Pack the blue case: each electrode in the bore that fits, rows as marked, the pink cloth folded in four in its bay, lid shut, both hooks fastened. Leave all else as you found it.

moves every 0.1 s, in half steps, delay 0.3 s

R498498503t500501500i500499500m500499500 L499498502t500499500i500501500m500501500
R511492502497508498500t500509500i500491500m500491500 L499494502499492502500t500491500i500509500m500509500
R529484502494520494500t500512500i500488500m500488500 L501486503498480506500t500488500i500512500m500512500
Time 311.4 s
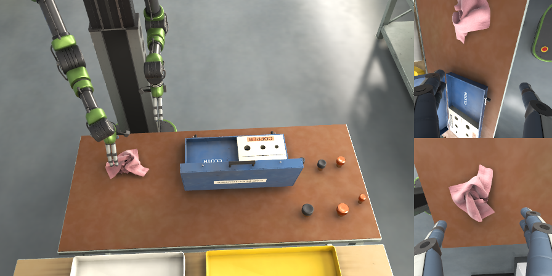C551 R387862526500600500505500400126t500425646i512574647m488574647e350780582 L432861578502588452496548588126t500575645i512426647m488426647e427808676

R550470504492534490500t500511500i500489500m500489500 L502474504496464509500t500489500i500511500m500511500
R562460507490546486500t500510499i500490499m500490499 L502464504496450514500t500489500i500511500m500511500
R554452509488556485500t500511500i500489500m500489500 L504458505495442516500t500489500i500511500m500511500
R529448514489560484500t500511500i500489500m500489500 L505456503494438517500t500489500i500511500m500511500
R495446516490562482500t500512500i500488500m500488500 L503456502493438519500t500489500i500511500m500511500
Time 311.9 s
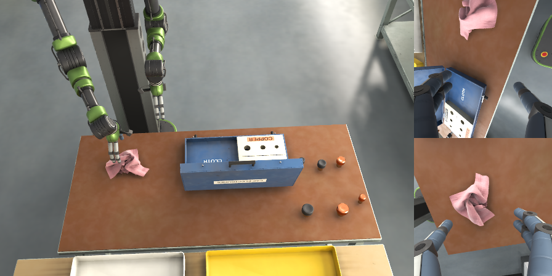C551 R394857526504600495488496401104t500439646i512560647m488560647e350784586 L433858578507587452477549584105t500562646i512440647m488440647e426807676

R465444518492562483500t500511500i500489500m500489500 L502456501493438519500t500489500i500511500m500511500
R439444520494562484500t500511500i500489500m500489500 L503456502494436517500t500489500i500511500m500511500
R424442522495562482500t500503500i500497500m500497500 L502456504494436517500t500489500i500511500m500511500
R411442524496562483500t500514498i500490499m500490499 L505456503494436517500t500497500i500503500m500503500
R407442523496564483500t500502500i500498500m500498500 L505458503494438517500t500487498i500510499m500510499
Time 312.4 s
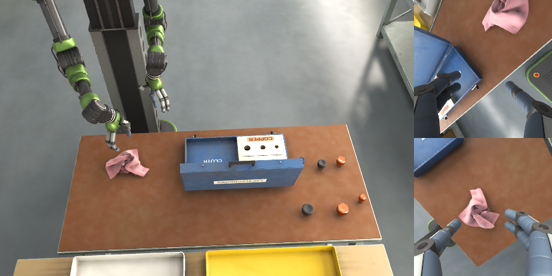C551 R394846529511598484444493418071t500455646i512543647m488543647e340797601 L434848578518587453435546561072t500545646i512456647m488456647e425807678

R402442523495564485500t500514498i500489499m500489499 L507458500495438518500t500498500i500502500m500502500
R402442523495562485500t500498500i500501500m500501500 L507458500495438518500t500486497i500511498m500511498
R402442523495562485500i500501500m500501500 L511460498497436519500t500502500i500500501m500500501
R405444522497562486500t500494501 L514462497499436521500i500499500m500499500
R416452520496554488500 L518466495500438522500
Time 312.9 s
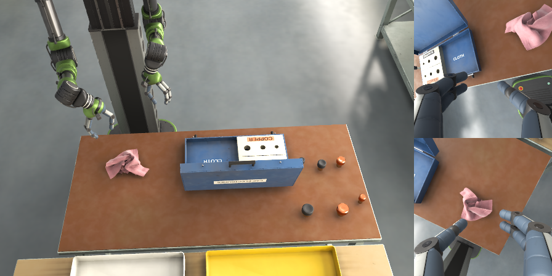C551 R374833533514596475412500453050t500467645i512534646m488534646e327807617 L436839579527588461409537521052t500534645i512466646m488466646e424806679

R433460516497544491500 L520466494502438523500
R456474512497528493500 L523468491502438523500
R478486508499516497500 L525470490504438524500
L529474488505440525500
R499498502 L530476486507442526500
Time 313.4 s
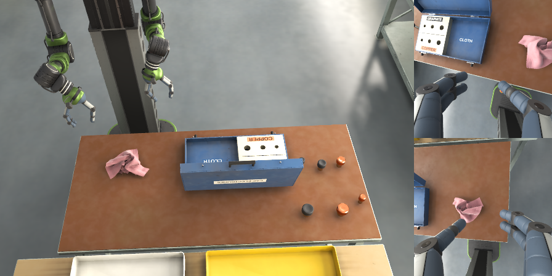C551 R357823537512594468401509489060t500461646i512538646m488538646e321810630 L440831577527593475405521475054t500536645i512465646m488465646e423808674

L533478486509442527500
L532478487509440527500
L534478488509440527500
L534478488510442525500
L529480488508448524500
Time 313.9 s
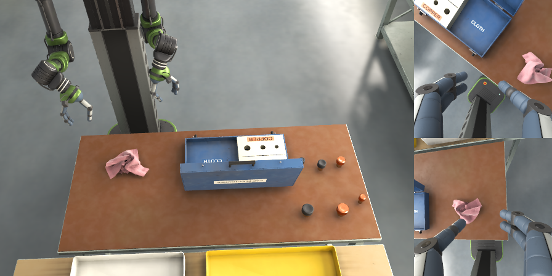C551 R356823537511594468401509492060t500461646i512538646m488538646e320810630 L446826574516598491423506436055t500536645i512465646m488465646e424810662

L523484491507458519500
L515488495504472512500
hold
L502496501
hold
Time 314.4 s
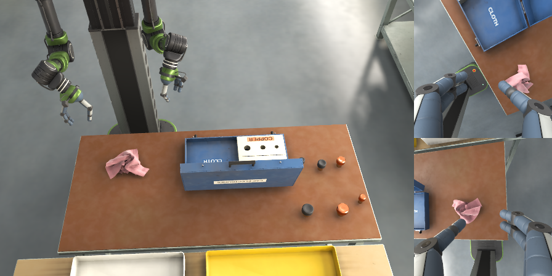C551 R356823537511594468401509492060t500461646i512538646m488538646e320810630 L452823572501600500451500413055t500536645i512465646m488465646e427811654

hold
hold
hold
hold
R498498503 L500498504
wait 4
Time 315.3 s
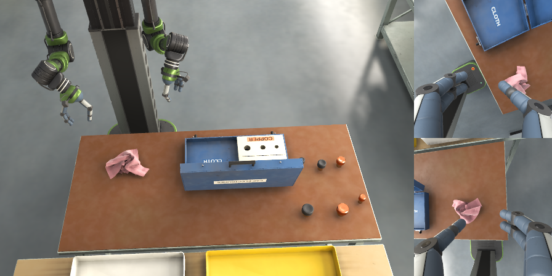C551 R356822537511594468401509492060t500461646i512538646m488538646e320810630 L452822572500600500452500412055t500536645i512465646m488465646e427811653

B500502500
B500506499
B500512497
B501519495
B501526494
B501532494
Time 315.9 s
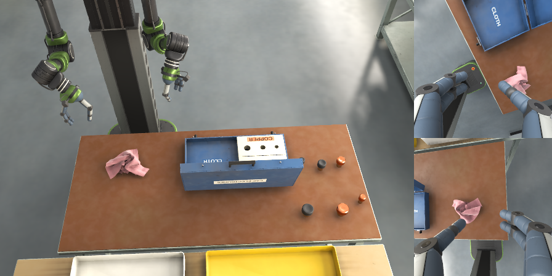C551 R357823537511594468401509492060t500461646i512538646m488538646e323810631 L453822572500600500452500412055t500536645i512465646m488465646e429811653

B501537493
B501541491
B501546489
B502551489
B502555488
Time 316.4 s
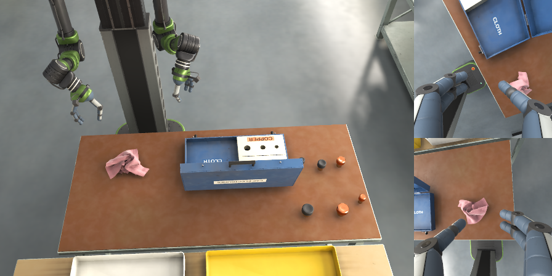C551 R371822538510594467401509494060t500461646i512538646m488538646e340810632 L468822570500600500450500413055t500536645i512465646m488465646e447811652

B502558488
B502561487
B503564486
B503566485
B502567486
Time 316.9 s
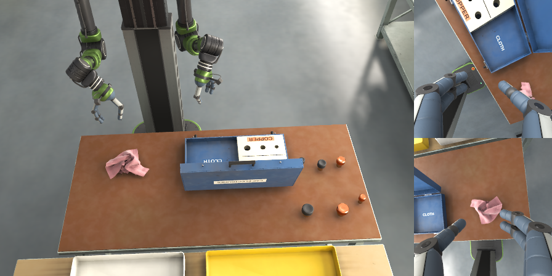C551 R394822538509594467400509499060t500461646i512538646m488538646e368810634 L492822566500600500446500416055t500536645i512465646m488465646e476811649

B502568486
B502568485
B503567485
B502566486
B502565486
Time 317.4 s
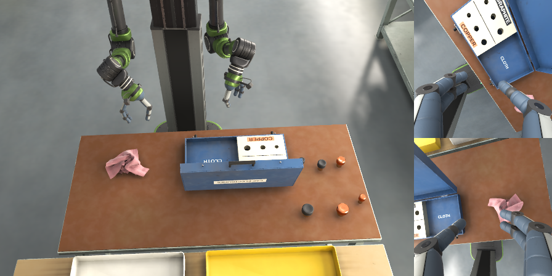C551 R423822537507594467400509504060t500461646i512538646m488538646e403810634 L523822560500600500442500419055t500536645i512465646m488465646e511811643

B502562486
B503559487
B502556488
B502553489
B502548490
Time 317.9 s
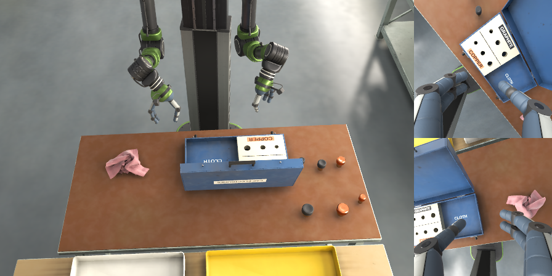C551 R452822535505594466401509510060t500461646i512538646m488538646e436810633 L552822552500600500437500422055t500536645i512465646m488465646e544811636

B501543491
B501538492
B501532493
B501526494
L495498502 B500521495
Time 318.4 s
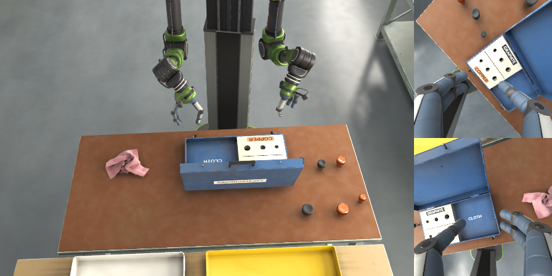C551 R473822532503594466401508513060t500461646i512538646m488538646e460810630 L574823545500600500434500425055t500536645i512465646m488465646e568811629

B500515497
B500508498
hold
hold
hold
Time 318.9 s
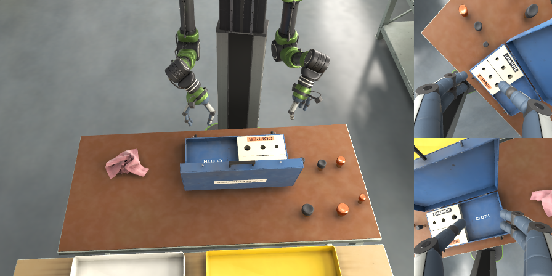C551 R482822530503594466402509515060t500461646i512538646m488538646e469810629 L584822542500600500433500426055t500536645i512465646m488465646e578811627

R499504502 L499504502
R502514501e501514498 L502514501e501516498
R504528501e501530498 L504528501e501530498
R501542503e501544498 L501542503e501544498
R499552502e499550502 L499554502e499550502
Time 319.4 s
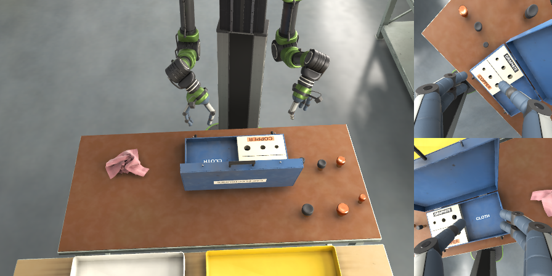C551 R482823531503594466402509515060t500461646i512538646m488538646e469810630 L583823542500600500433500426055t500536645i512465646m488465646e578811627

R499558504e501552504 L499560504e499552504
R499560504e501552503 L499560504e499552504
R499554502e500552500 L499554504e499552502
R499552502e501552498 L499550502e500552500
R499550502e501552498 L501550503e501552498
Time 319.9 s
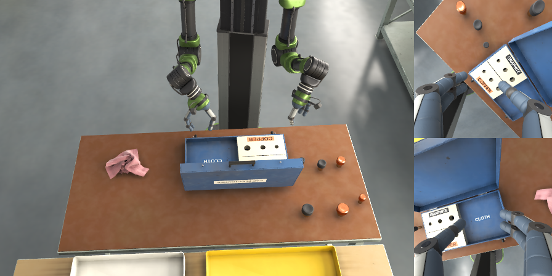C551 R482834531503594466402509515060t500461646i512538646m488538646e469821630 L583834542500600500433500426055t500536645i512465646m488465646e578822628

R501550503e501552498 L502550501e501552498
R501550503e501552498 L499550502e501552498
R499548502e501552498 L499550502e501552498
R499550502e501552498 L499550502e500552500
R499550502e500552500 L499550502e500552500
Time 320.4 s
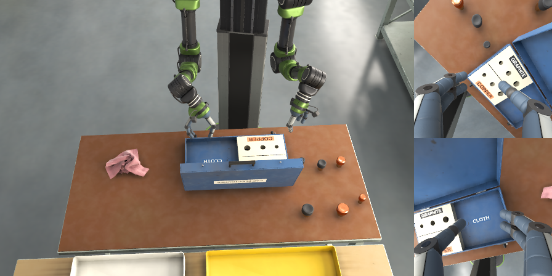C551 R482846531503594466402509515060t500461646i512538646m488538646e469832630 L584845542500600500433500426055t500536645i512465646m488465646e578833628

R499548502e501552498 L499548502e501552498
R499548502e501552498 L499550502e501552498
R499546502e499552497 L501546503e501552496
R499540502e499550496 L501540503e503552492
R499528502e500540494 L499528502e503542492
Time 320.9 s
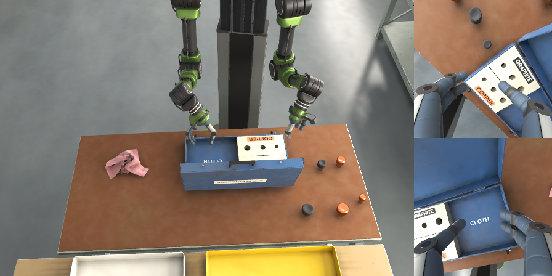C551 R482857531503594466402509515060t500461646i512538646m488538646e469844630 L583857542500600500433500426055t500536645i512465646m488465646e578845628

L499514502
hold
hold
L503500503
L520502498500498500500
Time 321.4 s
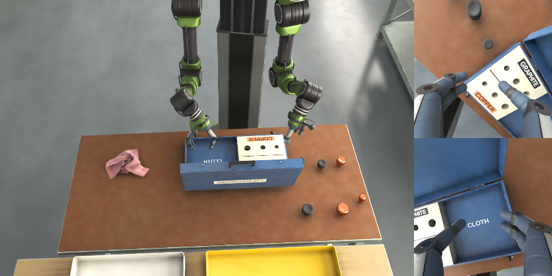C551 R482863530503594466402509515060t500461646i512538646m488538646e469851629 L583864542500600500433500426055t500536645i512465646m488465646e578852626

L541506493500494500500
L569512484500490500500
R501500503 L592516479500488500500
L608516474500486500500
L615516472500484500500
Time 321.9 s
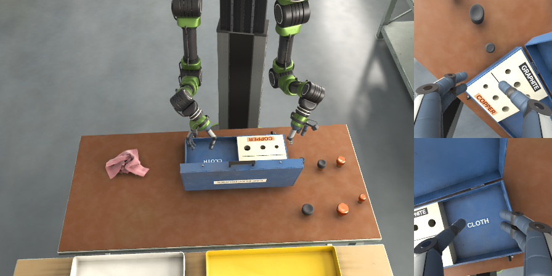C551 R482864531503594466402509515060t500461646i512538646m488538646e469851629 L589865540500600500435500424055t500536645i512465646m488465646e578852625

L617518473500484500500
L617518473499484497500
L617518475499484497500
L617518475499484497500
L612520475501484498500
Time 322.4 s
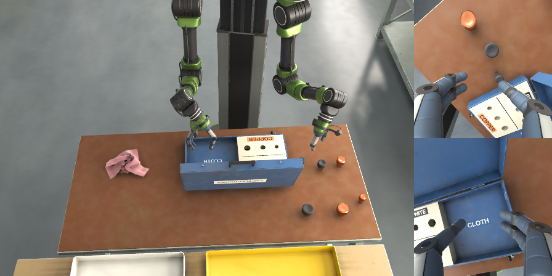C551 R482864531503594466402509515060t500461646i512538646m488538646e469851629 L614869534499600500444500417055t500536645i512465646m488465646e584852614

L601524476500486500500
L571532484500490500500
L536536493
L511526499499498497500
hold
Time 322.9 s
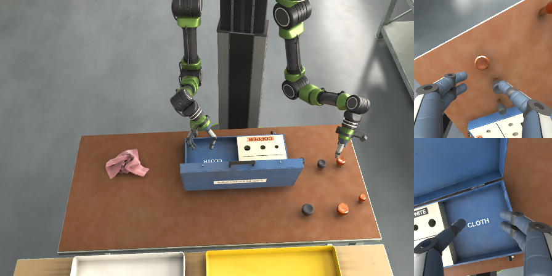C551 R482864531503594466402509515060t500461646i512538646m488538646e469851630 L638874528499600500454500411055t500536645i512465646m488465646e594849605

hold
hold
L499500502
L499502502
L498516499
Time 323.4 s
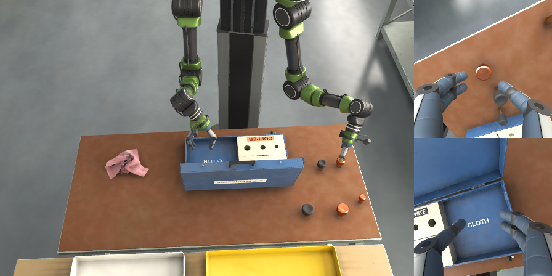C551 R482864531503594466402509515060t500461646i512538646m488538646e469851630 L639877528500600500454500411055t500536645i512465646m488465646e594849606

L499532497
L499548497
L498554499
L498552499
L497544501
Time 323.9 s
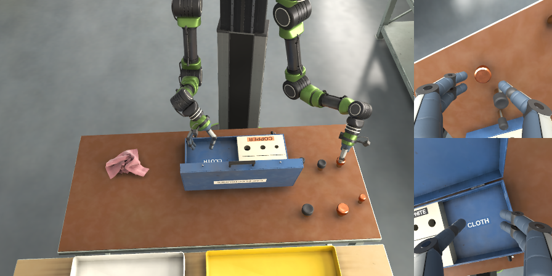C551 R482864531503594466402509515060t500461646i512538646m488538646e469851630 L639882527500600500454500411055t500536645i512465646m488465646e593850606

L499528502
L499514504
hold
hold
hold
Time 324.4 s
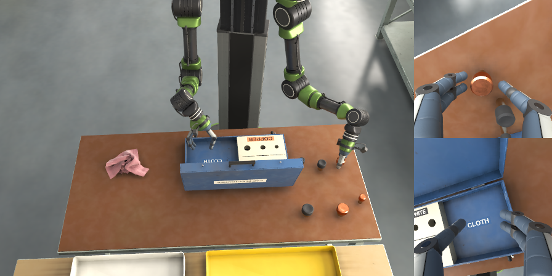C551 R482864531503594466402509515060t500461646i512538646m488538646e469851630 L639891527500600500454500411055t500536645i512465646m488465646e592850608

hold
hold
L500496500
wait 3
Lt500496500i500504500m500504500
Lt500488500i500512500m500512500
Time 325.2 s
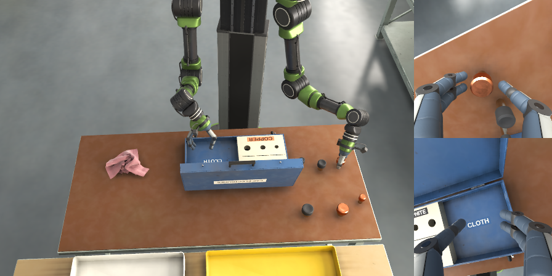C551 R482864531503594466402509515060t500461646i512538646m488538646e469851630 L639891527500600500454500411055t500536645i512465646m488465646e592850607

hold
Lt500489500i500512500m500512500
Lt500498500i500501500m500501500
Lt500496499i500503499m500503499
Lt500490496i500507497m500508497
Lt500484494i500512496m500513496
hold
Lt500485495i500512497m500514496
L499492504
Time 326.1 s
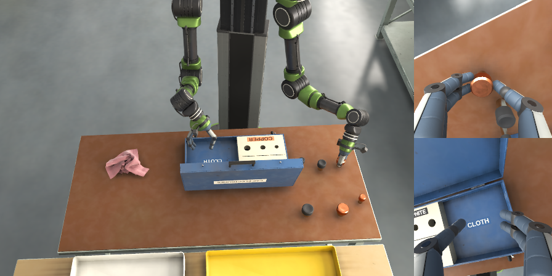C551 R482864531503594466402509515060t500461646i512538646m488538646e469851630 L639891527500600500454500411031t500524645i512476646m488475646e592850607

L499474504
L497450503
L490418503
L477398507
L442412516500504500500
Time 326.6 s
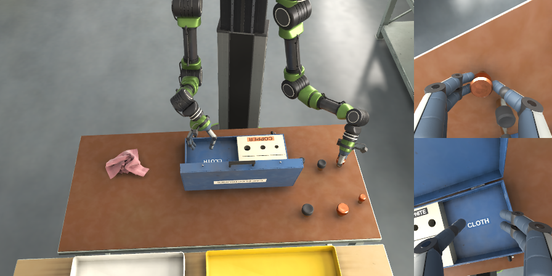C551 R482864531503594466402509515060t500461646i512538646m488538646e469851630 L639889527500600500454500411030t500523644i512477646m488476646e592850607

L406440527500506500500
L382470535500506500500
L373482536500506500500
L371488536500508500500
L373490536501508503500
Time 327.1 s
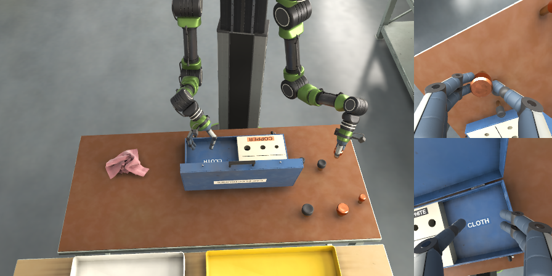C551 R482864531503594466402509515060t500461646i512538646m488538646e469851630 L628873530500600500452500412029t500523644i512477646m488476646e588851611

L373490536501508503500
L373490536499508502500
L372490534499508502500
L373490536500506500500
L373488536500506500500
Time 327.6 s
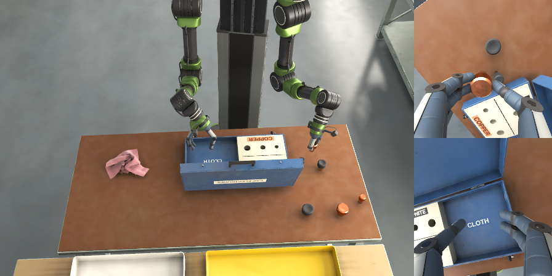C551 R482864531503594466402509515060t500461646i512538646m488538646e469851630 L600871537500600500448500415029t500523644i512477646m488476646e578852625

L373488536499508502500
L374490535499508502500
L378494534499508502500
L392510530499506502500
L411526524499504502500
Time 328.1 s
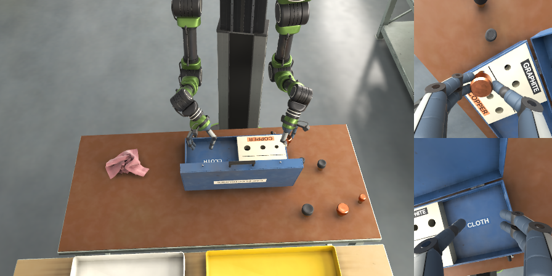C551 R482864531503594466402509515060t500461646i512538646m488538646e469851629 L572869545501600500443500418029t500523644i512477646m488476646e578851638

L445542517
L473548510
L494540504
L499528502
L501514503
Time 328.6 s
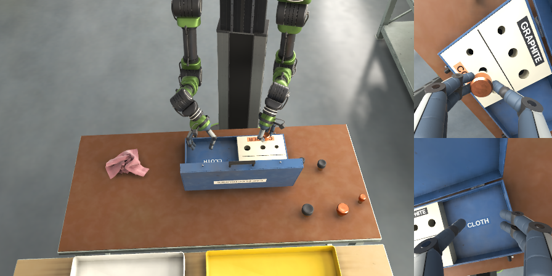C551 R482864531503594466402509515060t500461646i512538646m488538646e469851629 L552874550500600500440500420029t500523644i512477646m488476646e584850642

hold
hold
L500496500500502500500
hold
hold
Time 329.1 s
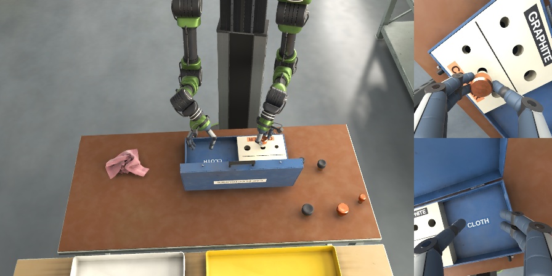C551 R482864531503594466402509515060t500461646i512538646m488538646e469851629 L552880550500600500440500420029t500523644i512477646m488476646e584850644

L502502501503500499500
L503506499
L503510499
L503512499501500498500
L502514501
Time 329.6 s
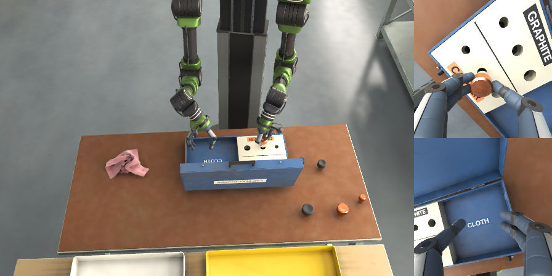C551 R482864531503594466402509515060t500461646i512538646m488538646e469851629 L552880550500600501440501420029t500523644i512477646m488476646e584850643

L501516503
L499520502
L499524502
L499526502
L499526502t500487496i500512496
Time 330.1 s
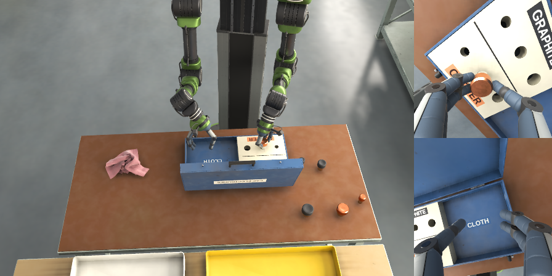C551 R482864531503594466402509515060t500461646i512538646m488538646e469851629 L553884549501600501440502420029t500523644i512477646m488476646e584850643

L499516502
hold
hold
hold
L501498503t500490497i500509497m500510497
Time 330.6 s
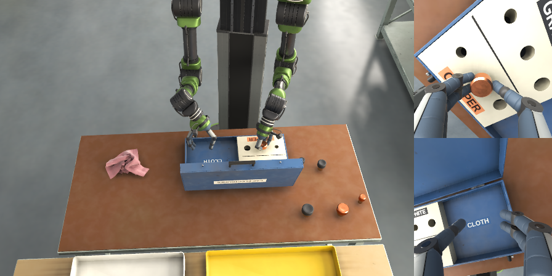C551 R482864531503594466402509515060t500461646i512538646m488538646e469851629 L553889549501600501440502420029t500523644i512477646m488476646e584850645

Lt500496499i500503499m500504499
Lt500501500i500499500m500499500
Lt500502500i500498500m500498500
Lt500503500i500497500m500497500
Lt500504500i500496500m500496500
Lt500513500i500487500m500488500
Lt500514501i500486500m500487500
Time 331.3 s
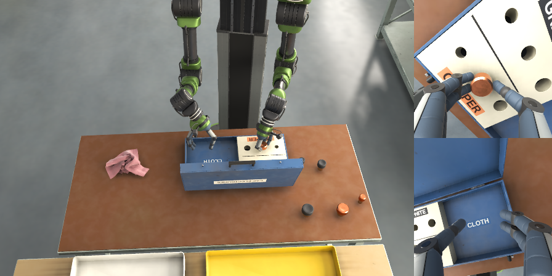C551 R482864531503594466402509515060t500461646i512538646m488538646e469851629 L553889549501600501440502420034t500526645i512475646m488474646e584850645

Lm500490500
Li500494500
hold
Lt500501500
hold
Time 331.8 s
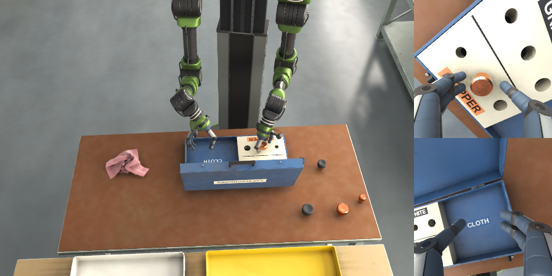C551 R482864531503594466402509515060t500461646i512538646m488538646e469851629 L553889549501600501440502420063t500540646i512461646m488461646e584850645

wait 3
L500494500
L499476502
L503454499
L522436484500496500500
L548430466500492500500
L575446443500488500500
L594468429500484500500
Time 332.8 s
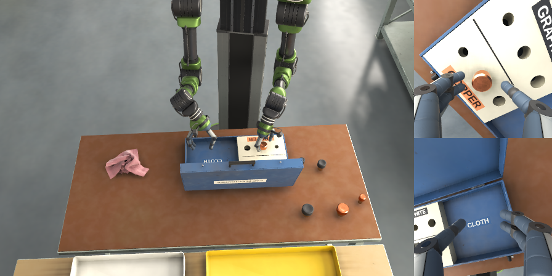C551 R482864531503594466402509515060t500461646i512538646m488538646e469851629 L554883549501600501440502420063t500541645i512460646m488461646e583850643

L603486422500482500500
L608492421500482500500
L608492421498482499500
L607492418498482499500
L603492415499482497500
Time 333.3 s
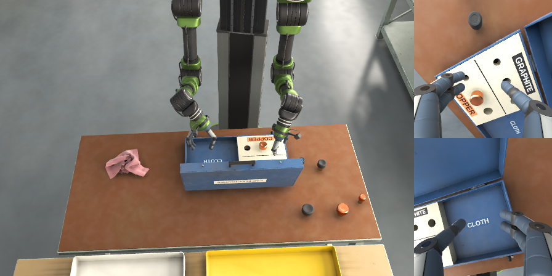C551 R482864531503594466402509515060t500461646i512538646m488538646e469851629 L573876534500600502450501414063t500541645i512460646m488460646e578852628

L598492411501484498500
L594492406498482499500
L589492402498482499500
L586492399498482499500
L580492397498482499500
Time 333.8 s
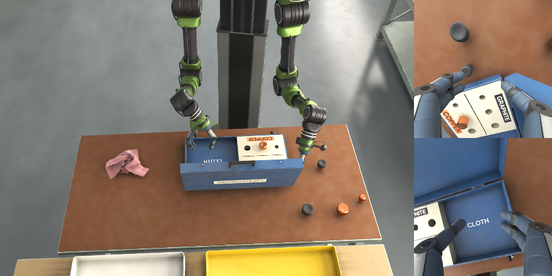C551 R482864531503594466402509515060t500461646i512538646m488538646e469851630 L595874514500600502461501408063t500541645i512460646m488461646e583851607

L577492393498482499500
L574492390498482499500
L572492390498482499500
L570492389496482499500
L569496393496484499500
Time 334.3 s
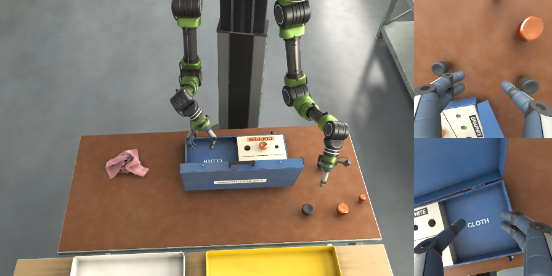C551 R482864531503594466402509515060t500461646i512538646m488538646e469851630 L614873491499600501474501403063t500541645i512460646m488461646e592843585

L564500400496484499500
L546514429
L525528460499494497500
L507526486
L501514498498498499500
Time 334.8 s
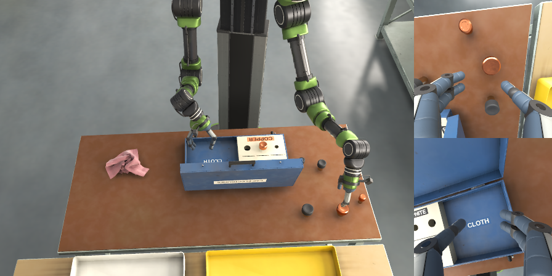C551 R482864531503594466402509515060t500461646i512538646m488538646e469851630 L628874468499600500486500401063t500541645i512460646m488461646e601829565

hold
hold
hold
L496516501
L494534498
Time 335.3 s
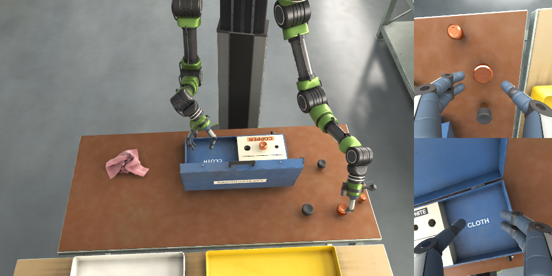C551 R482864531503594466402509515060t500461646i512538646m488538646e469851630 L630877466499600500488500401063t500541645i512460646m488460646e601828564

L494550498
L496554501
L497552501
L499544504
L499526502
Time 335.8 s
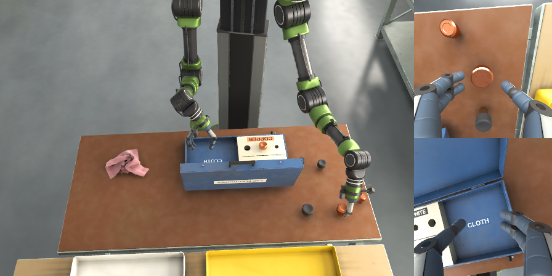C551 R482864531503594466402509515060t500461646i512538646m488538646e469851630 L629885465499600500488500401063t500541645i512460646m488460646e601827564

hold
hold
hold
Lt500496500i500504500m500504500
Lt500488500i500512500m500512500
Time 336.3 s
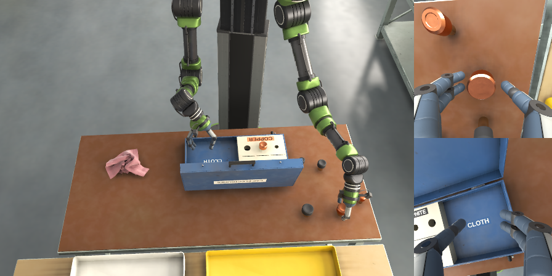C551 R482864531503594466402509515060t500461646i512538646m488538646e469851630 L629891465499600500488500401063t500541645i512460646m488461646e601827563

Lt500488500
Lt500488500i500512500m500512500
Lt500499500i500499500m500501500
Lt500496498i500503499m500503499
Lt500489496i500507498m500508498
Lt500484495i500512497m500512497
hold
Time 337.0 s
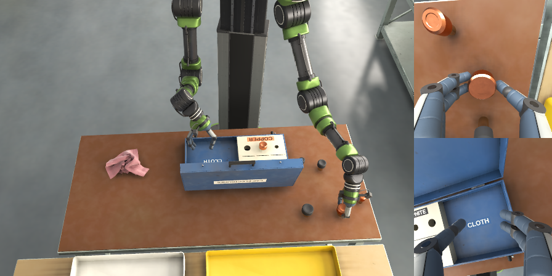C551 R482864531503594466402509515060t500461646i512538646m488538646e469851630 L629891465499600500488500401044t500530646i512470647m488470647e601827563

Lt500484495i500513497m500515496
L499492504t500484496
L499474504m500514497
L496448505
L492412510498502499500
L483392526501506498500
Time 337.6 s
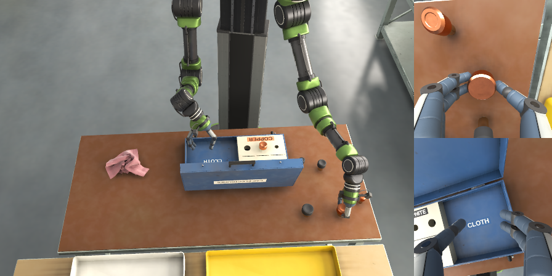C551 R482864531503594466402509515060t500461646i512538646m488538646e469851630 L629891465499600500488500401040t500528645i512471646m488471646e601827564

L463410557501512498500
L442442588500520500500
L428474610500524500500
L424484615498526499500
L423490617498526499500
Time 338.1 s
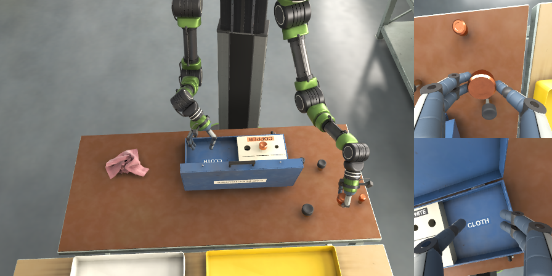C551 R482864531503594466402509515060t500461646i512538646m488538646e469851630 L624874473500600499482500402040t500528645i512471646m488471647e598834571

L422492615500526500500
L420494614500526500500
L416494613500528500500
L411494609500528500500
L407492603500528500500
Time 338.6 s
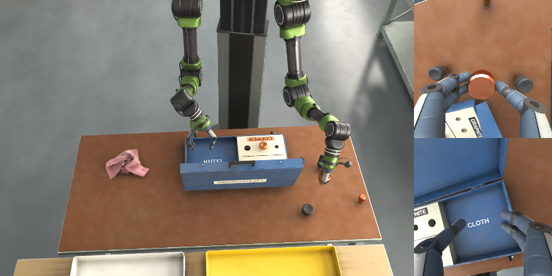C551 R482864531503594466402509515060t500461646i512538646m488538646e469851630 L608872498501600498463498407040t500528645i512471646m488470647e589847593

L401492597502526501500
L395492590502526501500
L389492582502526501500
L385490575502528501500
L381490569502528501500
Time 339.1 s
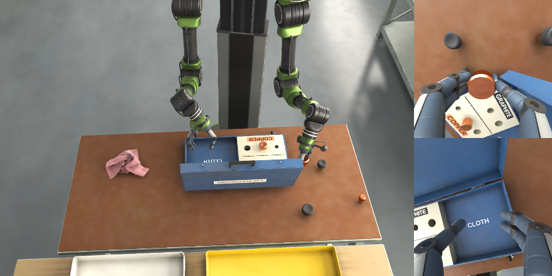C551 R482864531503594466402509515060t500461646i512538646m488538646e469851630 L587871519501600497445498417040t500528645i512471646m488470647e581852613

L380490566502526501500
L378490566504526501500
L378490566503526503500
L378490566503526503500
L380494564501526503500
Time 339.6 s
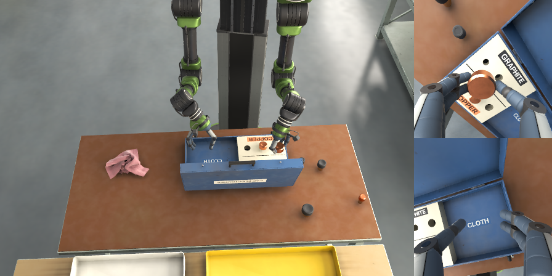C551 R482864531503594466402509515060t500461646i512538646m488538646e469851630 L562870535501600498429500429040t500528645i512471646m488470647e579852625

L393508558502524501500
L411524550502520501500
L443542531
L471550515501506503500
L492544506
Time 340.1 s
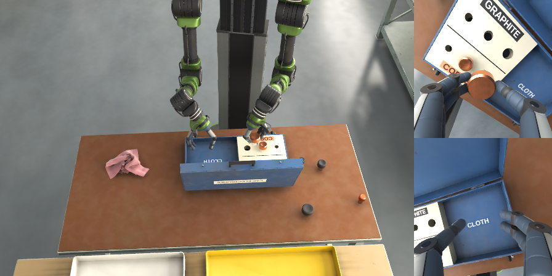C551 R482864531503594466402509515060t500461646i512538646m488538646e469851630 L537871548501600500417501443040t500528645i512471646m488470647e581852630

L497530501
hold
L499502502m500515496
hold
hold
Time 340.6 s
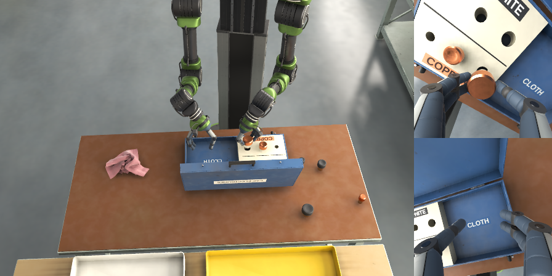C551 R482864531503594466402509515060t500461646i512538646m488538646e469851630 L534879549500600500416500446040t500528645i512471646m488470647e583852633

hold
L502502501501500498500
L502506501
L502510501
L500512500
L499514502
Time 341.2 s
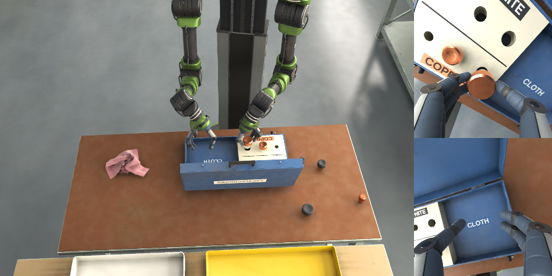C551 R482864531503594466402509515060t500461646i512538646m488538646e469851630 L534880549500600500416501446040t500528645i512471646m488470647e583852633

L499514502
L501518503
L501522503
L501524503
L499524502
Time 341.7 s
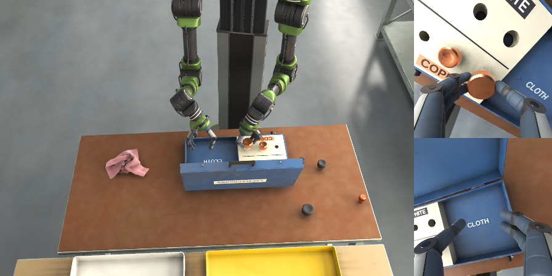C551 R482864531503594466402509515060t500461646i512538646m488538646e469851630 L534884549501600501416501446040t500528645i512471646m488470647e583852634

hold
L499504502500500500500
hold
hold
hold
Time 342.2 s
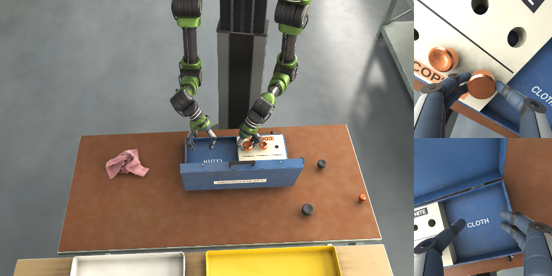C551 R482864531503594466402509515060t500461646i512538646m488538646e469851630 L534889549501600501416501446040t500528645i512471646m488470647e584851635

L501500503t500492498i500506499m500508498
Lt500499500i500501500m500501500
L499498502t500501500i500499500m500498500
Lt500502500i500497500m500497500
Lt500503500i500496500m500496500
Lt500506500i500494500m500495500
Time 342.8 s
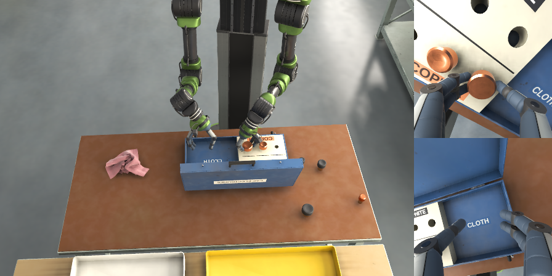C551 R482864531503594466402509515060t500461646i512538646m488538646e469851630 L534889549501600501416501446044t500530645i512470646m488469647e584851635

Lt500506500
Li500497500m500498500
hold
hold
hold
hold
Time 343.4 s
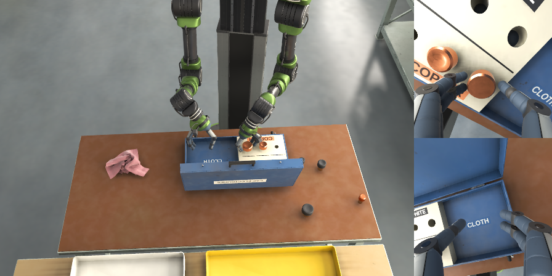C551 R482864531503594466402509515060t500461646i512538646m488538646e469851630 L534889549501600501416501446055t500537645i512464646m488464647e584851635

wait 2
L501486503
L501464503
L515444494500496500500
L538432481500492500500
L571442467500486500500
L597466453500482500500
L614490446500478500500
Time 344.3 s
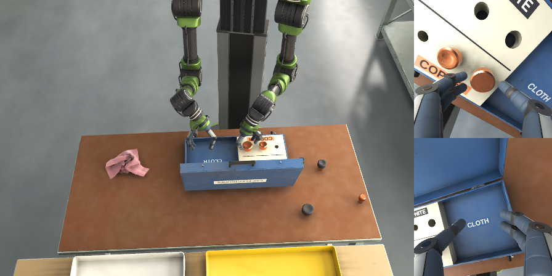C551 R482864531503594466402509515060t500461646i512538646m488538646e469851629 L536882548501600501417501444055t500537645i512464646m488464647e583852633

L620500442501476498500
L621504443499476497500
L621504443499476497500
L620504442498476499500
L620502440498474499500
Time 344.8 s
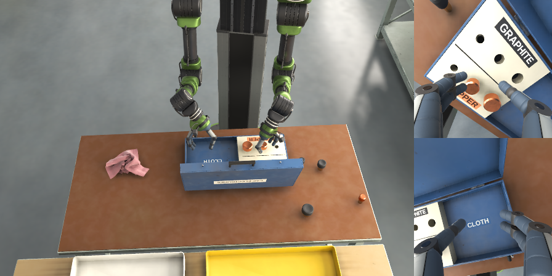C551 R482864531503594466402509515060t500461646i512538646m488538646e469851629 L560878536500600501427501432055t500537645i512464646m488464647e579852628

L618500439499474497500
L619498437499474497500
L618494435499476497500
L616492434498476499500
L615490432500476500500
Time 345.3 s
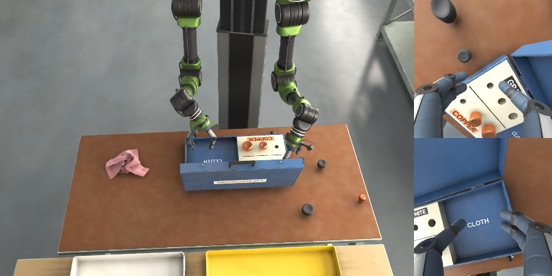C551 R482864531503594466402509515060t500461646i512538646m488538646e469851630 L586878523500600501442500419055t500537645i512464646m488464647e580852616

L613488431500476500500
L612488429499476497500
L610486428499476497500
L610486428499476497500
L612486429498476499500
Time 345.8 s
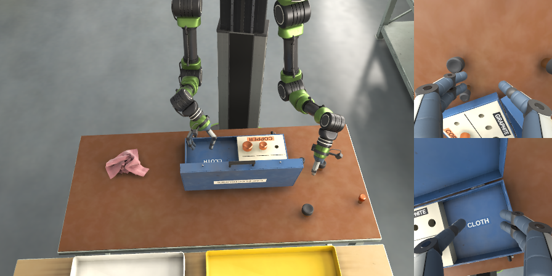C551 R482864531503594466402509515060t500461646i512538646m488538646e469851630 L611877507499600501457500410055t500537645i512464646m488464647e589848599

L612486429498476499500
L610484428498476499500
L607486429499476497500
L604488432499476497500
L587500445498480499500
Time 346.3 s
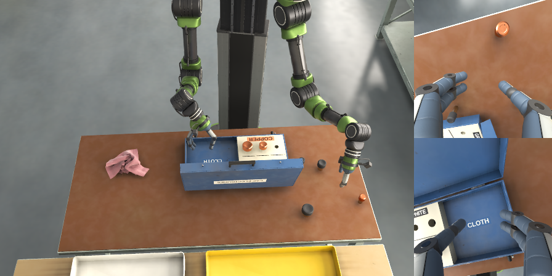C551 R482864531503594466402509515060t500461646i512538646m488538646e469851630 L636874491499600501474500403055t500537645i512464646m488464647e601839581

L557518465498486499500
L527528484
hold
hold
hold
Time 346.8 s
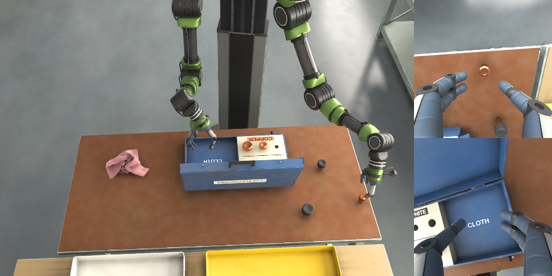C551 R482864531503594466402509515060t500461646i512538646m488538646e469851630 L653876479499600501488500401055t500537645i512464646m488464647e611829570

hold
hold
L496516501t500496500i500505500m500505500
L494534498
L494550498t500495500m500505500
L496554499t500498500i500502500m500502500
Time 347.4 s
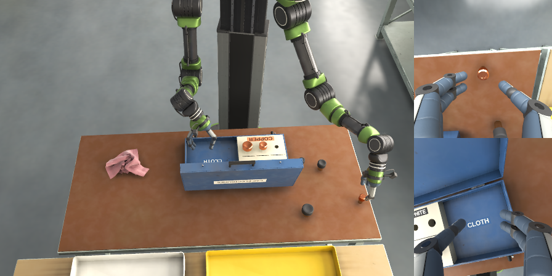C551 R482864531503594466402509515060t500461646i512538646m488538646e469851630 L653877479500600500488500401055t500537645i512464646m488464647e611829571

L497552501t500492499i500506499m500506499
L499544504t500498500i500502500m500503500
L499526504t500492499i500507499m500507499
Lt500503501i500498501m500498500
hold
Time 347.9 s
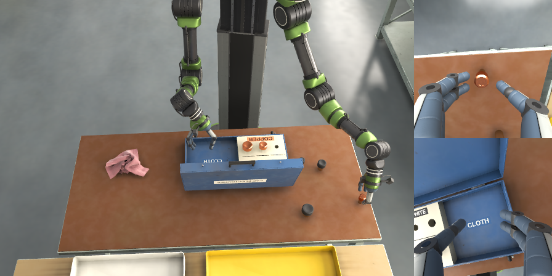C551 R482864531503594466402509515060t500461646i512538646m488538646e469851630 L653889478500600500488500401042t500529645i512471646m488471646e611829570

hold
hold
Lt500496500i500505500m500504500
Lt500488500i500513500m500511500
Lt500488500m500511500
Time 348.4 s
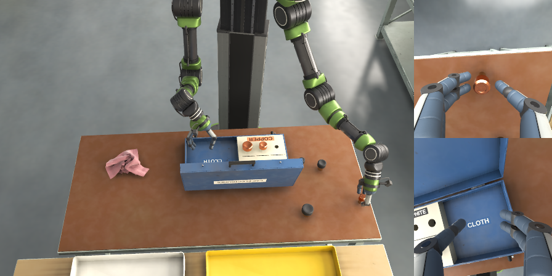C551 R482864531503594466402509515060t500461646i512538646m488538646e469851630 L653891479500600500488500401044t500531646i512470647m488470646e610829570

Lt500488500i500513500m500511500
Lt500495500i500506500m500510501
Lt500499499i500502499m500501500
Lt500492497i500506497m500503498
Lt500485494i500510496m500507496
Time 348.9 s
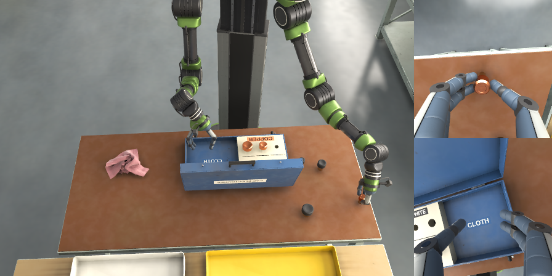C551 R482864531503594466402509515060t500461646i512538646m488538646e469851630 L653891479500600500488500401021t500520646i512482648m488481647e610829570

Lt500481492i500514495m500512495
Lt500483493
L497494501i500515494m500513495
L497476501
L497450503
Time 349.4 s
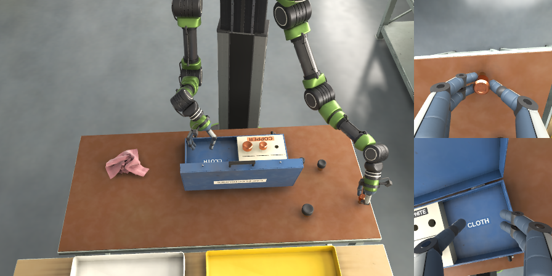C551 R482864531503594466402509515060t500461646i512538646m488538646e469851630 L653891479500600500488500401019t500518645i512482647m488482646e610829570

L494418506
L483400518500502500500
L457414538500506500500
L428442562500508500500
L409470579500510500500
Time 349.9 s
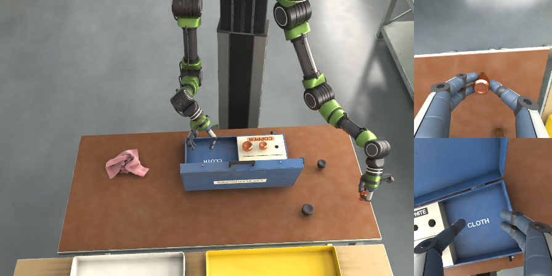C551 R482864531503594466402509515060t500461646i512538646m488538646e469851630 L652880479500600500487500401019t500518645i512482647m488482646e610830571

L403484585500512500500
L400490588502512501500
L400492588502512501500
L400494588502512501500
L400494586502512501500
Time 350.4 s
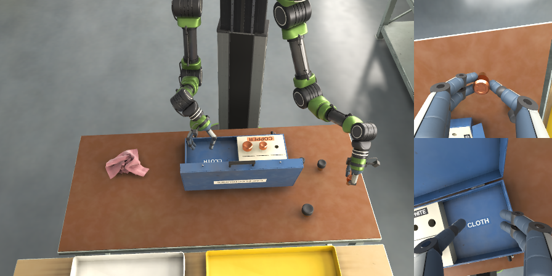C551 R482864531503594466402509515060t500461646i512538646m488538646e469851630 L634872495500600499480499402019t500518645i512482647m488482646e599842585

L400494586502512501500
L400492586500512500500
L400492586499512502500
L400492586501512503500
L400494586501512503500
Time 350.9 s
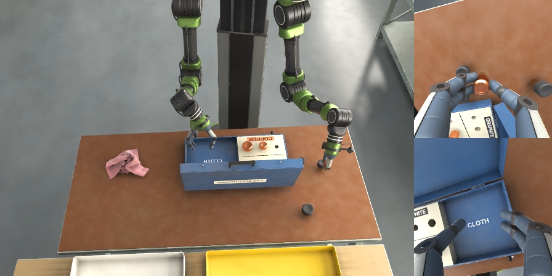C551 R482864531503594466402509515060t500461646i512538646m488538646e469851630 L612871513501600500471500404019t500518645i512482647m488482646e587850604

L400494586502512501500
L400494586500512500500
L400492586500512500500
L400492586499512502500
L405496584502512501500
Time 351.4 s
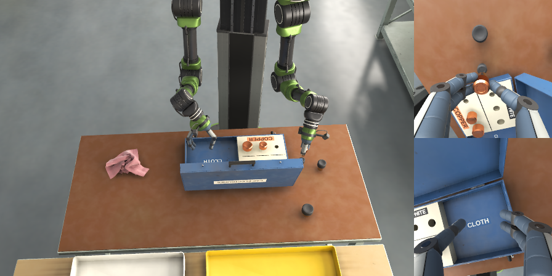C551 R482864531503594466402509515060t500461646i512538646m488538646e469851630 L590870532500600500463500407019t500518645i512482647m488482646e579852623

L418512573502510501500
L435530558502508501500
L460544535
L481548517499502502500
L496540505
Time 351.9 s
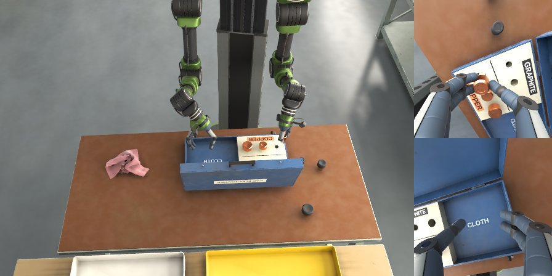C551 R482864531503594466402509515060t500461646i512538646m488538646e469851629 L571871548501600500455500411019t500518645i512482647m488482646e579850643

L499530502
hold
hold
hold
hold
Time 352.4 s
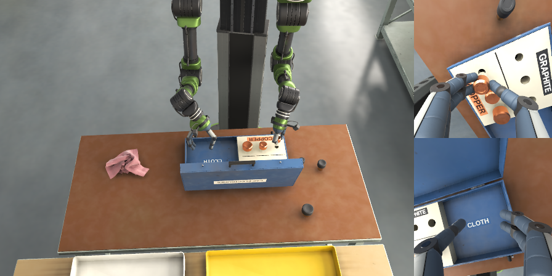C551 R482864531503594466402509515060t500461646i512538646m488538646e469851629 L569880550500600500455500411019t500518645i512482647m488482646e580849648

L501506503503500497500
L501514503504500495500
L501518503504500495500
L500516500
L499516502
L499516502
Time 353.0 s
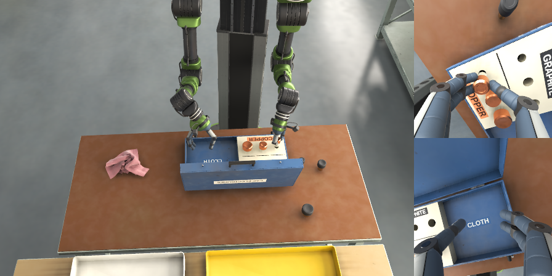C551 R482864531503594466402509515060t500461646i512538646m488538646e469851629 L569882550502600502455502411019t500518645i512482647m488482646e580849648

L499520502
L499524502
L499528502
L501526503
L501516503
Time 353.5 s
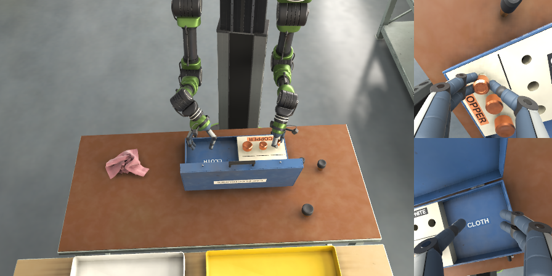C551 R482864531503594466402509515060t500461646i512538646m488538646e469851629 L569886550503600502455503411019t500518645i512482647m488482646e580849649

hold
L499500502t500485495m500513495
hold
hold
Lt500492498i500508498m500507498
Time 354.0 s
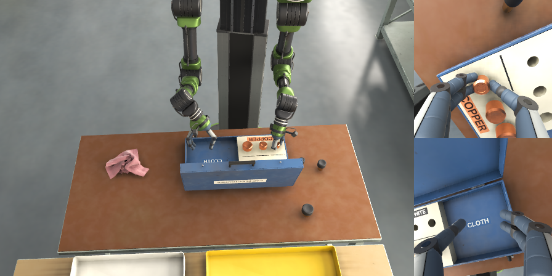C551 R482864531503594466402509515060t500461646i512538646m488538646e469851629 L569890550503600502455503411019t500518645i512483647m488482646e580848650

Lt500500499i500500501m500500501
L500498500t500501500i500498500m500498500
Lt500502500i500497500m500497500
Lt500503499i500496499m500496499
L501496503t500508500i500491500m500492500
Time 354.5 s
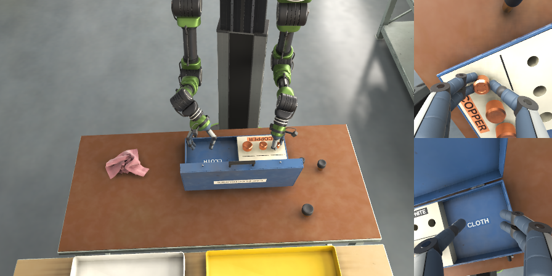C551 R482864531503594466402509515060t500461646i512538646m488538646e469851629 L569890550503600502455503411022t500520645i512481647m488481647e580848650

L501482503t500510500i500490499m500490500
L502462501i500492500m500493501
L511440491500502500500m500496500
L526426479500506500500i500499500
L552436461499510502500
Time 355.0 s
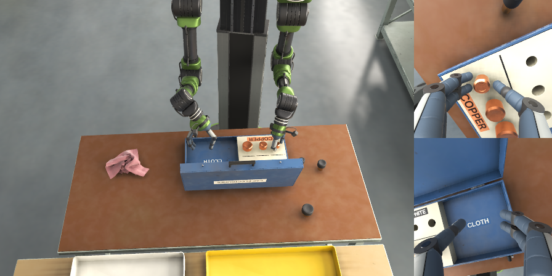C551 R482864531503594466402509515060t500461646i512538646m488538646e469851629 L569887550503600502455503411041t500529645i512471647m488471646e580849649

L573454443499514502500
L585472432499516504500
L590480430499516502500
L587484431497516501500
L579492436497514501500
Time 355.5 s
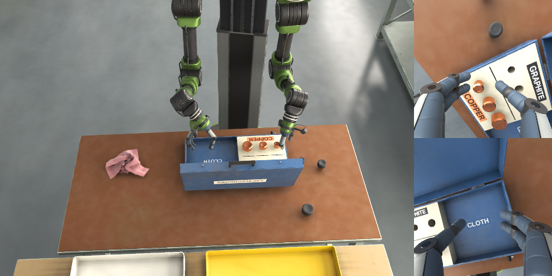C551 R482864531503594466402509515060t500461646i512538646m488538646e469851629 L580875541501600501448502415043t500530645i512470647m488470646e577852634

L555508458497510501500
L529524478
L510522495
L502512501
hold
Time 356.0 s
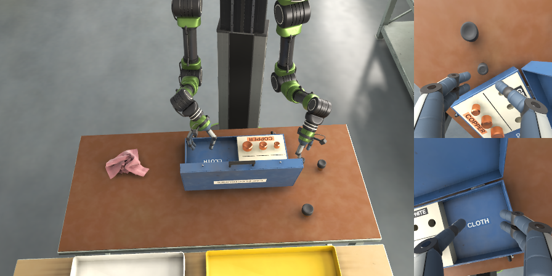C551 R482864531503594466402509515060t500461646i512538646m488538646e469851630 L595876528499600500440500420043t500530645i512470647m488470646e580852619

hold
hold
hold
L497516501
L496534499
L496550499
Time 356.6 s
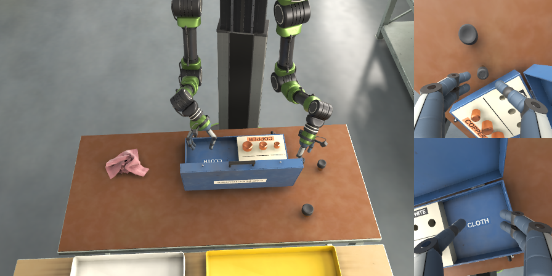C551 R482864531503594466402509515060t500461646i512538646m488538646e469851630 L595877528500600500440500420043t500530645i512470647m488470646e580852619

L498556499
L499554502
L501546503
L501528503
hold
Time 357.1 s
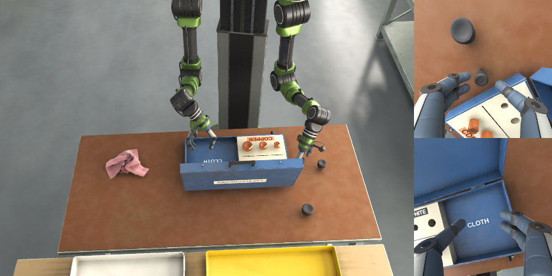C551 R482864531503594466402509515060t500461646i512538646m488538646e469851630 L595887528500600500440500420043t500530645i512470647m488470646e579852622

hold
hold
Lt500497500i500504500m500504500
Lt500489500i500512500m500512500
Li500512500
Lt500489500i500512500m500512500
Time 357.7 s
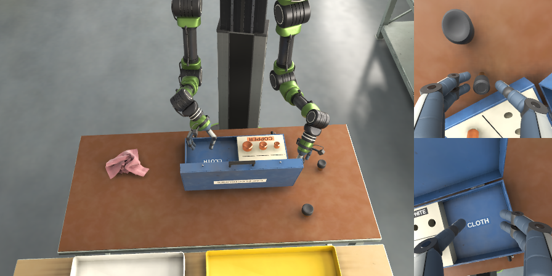C551 R482864531503594466402509515060t500461646i512538646m488538646e469851630 L595891528500600500440500420043t500530645i512471647m488471646e579852622

Lt500497500i500501500m500501500
Lt500496499i500504499m500503499
Lt500490496i500508497m500508497
Lt500484493i500513495m500513495
hold
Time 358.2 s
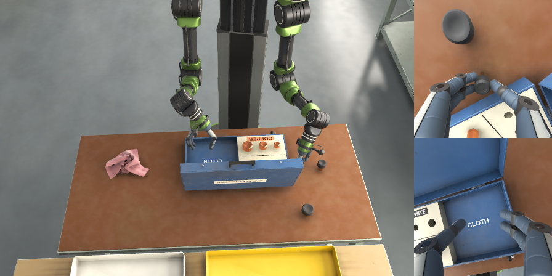C551 R482864531503594466402509515060t500461646i512538646m488538646e469851630 L595891528500600500440500420022t500520645i512481647m488480647e579852622

Lt500485494i500513495m500514495
L499494502
L499478502
L497456501
L496428501
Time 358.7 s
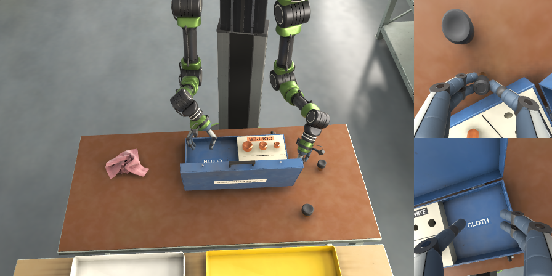C551 R482864531503594466402509515060t500461646i512538646m488538646e469851630 L595891528500600500440500420019t500518644i512483646m488482646e579852622

L487408502
L458410498
L425428497
L398450494
L391470496
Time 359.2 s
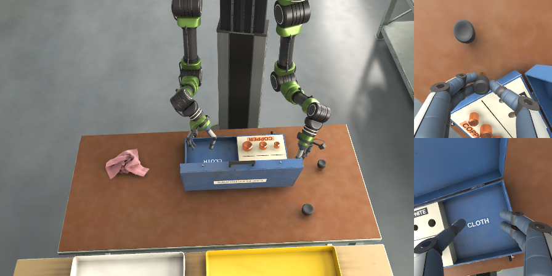C551 R482864531503594466402509515060t500461646i512538646m488538646e469851630 L592877528500600499440500420018t500518644i512483646m488482646e580852619

L404498496
L427524498
L458540498
L483544500
L497538503
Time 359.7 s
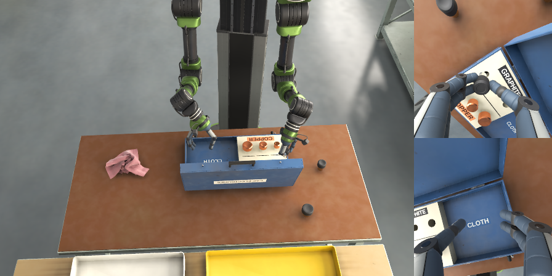C551 R482864531503594466402509515060t500461646i512538646m488538646e469851630 L572872526500600500440500420018t500518644i512483646m488482646e579852619

L499526502
L499512502
hold
hold
hold
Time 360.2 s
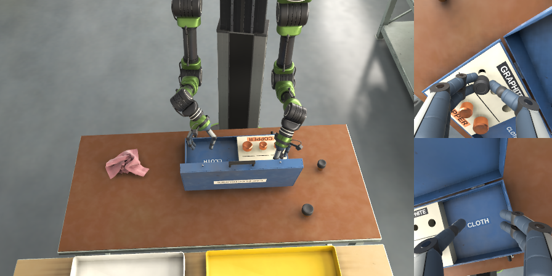C551 R482864531503594466402509515060t500461646i512538646m488538646e469851630 L569880526500600500440500420018t500518644i512483646m488482646e579852622

L499506502503502497500
L499514502504502495500
L500516500
L500516500
L499514502
L501518503
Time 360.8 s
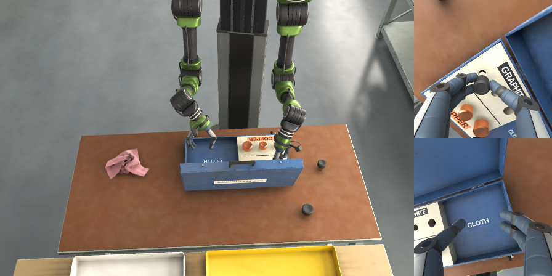C551 R482864531503594466402509515060t500461646i512538646m488538646e469851630 L569882526502600502439502420018t500518644i512483646m488482646e579852621

L501522503
L501526503
L499526502
L499526502
L499518502
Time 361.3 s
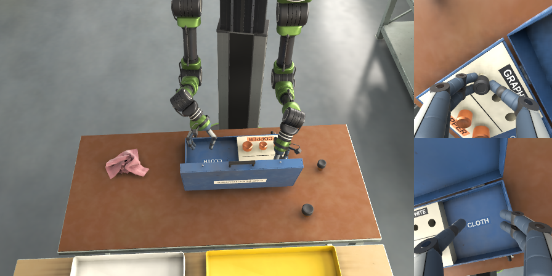C551 R482864531503594466402509515060t500461646i512538646m488538646e469851630 L569886526502600502439503420018t500518644i512483646m488482646e579852623

hold
Lt500487495
hold
hold
Lt500493498i500507498m500507498
Lt500499500i500500501m500500501
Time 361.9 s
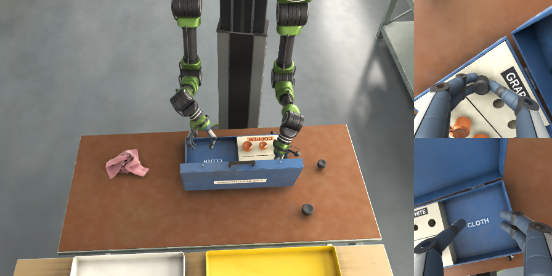C551 R482864531503594466402509515060t500461646i512538646m488538646e469851630 L569890526502600502439503420018t500518644i512483646m488482646e579852624

Lt500501500i500498500m500498500
Lt500503500i500497500m500497500
Lt500504499i500496499m500496499
Lt500509500i500490500m500492500
Lt500514501i500485500m500487500
hold
Lt500508501m500492500
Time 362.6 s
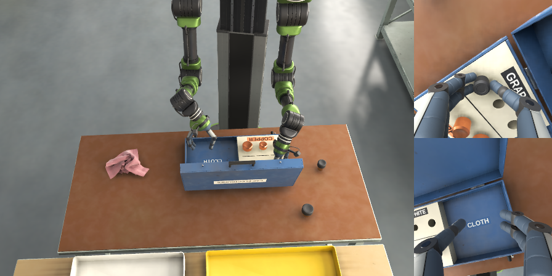C551 R482864531503594466402509515060t500461646i512538646m488538646e469851630 L569890526502600502439503420026t500522644i512479646m488478646e579852624

Lt500504500
Lt500502500
hold
hold
hold
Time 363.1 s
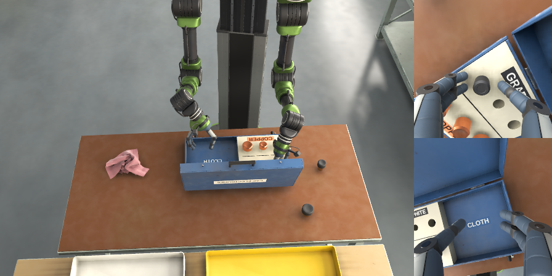C551 R482864531503594466402509515060t500461646i512538646m488538646e469851630 L569890526502600502439503420053t500536645i512465646m488465646e579852624

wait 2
L499488502
L499470502
L510446501
L530428500
L559430499
L590450497
L609470496499500502500
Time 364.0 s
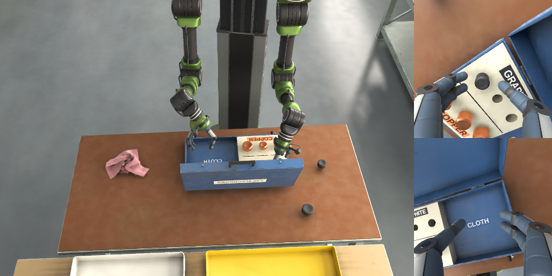C551 R482864531503594466402509515060t500461646i512538646m488538646e469851630 L571883526502600501439502420054t500536645i512465646m488465646e579852622

L620482495
L622484496
L622486496499500502500
L620488497
L615492498
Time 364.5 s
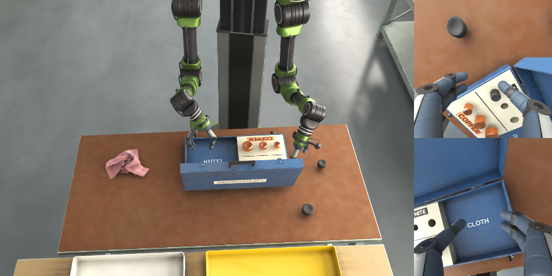C551 R482864531503594466402509515060t500461646i512538646m488538646e469851630 L594875525501600501439501420054t500536645i512465646m488465646e581852615

L592502498498500499500
L558520499
L525526500
L506518502
L499506502
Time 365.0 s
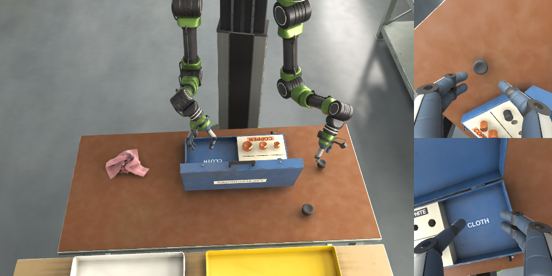C551 R482864531503594466402509515060t500461646i512538646m488538646e469851630 L616875523499600500439500420054t500536645i512465646m488465646e588851608

hold
hold
hold
L497516501
L496534499
L496550499
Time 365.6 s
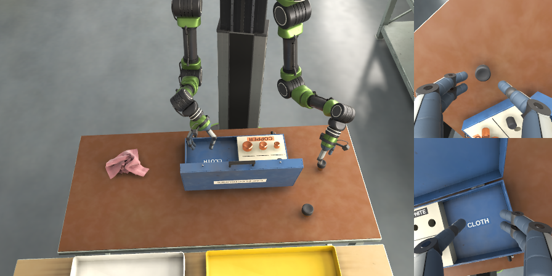C551 R482864531503594466402509515060t500461646i512538646m488538646e469851630 L617878523500600500439500420054t500536645i512465646m488465646e587851608

L498554499
L497552501
L499546504
L499528504
L499512502
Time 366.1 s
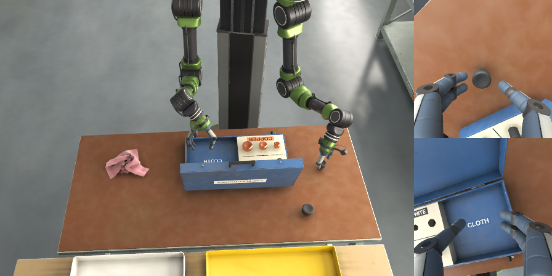C551 R482864531503594466402509515060t500461646i512538646m488538646e469851630 L617887523500600500439500420054t500536645i512465646m488465646e586851610

hold
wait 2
Lt500492500i500508500m500508500
Lt500488500i500512500m500512500
Lt500488500i500512500m500512500
Lt500488500i500512500m500512500
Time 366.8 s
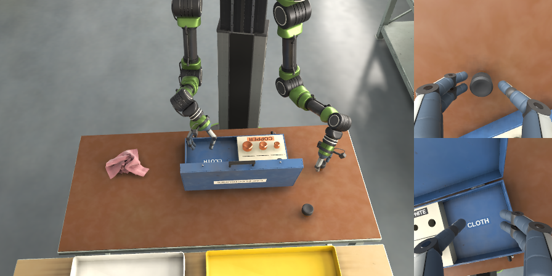C551 R482864531503594466402509515060t500461646i512538646m488538646e469851630 L617891523500600500439500420052t500535645i512466647m488466646e586851611

Lt500499500i500501500m500501500
Lt500494497i500504498m500504498
Lt500487494i500509496m500509496
Lt500485494i500511496m500511496
Lt500484495i500513496m500513496
Lt500485495m500514496
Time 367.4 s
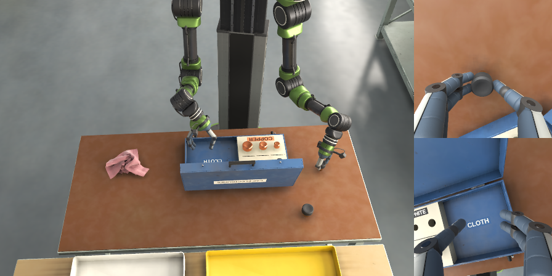C551 R482864531503594466402509515060t500461646i512538646m488538646e469851630 L617891523500600500439500420031t500524645i512476646m488476646e586851611

L499486502
L499466502
L495438502
L489410502
L463406504
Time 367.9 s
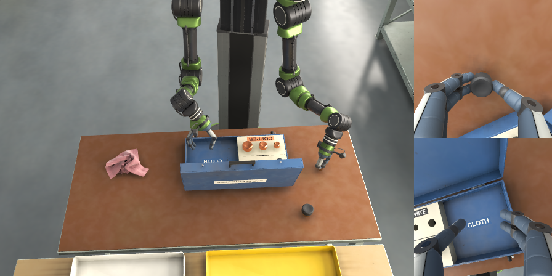C551 R482864531503594466402509515060t500461646i512538646m488538646e469851630 L617890523500600500439500420029t500522644i512476646m488476646e586851611

L428426505
L396454506
L379474507
L372482509
L370486508
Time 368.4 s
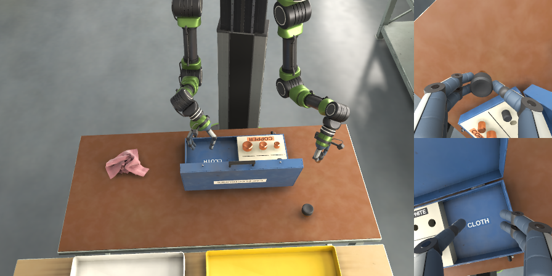C551 R482864531503594466402509515060t500461646i512538646m488538646e469851630 L606874523500600500439500420029t500522644i512476646m488476646e584851610

L372488509
L373488507
L373488507
L373488507
L384500506
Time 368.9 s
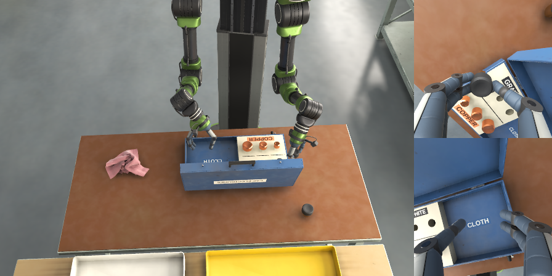C551 R482864531503594466402509515060t500461646i512538646m488538646e469851630 L578871524501600500440500420029t500522644i512476646m488476646e580852616

L403518506
L433536504
L465546505
L489544502
L499534502
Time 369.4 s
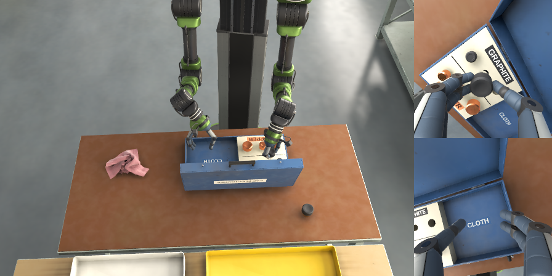C551 R482864531503594466402509515060t500461646i512538646m488538646e469851630 L555873525501600500439500420029t500522644i512476646m488476646e578852617

L499520502
hold
Lt500486496
hold
L501498503
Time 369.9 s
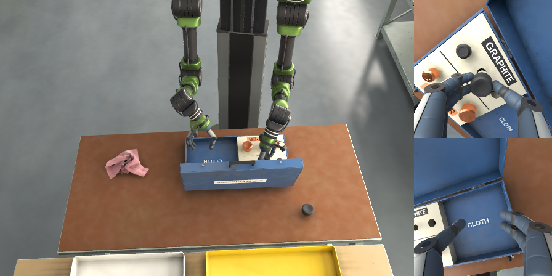C551 R482864531503594466402509515060t500461646i512538646m488538646e469851630 L553880525500600500440500420029t500522644i512476646m488476646e578852620

hold
hold
hold
L502498501
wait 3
L499502504501500498500
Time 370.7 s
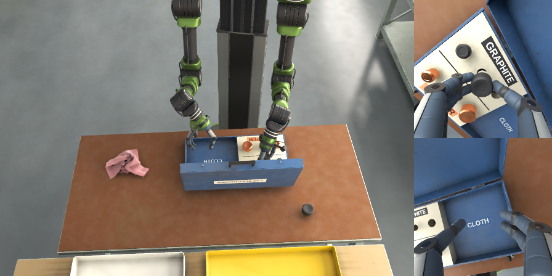C551 R482864531503594466402509515060t500461646i512538646m488538646e469851630 L553880525500600500439500420029t500523645i512477646m488477646e578852620

L499508504501500496500
L499512504
L499514502
L499514502
L499516502
L499520502
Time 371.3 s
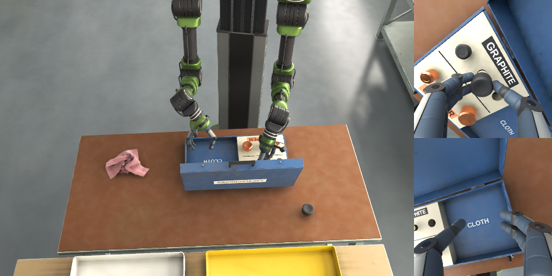C551 R482864531503594466402509515060t500461646i512538646m488538646e469851630 L553882525502600501439501420029t500523645i512477646m488477646e578852620

L501524503
L501528503
L501526503
L499518502
hold
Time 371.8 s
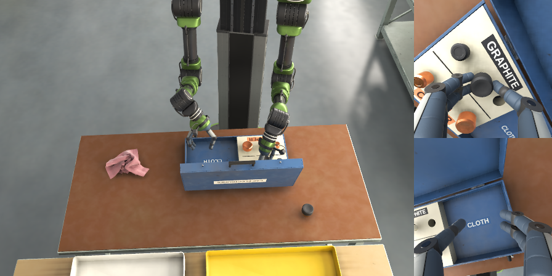C551 R482864531503594466402509515060t500461646i512538646m488538646e469851630 L553887526502600501439502420029t500523645i512477646m488477646e578852622

hold
hold
L501498503t500489497i500510497m500510497
Lt500496499i500503499m500504499
Lt500501500i500499500m500499500
Lt500502500i500498500m500498500
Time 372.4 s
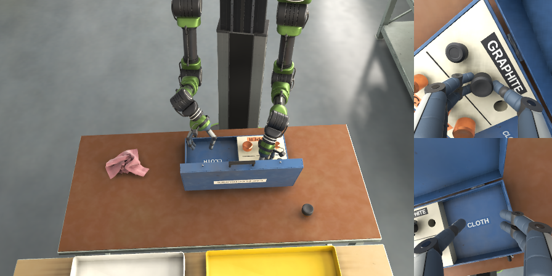C551 R482864531503594466402509515060t500461646i512538646m488538646e469851630 L553890526502600501439502420030t500523645i512477646m488477646e578852622

Lt500503500i500497500m500497500
Lt500504500i500496500m500496500
Lt500513500i500488500m500488500
Lt500514500i500487500m500487500
hold
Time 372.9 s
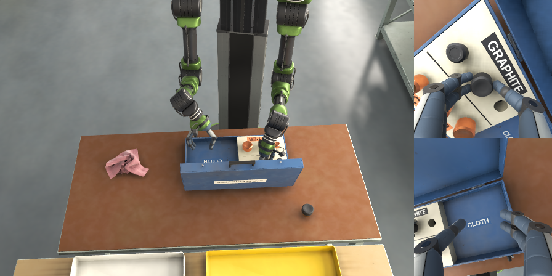C551 R482864531503594466402509515060t500461646i512538646m488538646e469851630 L553890526502600501439501420037t500527645i512473646m488473646e578852622

hold
hold
hold
hold
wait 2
L499498502
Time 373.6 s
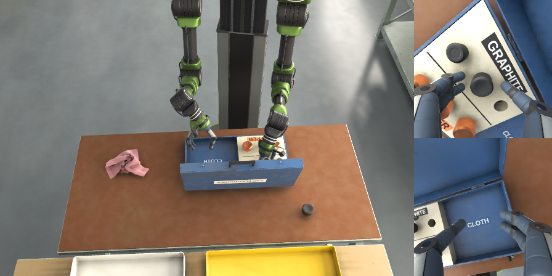C551 R482864531503594466402509515060t500461646i512538646m488538646e469851630 L553890526502600501439502420063t500540645i512461646m488461646e578852622

L499494502
L499478502
L504456501
L520434496
L546422490
L576432482498502499500
L603452478499504497500
L617468475497506497500
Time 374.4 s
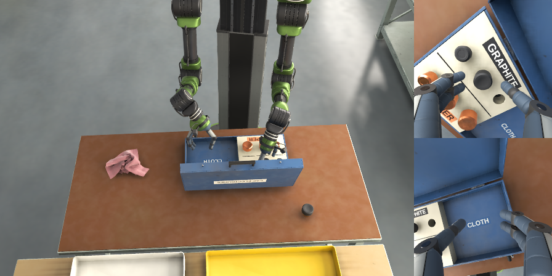C551 R482864531503594466402509515060t500461646i512538646m488538646e469851630 L556880525501600500439501420063t500540645i512461646m488461646e578852620

L621472474497506497500
L622474472497506497500
L622474472497506497500
L622476470497506497500
L619476467496506499500
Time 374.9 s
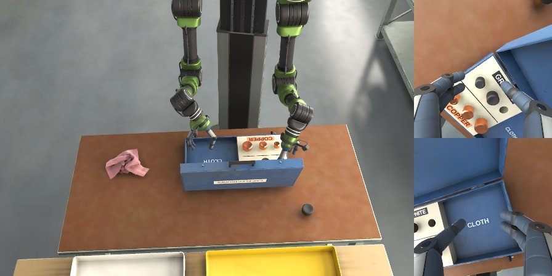C551 R482864531503594466402509515060t500461646i512538646m488538646e469851630 L580872519503600498436500423063t500540645i512461646m488461646e580852612

L608478451496506499500
L592484430496506499500
L555492407498508499500
L516500391502508501500
L480508385504506501500
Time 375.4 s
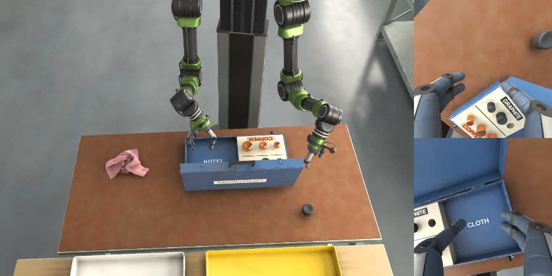C551 R482864531503594466402509515060t500461646i512538646m488538646e469851630 L605867509503600496433499426063t500540645i512461646m488461646e588848598

L457514386504506501500
L444516387501506503500
L439516390501506503500
L441520395501504503500
L446524405501504503500
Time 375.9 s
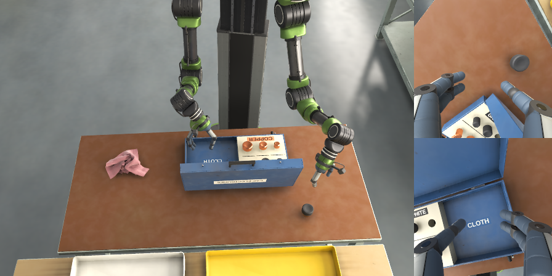C551 R482864531503594466402509515060t500461646i512538646m488538646e469851630 L603869484502600498429500430063t500540645i512461646m488461646e592839577

L462532434
L476536464500502500500
L489528490
hold
hold
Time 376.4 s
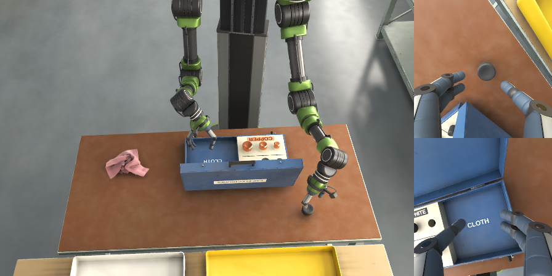C551 R482864530503594466402509515060t500461646i512538646m488538646e469851630 L593876466500600500427500432063t500540645i512461646m488461646e590829563

hold
hold
hold
hold
hold
L497498503
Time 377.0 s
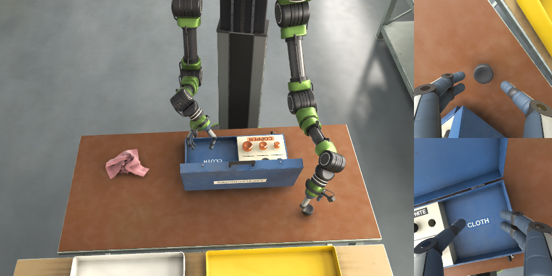C551 R482864531503594466402509515060t500461646i512538646m488538646e469851630 L593878466500600500427500432063t500540645i512461646m488461646e590829562

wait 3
L497514501
L494532500
L494550500
L496554501
L499552502
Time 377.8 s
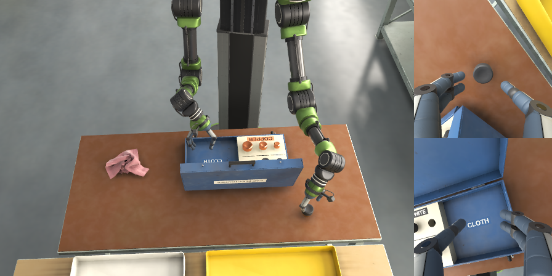C551 R482864531503594466402509515060t500461646i512538646m488538646e469851630 L593879465500600500427500432063t500540645i512461646m488461646e590829563

L499544502
L499528502
hold
hold
L499498504
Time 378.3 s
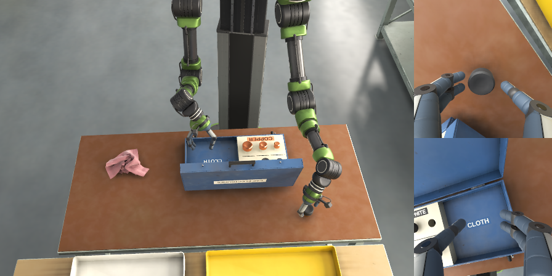C551 R482864531503594466402509515060t500461646i512538646m488538646e469851630 L592890465500600500427500432063t500540645i512461646m488461646e590829562

hold
Lt500496500i500504500m500504500
Lt500488500i500512500m500512500
hold
Lt500488500i500512500m500512500
Lt500499500i500501500m500501500
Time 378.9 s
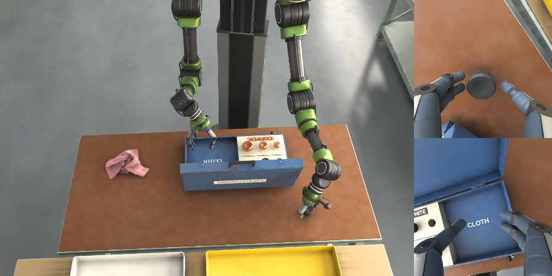C551 R482864531503594466402509515060t500461646i512538646m488538646e469851630 L592891465500600500427500432056t500537645i512464646m488464646e590829562

Lt500496499i500503499m500503499
Lt500489497i500508498m500508498
Lt500485495i500512497m500512497
hold
Lt500484496i500514497m500514497
L499492502
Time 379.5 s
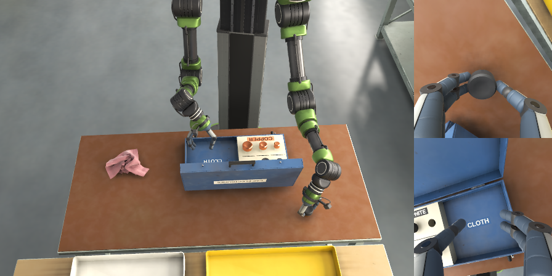C551 R482864531503594466402509515060t500461646i512538646m488538646e469851630 L592891465500600500427500432040t500528645i512471646m488471646e590829562

L499474502
L501448504
L503416510
L509396524498500499500
L523406557496500499500
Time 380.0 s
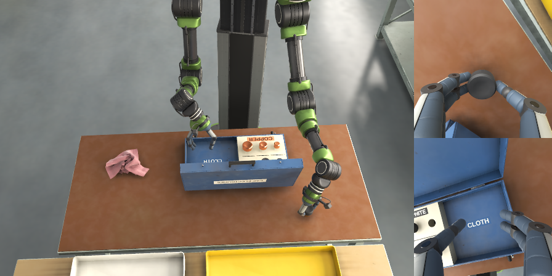C551 R482864531503594466402509515060t500461646i512538646m488538646e469851630 L592888465500600500427500432040t500528645i512472646m488472646e590829563

L539432590494500498500
L550456613495500496500
L553466622495500496500
L545472626495500496500
L529476629495500496500
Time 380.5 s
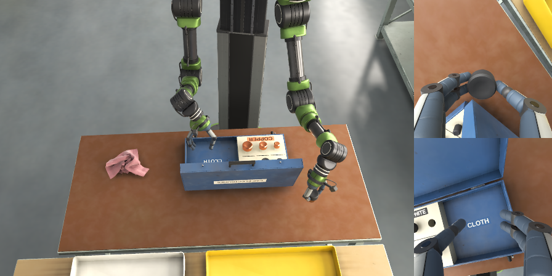C551 R482864531503594466402509515060t500461646i512538646m488538646e469851630 L598871478501600497427499432040t500528645i512472646m488472646e591837574

L494480623497500497500
L456484614
L418490590
L392498568504500501500
L375502548
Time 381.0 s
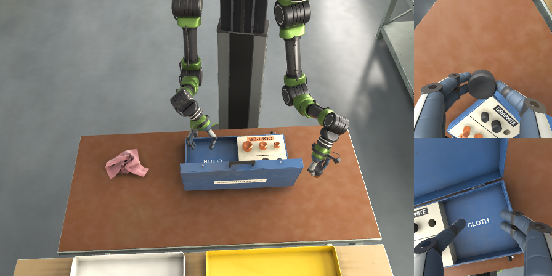C551 R482864531503594466402509515060t500461646i512538646m488538646e469851630 L602866504504600492427498432040t500528645i512472646m488472646e588847595

L369504537505500504500
L368504533505500504500
L370504533505500504500
L370502533503500503500
L370504533503500503500
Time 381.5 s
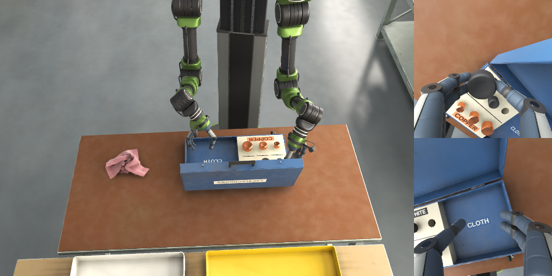C551 R482864531503594466402509515060t500461646i512538646m488538646e469851630 L576867515503600495427499432040t500528645i512472646m488472646e580851607

L371504531503500503500
L373506530505500504500
L386518528
L409534524503500503500
L444548516
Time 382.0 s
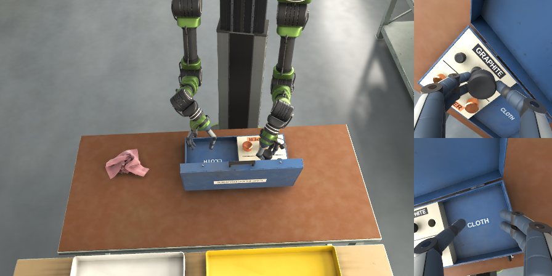C551 R482864531503594466402509515060t500461646i512538646m488538646e469851630 L547868522501600498427500432040t500528645i512472646m488472646e576851611

L474552508
L494542504
L501528503
L502514501
hold
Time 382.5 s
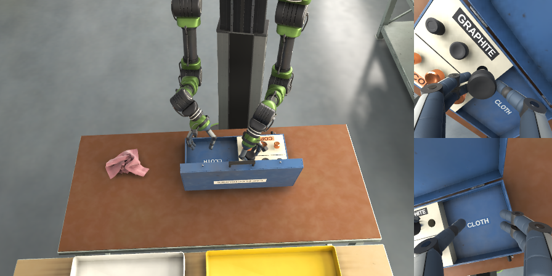C551 R482864531503594466402509515060t500461646i512538646m488538646e469851630 L535878525500600500427500432040t500528645i512472646m488472646e575852613

hold
hold
L499504504
L499510504501500498500
L499514504
L499514502
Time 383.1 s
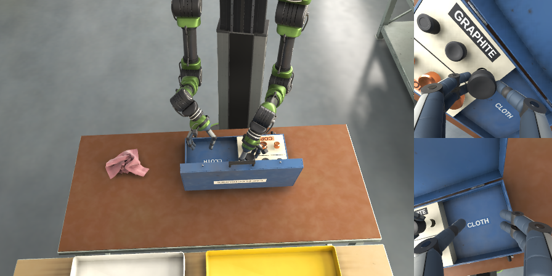C551 R482864531503594466402509515060t500461646i512538646m488538646e469851630 L535880525500600500427500432040t500528645i512472646m488472646e575852614

L499514502
L501516503
L501520503
L501524503
L500526500498500499500
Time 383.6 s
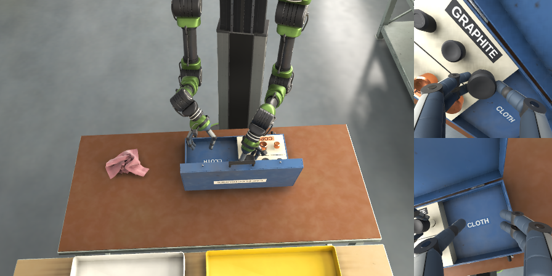C551 R482864531503594466402509515060t500461646i512538646m488538646e469851630 L534884525501600500427501432039t500528645i512472646m488472646e576852615

L499524502
L499516502
hold
hold
L501498503
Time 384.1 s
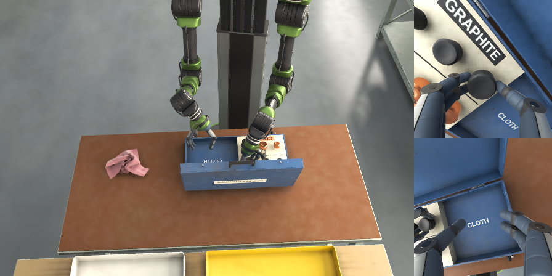C551 R482864531503594466402509515060t500461646i512538646m488538646e469851630 L535890525501600500427501432040t500528645i512471646m488472646e576852617

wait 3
L502498501
L502500501
hold
hold
R509516510504512499500t500508500i500492500m500492500 Lt500492498i500507498m500507498
R519534519511524498500t500512500i500488500m500488500 Lt500499500i500501500m500501500
R531558532519538494500t500512500i500488500m500488500 Lt500502500i500498500m500499500
R539572541523548493500t500507498i500494499m500494499 Lt500503500i500497500m500497500
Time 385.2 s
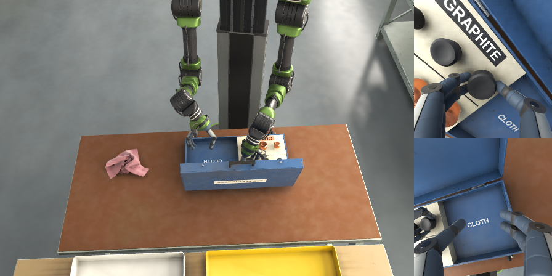C551 R482864531503594466402509517058t500462646i512537647m488537647e469851630 L535890525501600500427501432040t500528645i512471646m488471646e576852617

R544580545526554492500t500503500i500498500m500498500 Lt500503500i500496500m500496500
R544582545526558492500t500508498i500494499m500494499 L501496503t500506500i500494500m500494500
R544582545526558492500t500516495i500488497m500488497 L501476503i500496500
R542580544525556494500t500503500i500497500m500498500 L499452502500504500500i500497500m500497500
R536568538521546495500t500494502i500503501m500503501 L491424497500516500500
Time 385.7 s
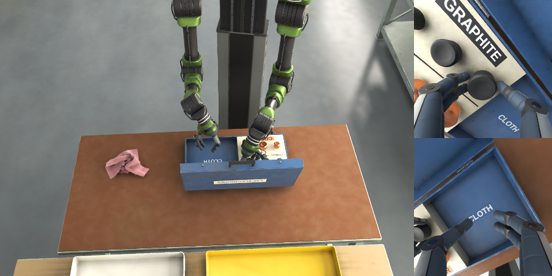C551 R490880539498599484415507551034t500475645i512526646m488526646e470852640 L535890525501600500427501432048t500532645i512467646m488467646e576852617

R526552528517536495500 L480408491502530501500
R515530518 L469414485502546501500
R507514509505510498500 L465430484501556503500
L467450484499552502500
L474464489499542502500
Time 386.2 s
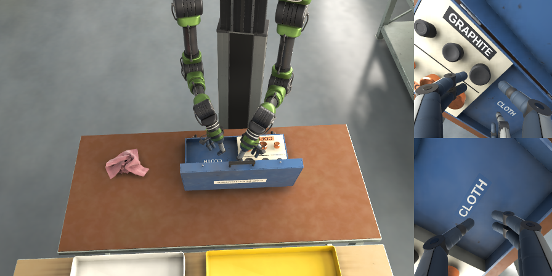C551 R497894547499600500436500577032t500475645i512524646m488524646e470852644 L532875524501600500417501444055t500536645i512464646m488464646e573851609

R499496502 L485478495500524500500
hold
hold
hold
L499498502
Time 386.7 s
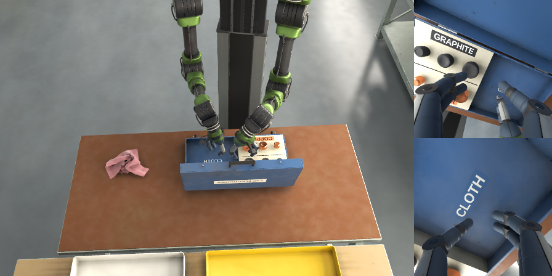C551 R497894547500600500437500578033t500474646i512525646m488525646e470852644 L527868521500600500405500468055t500536645i512464646m488464646e570849600

R499492502e500492500 L499490502e499492497
R499478502e500478500 L499476502e501478498
R501460503e500462500 L499460502e501462498
R501444503e501452498 L501446503e499452496
R501436503e501450496 L501436503e498448493
R499440502e501450496 L501438503e498448493
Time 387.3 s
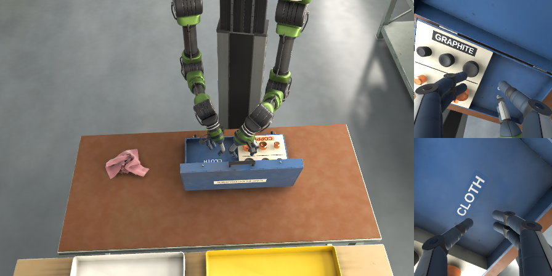C551 R497891547500600500437500578033t500474646i512525646m488525646e470849644 L527864521500600500405500468055t500536645i512464646m488464646e570846600

R499446502e501450498 L500446500e499448496
R499450502e501450498 L500452500500502500500e501448498
R502450501e501448498 L499450502e500448500
R501448503e501448498 L501448503e500448500
R501448503e500448500 L501446503e500448500
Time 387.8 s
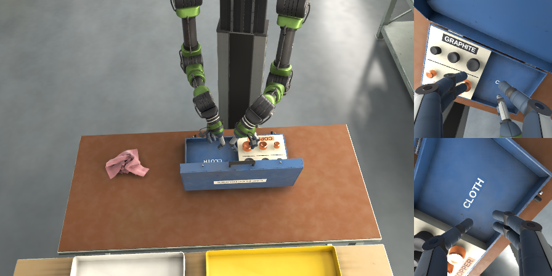C551 R497878547500600500437500578033t500474646i512525646m488525646e470838644 L527852521500600500405500469055t500536645i512464646m488464646e570835599

R499452502e500448500 L501452503e502448501
R499462502e499450502 L499462502e502452505
L499478502
hold
hold
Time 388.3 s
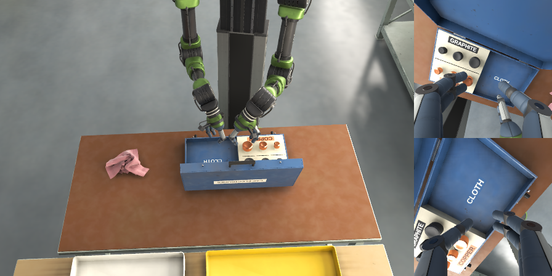C551 R497868547500600500437500578033t500474646i512525646m488525646e470827644 L527841521500600500405500469055t500536645i512464646m488464646e570823600

hold
hold
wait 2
B500497501
B500490503
R499498502 B500482505
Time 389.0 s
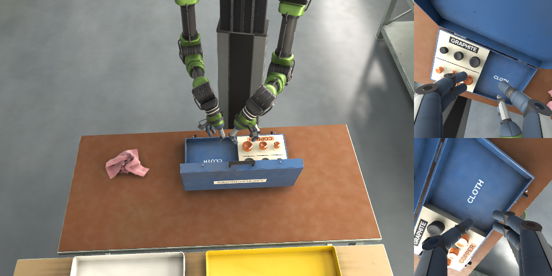C551 R497867547500600500437500578033t500474646i512525646m488525646e470825645 L527840521500600500405500469055t500536645i512464646m488464646e570822600

B501473507
B501465508
B501458510
B501453512
B501448514
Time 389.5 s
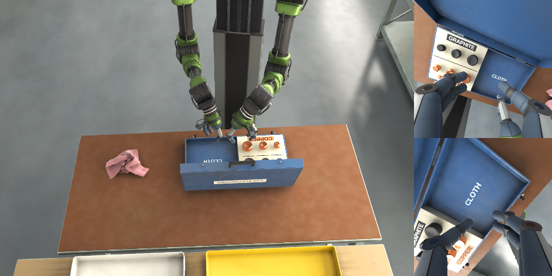C551 R491867548500600500436500577033t500474646i512525646m488525646e459825645 L521840522500600500405500467055t500536645i512464646m488464646e560822602

B502443515
B502438516
B502435517
B502433517
B502432517
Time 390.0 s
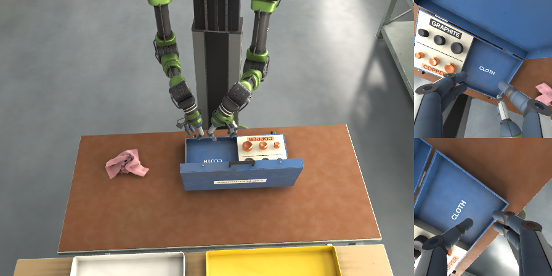C551 R468867550500600500432500573033t500474646i512525646m488525646e431825646 L500840526500600500407500463055t500536645i512464646m488464646e534822608

B502431517
B502432518
B502434517
B502437516
B502440516
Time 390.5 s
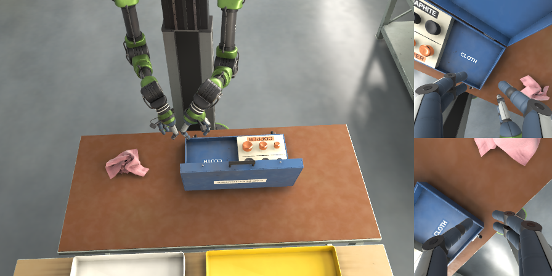C551 R438867552500600500427500569033t500474646i512525646m488525646e395825644 L471840530500600500410500457055t500536645i512464646m488464646e500822614

B501444515
B501449513
B501455511
B501462510
B501469508
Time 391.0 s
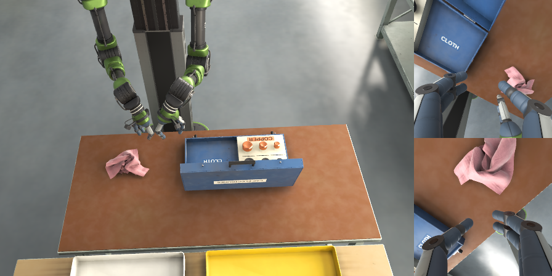C551 R412867551500600500423500564033t500474646i512525646m488525646e364825642 L446840531500600500413500452055t500536645i512464646m488464646e471822617

B501477506
B500485504
B500493502
hold
hold
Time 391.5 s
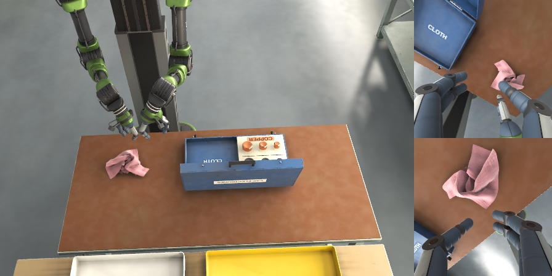C551 R397867550500600500421500562033t500474646i512525646m488525646e349825639 L432840531501600500414500449055t500536645i512464646m488464646e457822618

hold
hold
hold
R493518503 L502502489491510492500t500499500i500501500m500501500
R493538503 L510506476482522484500t500491500i500510500m500510500
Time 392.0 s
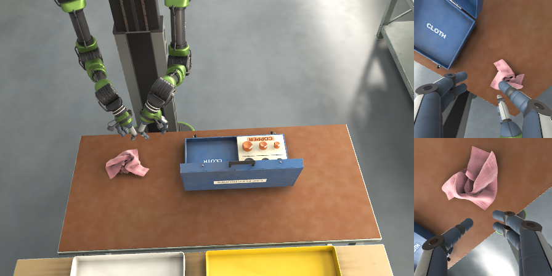C551 R398867550500600500421500562033t500474646i512525646m488525646e349825639 L432840532500600500414500449055t500536645i512464646m488464646e457822618

R492564505 L517510461471536475500t500498500i500502500m500502500
R495578504 L522510450465546469500t500492499i500506499m500506499
R495574504 L520508442461556461500t500496500i500505500m500505500
R498558503 L515506434457562456500i500505500m500505500
R498534503 L508500434455566455500t500497501i500504501m500504501
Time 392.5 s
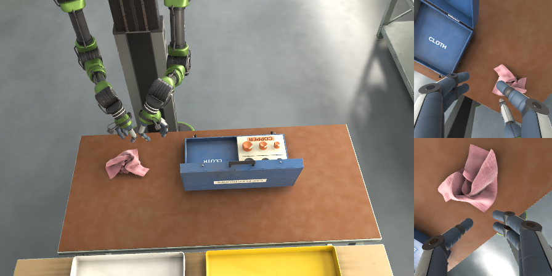C551 R396874550500600500421500562033t500474646i512525646m488525646e348825641 L434842526509599488408504461046t500532645i512469647m488469647e456822618

L503494436456566454500t500495499i500504499m500504499
L493490439459568453500t500499500i500501500m500501500
L487488442461568452500
L479486447463568453500
L471486451464570452500
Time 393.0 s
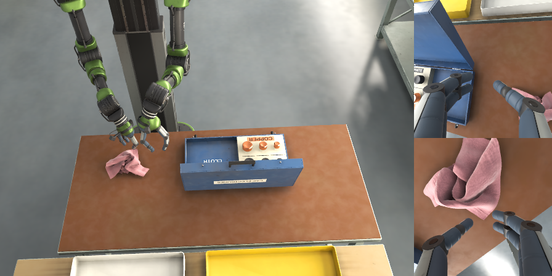C551 R396884551500600500421500562034t500474646i512525646m488525646e348825641 L437842511525583449405530502033t500525645i512475646m488475646e455822618

L463486458467570451500
L458488465467570451500
L451490472470570450500
L447492479471572449500
L443496486473572448500
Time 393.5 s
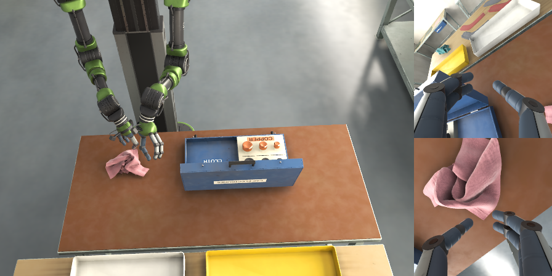C551 R396884551500600500421500562034t500474646i512525646m488525646e348825641 L431839499515557419433566533034t500526645i512475646m488475646e454822618

L441500492475572449500
L441508501477572450500
L439512507478572448500
L441518515479572447500
L442524521482572446500
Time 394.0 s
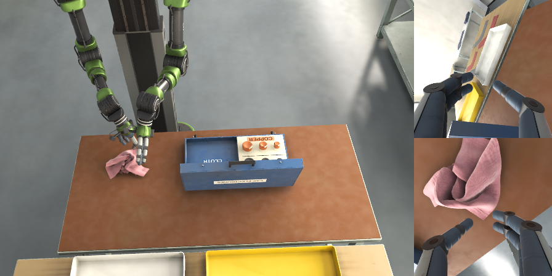C551 R396884551500600500421500562034t500474646i512525646m488525646e348825641 L419838494485538409485590540034t500526645i512475646m488475646e453822619

L445530527483572447500
L449534532484572446500
L455540538484572446500
L460544541487572445500
L468548544489572446500
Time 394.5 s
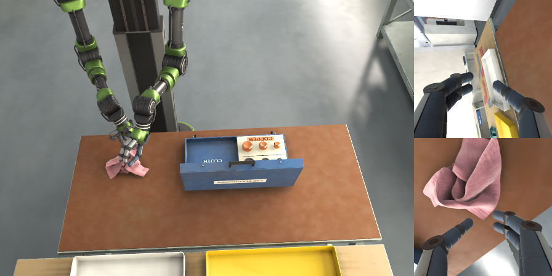C551 R396884551500600500421500562034t500474646i512525646m488525646e348825641 L405843498452538421539590520034t500526645i512475646m488475646e452822619

L477550545490572444500
L485552547491572443500
L492554547491572443500
L501554548493570444500
L511554547496570443500
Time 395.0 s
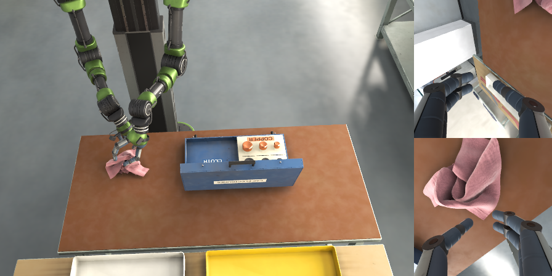C551 R396884551500600500421500562034t500474646i512525646m488525646e348825641 L397854507435556449573566480034t500526645i512475646m488475646e451822619

L519554545497570441500
L526550542497570441500
L532548539498570440500
L540542534498568440500
L545538530500568439500
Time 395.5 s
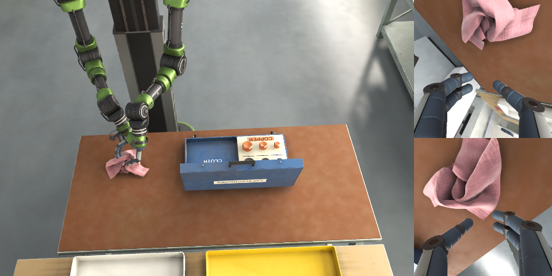C551 R396884551500600500421500562034t500474646i512525646m488525646e348825641 L399866518446582479571531437034t500526645i512475646m488475646e450822620

L548532525500566439500
L547528520502560444500
L542528512501550453500
L528536508500532469500
L514544504500516486500
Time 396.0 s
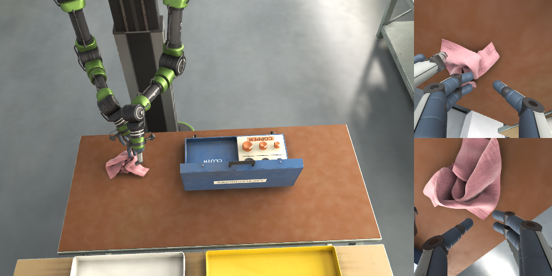C551 R396884551500600500421500562034t500474646i512525646m488525646e348825641 L409876524483599498538505407034t500526645i512475646m488475646e449822620

L505534503
L501518503
hold
hold
hold
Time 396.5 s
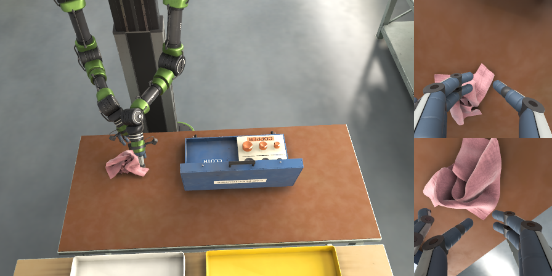C551 R396884551500600500421500562034t500474646i512525646m488525646e348825641 L414884526501600500520500402034t500526645i512475646m488475646e448822620

hold
hold
hold
R502498501
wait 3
R501520506 L497518501
R500540507 L493540500t500496499i500504499m500504499
R500560507 L493558500t500498500i500503500m500503500
R500564504 L496564500t500497500
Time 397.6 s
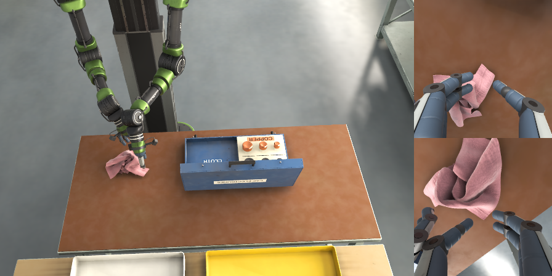C551 R396885551500600500421500562034t500474646i512525646m488525646e348825641 L414885526500600500520500402034t500526645i512475646m488475646e448822620

R501558503 L499558502t500491498i500507499m500507499
R501546503 L501546503t500500501i500501500m500501500
R501528503 L501526503t500494499i500506499m500506499
Lt500503502i500498501m500498501
L501502503t500502501
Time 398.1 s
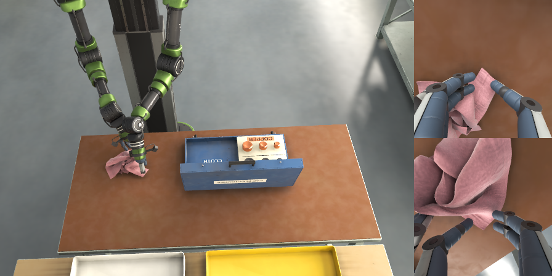C551 R396897551500600500421500562034t500474646i512525646m488525646e349825640 L413897525500600500520500402022t500519644i512481646m488481646e447821618

hold
Li500499500m500497501
Lm500496501
Rt500504500i500496500m500496500 Lt500496500i500504500m500502501
Rt500505500m500495500 Lt500495500i500505500m500503501
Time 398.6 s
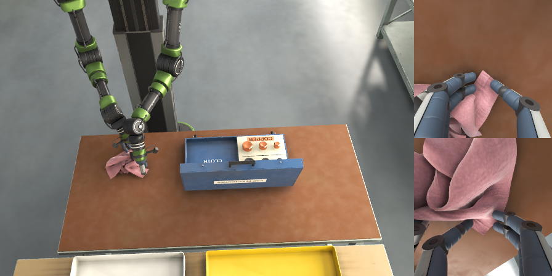C551 R396899551500600500421500562033t500474645i512525646m488525646e349825640 L413899525500600500520500402025t500522645i512479646m488481646e447821617

Ri500496500
Rt500505500i500496500m500495500 Lt500495500i500505500m500504500
Rt500505500i500496500m500495500 L502502501t500495500i500505500m500504500
Ri500496500 Lt500495500i500505500m500504500
Rt500505500i500496500m500495500 Lt500495500i500505500m500504500
Rt500504500i500496500m500495500 Lt500495500i500505500m500504501
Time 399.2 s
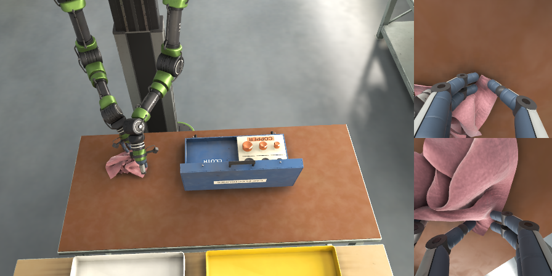C551 R396899551500600500421500562021t500480645i512520646m488518646e349825640 L413899526500600500520500402013t500515645i512485647m488485646e447821617

Rt500504500i500496500m500495500 Lt500495500i500505500m500504501
Rt500504500i500496500m500495500 Lt500495500i500505500m500504501
Rt500504500i500496500m500495500 Lt500495500i500505500m500505500
Rt500504500i500496500m500495500 Lt500494500i500506500m500505500
Rt500504500i500496500m500495500 Lt500498499i500507499m500506500
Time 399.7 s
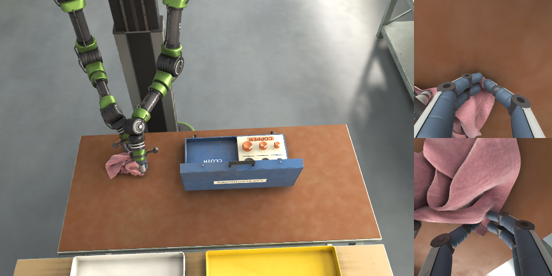C551 R396899551500600500421500562010t500486645i512514646m488512647e349825640 L413898525500600500520500402001t500509646i512491647m488490647e447821617

Rt500504500i500496500m500495500 Lt500496498i500504498m500502499
Rt500504500i500496500m500495500 Lt500485493i500513494m500510495
Rt500504500i500496500m500495500 Lt500475486i500520490m500517491
Rt500505500i500496500m500495500 Lt500469481i500526486m500523488
Rt500505500i500495500m500495500
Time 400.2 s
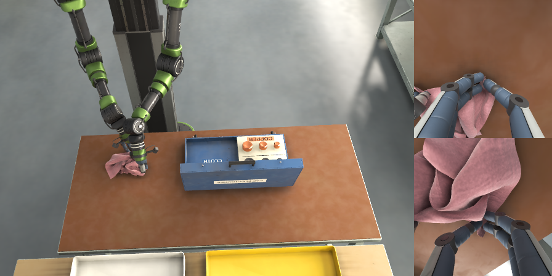C551 R396899551500600500421500562000t500491645i512509646m488506647e349825640 L413898525500600500520500402000t500509647i512493648m488492647e447821617

Rt500501500i500494500
Ri500494500m500497499
Rt500502499i500496499m500496498
Rt500514494i500491496m500489495
Rt500523487i500484491m500482490
Rt500530481i500478487m500477487
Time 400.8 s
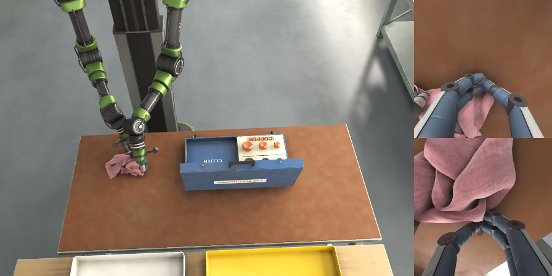C551 R396898551500600500421500562000t500492646i512505648m488503648e349825640 L413899525500600500520500402000t500506645i512494647m488495646e447821617

Rm500479487
hold
R501500503t500527483 L501500503
R501488503 L501488503
R501474503m500482489 L501474503
R499458502 L499458502
R499450502 L501450503
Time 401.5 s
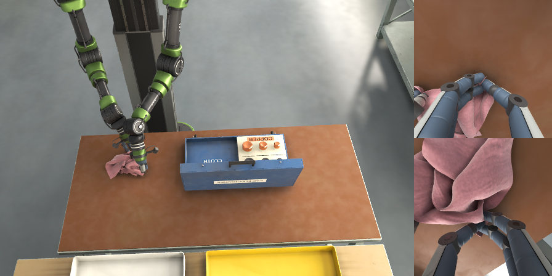C551 R396899551500600500421500562000t500495645i512506647m488498645e349825640 L413898525500600500520500402000t500506645i512494647m488495646e447821618

R499452502 L501452503
R501460503 L501460503
R501474503 L502474501
hold
hold
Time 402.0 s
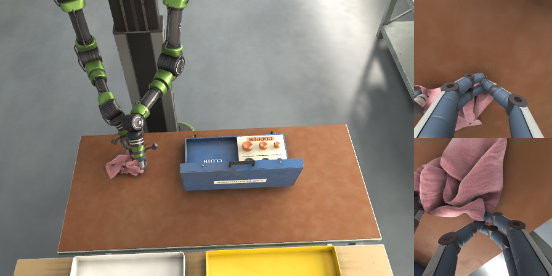C551 R396890551500600500421500562000t500495645i512506647m488498645e348825641 L413890526500600500520500402000t500506645i512494647m488495646e448821619

hold
L499498502
hold
R499496502498500499500 L499496502
R494480501496494500500 L502480504500498500500
R486460503490484501500 L507460507500494500500
R477432502482472503500 L511434512497490501500
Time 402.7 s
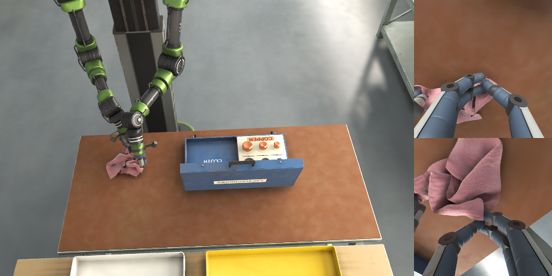C551 R396887552500600500421500562000t500495645i512506647m488498645e348825642 L413887525500600500520500402000t500506645i512494647m488495646e448821619

R467412503479464503500 L515414514497488501500
R463400503475460506500 L517400518497486501500
R462396500474456507500 L520394522498486499500
R463396496473454509500 L517392525498484499500
R462396493472454511500 L518394528497484501500
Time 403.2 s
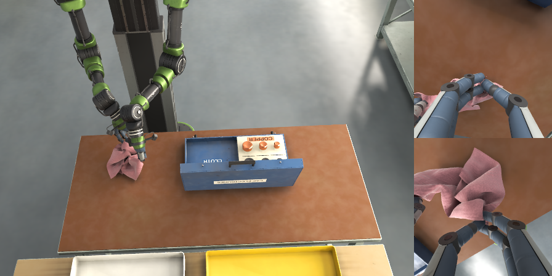C551 R391873551500599487410505544000t500495645i512506647m488498645e346825647 L415873527500600498527499404000t500506645i512494647m488495646e449822622

R461398490471454513500 L518396532497484501500
R461398487470452514500 L518398535497484501500
R463398484469452519500 L515398540498482499500
R462398481468452520500 L513398543497482501500
R464402478468452525500 L509400546497482501500
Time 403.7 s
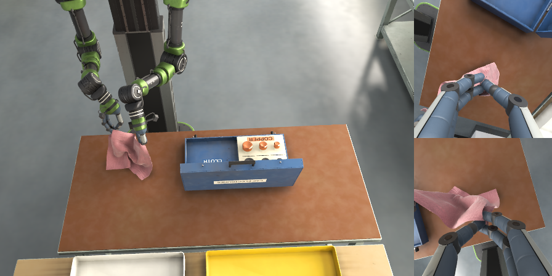C551 R382850549500594466400504509000t500496645i512505646m488498645e347824650 L419850533500600496538496408000t500505645i512494647m488495646e450823625

R466408474469454523500 L509406546497484501500
R473424479475462522500 L508422540498486499500
R480442483481472516500 L506442532498490499500
R489466491489484510500 L502466520500494500500
R497484498 L501484510
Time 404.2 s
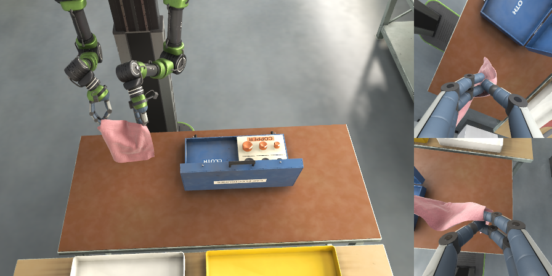C551 R374829543502584445404486475000t500496645i512505646m488498645e349825643 L421829542500600493550494414000t500505645i512494647m488495646e448822624

hold
hold
hold
hold
hold
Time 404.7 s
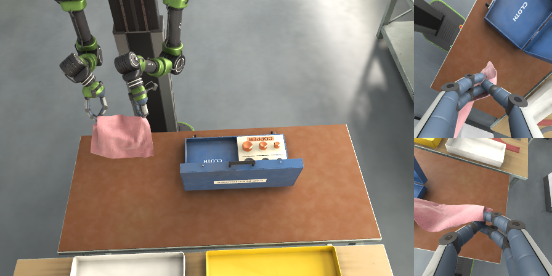C551 R373825542502581441407480469000t500496645i512504646m488498645e349825640 L421825545500600493552494415000t500505645i512494647m488495646e448822623

hold
hold
hold
hold
hold
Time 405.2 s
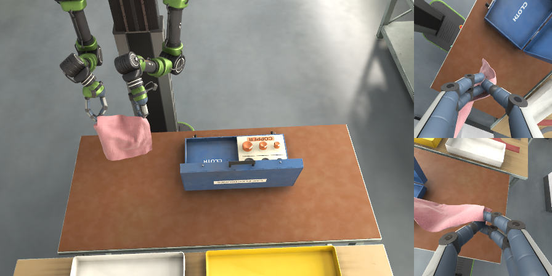C551 R373825542502581441407480469000t500496645i512504646m488498645e349825640 L421825545500600493552494415000t500505645i512494647m488495646e448822623

hold
hold
hold
hold
hold
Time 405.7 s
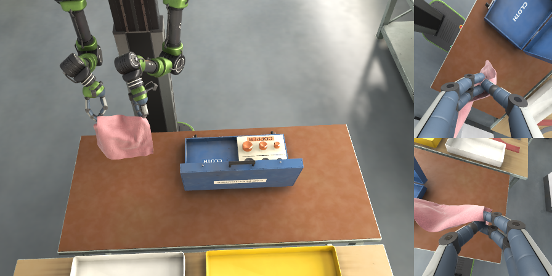C551 R373825542502581441407481469000t500496645i512504646m488498645e349825640 L421825545500600493552494415000t500505645i512494647m488495646e448822623

hold
hold
hold
hold
hold
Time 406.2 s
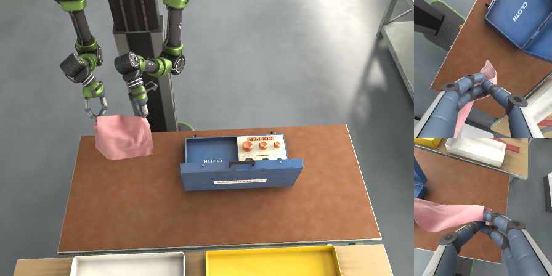C551 R373825542502581441407481469000t500496645i512504646m488498645e349825640 L421825545500600493552494415000t500505645i512494647m488495646e448822623

hold
hold
hold
hold
hold
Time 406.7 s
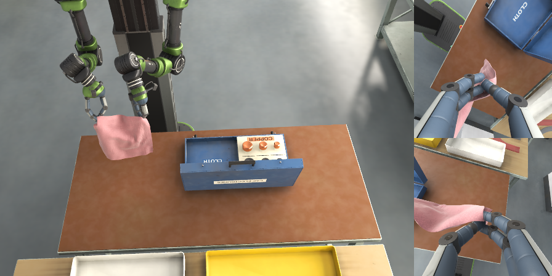C551 R373825542502581441407481469000t500496645i512504646m488498645e349825640 L421825545500600493552494415000t500505645i512494647m488495646e448822623

hold
hold
hold
hold
hold
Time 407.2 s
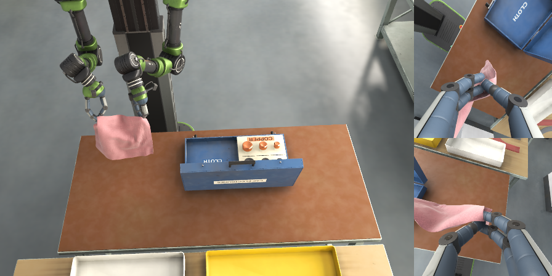C551 R373825542502581441407481469000t500496645i512504646m488498645e349825640 L421825545500600493552494415000t500505645i512494647m488495646e448822623

hold
hold
hold
hold
hold
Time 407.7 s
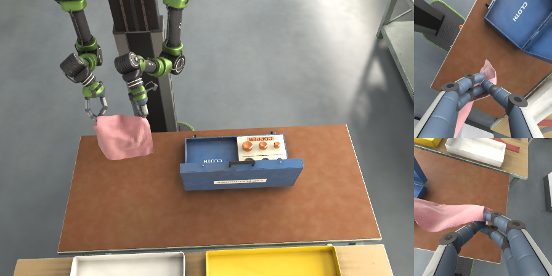C551 R373825542502581441407481469000t500496645i512504646m488498645e349825640 L421825545500600493552494415000t500505645i512494647m488495646e448822623

hold
hold
hold
hold
hold
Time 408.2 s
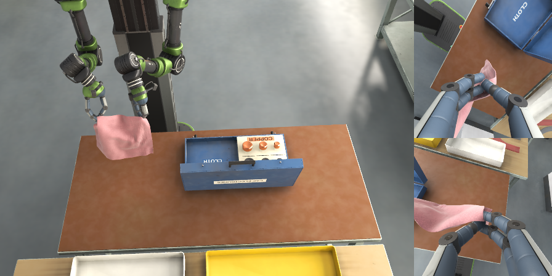C551 R373825542502581441407481469000t500496645i512504646m488498645e349825640 L421825545500600493552494415000t500505645i512494647m488495646e448822623

hold
hold
hold
hold
hold
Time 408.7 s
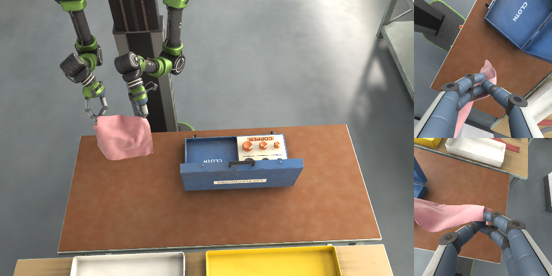C551 R373825542502581441407481469000t500496645i512504646m488498645e349825640 L421825545500600493552494415000t500505645i512494647m488495646e448822623

hold
R498518499504500500500 L504518498503500499500
R495540492511500502500 L507540493504500500500
R493568481521502501500 L512568484507500500500
R491584469528504501500 L512586472509498501500
R493586451533506500500 L511590455509498501500
R497580437537510497500 L509584440
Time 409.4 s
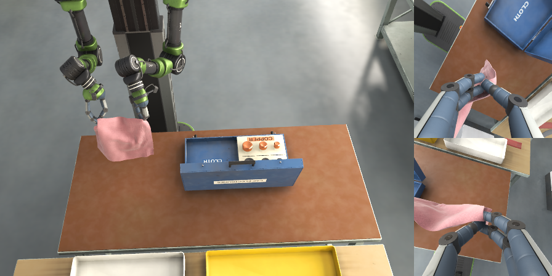C551 R372831541502584446407482469000t500496645i512504646m488498645e349825639 L422831543500600496552496415000t500505645i512494647m488495646e449822624

R500570425540514497500 L507572429
R501564418540516497500 L504566422
R503560417537514497500 L503562419
R504556415530512497500 L503560417
R503554412520508498500 L504554415496502500500
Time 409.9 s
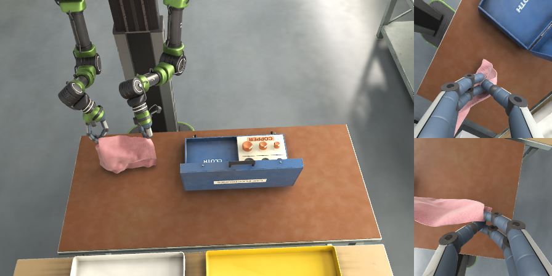C551 R372849527500596472404492472000t500496644i512505646m488498645e350823619 L424849530500600500553500415000t500505645i512494647m488495646e449821619

R503550412507502500500 L503550412493500500500
R503546412493496500500 L503544412490500501500
R503542412480492502500 L504542411488500500500
R503540412475488503500 L504538411488500500500
R503538412473486502500 L504538411487500499500
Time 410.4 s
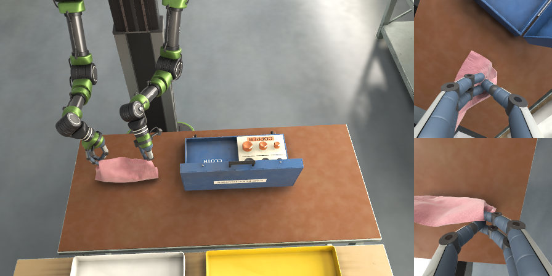C551 R372862507500599486403497476000t500497644i512505646m488498645e351815597 L425862510500600498553498415000t500505645i512494647m488495646e446817607

R503536412473486502500 L504536411487500499500
R504536415473488502500 L502536414488500500500
R502530428475490503500 L502528428490500501500
R503522446480492502500 L502522444490500501500
R502512471 L503510469
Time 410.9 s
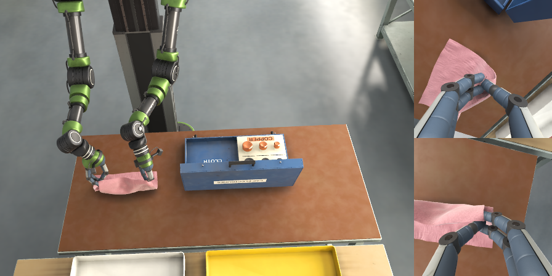C551 R373871487501595468406490469000t500496644i512505646m488498645e352809586 L425871490501600490552491415000t500505645i512494647m488495646e443809593

hold
R500498500 L502498501
hold
hold
hold
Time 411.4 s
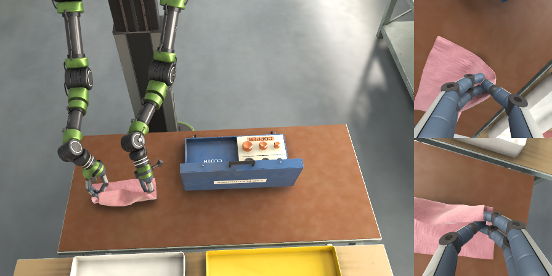C551 R373874479501592460407487466000t500496644i512505646m488498645e352806581 L426874482501599486553488416000t500505645i512494647m488495646e442804586

R480500506505494503500 L481500512500496500500
R460502515511490505500 L464504524502490501500
R453514534518488504500 L457516546506488501500
R462528554524492503500 L465528563511490502500
R475540567527494503500 L478540573513494501500
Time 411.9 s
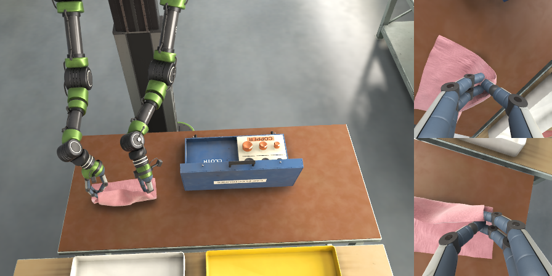C551 R370874480501593462408486463000t500496644i512505646m488498645e351805580 L423874484500599486554488417000t500505645i512494647m488495646e440804587

R487542570524498503500 L488544573513498501500
R494544567521500501500 L495544568513500501500
R496544563518500502500 L497544562512500500500
R496542556513500501500 L496544556510500499500
R496542552509500501500 L494542551507500500500
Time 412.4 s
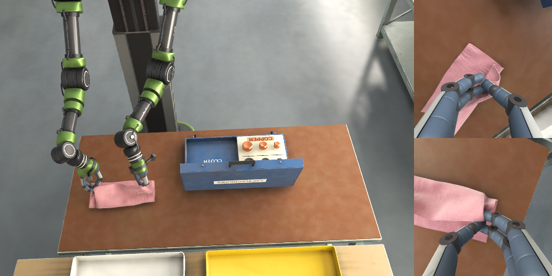C551 R364883493501598479410492458000t500497644i512505646m488498645e349806582 L417882498500600495558496419000t500505645i512494647m488495646e439808594

R496542545506500499500 L497542546
R496538540503500499500 L498540541
R497536536 L498538537
R500532531 L499534532
R499522521 L499522521
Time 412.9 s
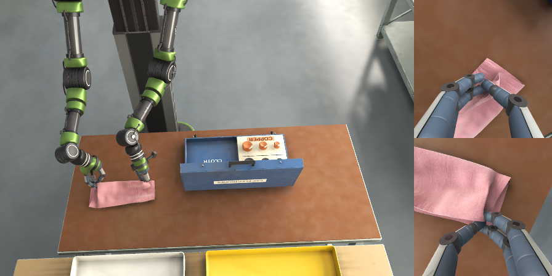C551 R363892504501599486410495457000t500497644i512505646m488498645e348809587 L416892508500600500558500419000t500505645i512494647m488495646e440812599

R500510512
hold
hold
hold
hold
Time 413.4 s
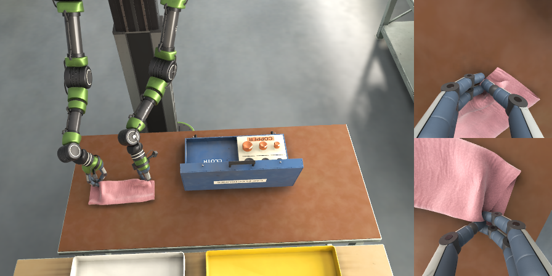C551 R363897507501599486410495457000t500497644i512505646m488498645e348811589 L416897512500600500558500419000t500505645i512494647m488495646e440813601

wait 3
Rt500518488i500484491m500488492 Lt500481488i500516491m500512493
Rt500498497i500502498m500507499 Lt500507498i500492498m500490500
Rt500479501i500519500m500521501 Lt500529501i500472500m500471502
Rt500478502m500526502 Lt500537502i500464500m500464502
Rt500475503i500522501m500522502 Lt500533501m500469500
Rt500487501i500512501m500515501 Li500482499m500483499
Rt500494500i500506500 Lt500507499i500493499
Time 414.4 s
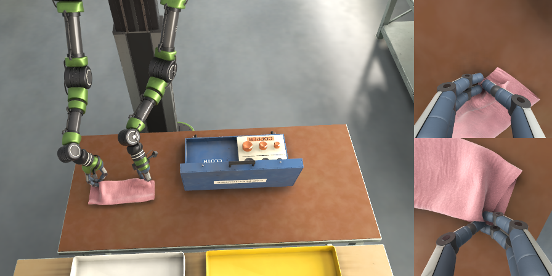C551 R363897507501599486410495457006t500488644i512513646m488508645e348811589 L416897512500600500558500419022t500519645i512481647m488480647e440813601

Rt500499500i500501500
hold
hold
hold
hold
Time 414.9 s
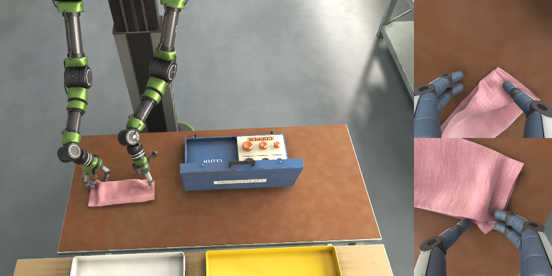C551 R363897507501599486410495457040t500470646i512528647m488528647e348811589 L416897512500600500558500419070t500544645i512457646m488457646e440813601

L501496503
R501496503
R501480503 L501482503
R501458503 L501460503
R502428508498504499500 L494438499499494506500
R506400518497508498500 L483426494496486514500
R507382530494518494500 L464434482492470528500
R510376544492526490500 L446452473488454542500
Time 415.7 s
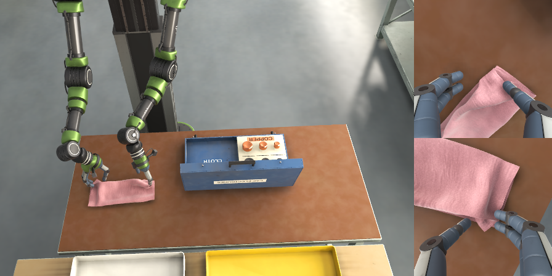C551 R363891508501599486410495458040t500470646i512528647m488528647e348813592 L416891512499600500559500419070t500544645i512457646m488457646e441814603

R512376552489532488500 L434464461486440553500
R514376556489536488500 L433468456487434558500
R513376558487536487500 L436464451487432558500
R513376558487536487500 L443460448490432557500
R514378556489536488500 L453456447491432556500
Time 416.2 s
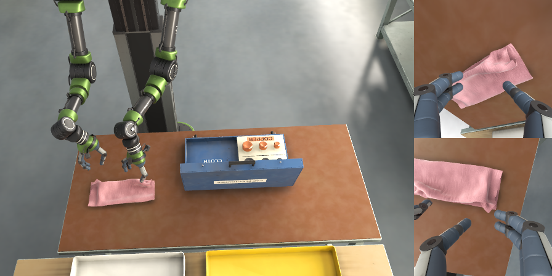C551 R365865516504598479403498476040t500470646i512528647m488528647e348820610 L404880505471595486581516443070t500544645i512457646m488457646e441813602

R514380553490534486500 L460452447494430555500
R514398546491530487500 L468450445495428553500
R510422537492522490500 L475450446498428553500
R507452523494514494500 L483450447500428552500
R504476512 L490452449503428552500
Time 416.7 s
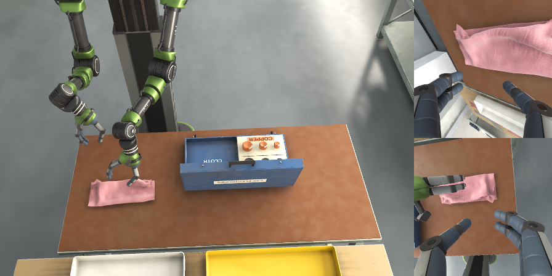C551 R367839527506595469400507501040t500470646i512528647m488528647e349824623 L392871493449576459585550487070t500544645i512457646m488457646e440811597

L497454451507426549500
L503456454507426549500
L509458459510426549500
R501498503 L515464465511426547500
L519468469515424545500
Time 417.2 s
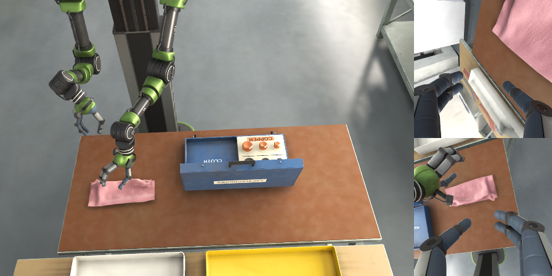C551 R368833530506594466401509507040t500470646i512528647m488528647e349824626 L390860480455558432555578530070t500544645i512457646m488457646e439808593

L520472475517424544500
L522478483522426544500
L524480489522426544500
L522484495525426544500
L521488501528426541500
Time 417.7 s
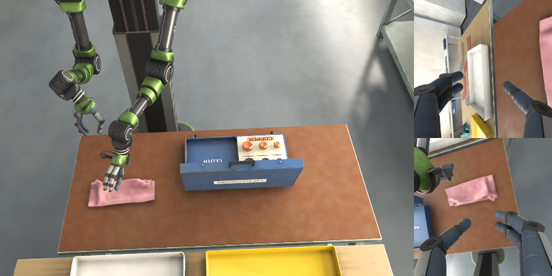C551 R368833530506594466401509507040t500470646i512528647m488528647e349824626 L394854473479555419501583556070t500544645i512457646m488457646e438805589

L518490509531426541500
L514492516534428540500
L508494524535428538500
L505492529538430538500
L498492537542430535500
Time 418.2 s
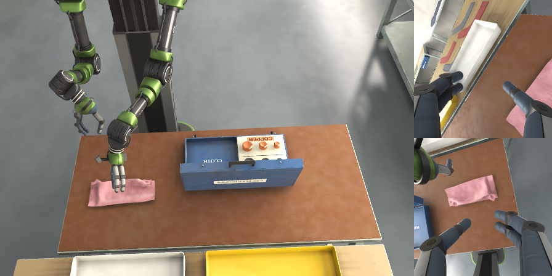C551 R368833530506594466401509507040t500470646i512528647m488528647e349824626 L398852473504569428444561556070t500544645i512457646m488457646e437802585

L492490542544432535500
L485486547547434534500
L480482551550434533500
L475476551551438532500
L472474549548444530500
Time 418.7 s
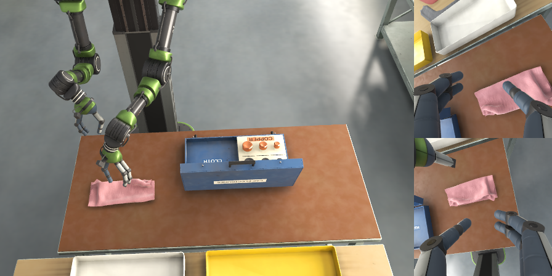C551 R368833530506594466401509507040t500470646i512528647m488528647e349824626 L398851482513590459408527530070t500544645i512457646m488457646e437798581

L474476545542454524500
L478478536533464518500
L487482525523478512500
L493490515
L499496506503496502500
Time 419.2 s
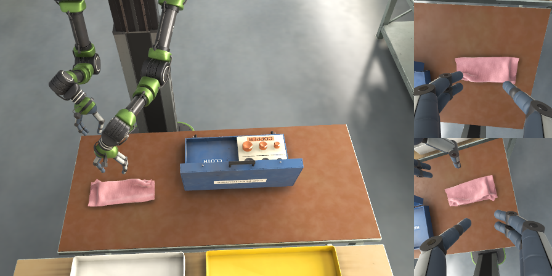C551 R368833530506594466401509507040t500470646i512528647m488528647e349824626 L392846492503600495400503495070t500544645i512457646m488457646e437795578

hold
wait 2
R501504503 L502502504
R501514503e500514496 L502514504e499512497
R501528503e500530496 L502528504e499528497
R502544501e500544496 L501544503e500540496
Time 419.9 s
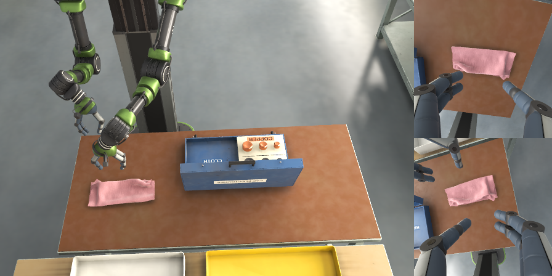C551 R368833530506594466401509507040t500470646i512528647m488528647e349824626 L391845494500600500400500490070t500544645i512457646m488457646e437794577

R502556501e500550500 L502556501e500544496
R502560501e500550500 L502558501e499546497
R501556503e500550500 L501554503e499548497
R501550503e499550497 L501550503e499548497
R502548504e500550496 L501548503e499548497
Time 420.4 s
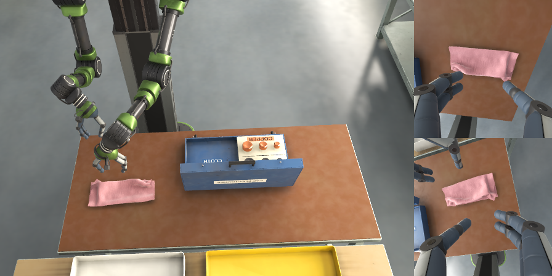C551 R368841530506594466401509507040t500470646i512528647m488528647e349833626 L391854494500600500400500490070t500544645i512457646m488457646e437803577

R502548504e500550496 L502548504e500548496
R501548503e500550496 L501548503e500546496
R502548501e500550496 L501550503e499546497
R502546501e500550496 L501546503e500546496
R502546501e500550496 L501546503e499546497
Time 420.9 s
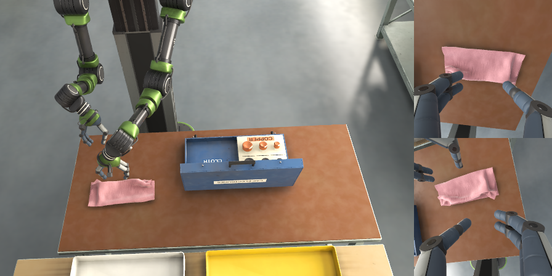C551 R368853530506594466401509507040t500470646i512528647m488528647e349844627 L391865494500600500400500490070t500544645i512457646m488457646e437814577

R501546503e500550496 L503546502e500546496
R501544503e499550494 L503544502e500546496
R501536503e499548490 L503534502e500546496
Re499532490 L501520503e499530497
R501508503
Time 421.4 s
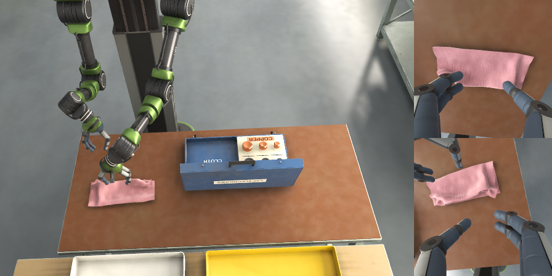C551 R368864530506594466401509507040t500470646i512528647m488528647e349855626 L391876494500600500400500490070t500544645i512457646m488457646e437825577

hold
hold
L505514515500502500500
L508530521
L508550521
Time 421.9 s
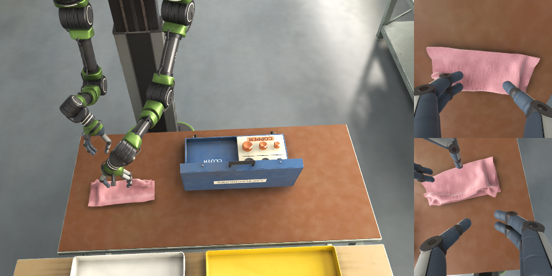C551 R368867530506594466401509507040t500470646i512528647m488528647e349859626 L391880494500600500400500490070t500544645i512457646m488457646e437829577

L506558513
L502566508
L502564504
L501554503
L502540501
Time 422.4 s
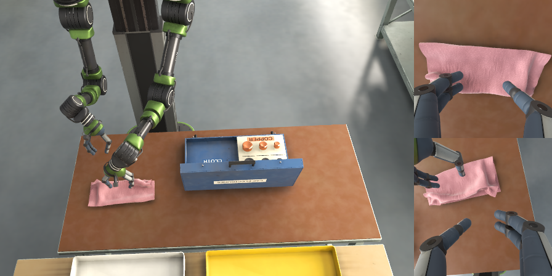C551 R368867530506594466401509507040t500470646i512528647m488528647e349859626 L392889497500600500400500491070t500544645i512457646m488457646e438832580

L502524501
hold
hold
hold
Lt500496500i500504500m500504500
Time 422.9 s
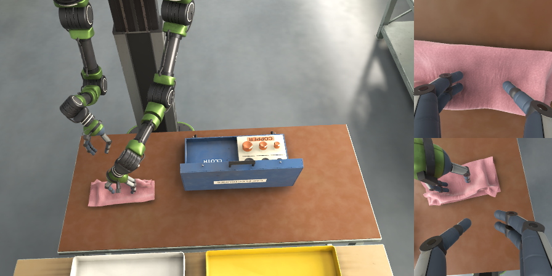C551 R368868530506594466401509507040t500470646i512528647m488528647e349859626 L392899497500600500400500491070t500544645i512457646m488457646e437832579

Lt500495500i500505500m500505500
Li500505500m500505500
Lt500495500i500505500m500505500
Lt500495500i500505500m500505500
Lt500495500i500505500m500505500
Lt500495500i500505500m500505500
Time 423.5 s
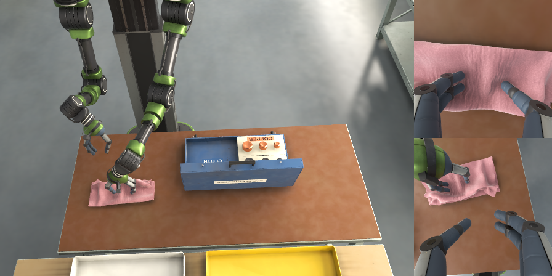C551 R368868530506594466401509507040t500470646i512528647m488528647e349859626 L392899497500600500400500491063t500540645i512461646m488461646e437832579

Lt500495500i500505500m500505500
Lt500495500i500505500m500505500
Lt500495500i500505500m500505500
Lt500495500i500505500m500505500
Lt500495500i500505500m500505500
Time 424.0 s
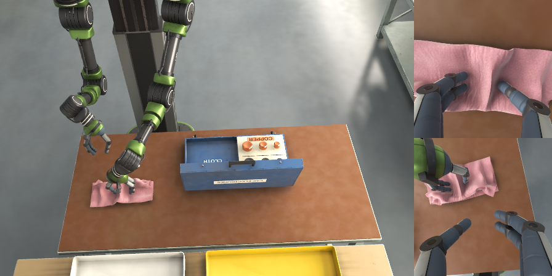C551 R368868530506594466401509507040t500470646i512528647m488528647e349859626 L392899497500600500400500491051t500534646i512467646m488467646e437832579

Lt500495500i500505500m500505500
Lt500495500i500505500m500505500
Lt500495500i500505500m500505500
Lt500495500i500505500m500505500
Lt500495500i500505500m500505500
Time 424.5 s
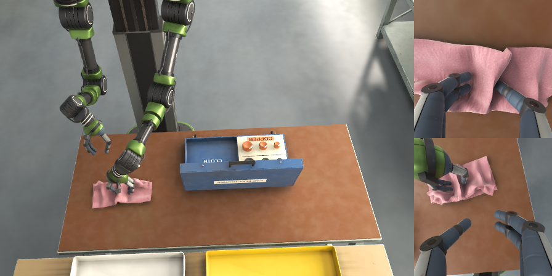C551 R368868530506594466401509507040t500470646i512528647m488528647e349859626 L392898497500600500400500491038t500528646i512473646m488473647e437832579

Lt500495500i500505500m500505500
Lt500495500i500505500m500505500
Lt500495500i500505500m500505500
Lt500495500i500505500m500505500
Lt500495500i500505500m500505500
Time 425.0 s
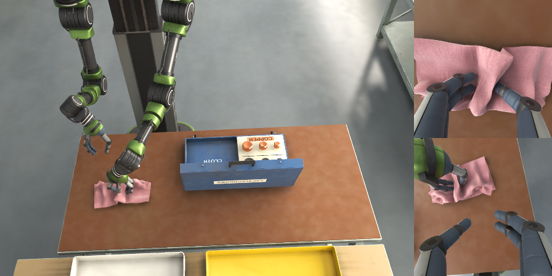C551 R368868530506594466401509507040t500470646i512528647m488528647e349859626 L392898497500600500400500491025t500522646i512480646m488479647e437832579

Lt500495500i500505500m500505500
Lt500495500i500505500m500505500
Lt500495500i500505500m500505500
Lt500495500i500505500m500505500
Lt500494500i500505500m500506500
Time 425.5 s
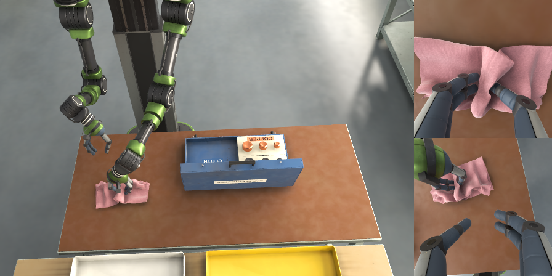C551 R368868530506594466401509507040t500470646i512528647m488528647e349859626 L392898497500600500400500491012t500515646i512487647m488485647e437832579

Lt500494500i500506500m500506500
L502502504t500494500i500506500m500506500
Lt500499499i500507499m500507499
Li500508499m500508499
Lt500495498i500504498m500504498
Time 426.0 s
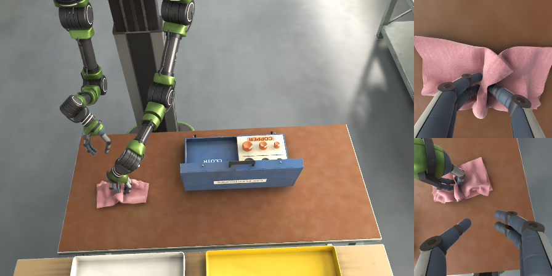C551 R368868530506594466401509507040t500470646i512528647m488528647e349859626 L392898497500600500400500491002t500510647i512492648m488491648e437832579

Lt500484494i500510495m500510495
Lt500474487i500517490m500517490
Lt500468481i500524487m500523487
R502498501
L502498504
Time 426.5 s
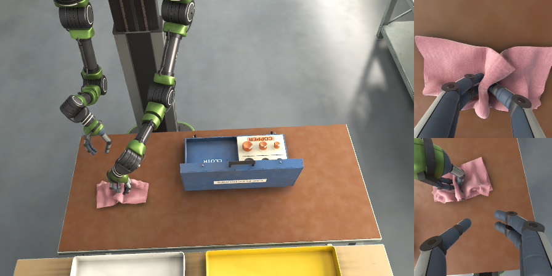C551 R368868530506594466401509507040t500470646i512528647m488528647e349859626 L392898497500600500400500491000t500511647i512494648m488493647e437832580

L502478504
L501454503
L499424502
L501408503
L501398503
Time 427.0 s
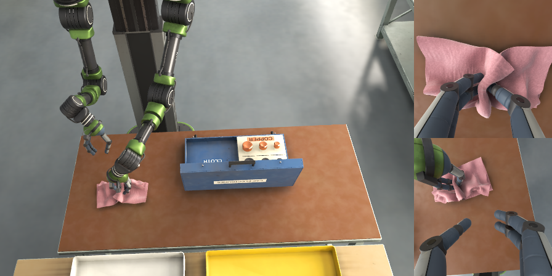C551 R368868530506594466401509507040t500470646i512528647m488528647e349859626 L392895497500600500400500491000t500510646i512493648m488494647e438833580

L506398506
L522402518497502501500
L543414536493502500500
L571442561488502500500
L592468579485502498500
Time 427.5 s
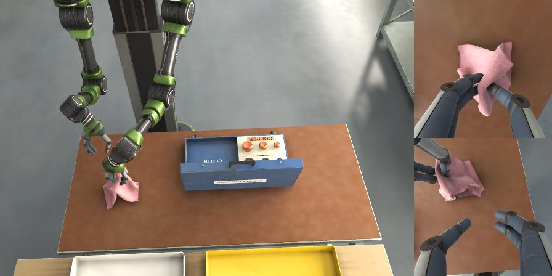C551 R368868530506594466401509507040t500470646i512528647m488528647e349859626 L393875498500600499400500491000t500510646i512493648m488494647e438833580

L605488589482504498500
L608496591482504498500
L608498591482504498500
L608500591482504498500
L605500589480504497500
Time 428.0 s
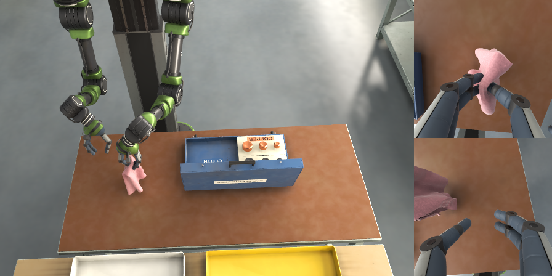C551 R368867530506594466401509507040t500470646i512528647m488528647e349859626 L411867513500599487400499494000t500510646i512493648m488494647e448847598

L600500586482504498500
L583498571485502498500
L563500554489502498500
L536500529
L515500514
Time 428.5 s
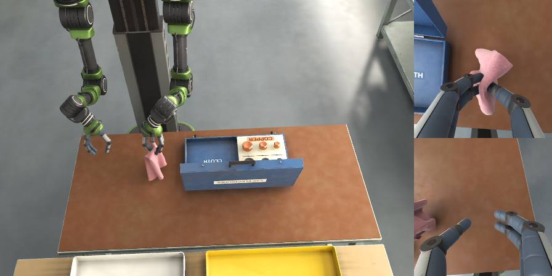C551 R368867530506594466401509507040t500470646i512528647m488528647e349859626 L433866531500596473400499496000t500510646i512493648m488494647e458857620

hold
hold
hold
hold
hold
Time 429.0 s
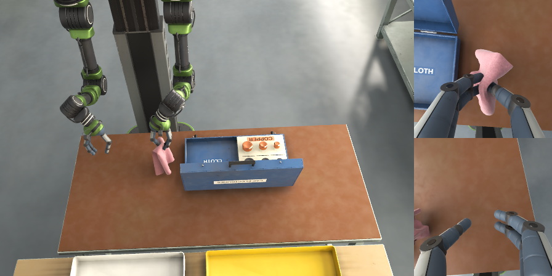C551 R368868530506594466401509507040t500470646i512528647m488528647e349859625 L438866535501596471400500497000t500510646i512493648m488494647e459858625

R501496503 L501496503
R501486503e499488497 L499486502e501488498
R499468502e499470497 L499470502e501470498
R499450502e500454496 L499452502e499454497
R499440502e500448493 L501440503e500448496
R501438503e500448493 L501438503e500448493
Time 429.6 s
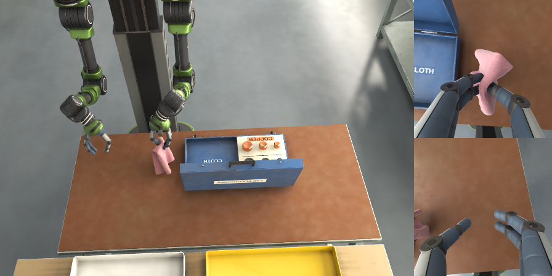C551 R368865530506594466401509507040t500470646i512528647m488528647e349857625 L438864535501596471400500497000t500510646i512493648m488494647e459856625

R502446501e500450496 L501444503e500450496
R502460501e501450503 L502460501e500452504
Re500466504 Le501468506
hold
hold
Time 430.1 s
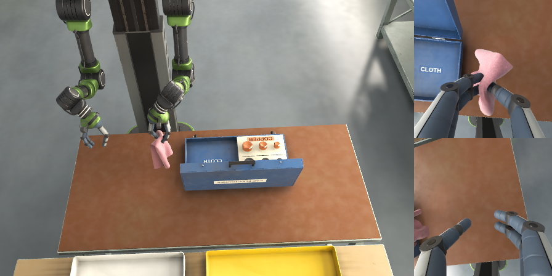C551 R368853530506594466401509507040t500470646i512528647m488528647e349846625 L438852535501596471400500497000t500510646i512493648m488494647e459845624

hold
L499496502
hold
hold
hold
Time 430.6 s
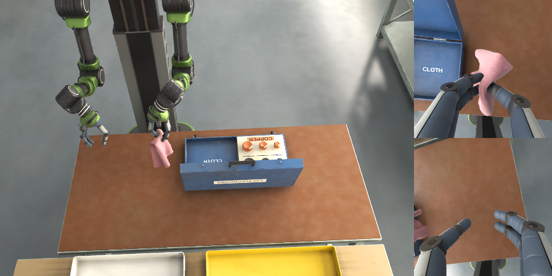C551 R368853530506594466401509507040t500470646i512528647m488528647e349844625 L438851535501596471400500497000t500510646i512493648m488494647e459843625

hold
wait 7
L510516506509492501500
L520534513517484503500
L532550517527476505500
L539558520532472506500
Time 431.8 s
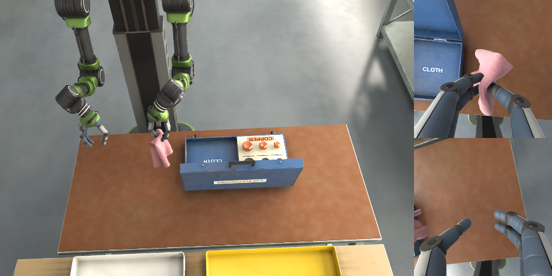C551 R368853530506594466401509507040t500470646i512528647m488528647e349844625 L438852535501596472400500496000t500510646i512493648m488494647e459843625

L554562519531472507500
L568566519527474510500
L585558515519480512500
L596548513510488514500
L600540510502494515500
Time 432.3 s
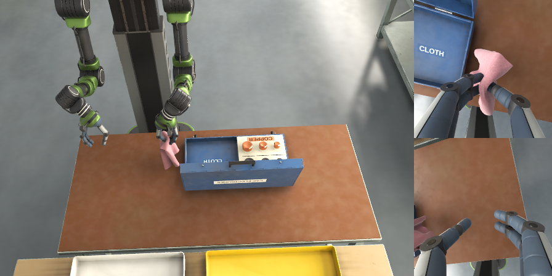C551 R368853530506594466401509507040t500470646i512528647m488528647e349844625 L448865539499600493403498476000t500510646i512493648m488494647e461844626

L596540508498498515500
L591540505495500516500
L585542504493500515500
L580544505494500517500
L575546504494500517500
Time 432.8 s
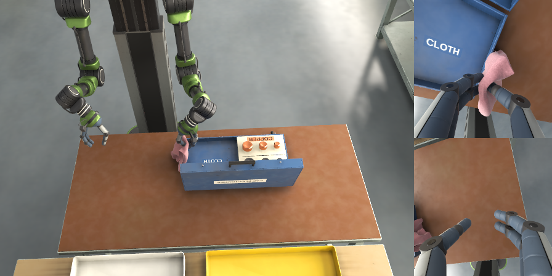C551 R368853530506594466401509507040t500470646i512528647m488528647e349844626 L468875541488599497405487471000t500510646i512493648m488494647e465844627

L572544505492500516500
L567542506489498514500
L562536506487496513500
L558534505486496510500
L555532506485496509500
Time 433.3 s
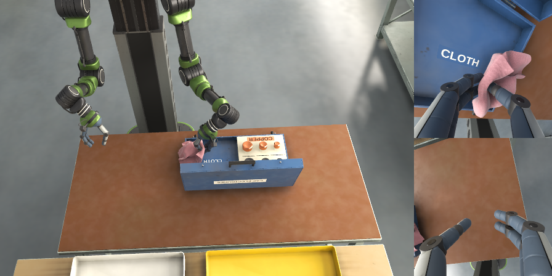C551 R368853530506594466401509507040t500470646i512528647m488528647e349844625 L485885541475596491408473472000t500510646i512493648m488494647e471843625

L552530507483496508500
L549526505483496508500
L542524505486496508500
L528516504
L514506504496498502500
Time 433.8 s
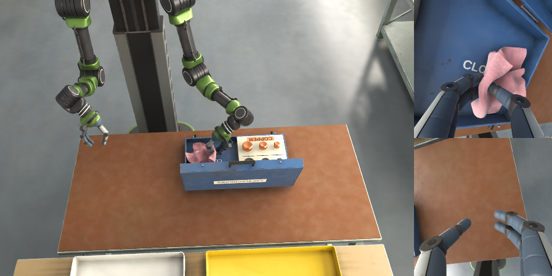C551 R368853530506594466401509507040t500470646i512528647m488528647e349844625 L497892542467592479411462473000t500510646i512493648m488495646e475842624

hold
L499498502
hold
Lt500470482i500524487
Lt500479488i500515491m500513493
Lt500497496i500499497m500497498
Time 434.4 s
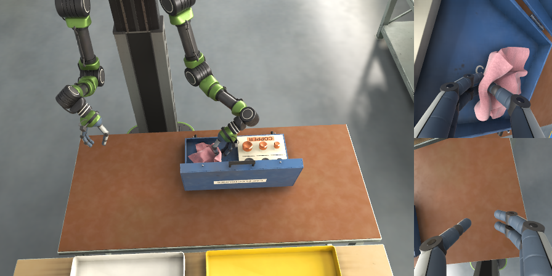C551 R368853530506594466401509507040t500470646i512528647m488528647e349844625 L501894542465590475413459473000t500510646i512493648m488495646e477841624

Lt500511499i500487499m500486500
Lt500513500i500485500m500484500
Lt500514501i500485501m500485501
Lt500506501i500493501m500493501
Li500499500m500499500
Lm500501500
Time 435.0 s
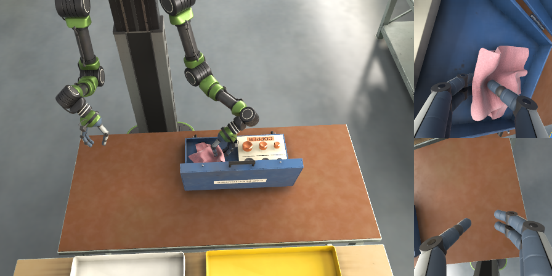C551 R368853530506594466401509507040t500470646i512528647m488528647e349844625 L501894542465590475413459473024t500521645i512480647m488480646e477841624

Lt500499500
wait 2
L501494503498500499500
L511478502498498492500
L520460503499496483500
L520442503504486474500
L508434503512476470500
L483442501521462473500
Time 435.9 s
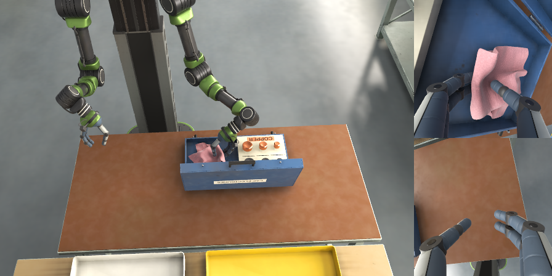C551 R368853530506594466401509507040t500470646i512528647m488528647e349844625 L502893542468591474412461473027t500522646i512479647m488479647e477842625

L459454498530454479500
L442466499533448485500
L436474497531444489500
L428480498526442493500
L420486500520440494500
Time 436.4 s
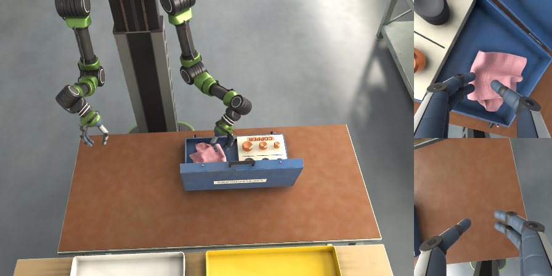C551 R368853530506594466401509507040t500470646i512528647m488528647e349844625 L500881542491598484416484449027t500522646i512479647m488479647e469844629

L410492500513436499500
L405500502507436500500
L402510502502436501500
L407518501500440500500
L432530503499456502500
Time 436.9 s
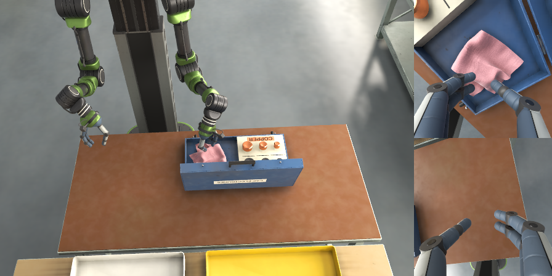C551 R368853530506594466401509507040t500470646i512528647m488528647e349844625 L484878542500600499447500415027t500522646i512479647m488479647e462845636

L461540502499476502500
L487532501499490502500
hold
hold
hold
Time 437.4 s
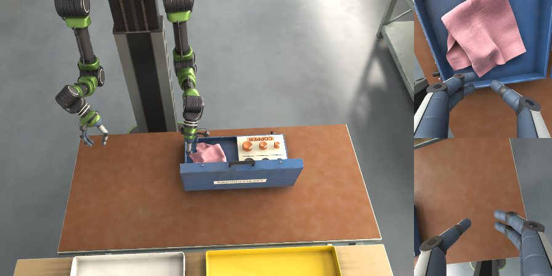C551 R368853530506594466401509507040t500470646i512528647m488528647e349844625 L469884542500600500479500402027t500522646i512479647m488479647e460845643

hold
L503512502500490500500
L506526501500482500500
L508546503500480500500
L504554500
L503554502
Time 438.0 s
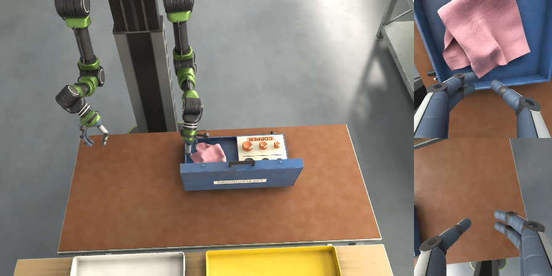C551 R368853530506594466401509507040t500470646i512528647m488528647e349844625 L469886542500600500482500402027t500522646i512479647m488479647e459845643

L501542503
L501526503
hold
hold
Li500499501
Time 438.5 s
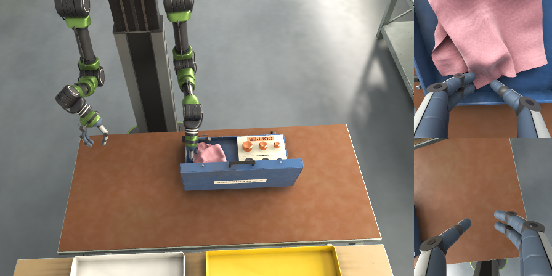C551 R368853530506594466401509507040t500470646i512528647m488528647e349844625 L470897542500600500489500401026t500522646i512479646m488479647e459845645

L499504502500500500500
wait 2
Lt500496500i500502501m500504500
Lt500495500i500503501m500505500
Lt500495500
Lt500495500i500504501m500505500
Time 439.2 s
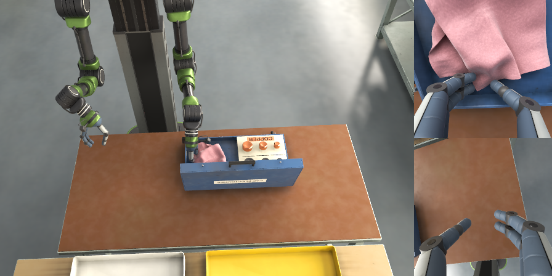C551 R368853530506594466401509507040t500470646i512528647m488528647e349844625 L470897541500600500490500401025t500521646i512480646m488479647e459845644

Lt500495500m500505500
Lt500495500i500503501m500505500
Lt500495500i500504501m500505500
Lt500494500m500505500
Lt500494500i500504501m500505500
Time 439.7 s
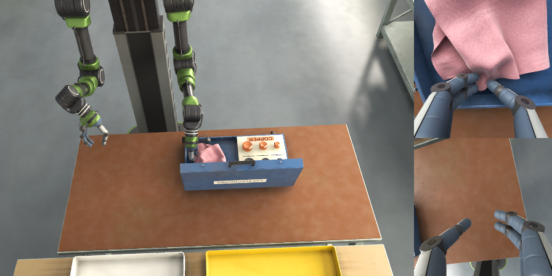C551 R368853530506594466401509507040t500470646i512528647m488528647e349844625 L470897542500600500490500401011t500514646i512486646m488486647e459845644

Lt500494500i500504501m500505500
Lt500494500i500504501m500505500
Lt500493499i500504500m500506499
Lt500495499i500505500m500506499
Lt500498499i500505500m500507499
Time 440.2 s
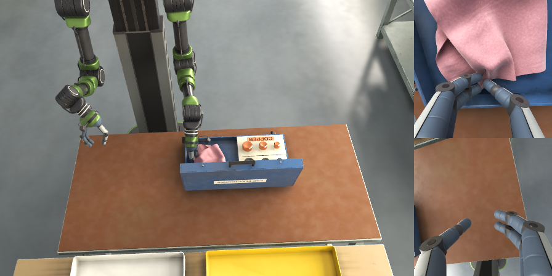C551 R368853530506594466401509507040t500470646i512528647m488528647e349844625 L470897541500600500490500401000t500508647i512491647m488492647e459845644

Lt500496498i500501500m500503499
Lt500485493i500508496m500511495
Lt500474486i500515492m500518490
Lt500469480i500520489m500524486
Lm500523487
L500504504t500473482
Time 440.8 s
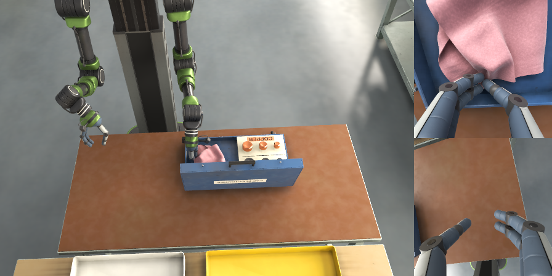C551 R368853530506594466401509507040t500470646i512528647m488528647e349844625 L470897541500600500490500401000t500506646i512495646m488494647e459845645

L500502504
L500490504
L500480504
L501480503
hold
hold
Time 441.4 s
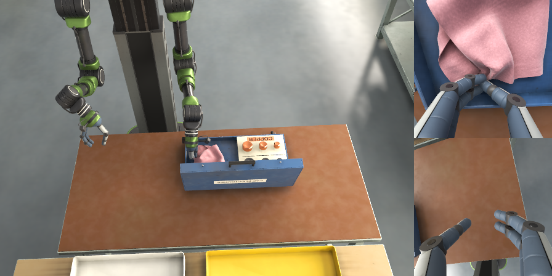C551 R368853530506594466401509507040t500470646i512528647m488528647e349844625 L470896542500600500490500401000t500501644i512498644m488495647e459845645

hold
hold
L499498513500506500500
L499498525500514500500
L499500535500518500500
L501500536500520500500
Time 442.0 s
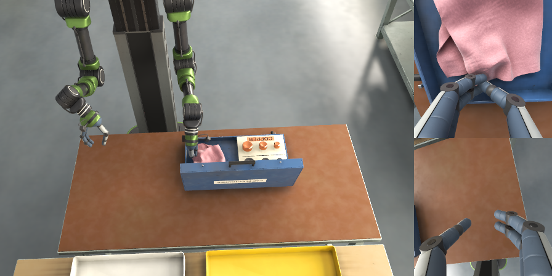C551 R368853530506594466401509507040t500470646i512528647m488528647e349844625 L470894542500600500489500401000t500500644i512498644m488495647e459845645

L500502533500518500500
L500502531500518500500
L501504529500516500500
L500506526500512500500
L500504519500508500500
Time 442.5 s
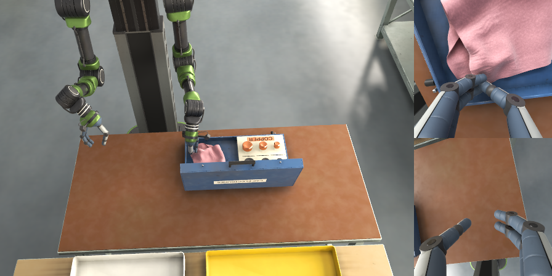C551 R368853530506594466401509507040t500470646i512528647m488528647e349844625 L470895548500600500476500403000t500500644i512498644m488495647e458845651

hold
hold
hold
R498494485490494508500t500498500i500502500m500502500 Lt500478485i500515492
R496490465477486514500 Lt500487491i500508496m500514492
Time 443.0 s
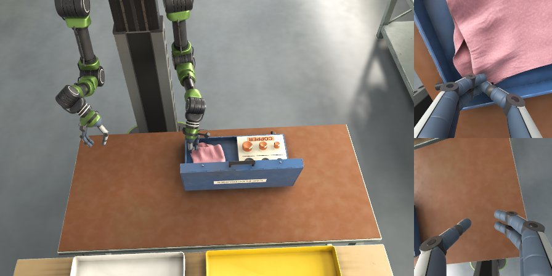C551 R368853530506594466401509507040t500470646i512528647m488528647e349844625 L470895552500600500469500405000t500500643i512498644m488495647e457844654

R497482444464476524500 Lt500506499i500494500m500498497
R500476429455468531500 Lt500519502i500484503m500487500
R501466418446462537500 Lt500521502i500484502m500484500
R506460414443458542500 L501494503t500517502
R511454415441456546500 L501476503t500508501m500493501
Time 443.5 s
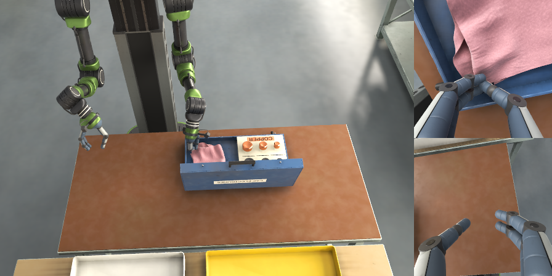C551 R368850521500587450400497494044t500469646i512530647m488529647e349844623 L470896552500600500469500405000t500506643i512493644m488493645e457844654

R519450420443454547500 L502452501t500502500m500498500
R525446426443454549500 L510422499500506500500
R531444432445454550500 L522398495500512500500
R537444441447452552500 L542392489500522500500
R543444447448452553500 L559400485500532500500
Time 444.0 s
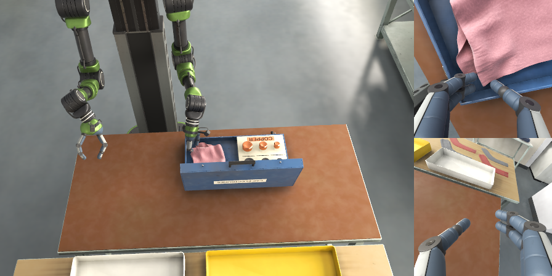C551 R370840501498557418414457472044t500469646i512530647m488529647e351843617 L470889552500600500469500405024t500521645i512481646m488480646e457844653

R549446455449452555500 L559422485500532500500
R552450462451452556500 L548444487500526500500
R555452468452452557500 L528468494
R558456475454454559500 L513484499
R561462482457454561500 L503494502500502500500
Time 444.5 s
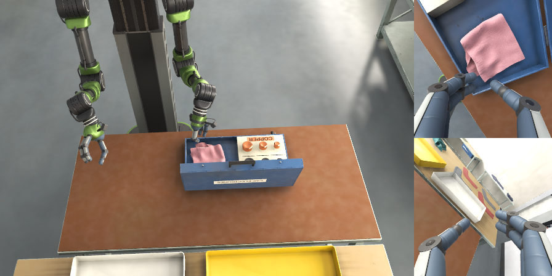C551 R380827489515523404451417472044t500469646i512530647m488529647e353841613 L481869549500600499451499413024t500521645i512480646m488480646e461845640

R563466485459454562500 L499498502
R563474490461454563500
R563480494460454564500
R562486499461454566500
R560492502463456567500
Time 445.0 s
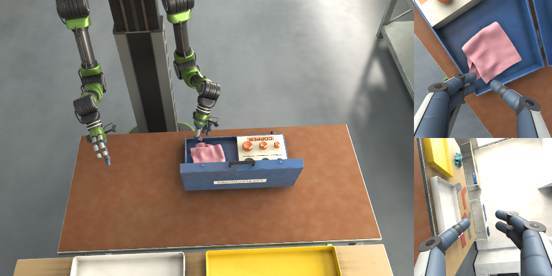C551 R394819484543506410501400494044t500469646i512530647m488529647e356840608 L483867549500600499448499414024t500521645i512480646m488480646e462845638

R557498503465456568500
R553502505467458569500
R548510506468458570500
R543512506468458570500
R536518506470460571500
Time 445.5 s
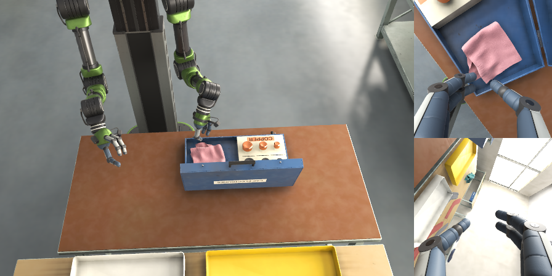C551 R408818484567511427546416529044t500469646i512530647m488529647e359838603 L483867549500600500448500414024t500521645i512480646m488480646e462845638

R532520506472460572500
R526520504472462575500
R520522503472464575500
R512520500474464576500
R506520499474466576500
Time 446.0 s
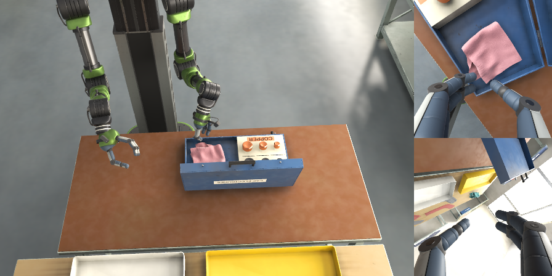C551 R417822485575536444567458562044t500469646i512530647m488529647e363835599 L483867549500600499448499414024t500521645i512480646m488480646e462845638

R500518496476466577500
R495514492475468578500
R487508490476470580500
R484504488476472580500
R479496485478474581500
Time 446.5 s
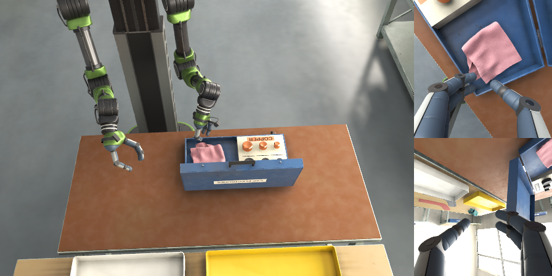C551 R418827484558566452556510582044t500469646i512530647m488529647e367833596 L483867549500600499448499414024t500521645i512480646m488480646e462845638

R479492485479474579500
R477486483481478573500
R479482485483480565500
R482480487485484554500
R485482490489488545500
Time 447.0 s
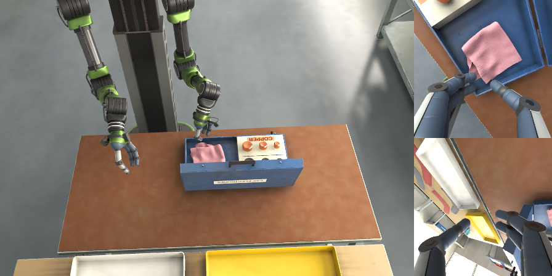C551 R414828480522583448520548585044t500469646i512530647m488529647e371830593 L483867549500600500448499414024t500521645i512480646m488480646e462845638

R489488495492494528500
hold
hold
hold
hold
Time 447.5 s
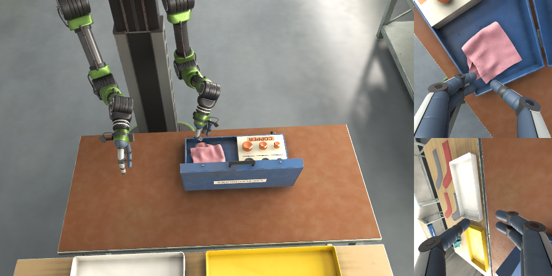C551 R410825478502582443497557582044t500469646i512530647m488529647e374829592 L483867549500600500448499414024t500521645i512480646m488480646e462845638

hold
hold
R496498502 L497498501
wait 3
L498496503
R498488503e499488497 L498488503e501490498
R498472503e499472497 L498472503e501474498
R498452503e500456496 L499454502e500458496
R498440503e501446494 L499440502e503450492
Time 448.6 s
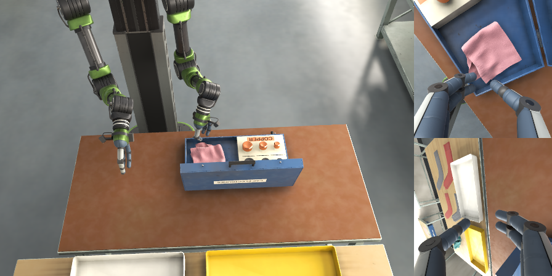C551 R410825478501582443497557582044t500469646i512530647m488529647e373829592 L483867549500600499448499414024t500521645i512480646m488480646e462845638

R499438502e501444494 L499438502e503448492
R499442502e500446496 L498442503e501448494
R499448502e499448497 L496448502e502450497
R498458503e497452501 L497456501e500450500
R498472503e498462503 L499472502e499460502
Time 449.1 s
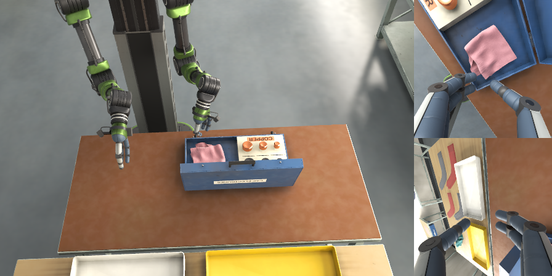C551 R410814478502582443497557582044t500469646i512530647m488529647e374818592 L483857549500600499448499414024t500521645i512480646m488480646e462835637

hold
hold
R497498501
hold
hold
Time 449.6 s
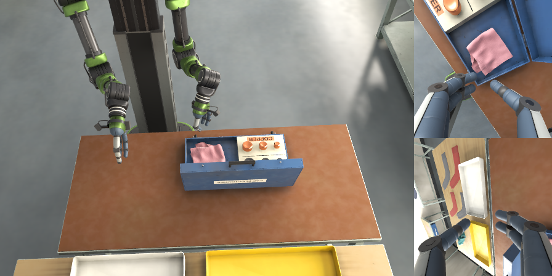C551 R410807478501582443497557582044t500469646i512530647m488529647e373812593 L483850549500600500448500414024t500521645i512480646m488480646e462827638

hold
B500503500
B499510500
B499518500
B498525500
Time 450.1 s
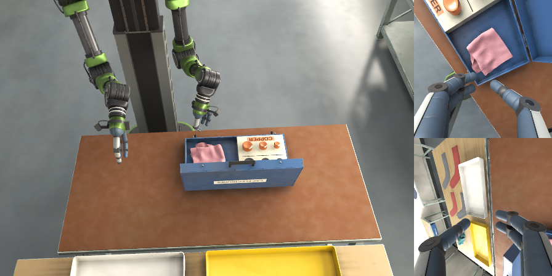C551 R410807478502582443497557582044t500469646i512530647m488529647e374812592 L483850549500600500448499414024t500521645i512480646m488480646e462827638

R510498504 B498532500
B497540500
B496546500
B496551500
B496555500
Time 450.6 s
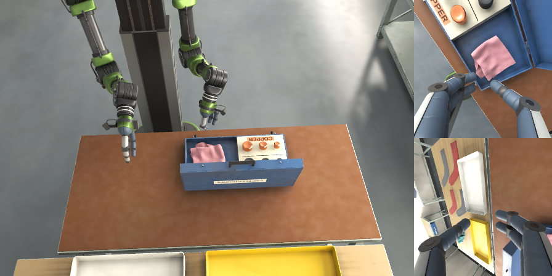C551 R422807479502582443498557582044t500469646i512530647m488529647e388812594 L495850550500600500448500414024t500521645i512480646m488480646e477827640

B496558500
B495561500
B495563501
B495564501
B495564500
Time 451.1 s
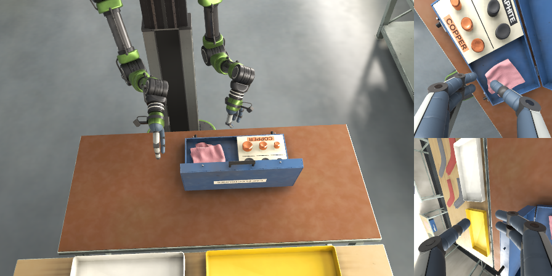C551 R452807482502582443497557582044t500469646i512530647m488529647e419812597 L524850553500600500448500414024t500521645i512480646m488480646e507827643

B495563500
B496561500
B496558500
L494498501 B496554500
B496549500
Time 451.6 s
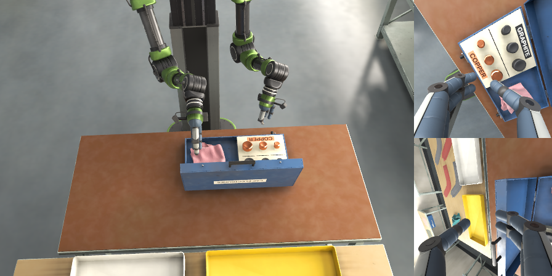C551 R487807487501582443497557582044t500469646i512530647m488529647e453812601 L559850558500600499448499414024t500521645i512480646m488480646e541827647

B497543500
B497537500
B498530500
B498522500
B499515500
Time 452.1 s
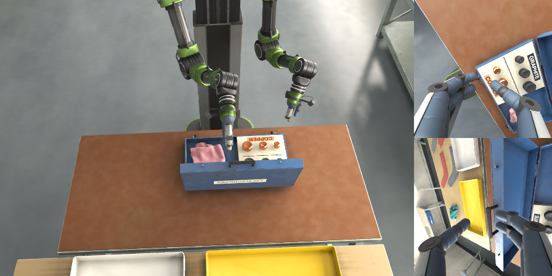C551 R514807490501582443497557582044t500469646i512530647m488529647e478812604 L586850561500600499448499414024t500521645i512480646m488480646e566827650

B499507500
hold
hold
hold
hold
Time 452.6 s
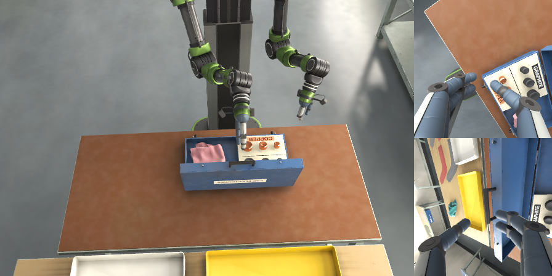C551 R522807491501582443497557582044t500469646i512530647m488529647e485812605 L595850562500600500448499414024t500521645i512480646m488480646e573827651

hold
R504520498 L489512517500512500500t500507500i500493500m500493500
R503542492 L475526532500526500500t500508500i500492500m500492500
R500556486 L458544552500544500500
R498550480 L445556565500556500500
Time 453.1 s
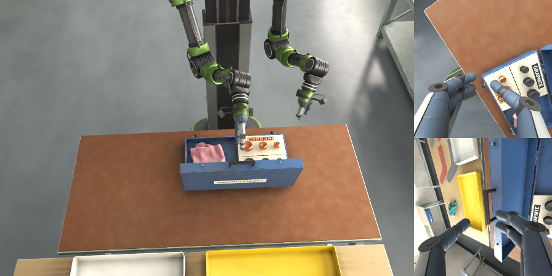C551 R522807491502582443497557582044t500469646i512530647m488529647e485812605 L594850562500600499448499415024t500521645i512480646m488480646e573827652

R498532485 L440564573500562500500
R498514492500498500500 L441568576500564500500
L441568576500564500500
L441568576500564500500
L442566574500564500500
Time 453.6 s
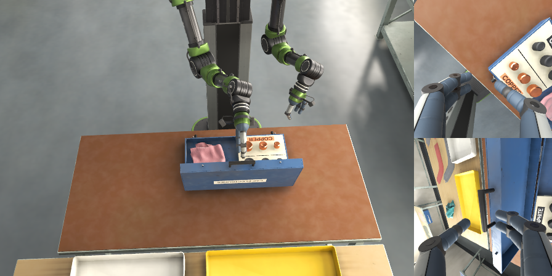C551 R522817487501582443497557582044t500469646i512530647m488529647e484812606 L585861574500600500421500439040t500529645i512473646m488472646e568827664

L444564571502562501500
L453554560502552501500
L464540546502540501500
L478524528500524500500
hold
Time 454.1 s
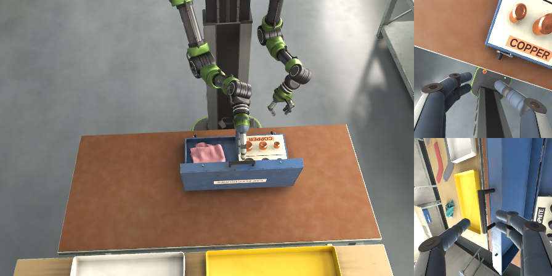C551 R522817487502582443497557582044t500469646i512530647m488529647e484812605 L572876590500600500402500483040t500529645i512473646m488472646e566825677

hold
hold
R499508494t500504500i500496500m500495500
R500520486t500505500i500495500
R499534478t500505500i500495500m500495500
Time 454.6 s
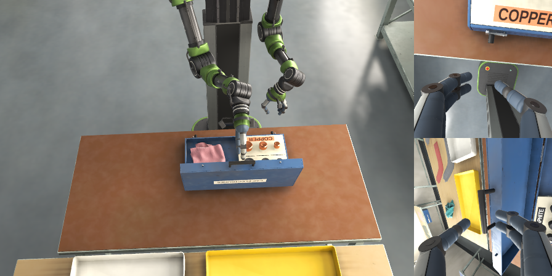C551 R522817487502582443497557582044t500469646i512530647m488529647e484812605 L569880594500600500400500497040t500529645i512473646m488472646e566824679

R499538476t500505500i500495500m500495500
R499536476t500505500i500495500m500496500
R498528480t500507498i500495499m500494499
R499518490t500502500i500498500m500498500
Rt500507498i500495499m500494499
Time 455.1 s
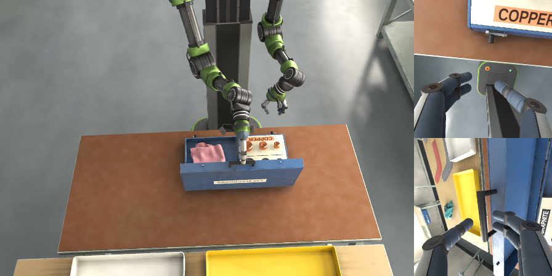C551 R523824482502582443497557582030t500476646i512523647m488523647e484811603 L569880594500600500400500497040t500529645i512473646m488472646e566824679

R499500502t500499501i500500501m500501500
hold
hold
Rt500503500i500496500m500496500
Rt500505500i500494500
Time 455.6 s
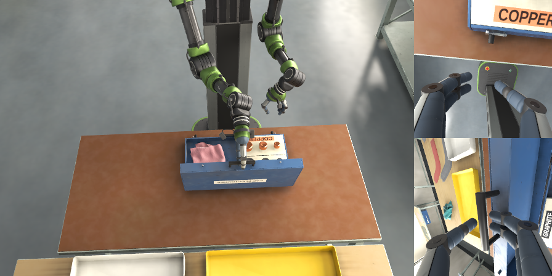C551 R523826480502582443497557582023t500480645i512520647m488520646e485810603 L569880594500600500400500497040t500529645i512473646m488472646e566824679

hold
Rt500505500i500494500m500495500
Rt500505500i500494499m500496500
Rt500505500i500494499m500496500
Rt500505500i500494500m500495500
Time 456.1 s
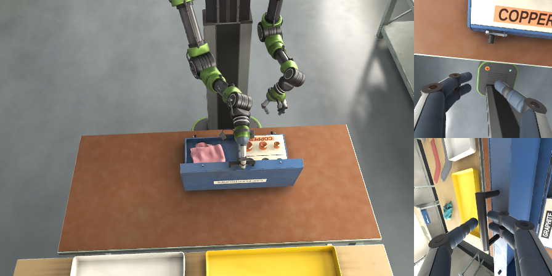C551 R523827480502582443497557582014t500484645i512515647m488516646e485810603 L569880594500600500400500497040t500529645i512473646m488472646e566824679

Rt500505500
Rt500505500i500496500m500495500
Rt500499500i500495500m500495500
Rt500499500i500499500m500495500
Rt500505498i500497498m500498499
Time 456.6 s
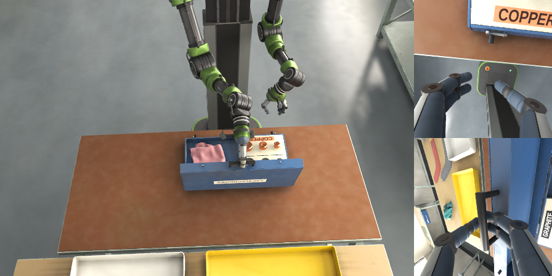C551 R523826480502582443497557582002t500490646i512508647m488509646e485810603 L569880594500600500400500497040t500529645i512473646m488472646e566824679

Rt500515494i500490495m500492496
Rt500522489i500484492m500486492
R499496506t500521488i500483491m500484491
R499490525498500499500t500518489m500486493
R497484550496500500500t500516491
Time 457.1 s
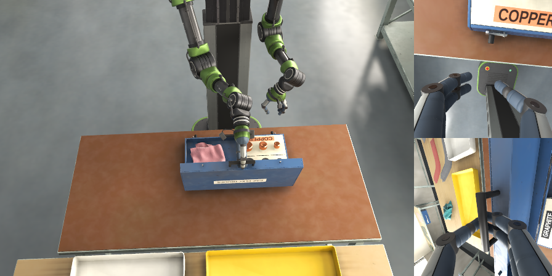C551 R523827480502582443497557582000t500497643i512504646m488504645e485810603 L569880594500600500400500497040t500529645i512473646m488472646e566824679

R496478585494500499500
R494476612493500500500
R494480631493500500500
R492488637493500500500
R494500638493500500500
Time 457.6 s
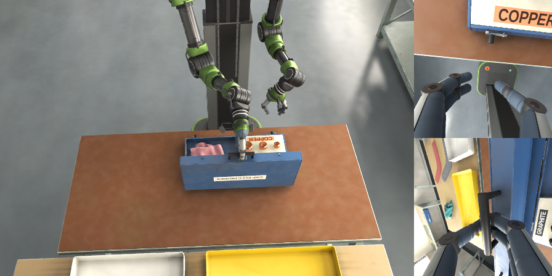C551 R522824492502580440497560580000t500499642i512503645m488503644e482816612 L569880594500600500400500497040t500529645i512473646m488472646e566824679

R492508637493500500500
R493518635493500500500i500485493
R492526634493502500500
R493536632494502499500
R492546630494500499500i500484492m500486493
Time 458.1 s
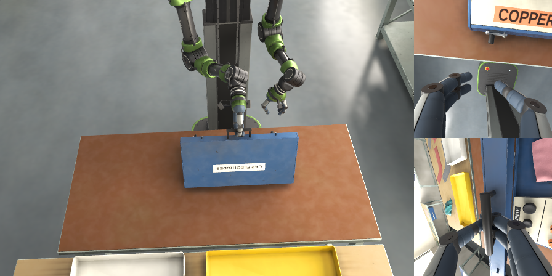C551 R521825521502577436497564577000t500500642i512504645m488504645e472826636 L569880594500600500400500497040t500529645i512473646m488472646e566825679

R492556625493500500500
R493564621493500500500
R494574614493500500500
R494584607494500499500
R495594598494500499500m500485492
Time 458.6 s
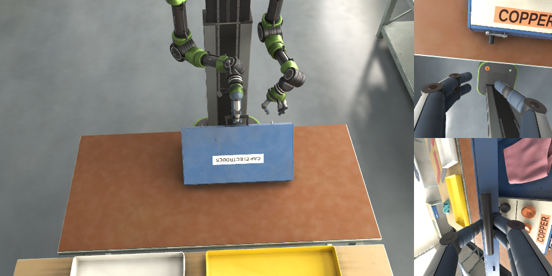C551 R520838547502573431497569573000t500501642i512504646m488504645e456827656 L569880594500600500400500497040t500529645i512473646m488472646e566824679

R495602591496500500500t500514491
R494608581494500501500
R496612571494500501500
R496608559494500501500
R495602549496500500500
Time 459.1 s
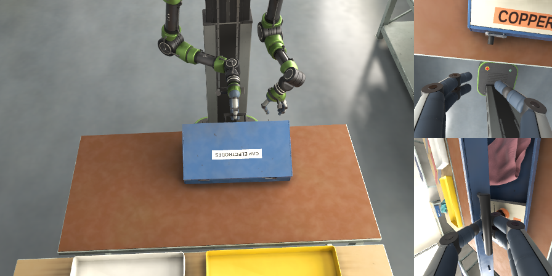C551 R520859567503569427498573568000t500500642i512503646m488504645e443825662 L569880594500600500400500497040t500529645i512473646m488472646e566824679

R497590538496500500500i500484492
R497576531
R497560524
R496548518500500500500t500516491
R498538515
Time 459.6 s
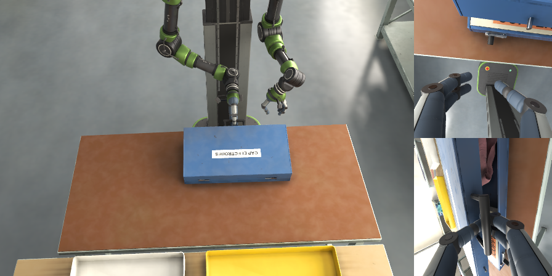C551 R519881575503565424498576565000t500499642i512502646m488503645e443825659 L568880594500600500400500497040t500529645i512473646m488472646e566824679

R497532512499500502500
hold
R496510510
hold
hold
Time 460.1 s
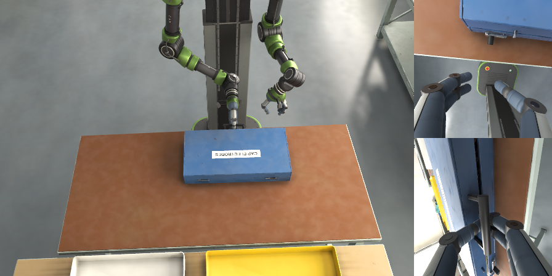C551 R519889576503564423497577564000t500499643i512502646m488503645e446826657 L568880594500600500400500497040t500529645i512473646m488472646e566824679

hold
R497502508t500513493i500489494m500490495
R497498508t500504498i500496498m500496498
Rt500496500i500505500m500503500
Rt500486502i500513501m500513501
Rt500477502i500519500m500520501
R497498505t500474502i500518500m500520501
R497490517t500483501i500518500m500518500
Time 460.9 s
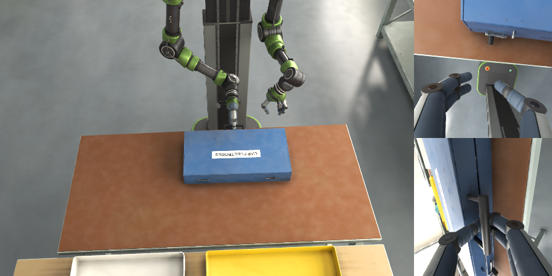C551 R519889577503564423497577564000t500496643i512505646m488505645e446826657 L568880594500600500400500497040t500529645i512473646m488472646e566824679

R494480529503504499500t500493500i500510500m500509500
R475466532511516493500i500505500m500503500
R454458525522530488500
R437460510529540483500
R427466499533544481500
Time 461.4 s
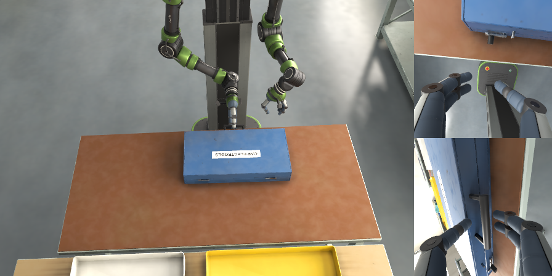C551 R518887580502565424498576565041t500471645i512528647m488529647e442825657 L569880594500600500400500497040t500529645i512473646m488472646e566825679

R425470491534548479500
R425470488534548479500 L501500498
R426474487534548479500 L496504483
R426478487536548480500 L491512466
R426484487536548480500 L486518444500502500500
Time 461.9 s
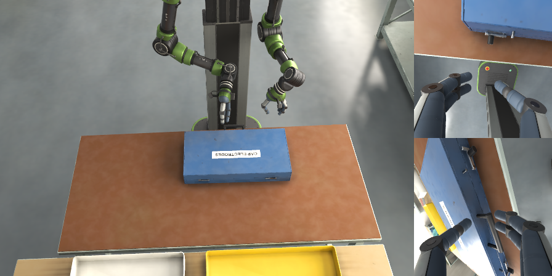C551 R504879581492581442530558576040t500471645i512528647m488528647e438824663 L568880594500600500400500497040t500529645i512473646m488472646e566825679

R429490486533548481500 L482522430
R431502485533548481500 L483522433
R435514487533548481500 L485518448
R439530488536548480500 L490510470
R444542491533546481500
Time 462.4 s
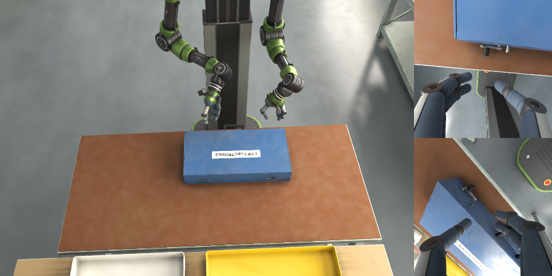C551 R488876579490595469564530571040t500471645i512528647m488528647e444824669 L566884584500600500400500497040t500529645i512473646m488472646e569827668

R453542492528538485500
R465534495521530489500
R479520499513518494500
hold
R496502502
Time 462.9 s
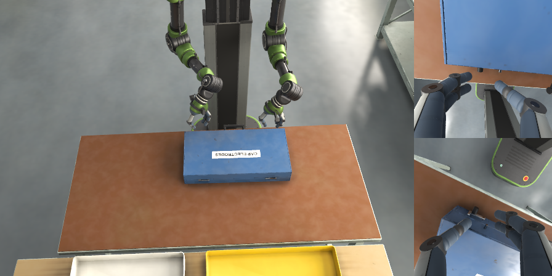C551 R476884577498600496587503549040t500471645i512528647m488528647e455826665 L564885578500600500400500497040t500529645i512473646m488472646e570827664

hold
L501498503500502500500
hold
hold
R501518503 L499518502
R500536504 L499538502
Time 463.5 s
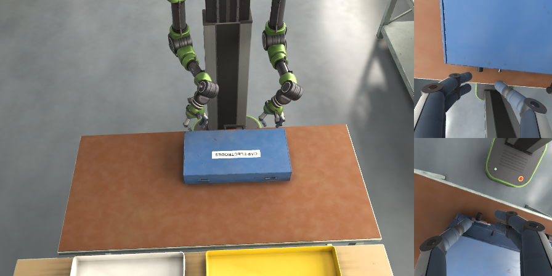C551 R474885577500600500590500544040t500471645i512528647m488528647e456827664 L564885579500600500400500498040t500529645i512473646m488472646e570827664

R501554506 L499554502
R501560506 L499560502
R507554504 L496552502
R510542504 L492540502
R509522501 L492522502
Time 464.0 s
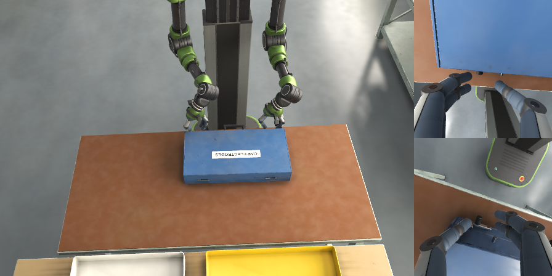C551 R474892577500600501590500544040t500471645i512528647m488528647e456827663 L564892578500600500400500498040t500529645i512473646m488472646e570827664

R503510502
hold
hold
R506502501 L493498500
R513500501 L486498500
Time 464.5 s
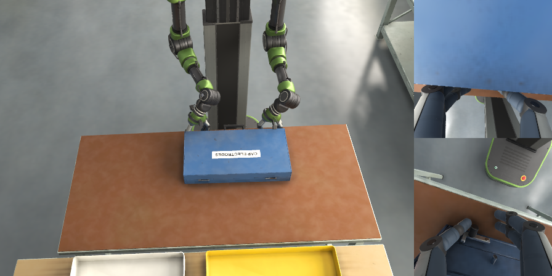C551 R475899577500600500590500544040t500471645i512528646m488528646e456827662 L563899579500600500400500498040t500529645i512473646m488472646e570827663

R515498502 L486494500
R511494502t500500501 L490490501
R508488503t500502500 L494486501
R506482501t500504499i500498500m500498500 L496482502
R507476500t500510497i500495499m500494499 L496478502i500505499
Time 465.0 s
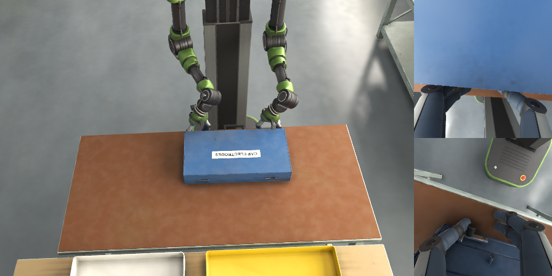C551 R477899578500600500590500544042t500468646i512528646m488527646e456827662 L561898578500600500400500498041t500529645i512470647m488472646e571827663

R507474500t500515496i500491498m500491498 L494476501i500506499
R512472500t500517496i500491498m500491498 L492476502i500507499
R514474500t500504500i500504501m500505501 L490478501i500508498
R519478500t500503500 L487480501i500509498
R520480503 L485482502i500510498
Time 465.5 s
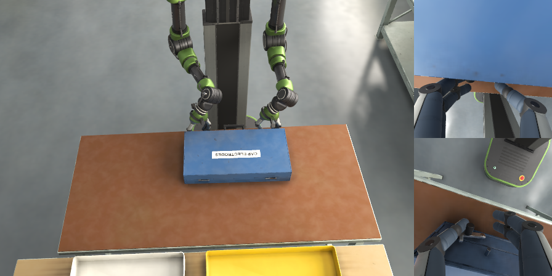C551 R477895578500600500590500544037t500468645i512522645m488521645e456827662 L560895578500600500400500498043t500529645i512467647m488472646e571827664

R521482501t500503500 L482484503i500511498
R521484501t500505500 L480488502i500511498
R521488501t500506499 L480492502i500512498
R519490500t500507499 L481494500
R513494501t500507499 L487496501
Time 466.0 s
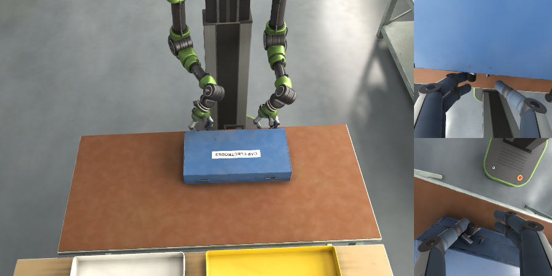C551 R481891578499600500590500544043t500467646i512527647m488527647e456827661 L558891578500600500400500498042t500529645i512469647m488472646e571827665

Rt500507499 Li500508499
Rt500507499
Rt500508498 L496498502
hold
R502496504t500504498i500505500m500505500 L498498503t500505500i500505498m500495500
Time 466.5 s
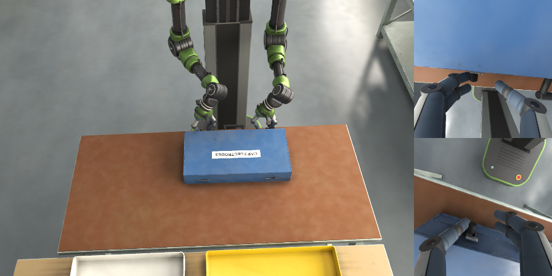C551 R483890578499600500590500544042t500469646i512527647m488528647e456827660 L555890578500600500400500498041t500529645i512470647m488472646e571827665

R494492513t500497499i500511500m500510500 L508494514t500510500i500499499m500490500
R482484522t500496499i500510500 L521486523499500502500i500498498
R460460522496500500500t500495500m500507500 L541464521494500501500i500496499
R443438516493500500500t500495500 L559442511490500501500i500493500
R430428510490500501500t500496501 L577434501482500498500i500494501
R423432506488500500500 L593436495476500497500i500495501
R419440506486500500500 L604442492472500496500
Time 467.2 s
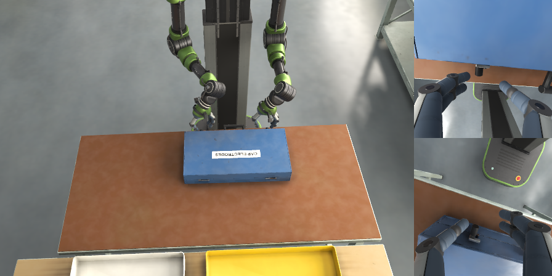C551 R479886580500600499590500544055t500465645i512537647m488537647e454826666 L560886581499600498400499498056t500539645i512468645m488463646e570827669

R420444507486500500500t500499500 L607444491471500498500
R425448507486500500500 L604446492471500498500
R430450506486500500500 L597450492472500499500
R443460504487500501500 L580458493478500498500
R457470504492500502500 L558470494485500498500
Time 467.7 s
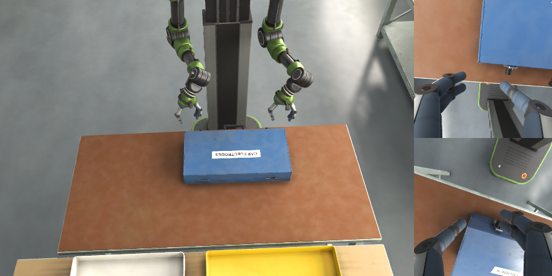C551 R462872581501599490590504544060t500461646i512538647m488538647e454823678 L580873579500598479400499498060t500539645i512462647m488462646e565826670

R475484503 L533482497491500499500
hold
R497498501
hold
hold
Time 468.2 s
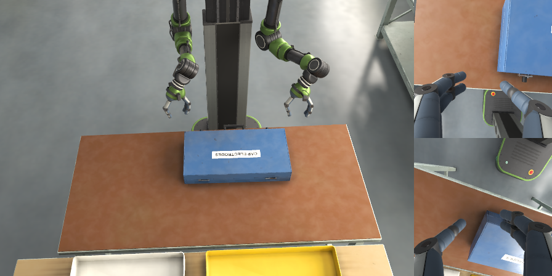C551 R452865582500599483590507544060t500461646i512538647m488538647e457822684 L595865577500594466400499498060t500539645i512462647m488462646e564827667

hold
hold
R500500500
hold
hold
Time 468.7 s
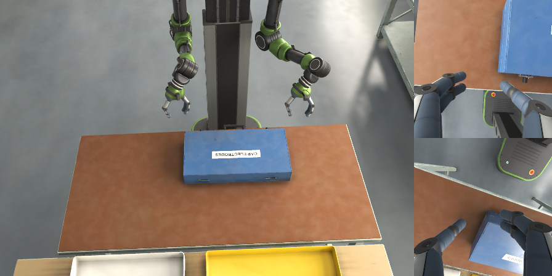C551 R452865582500599483590507544060t500461646i512538647m488538647e457822684 L595865577500594466400499498060t500539645i512462647m488462646e564827667

hold
hold
hold
hold
hold
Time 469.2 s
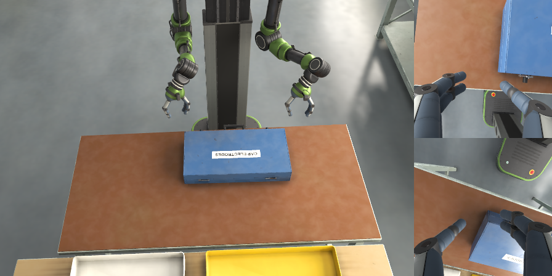C551 R452865582500599483590507544060t500461646i512538647m488538647e457822684 L595865577500594466400500498060t500539645i512462647m488462646e564827667

done
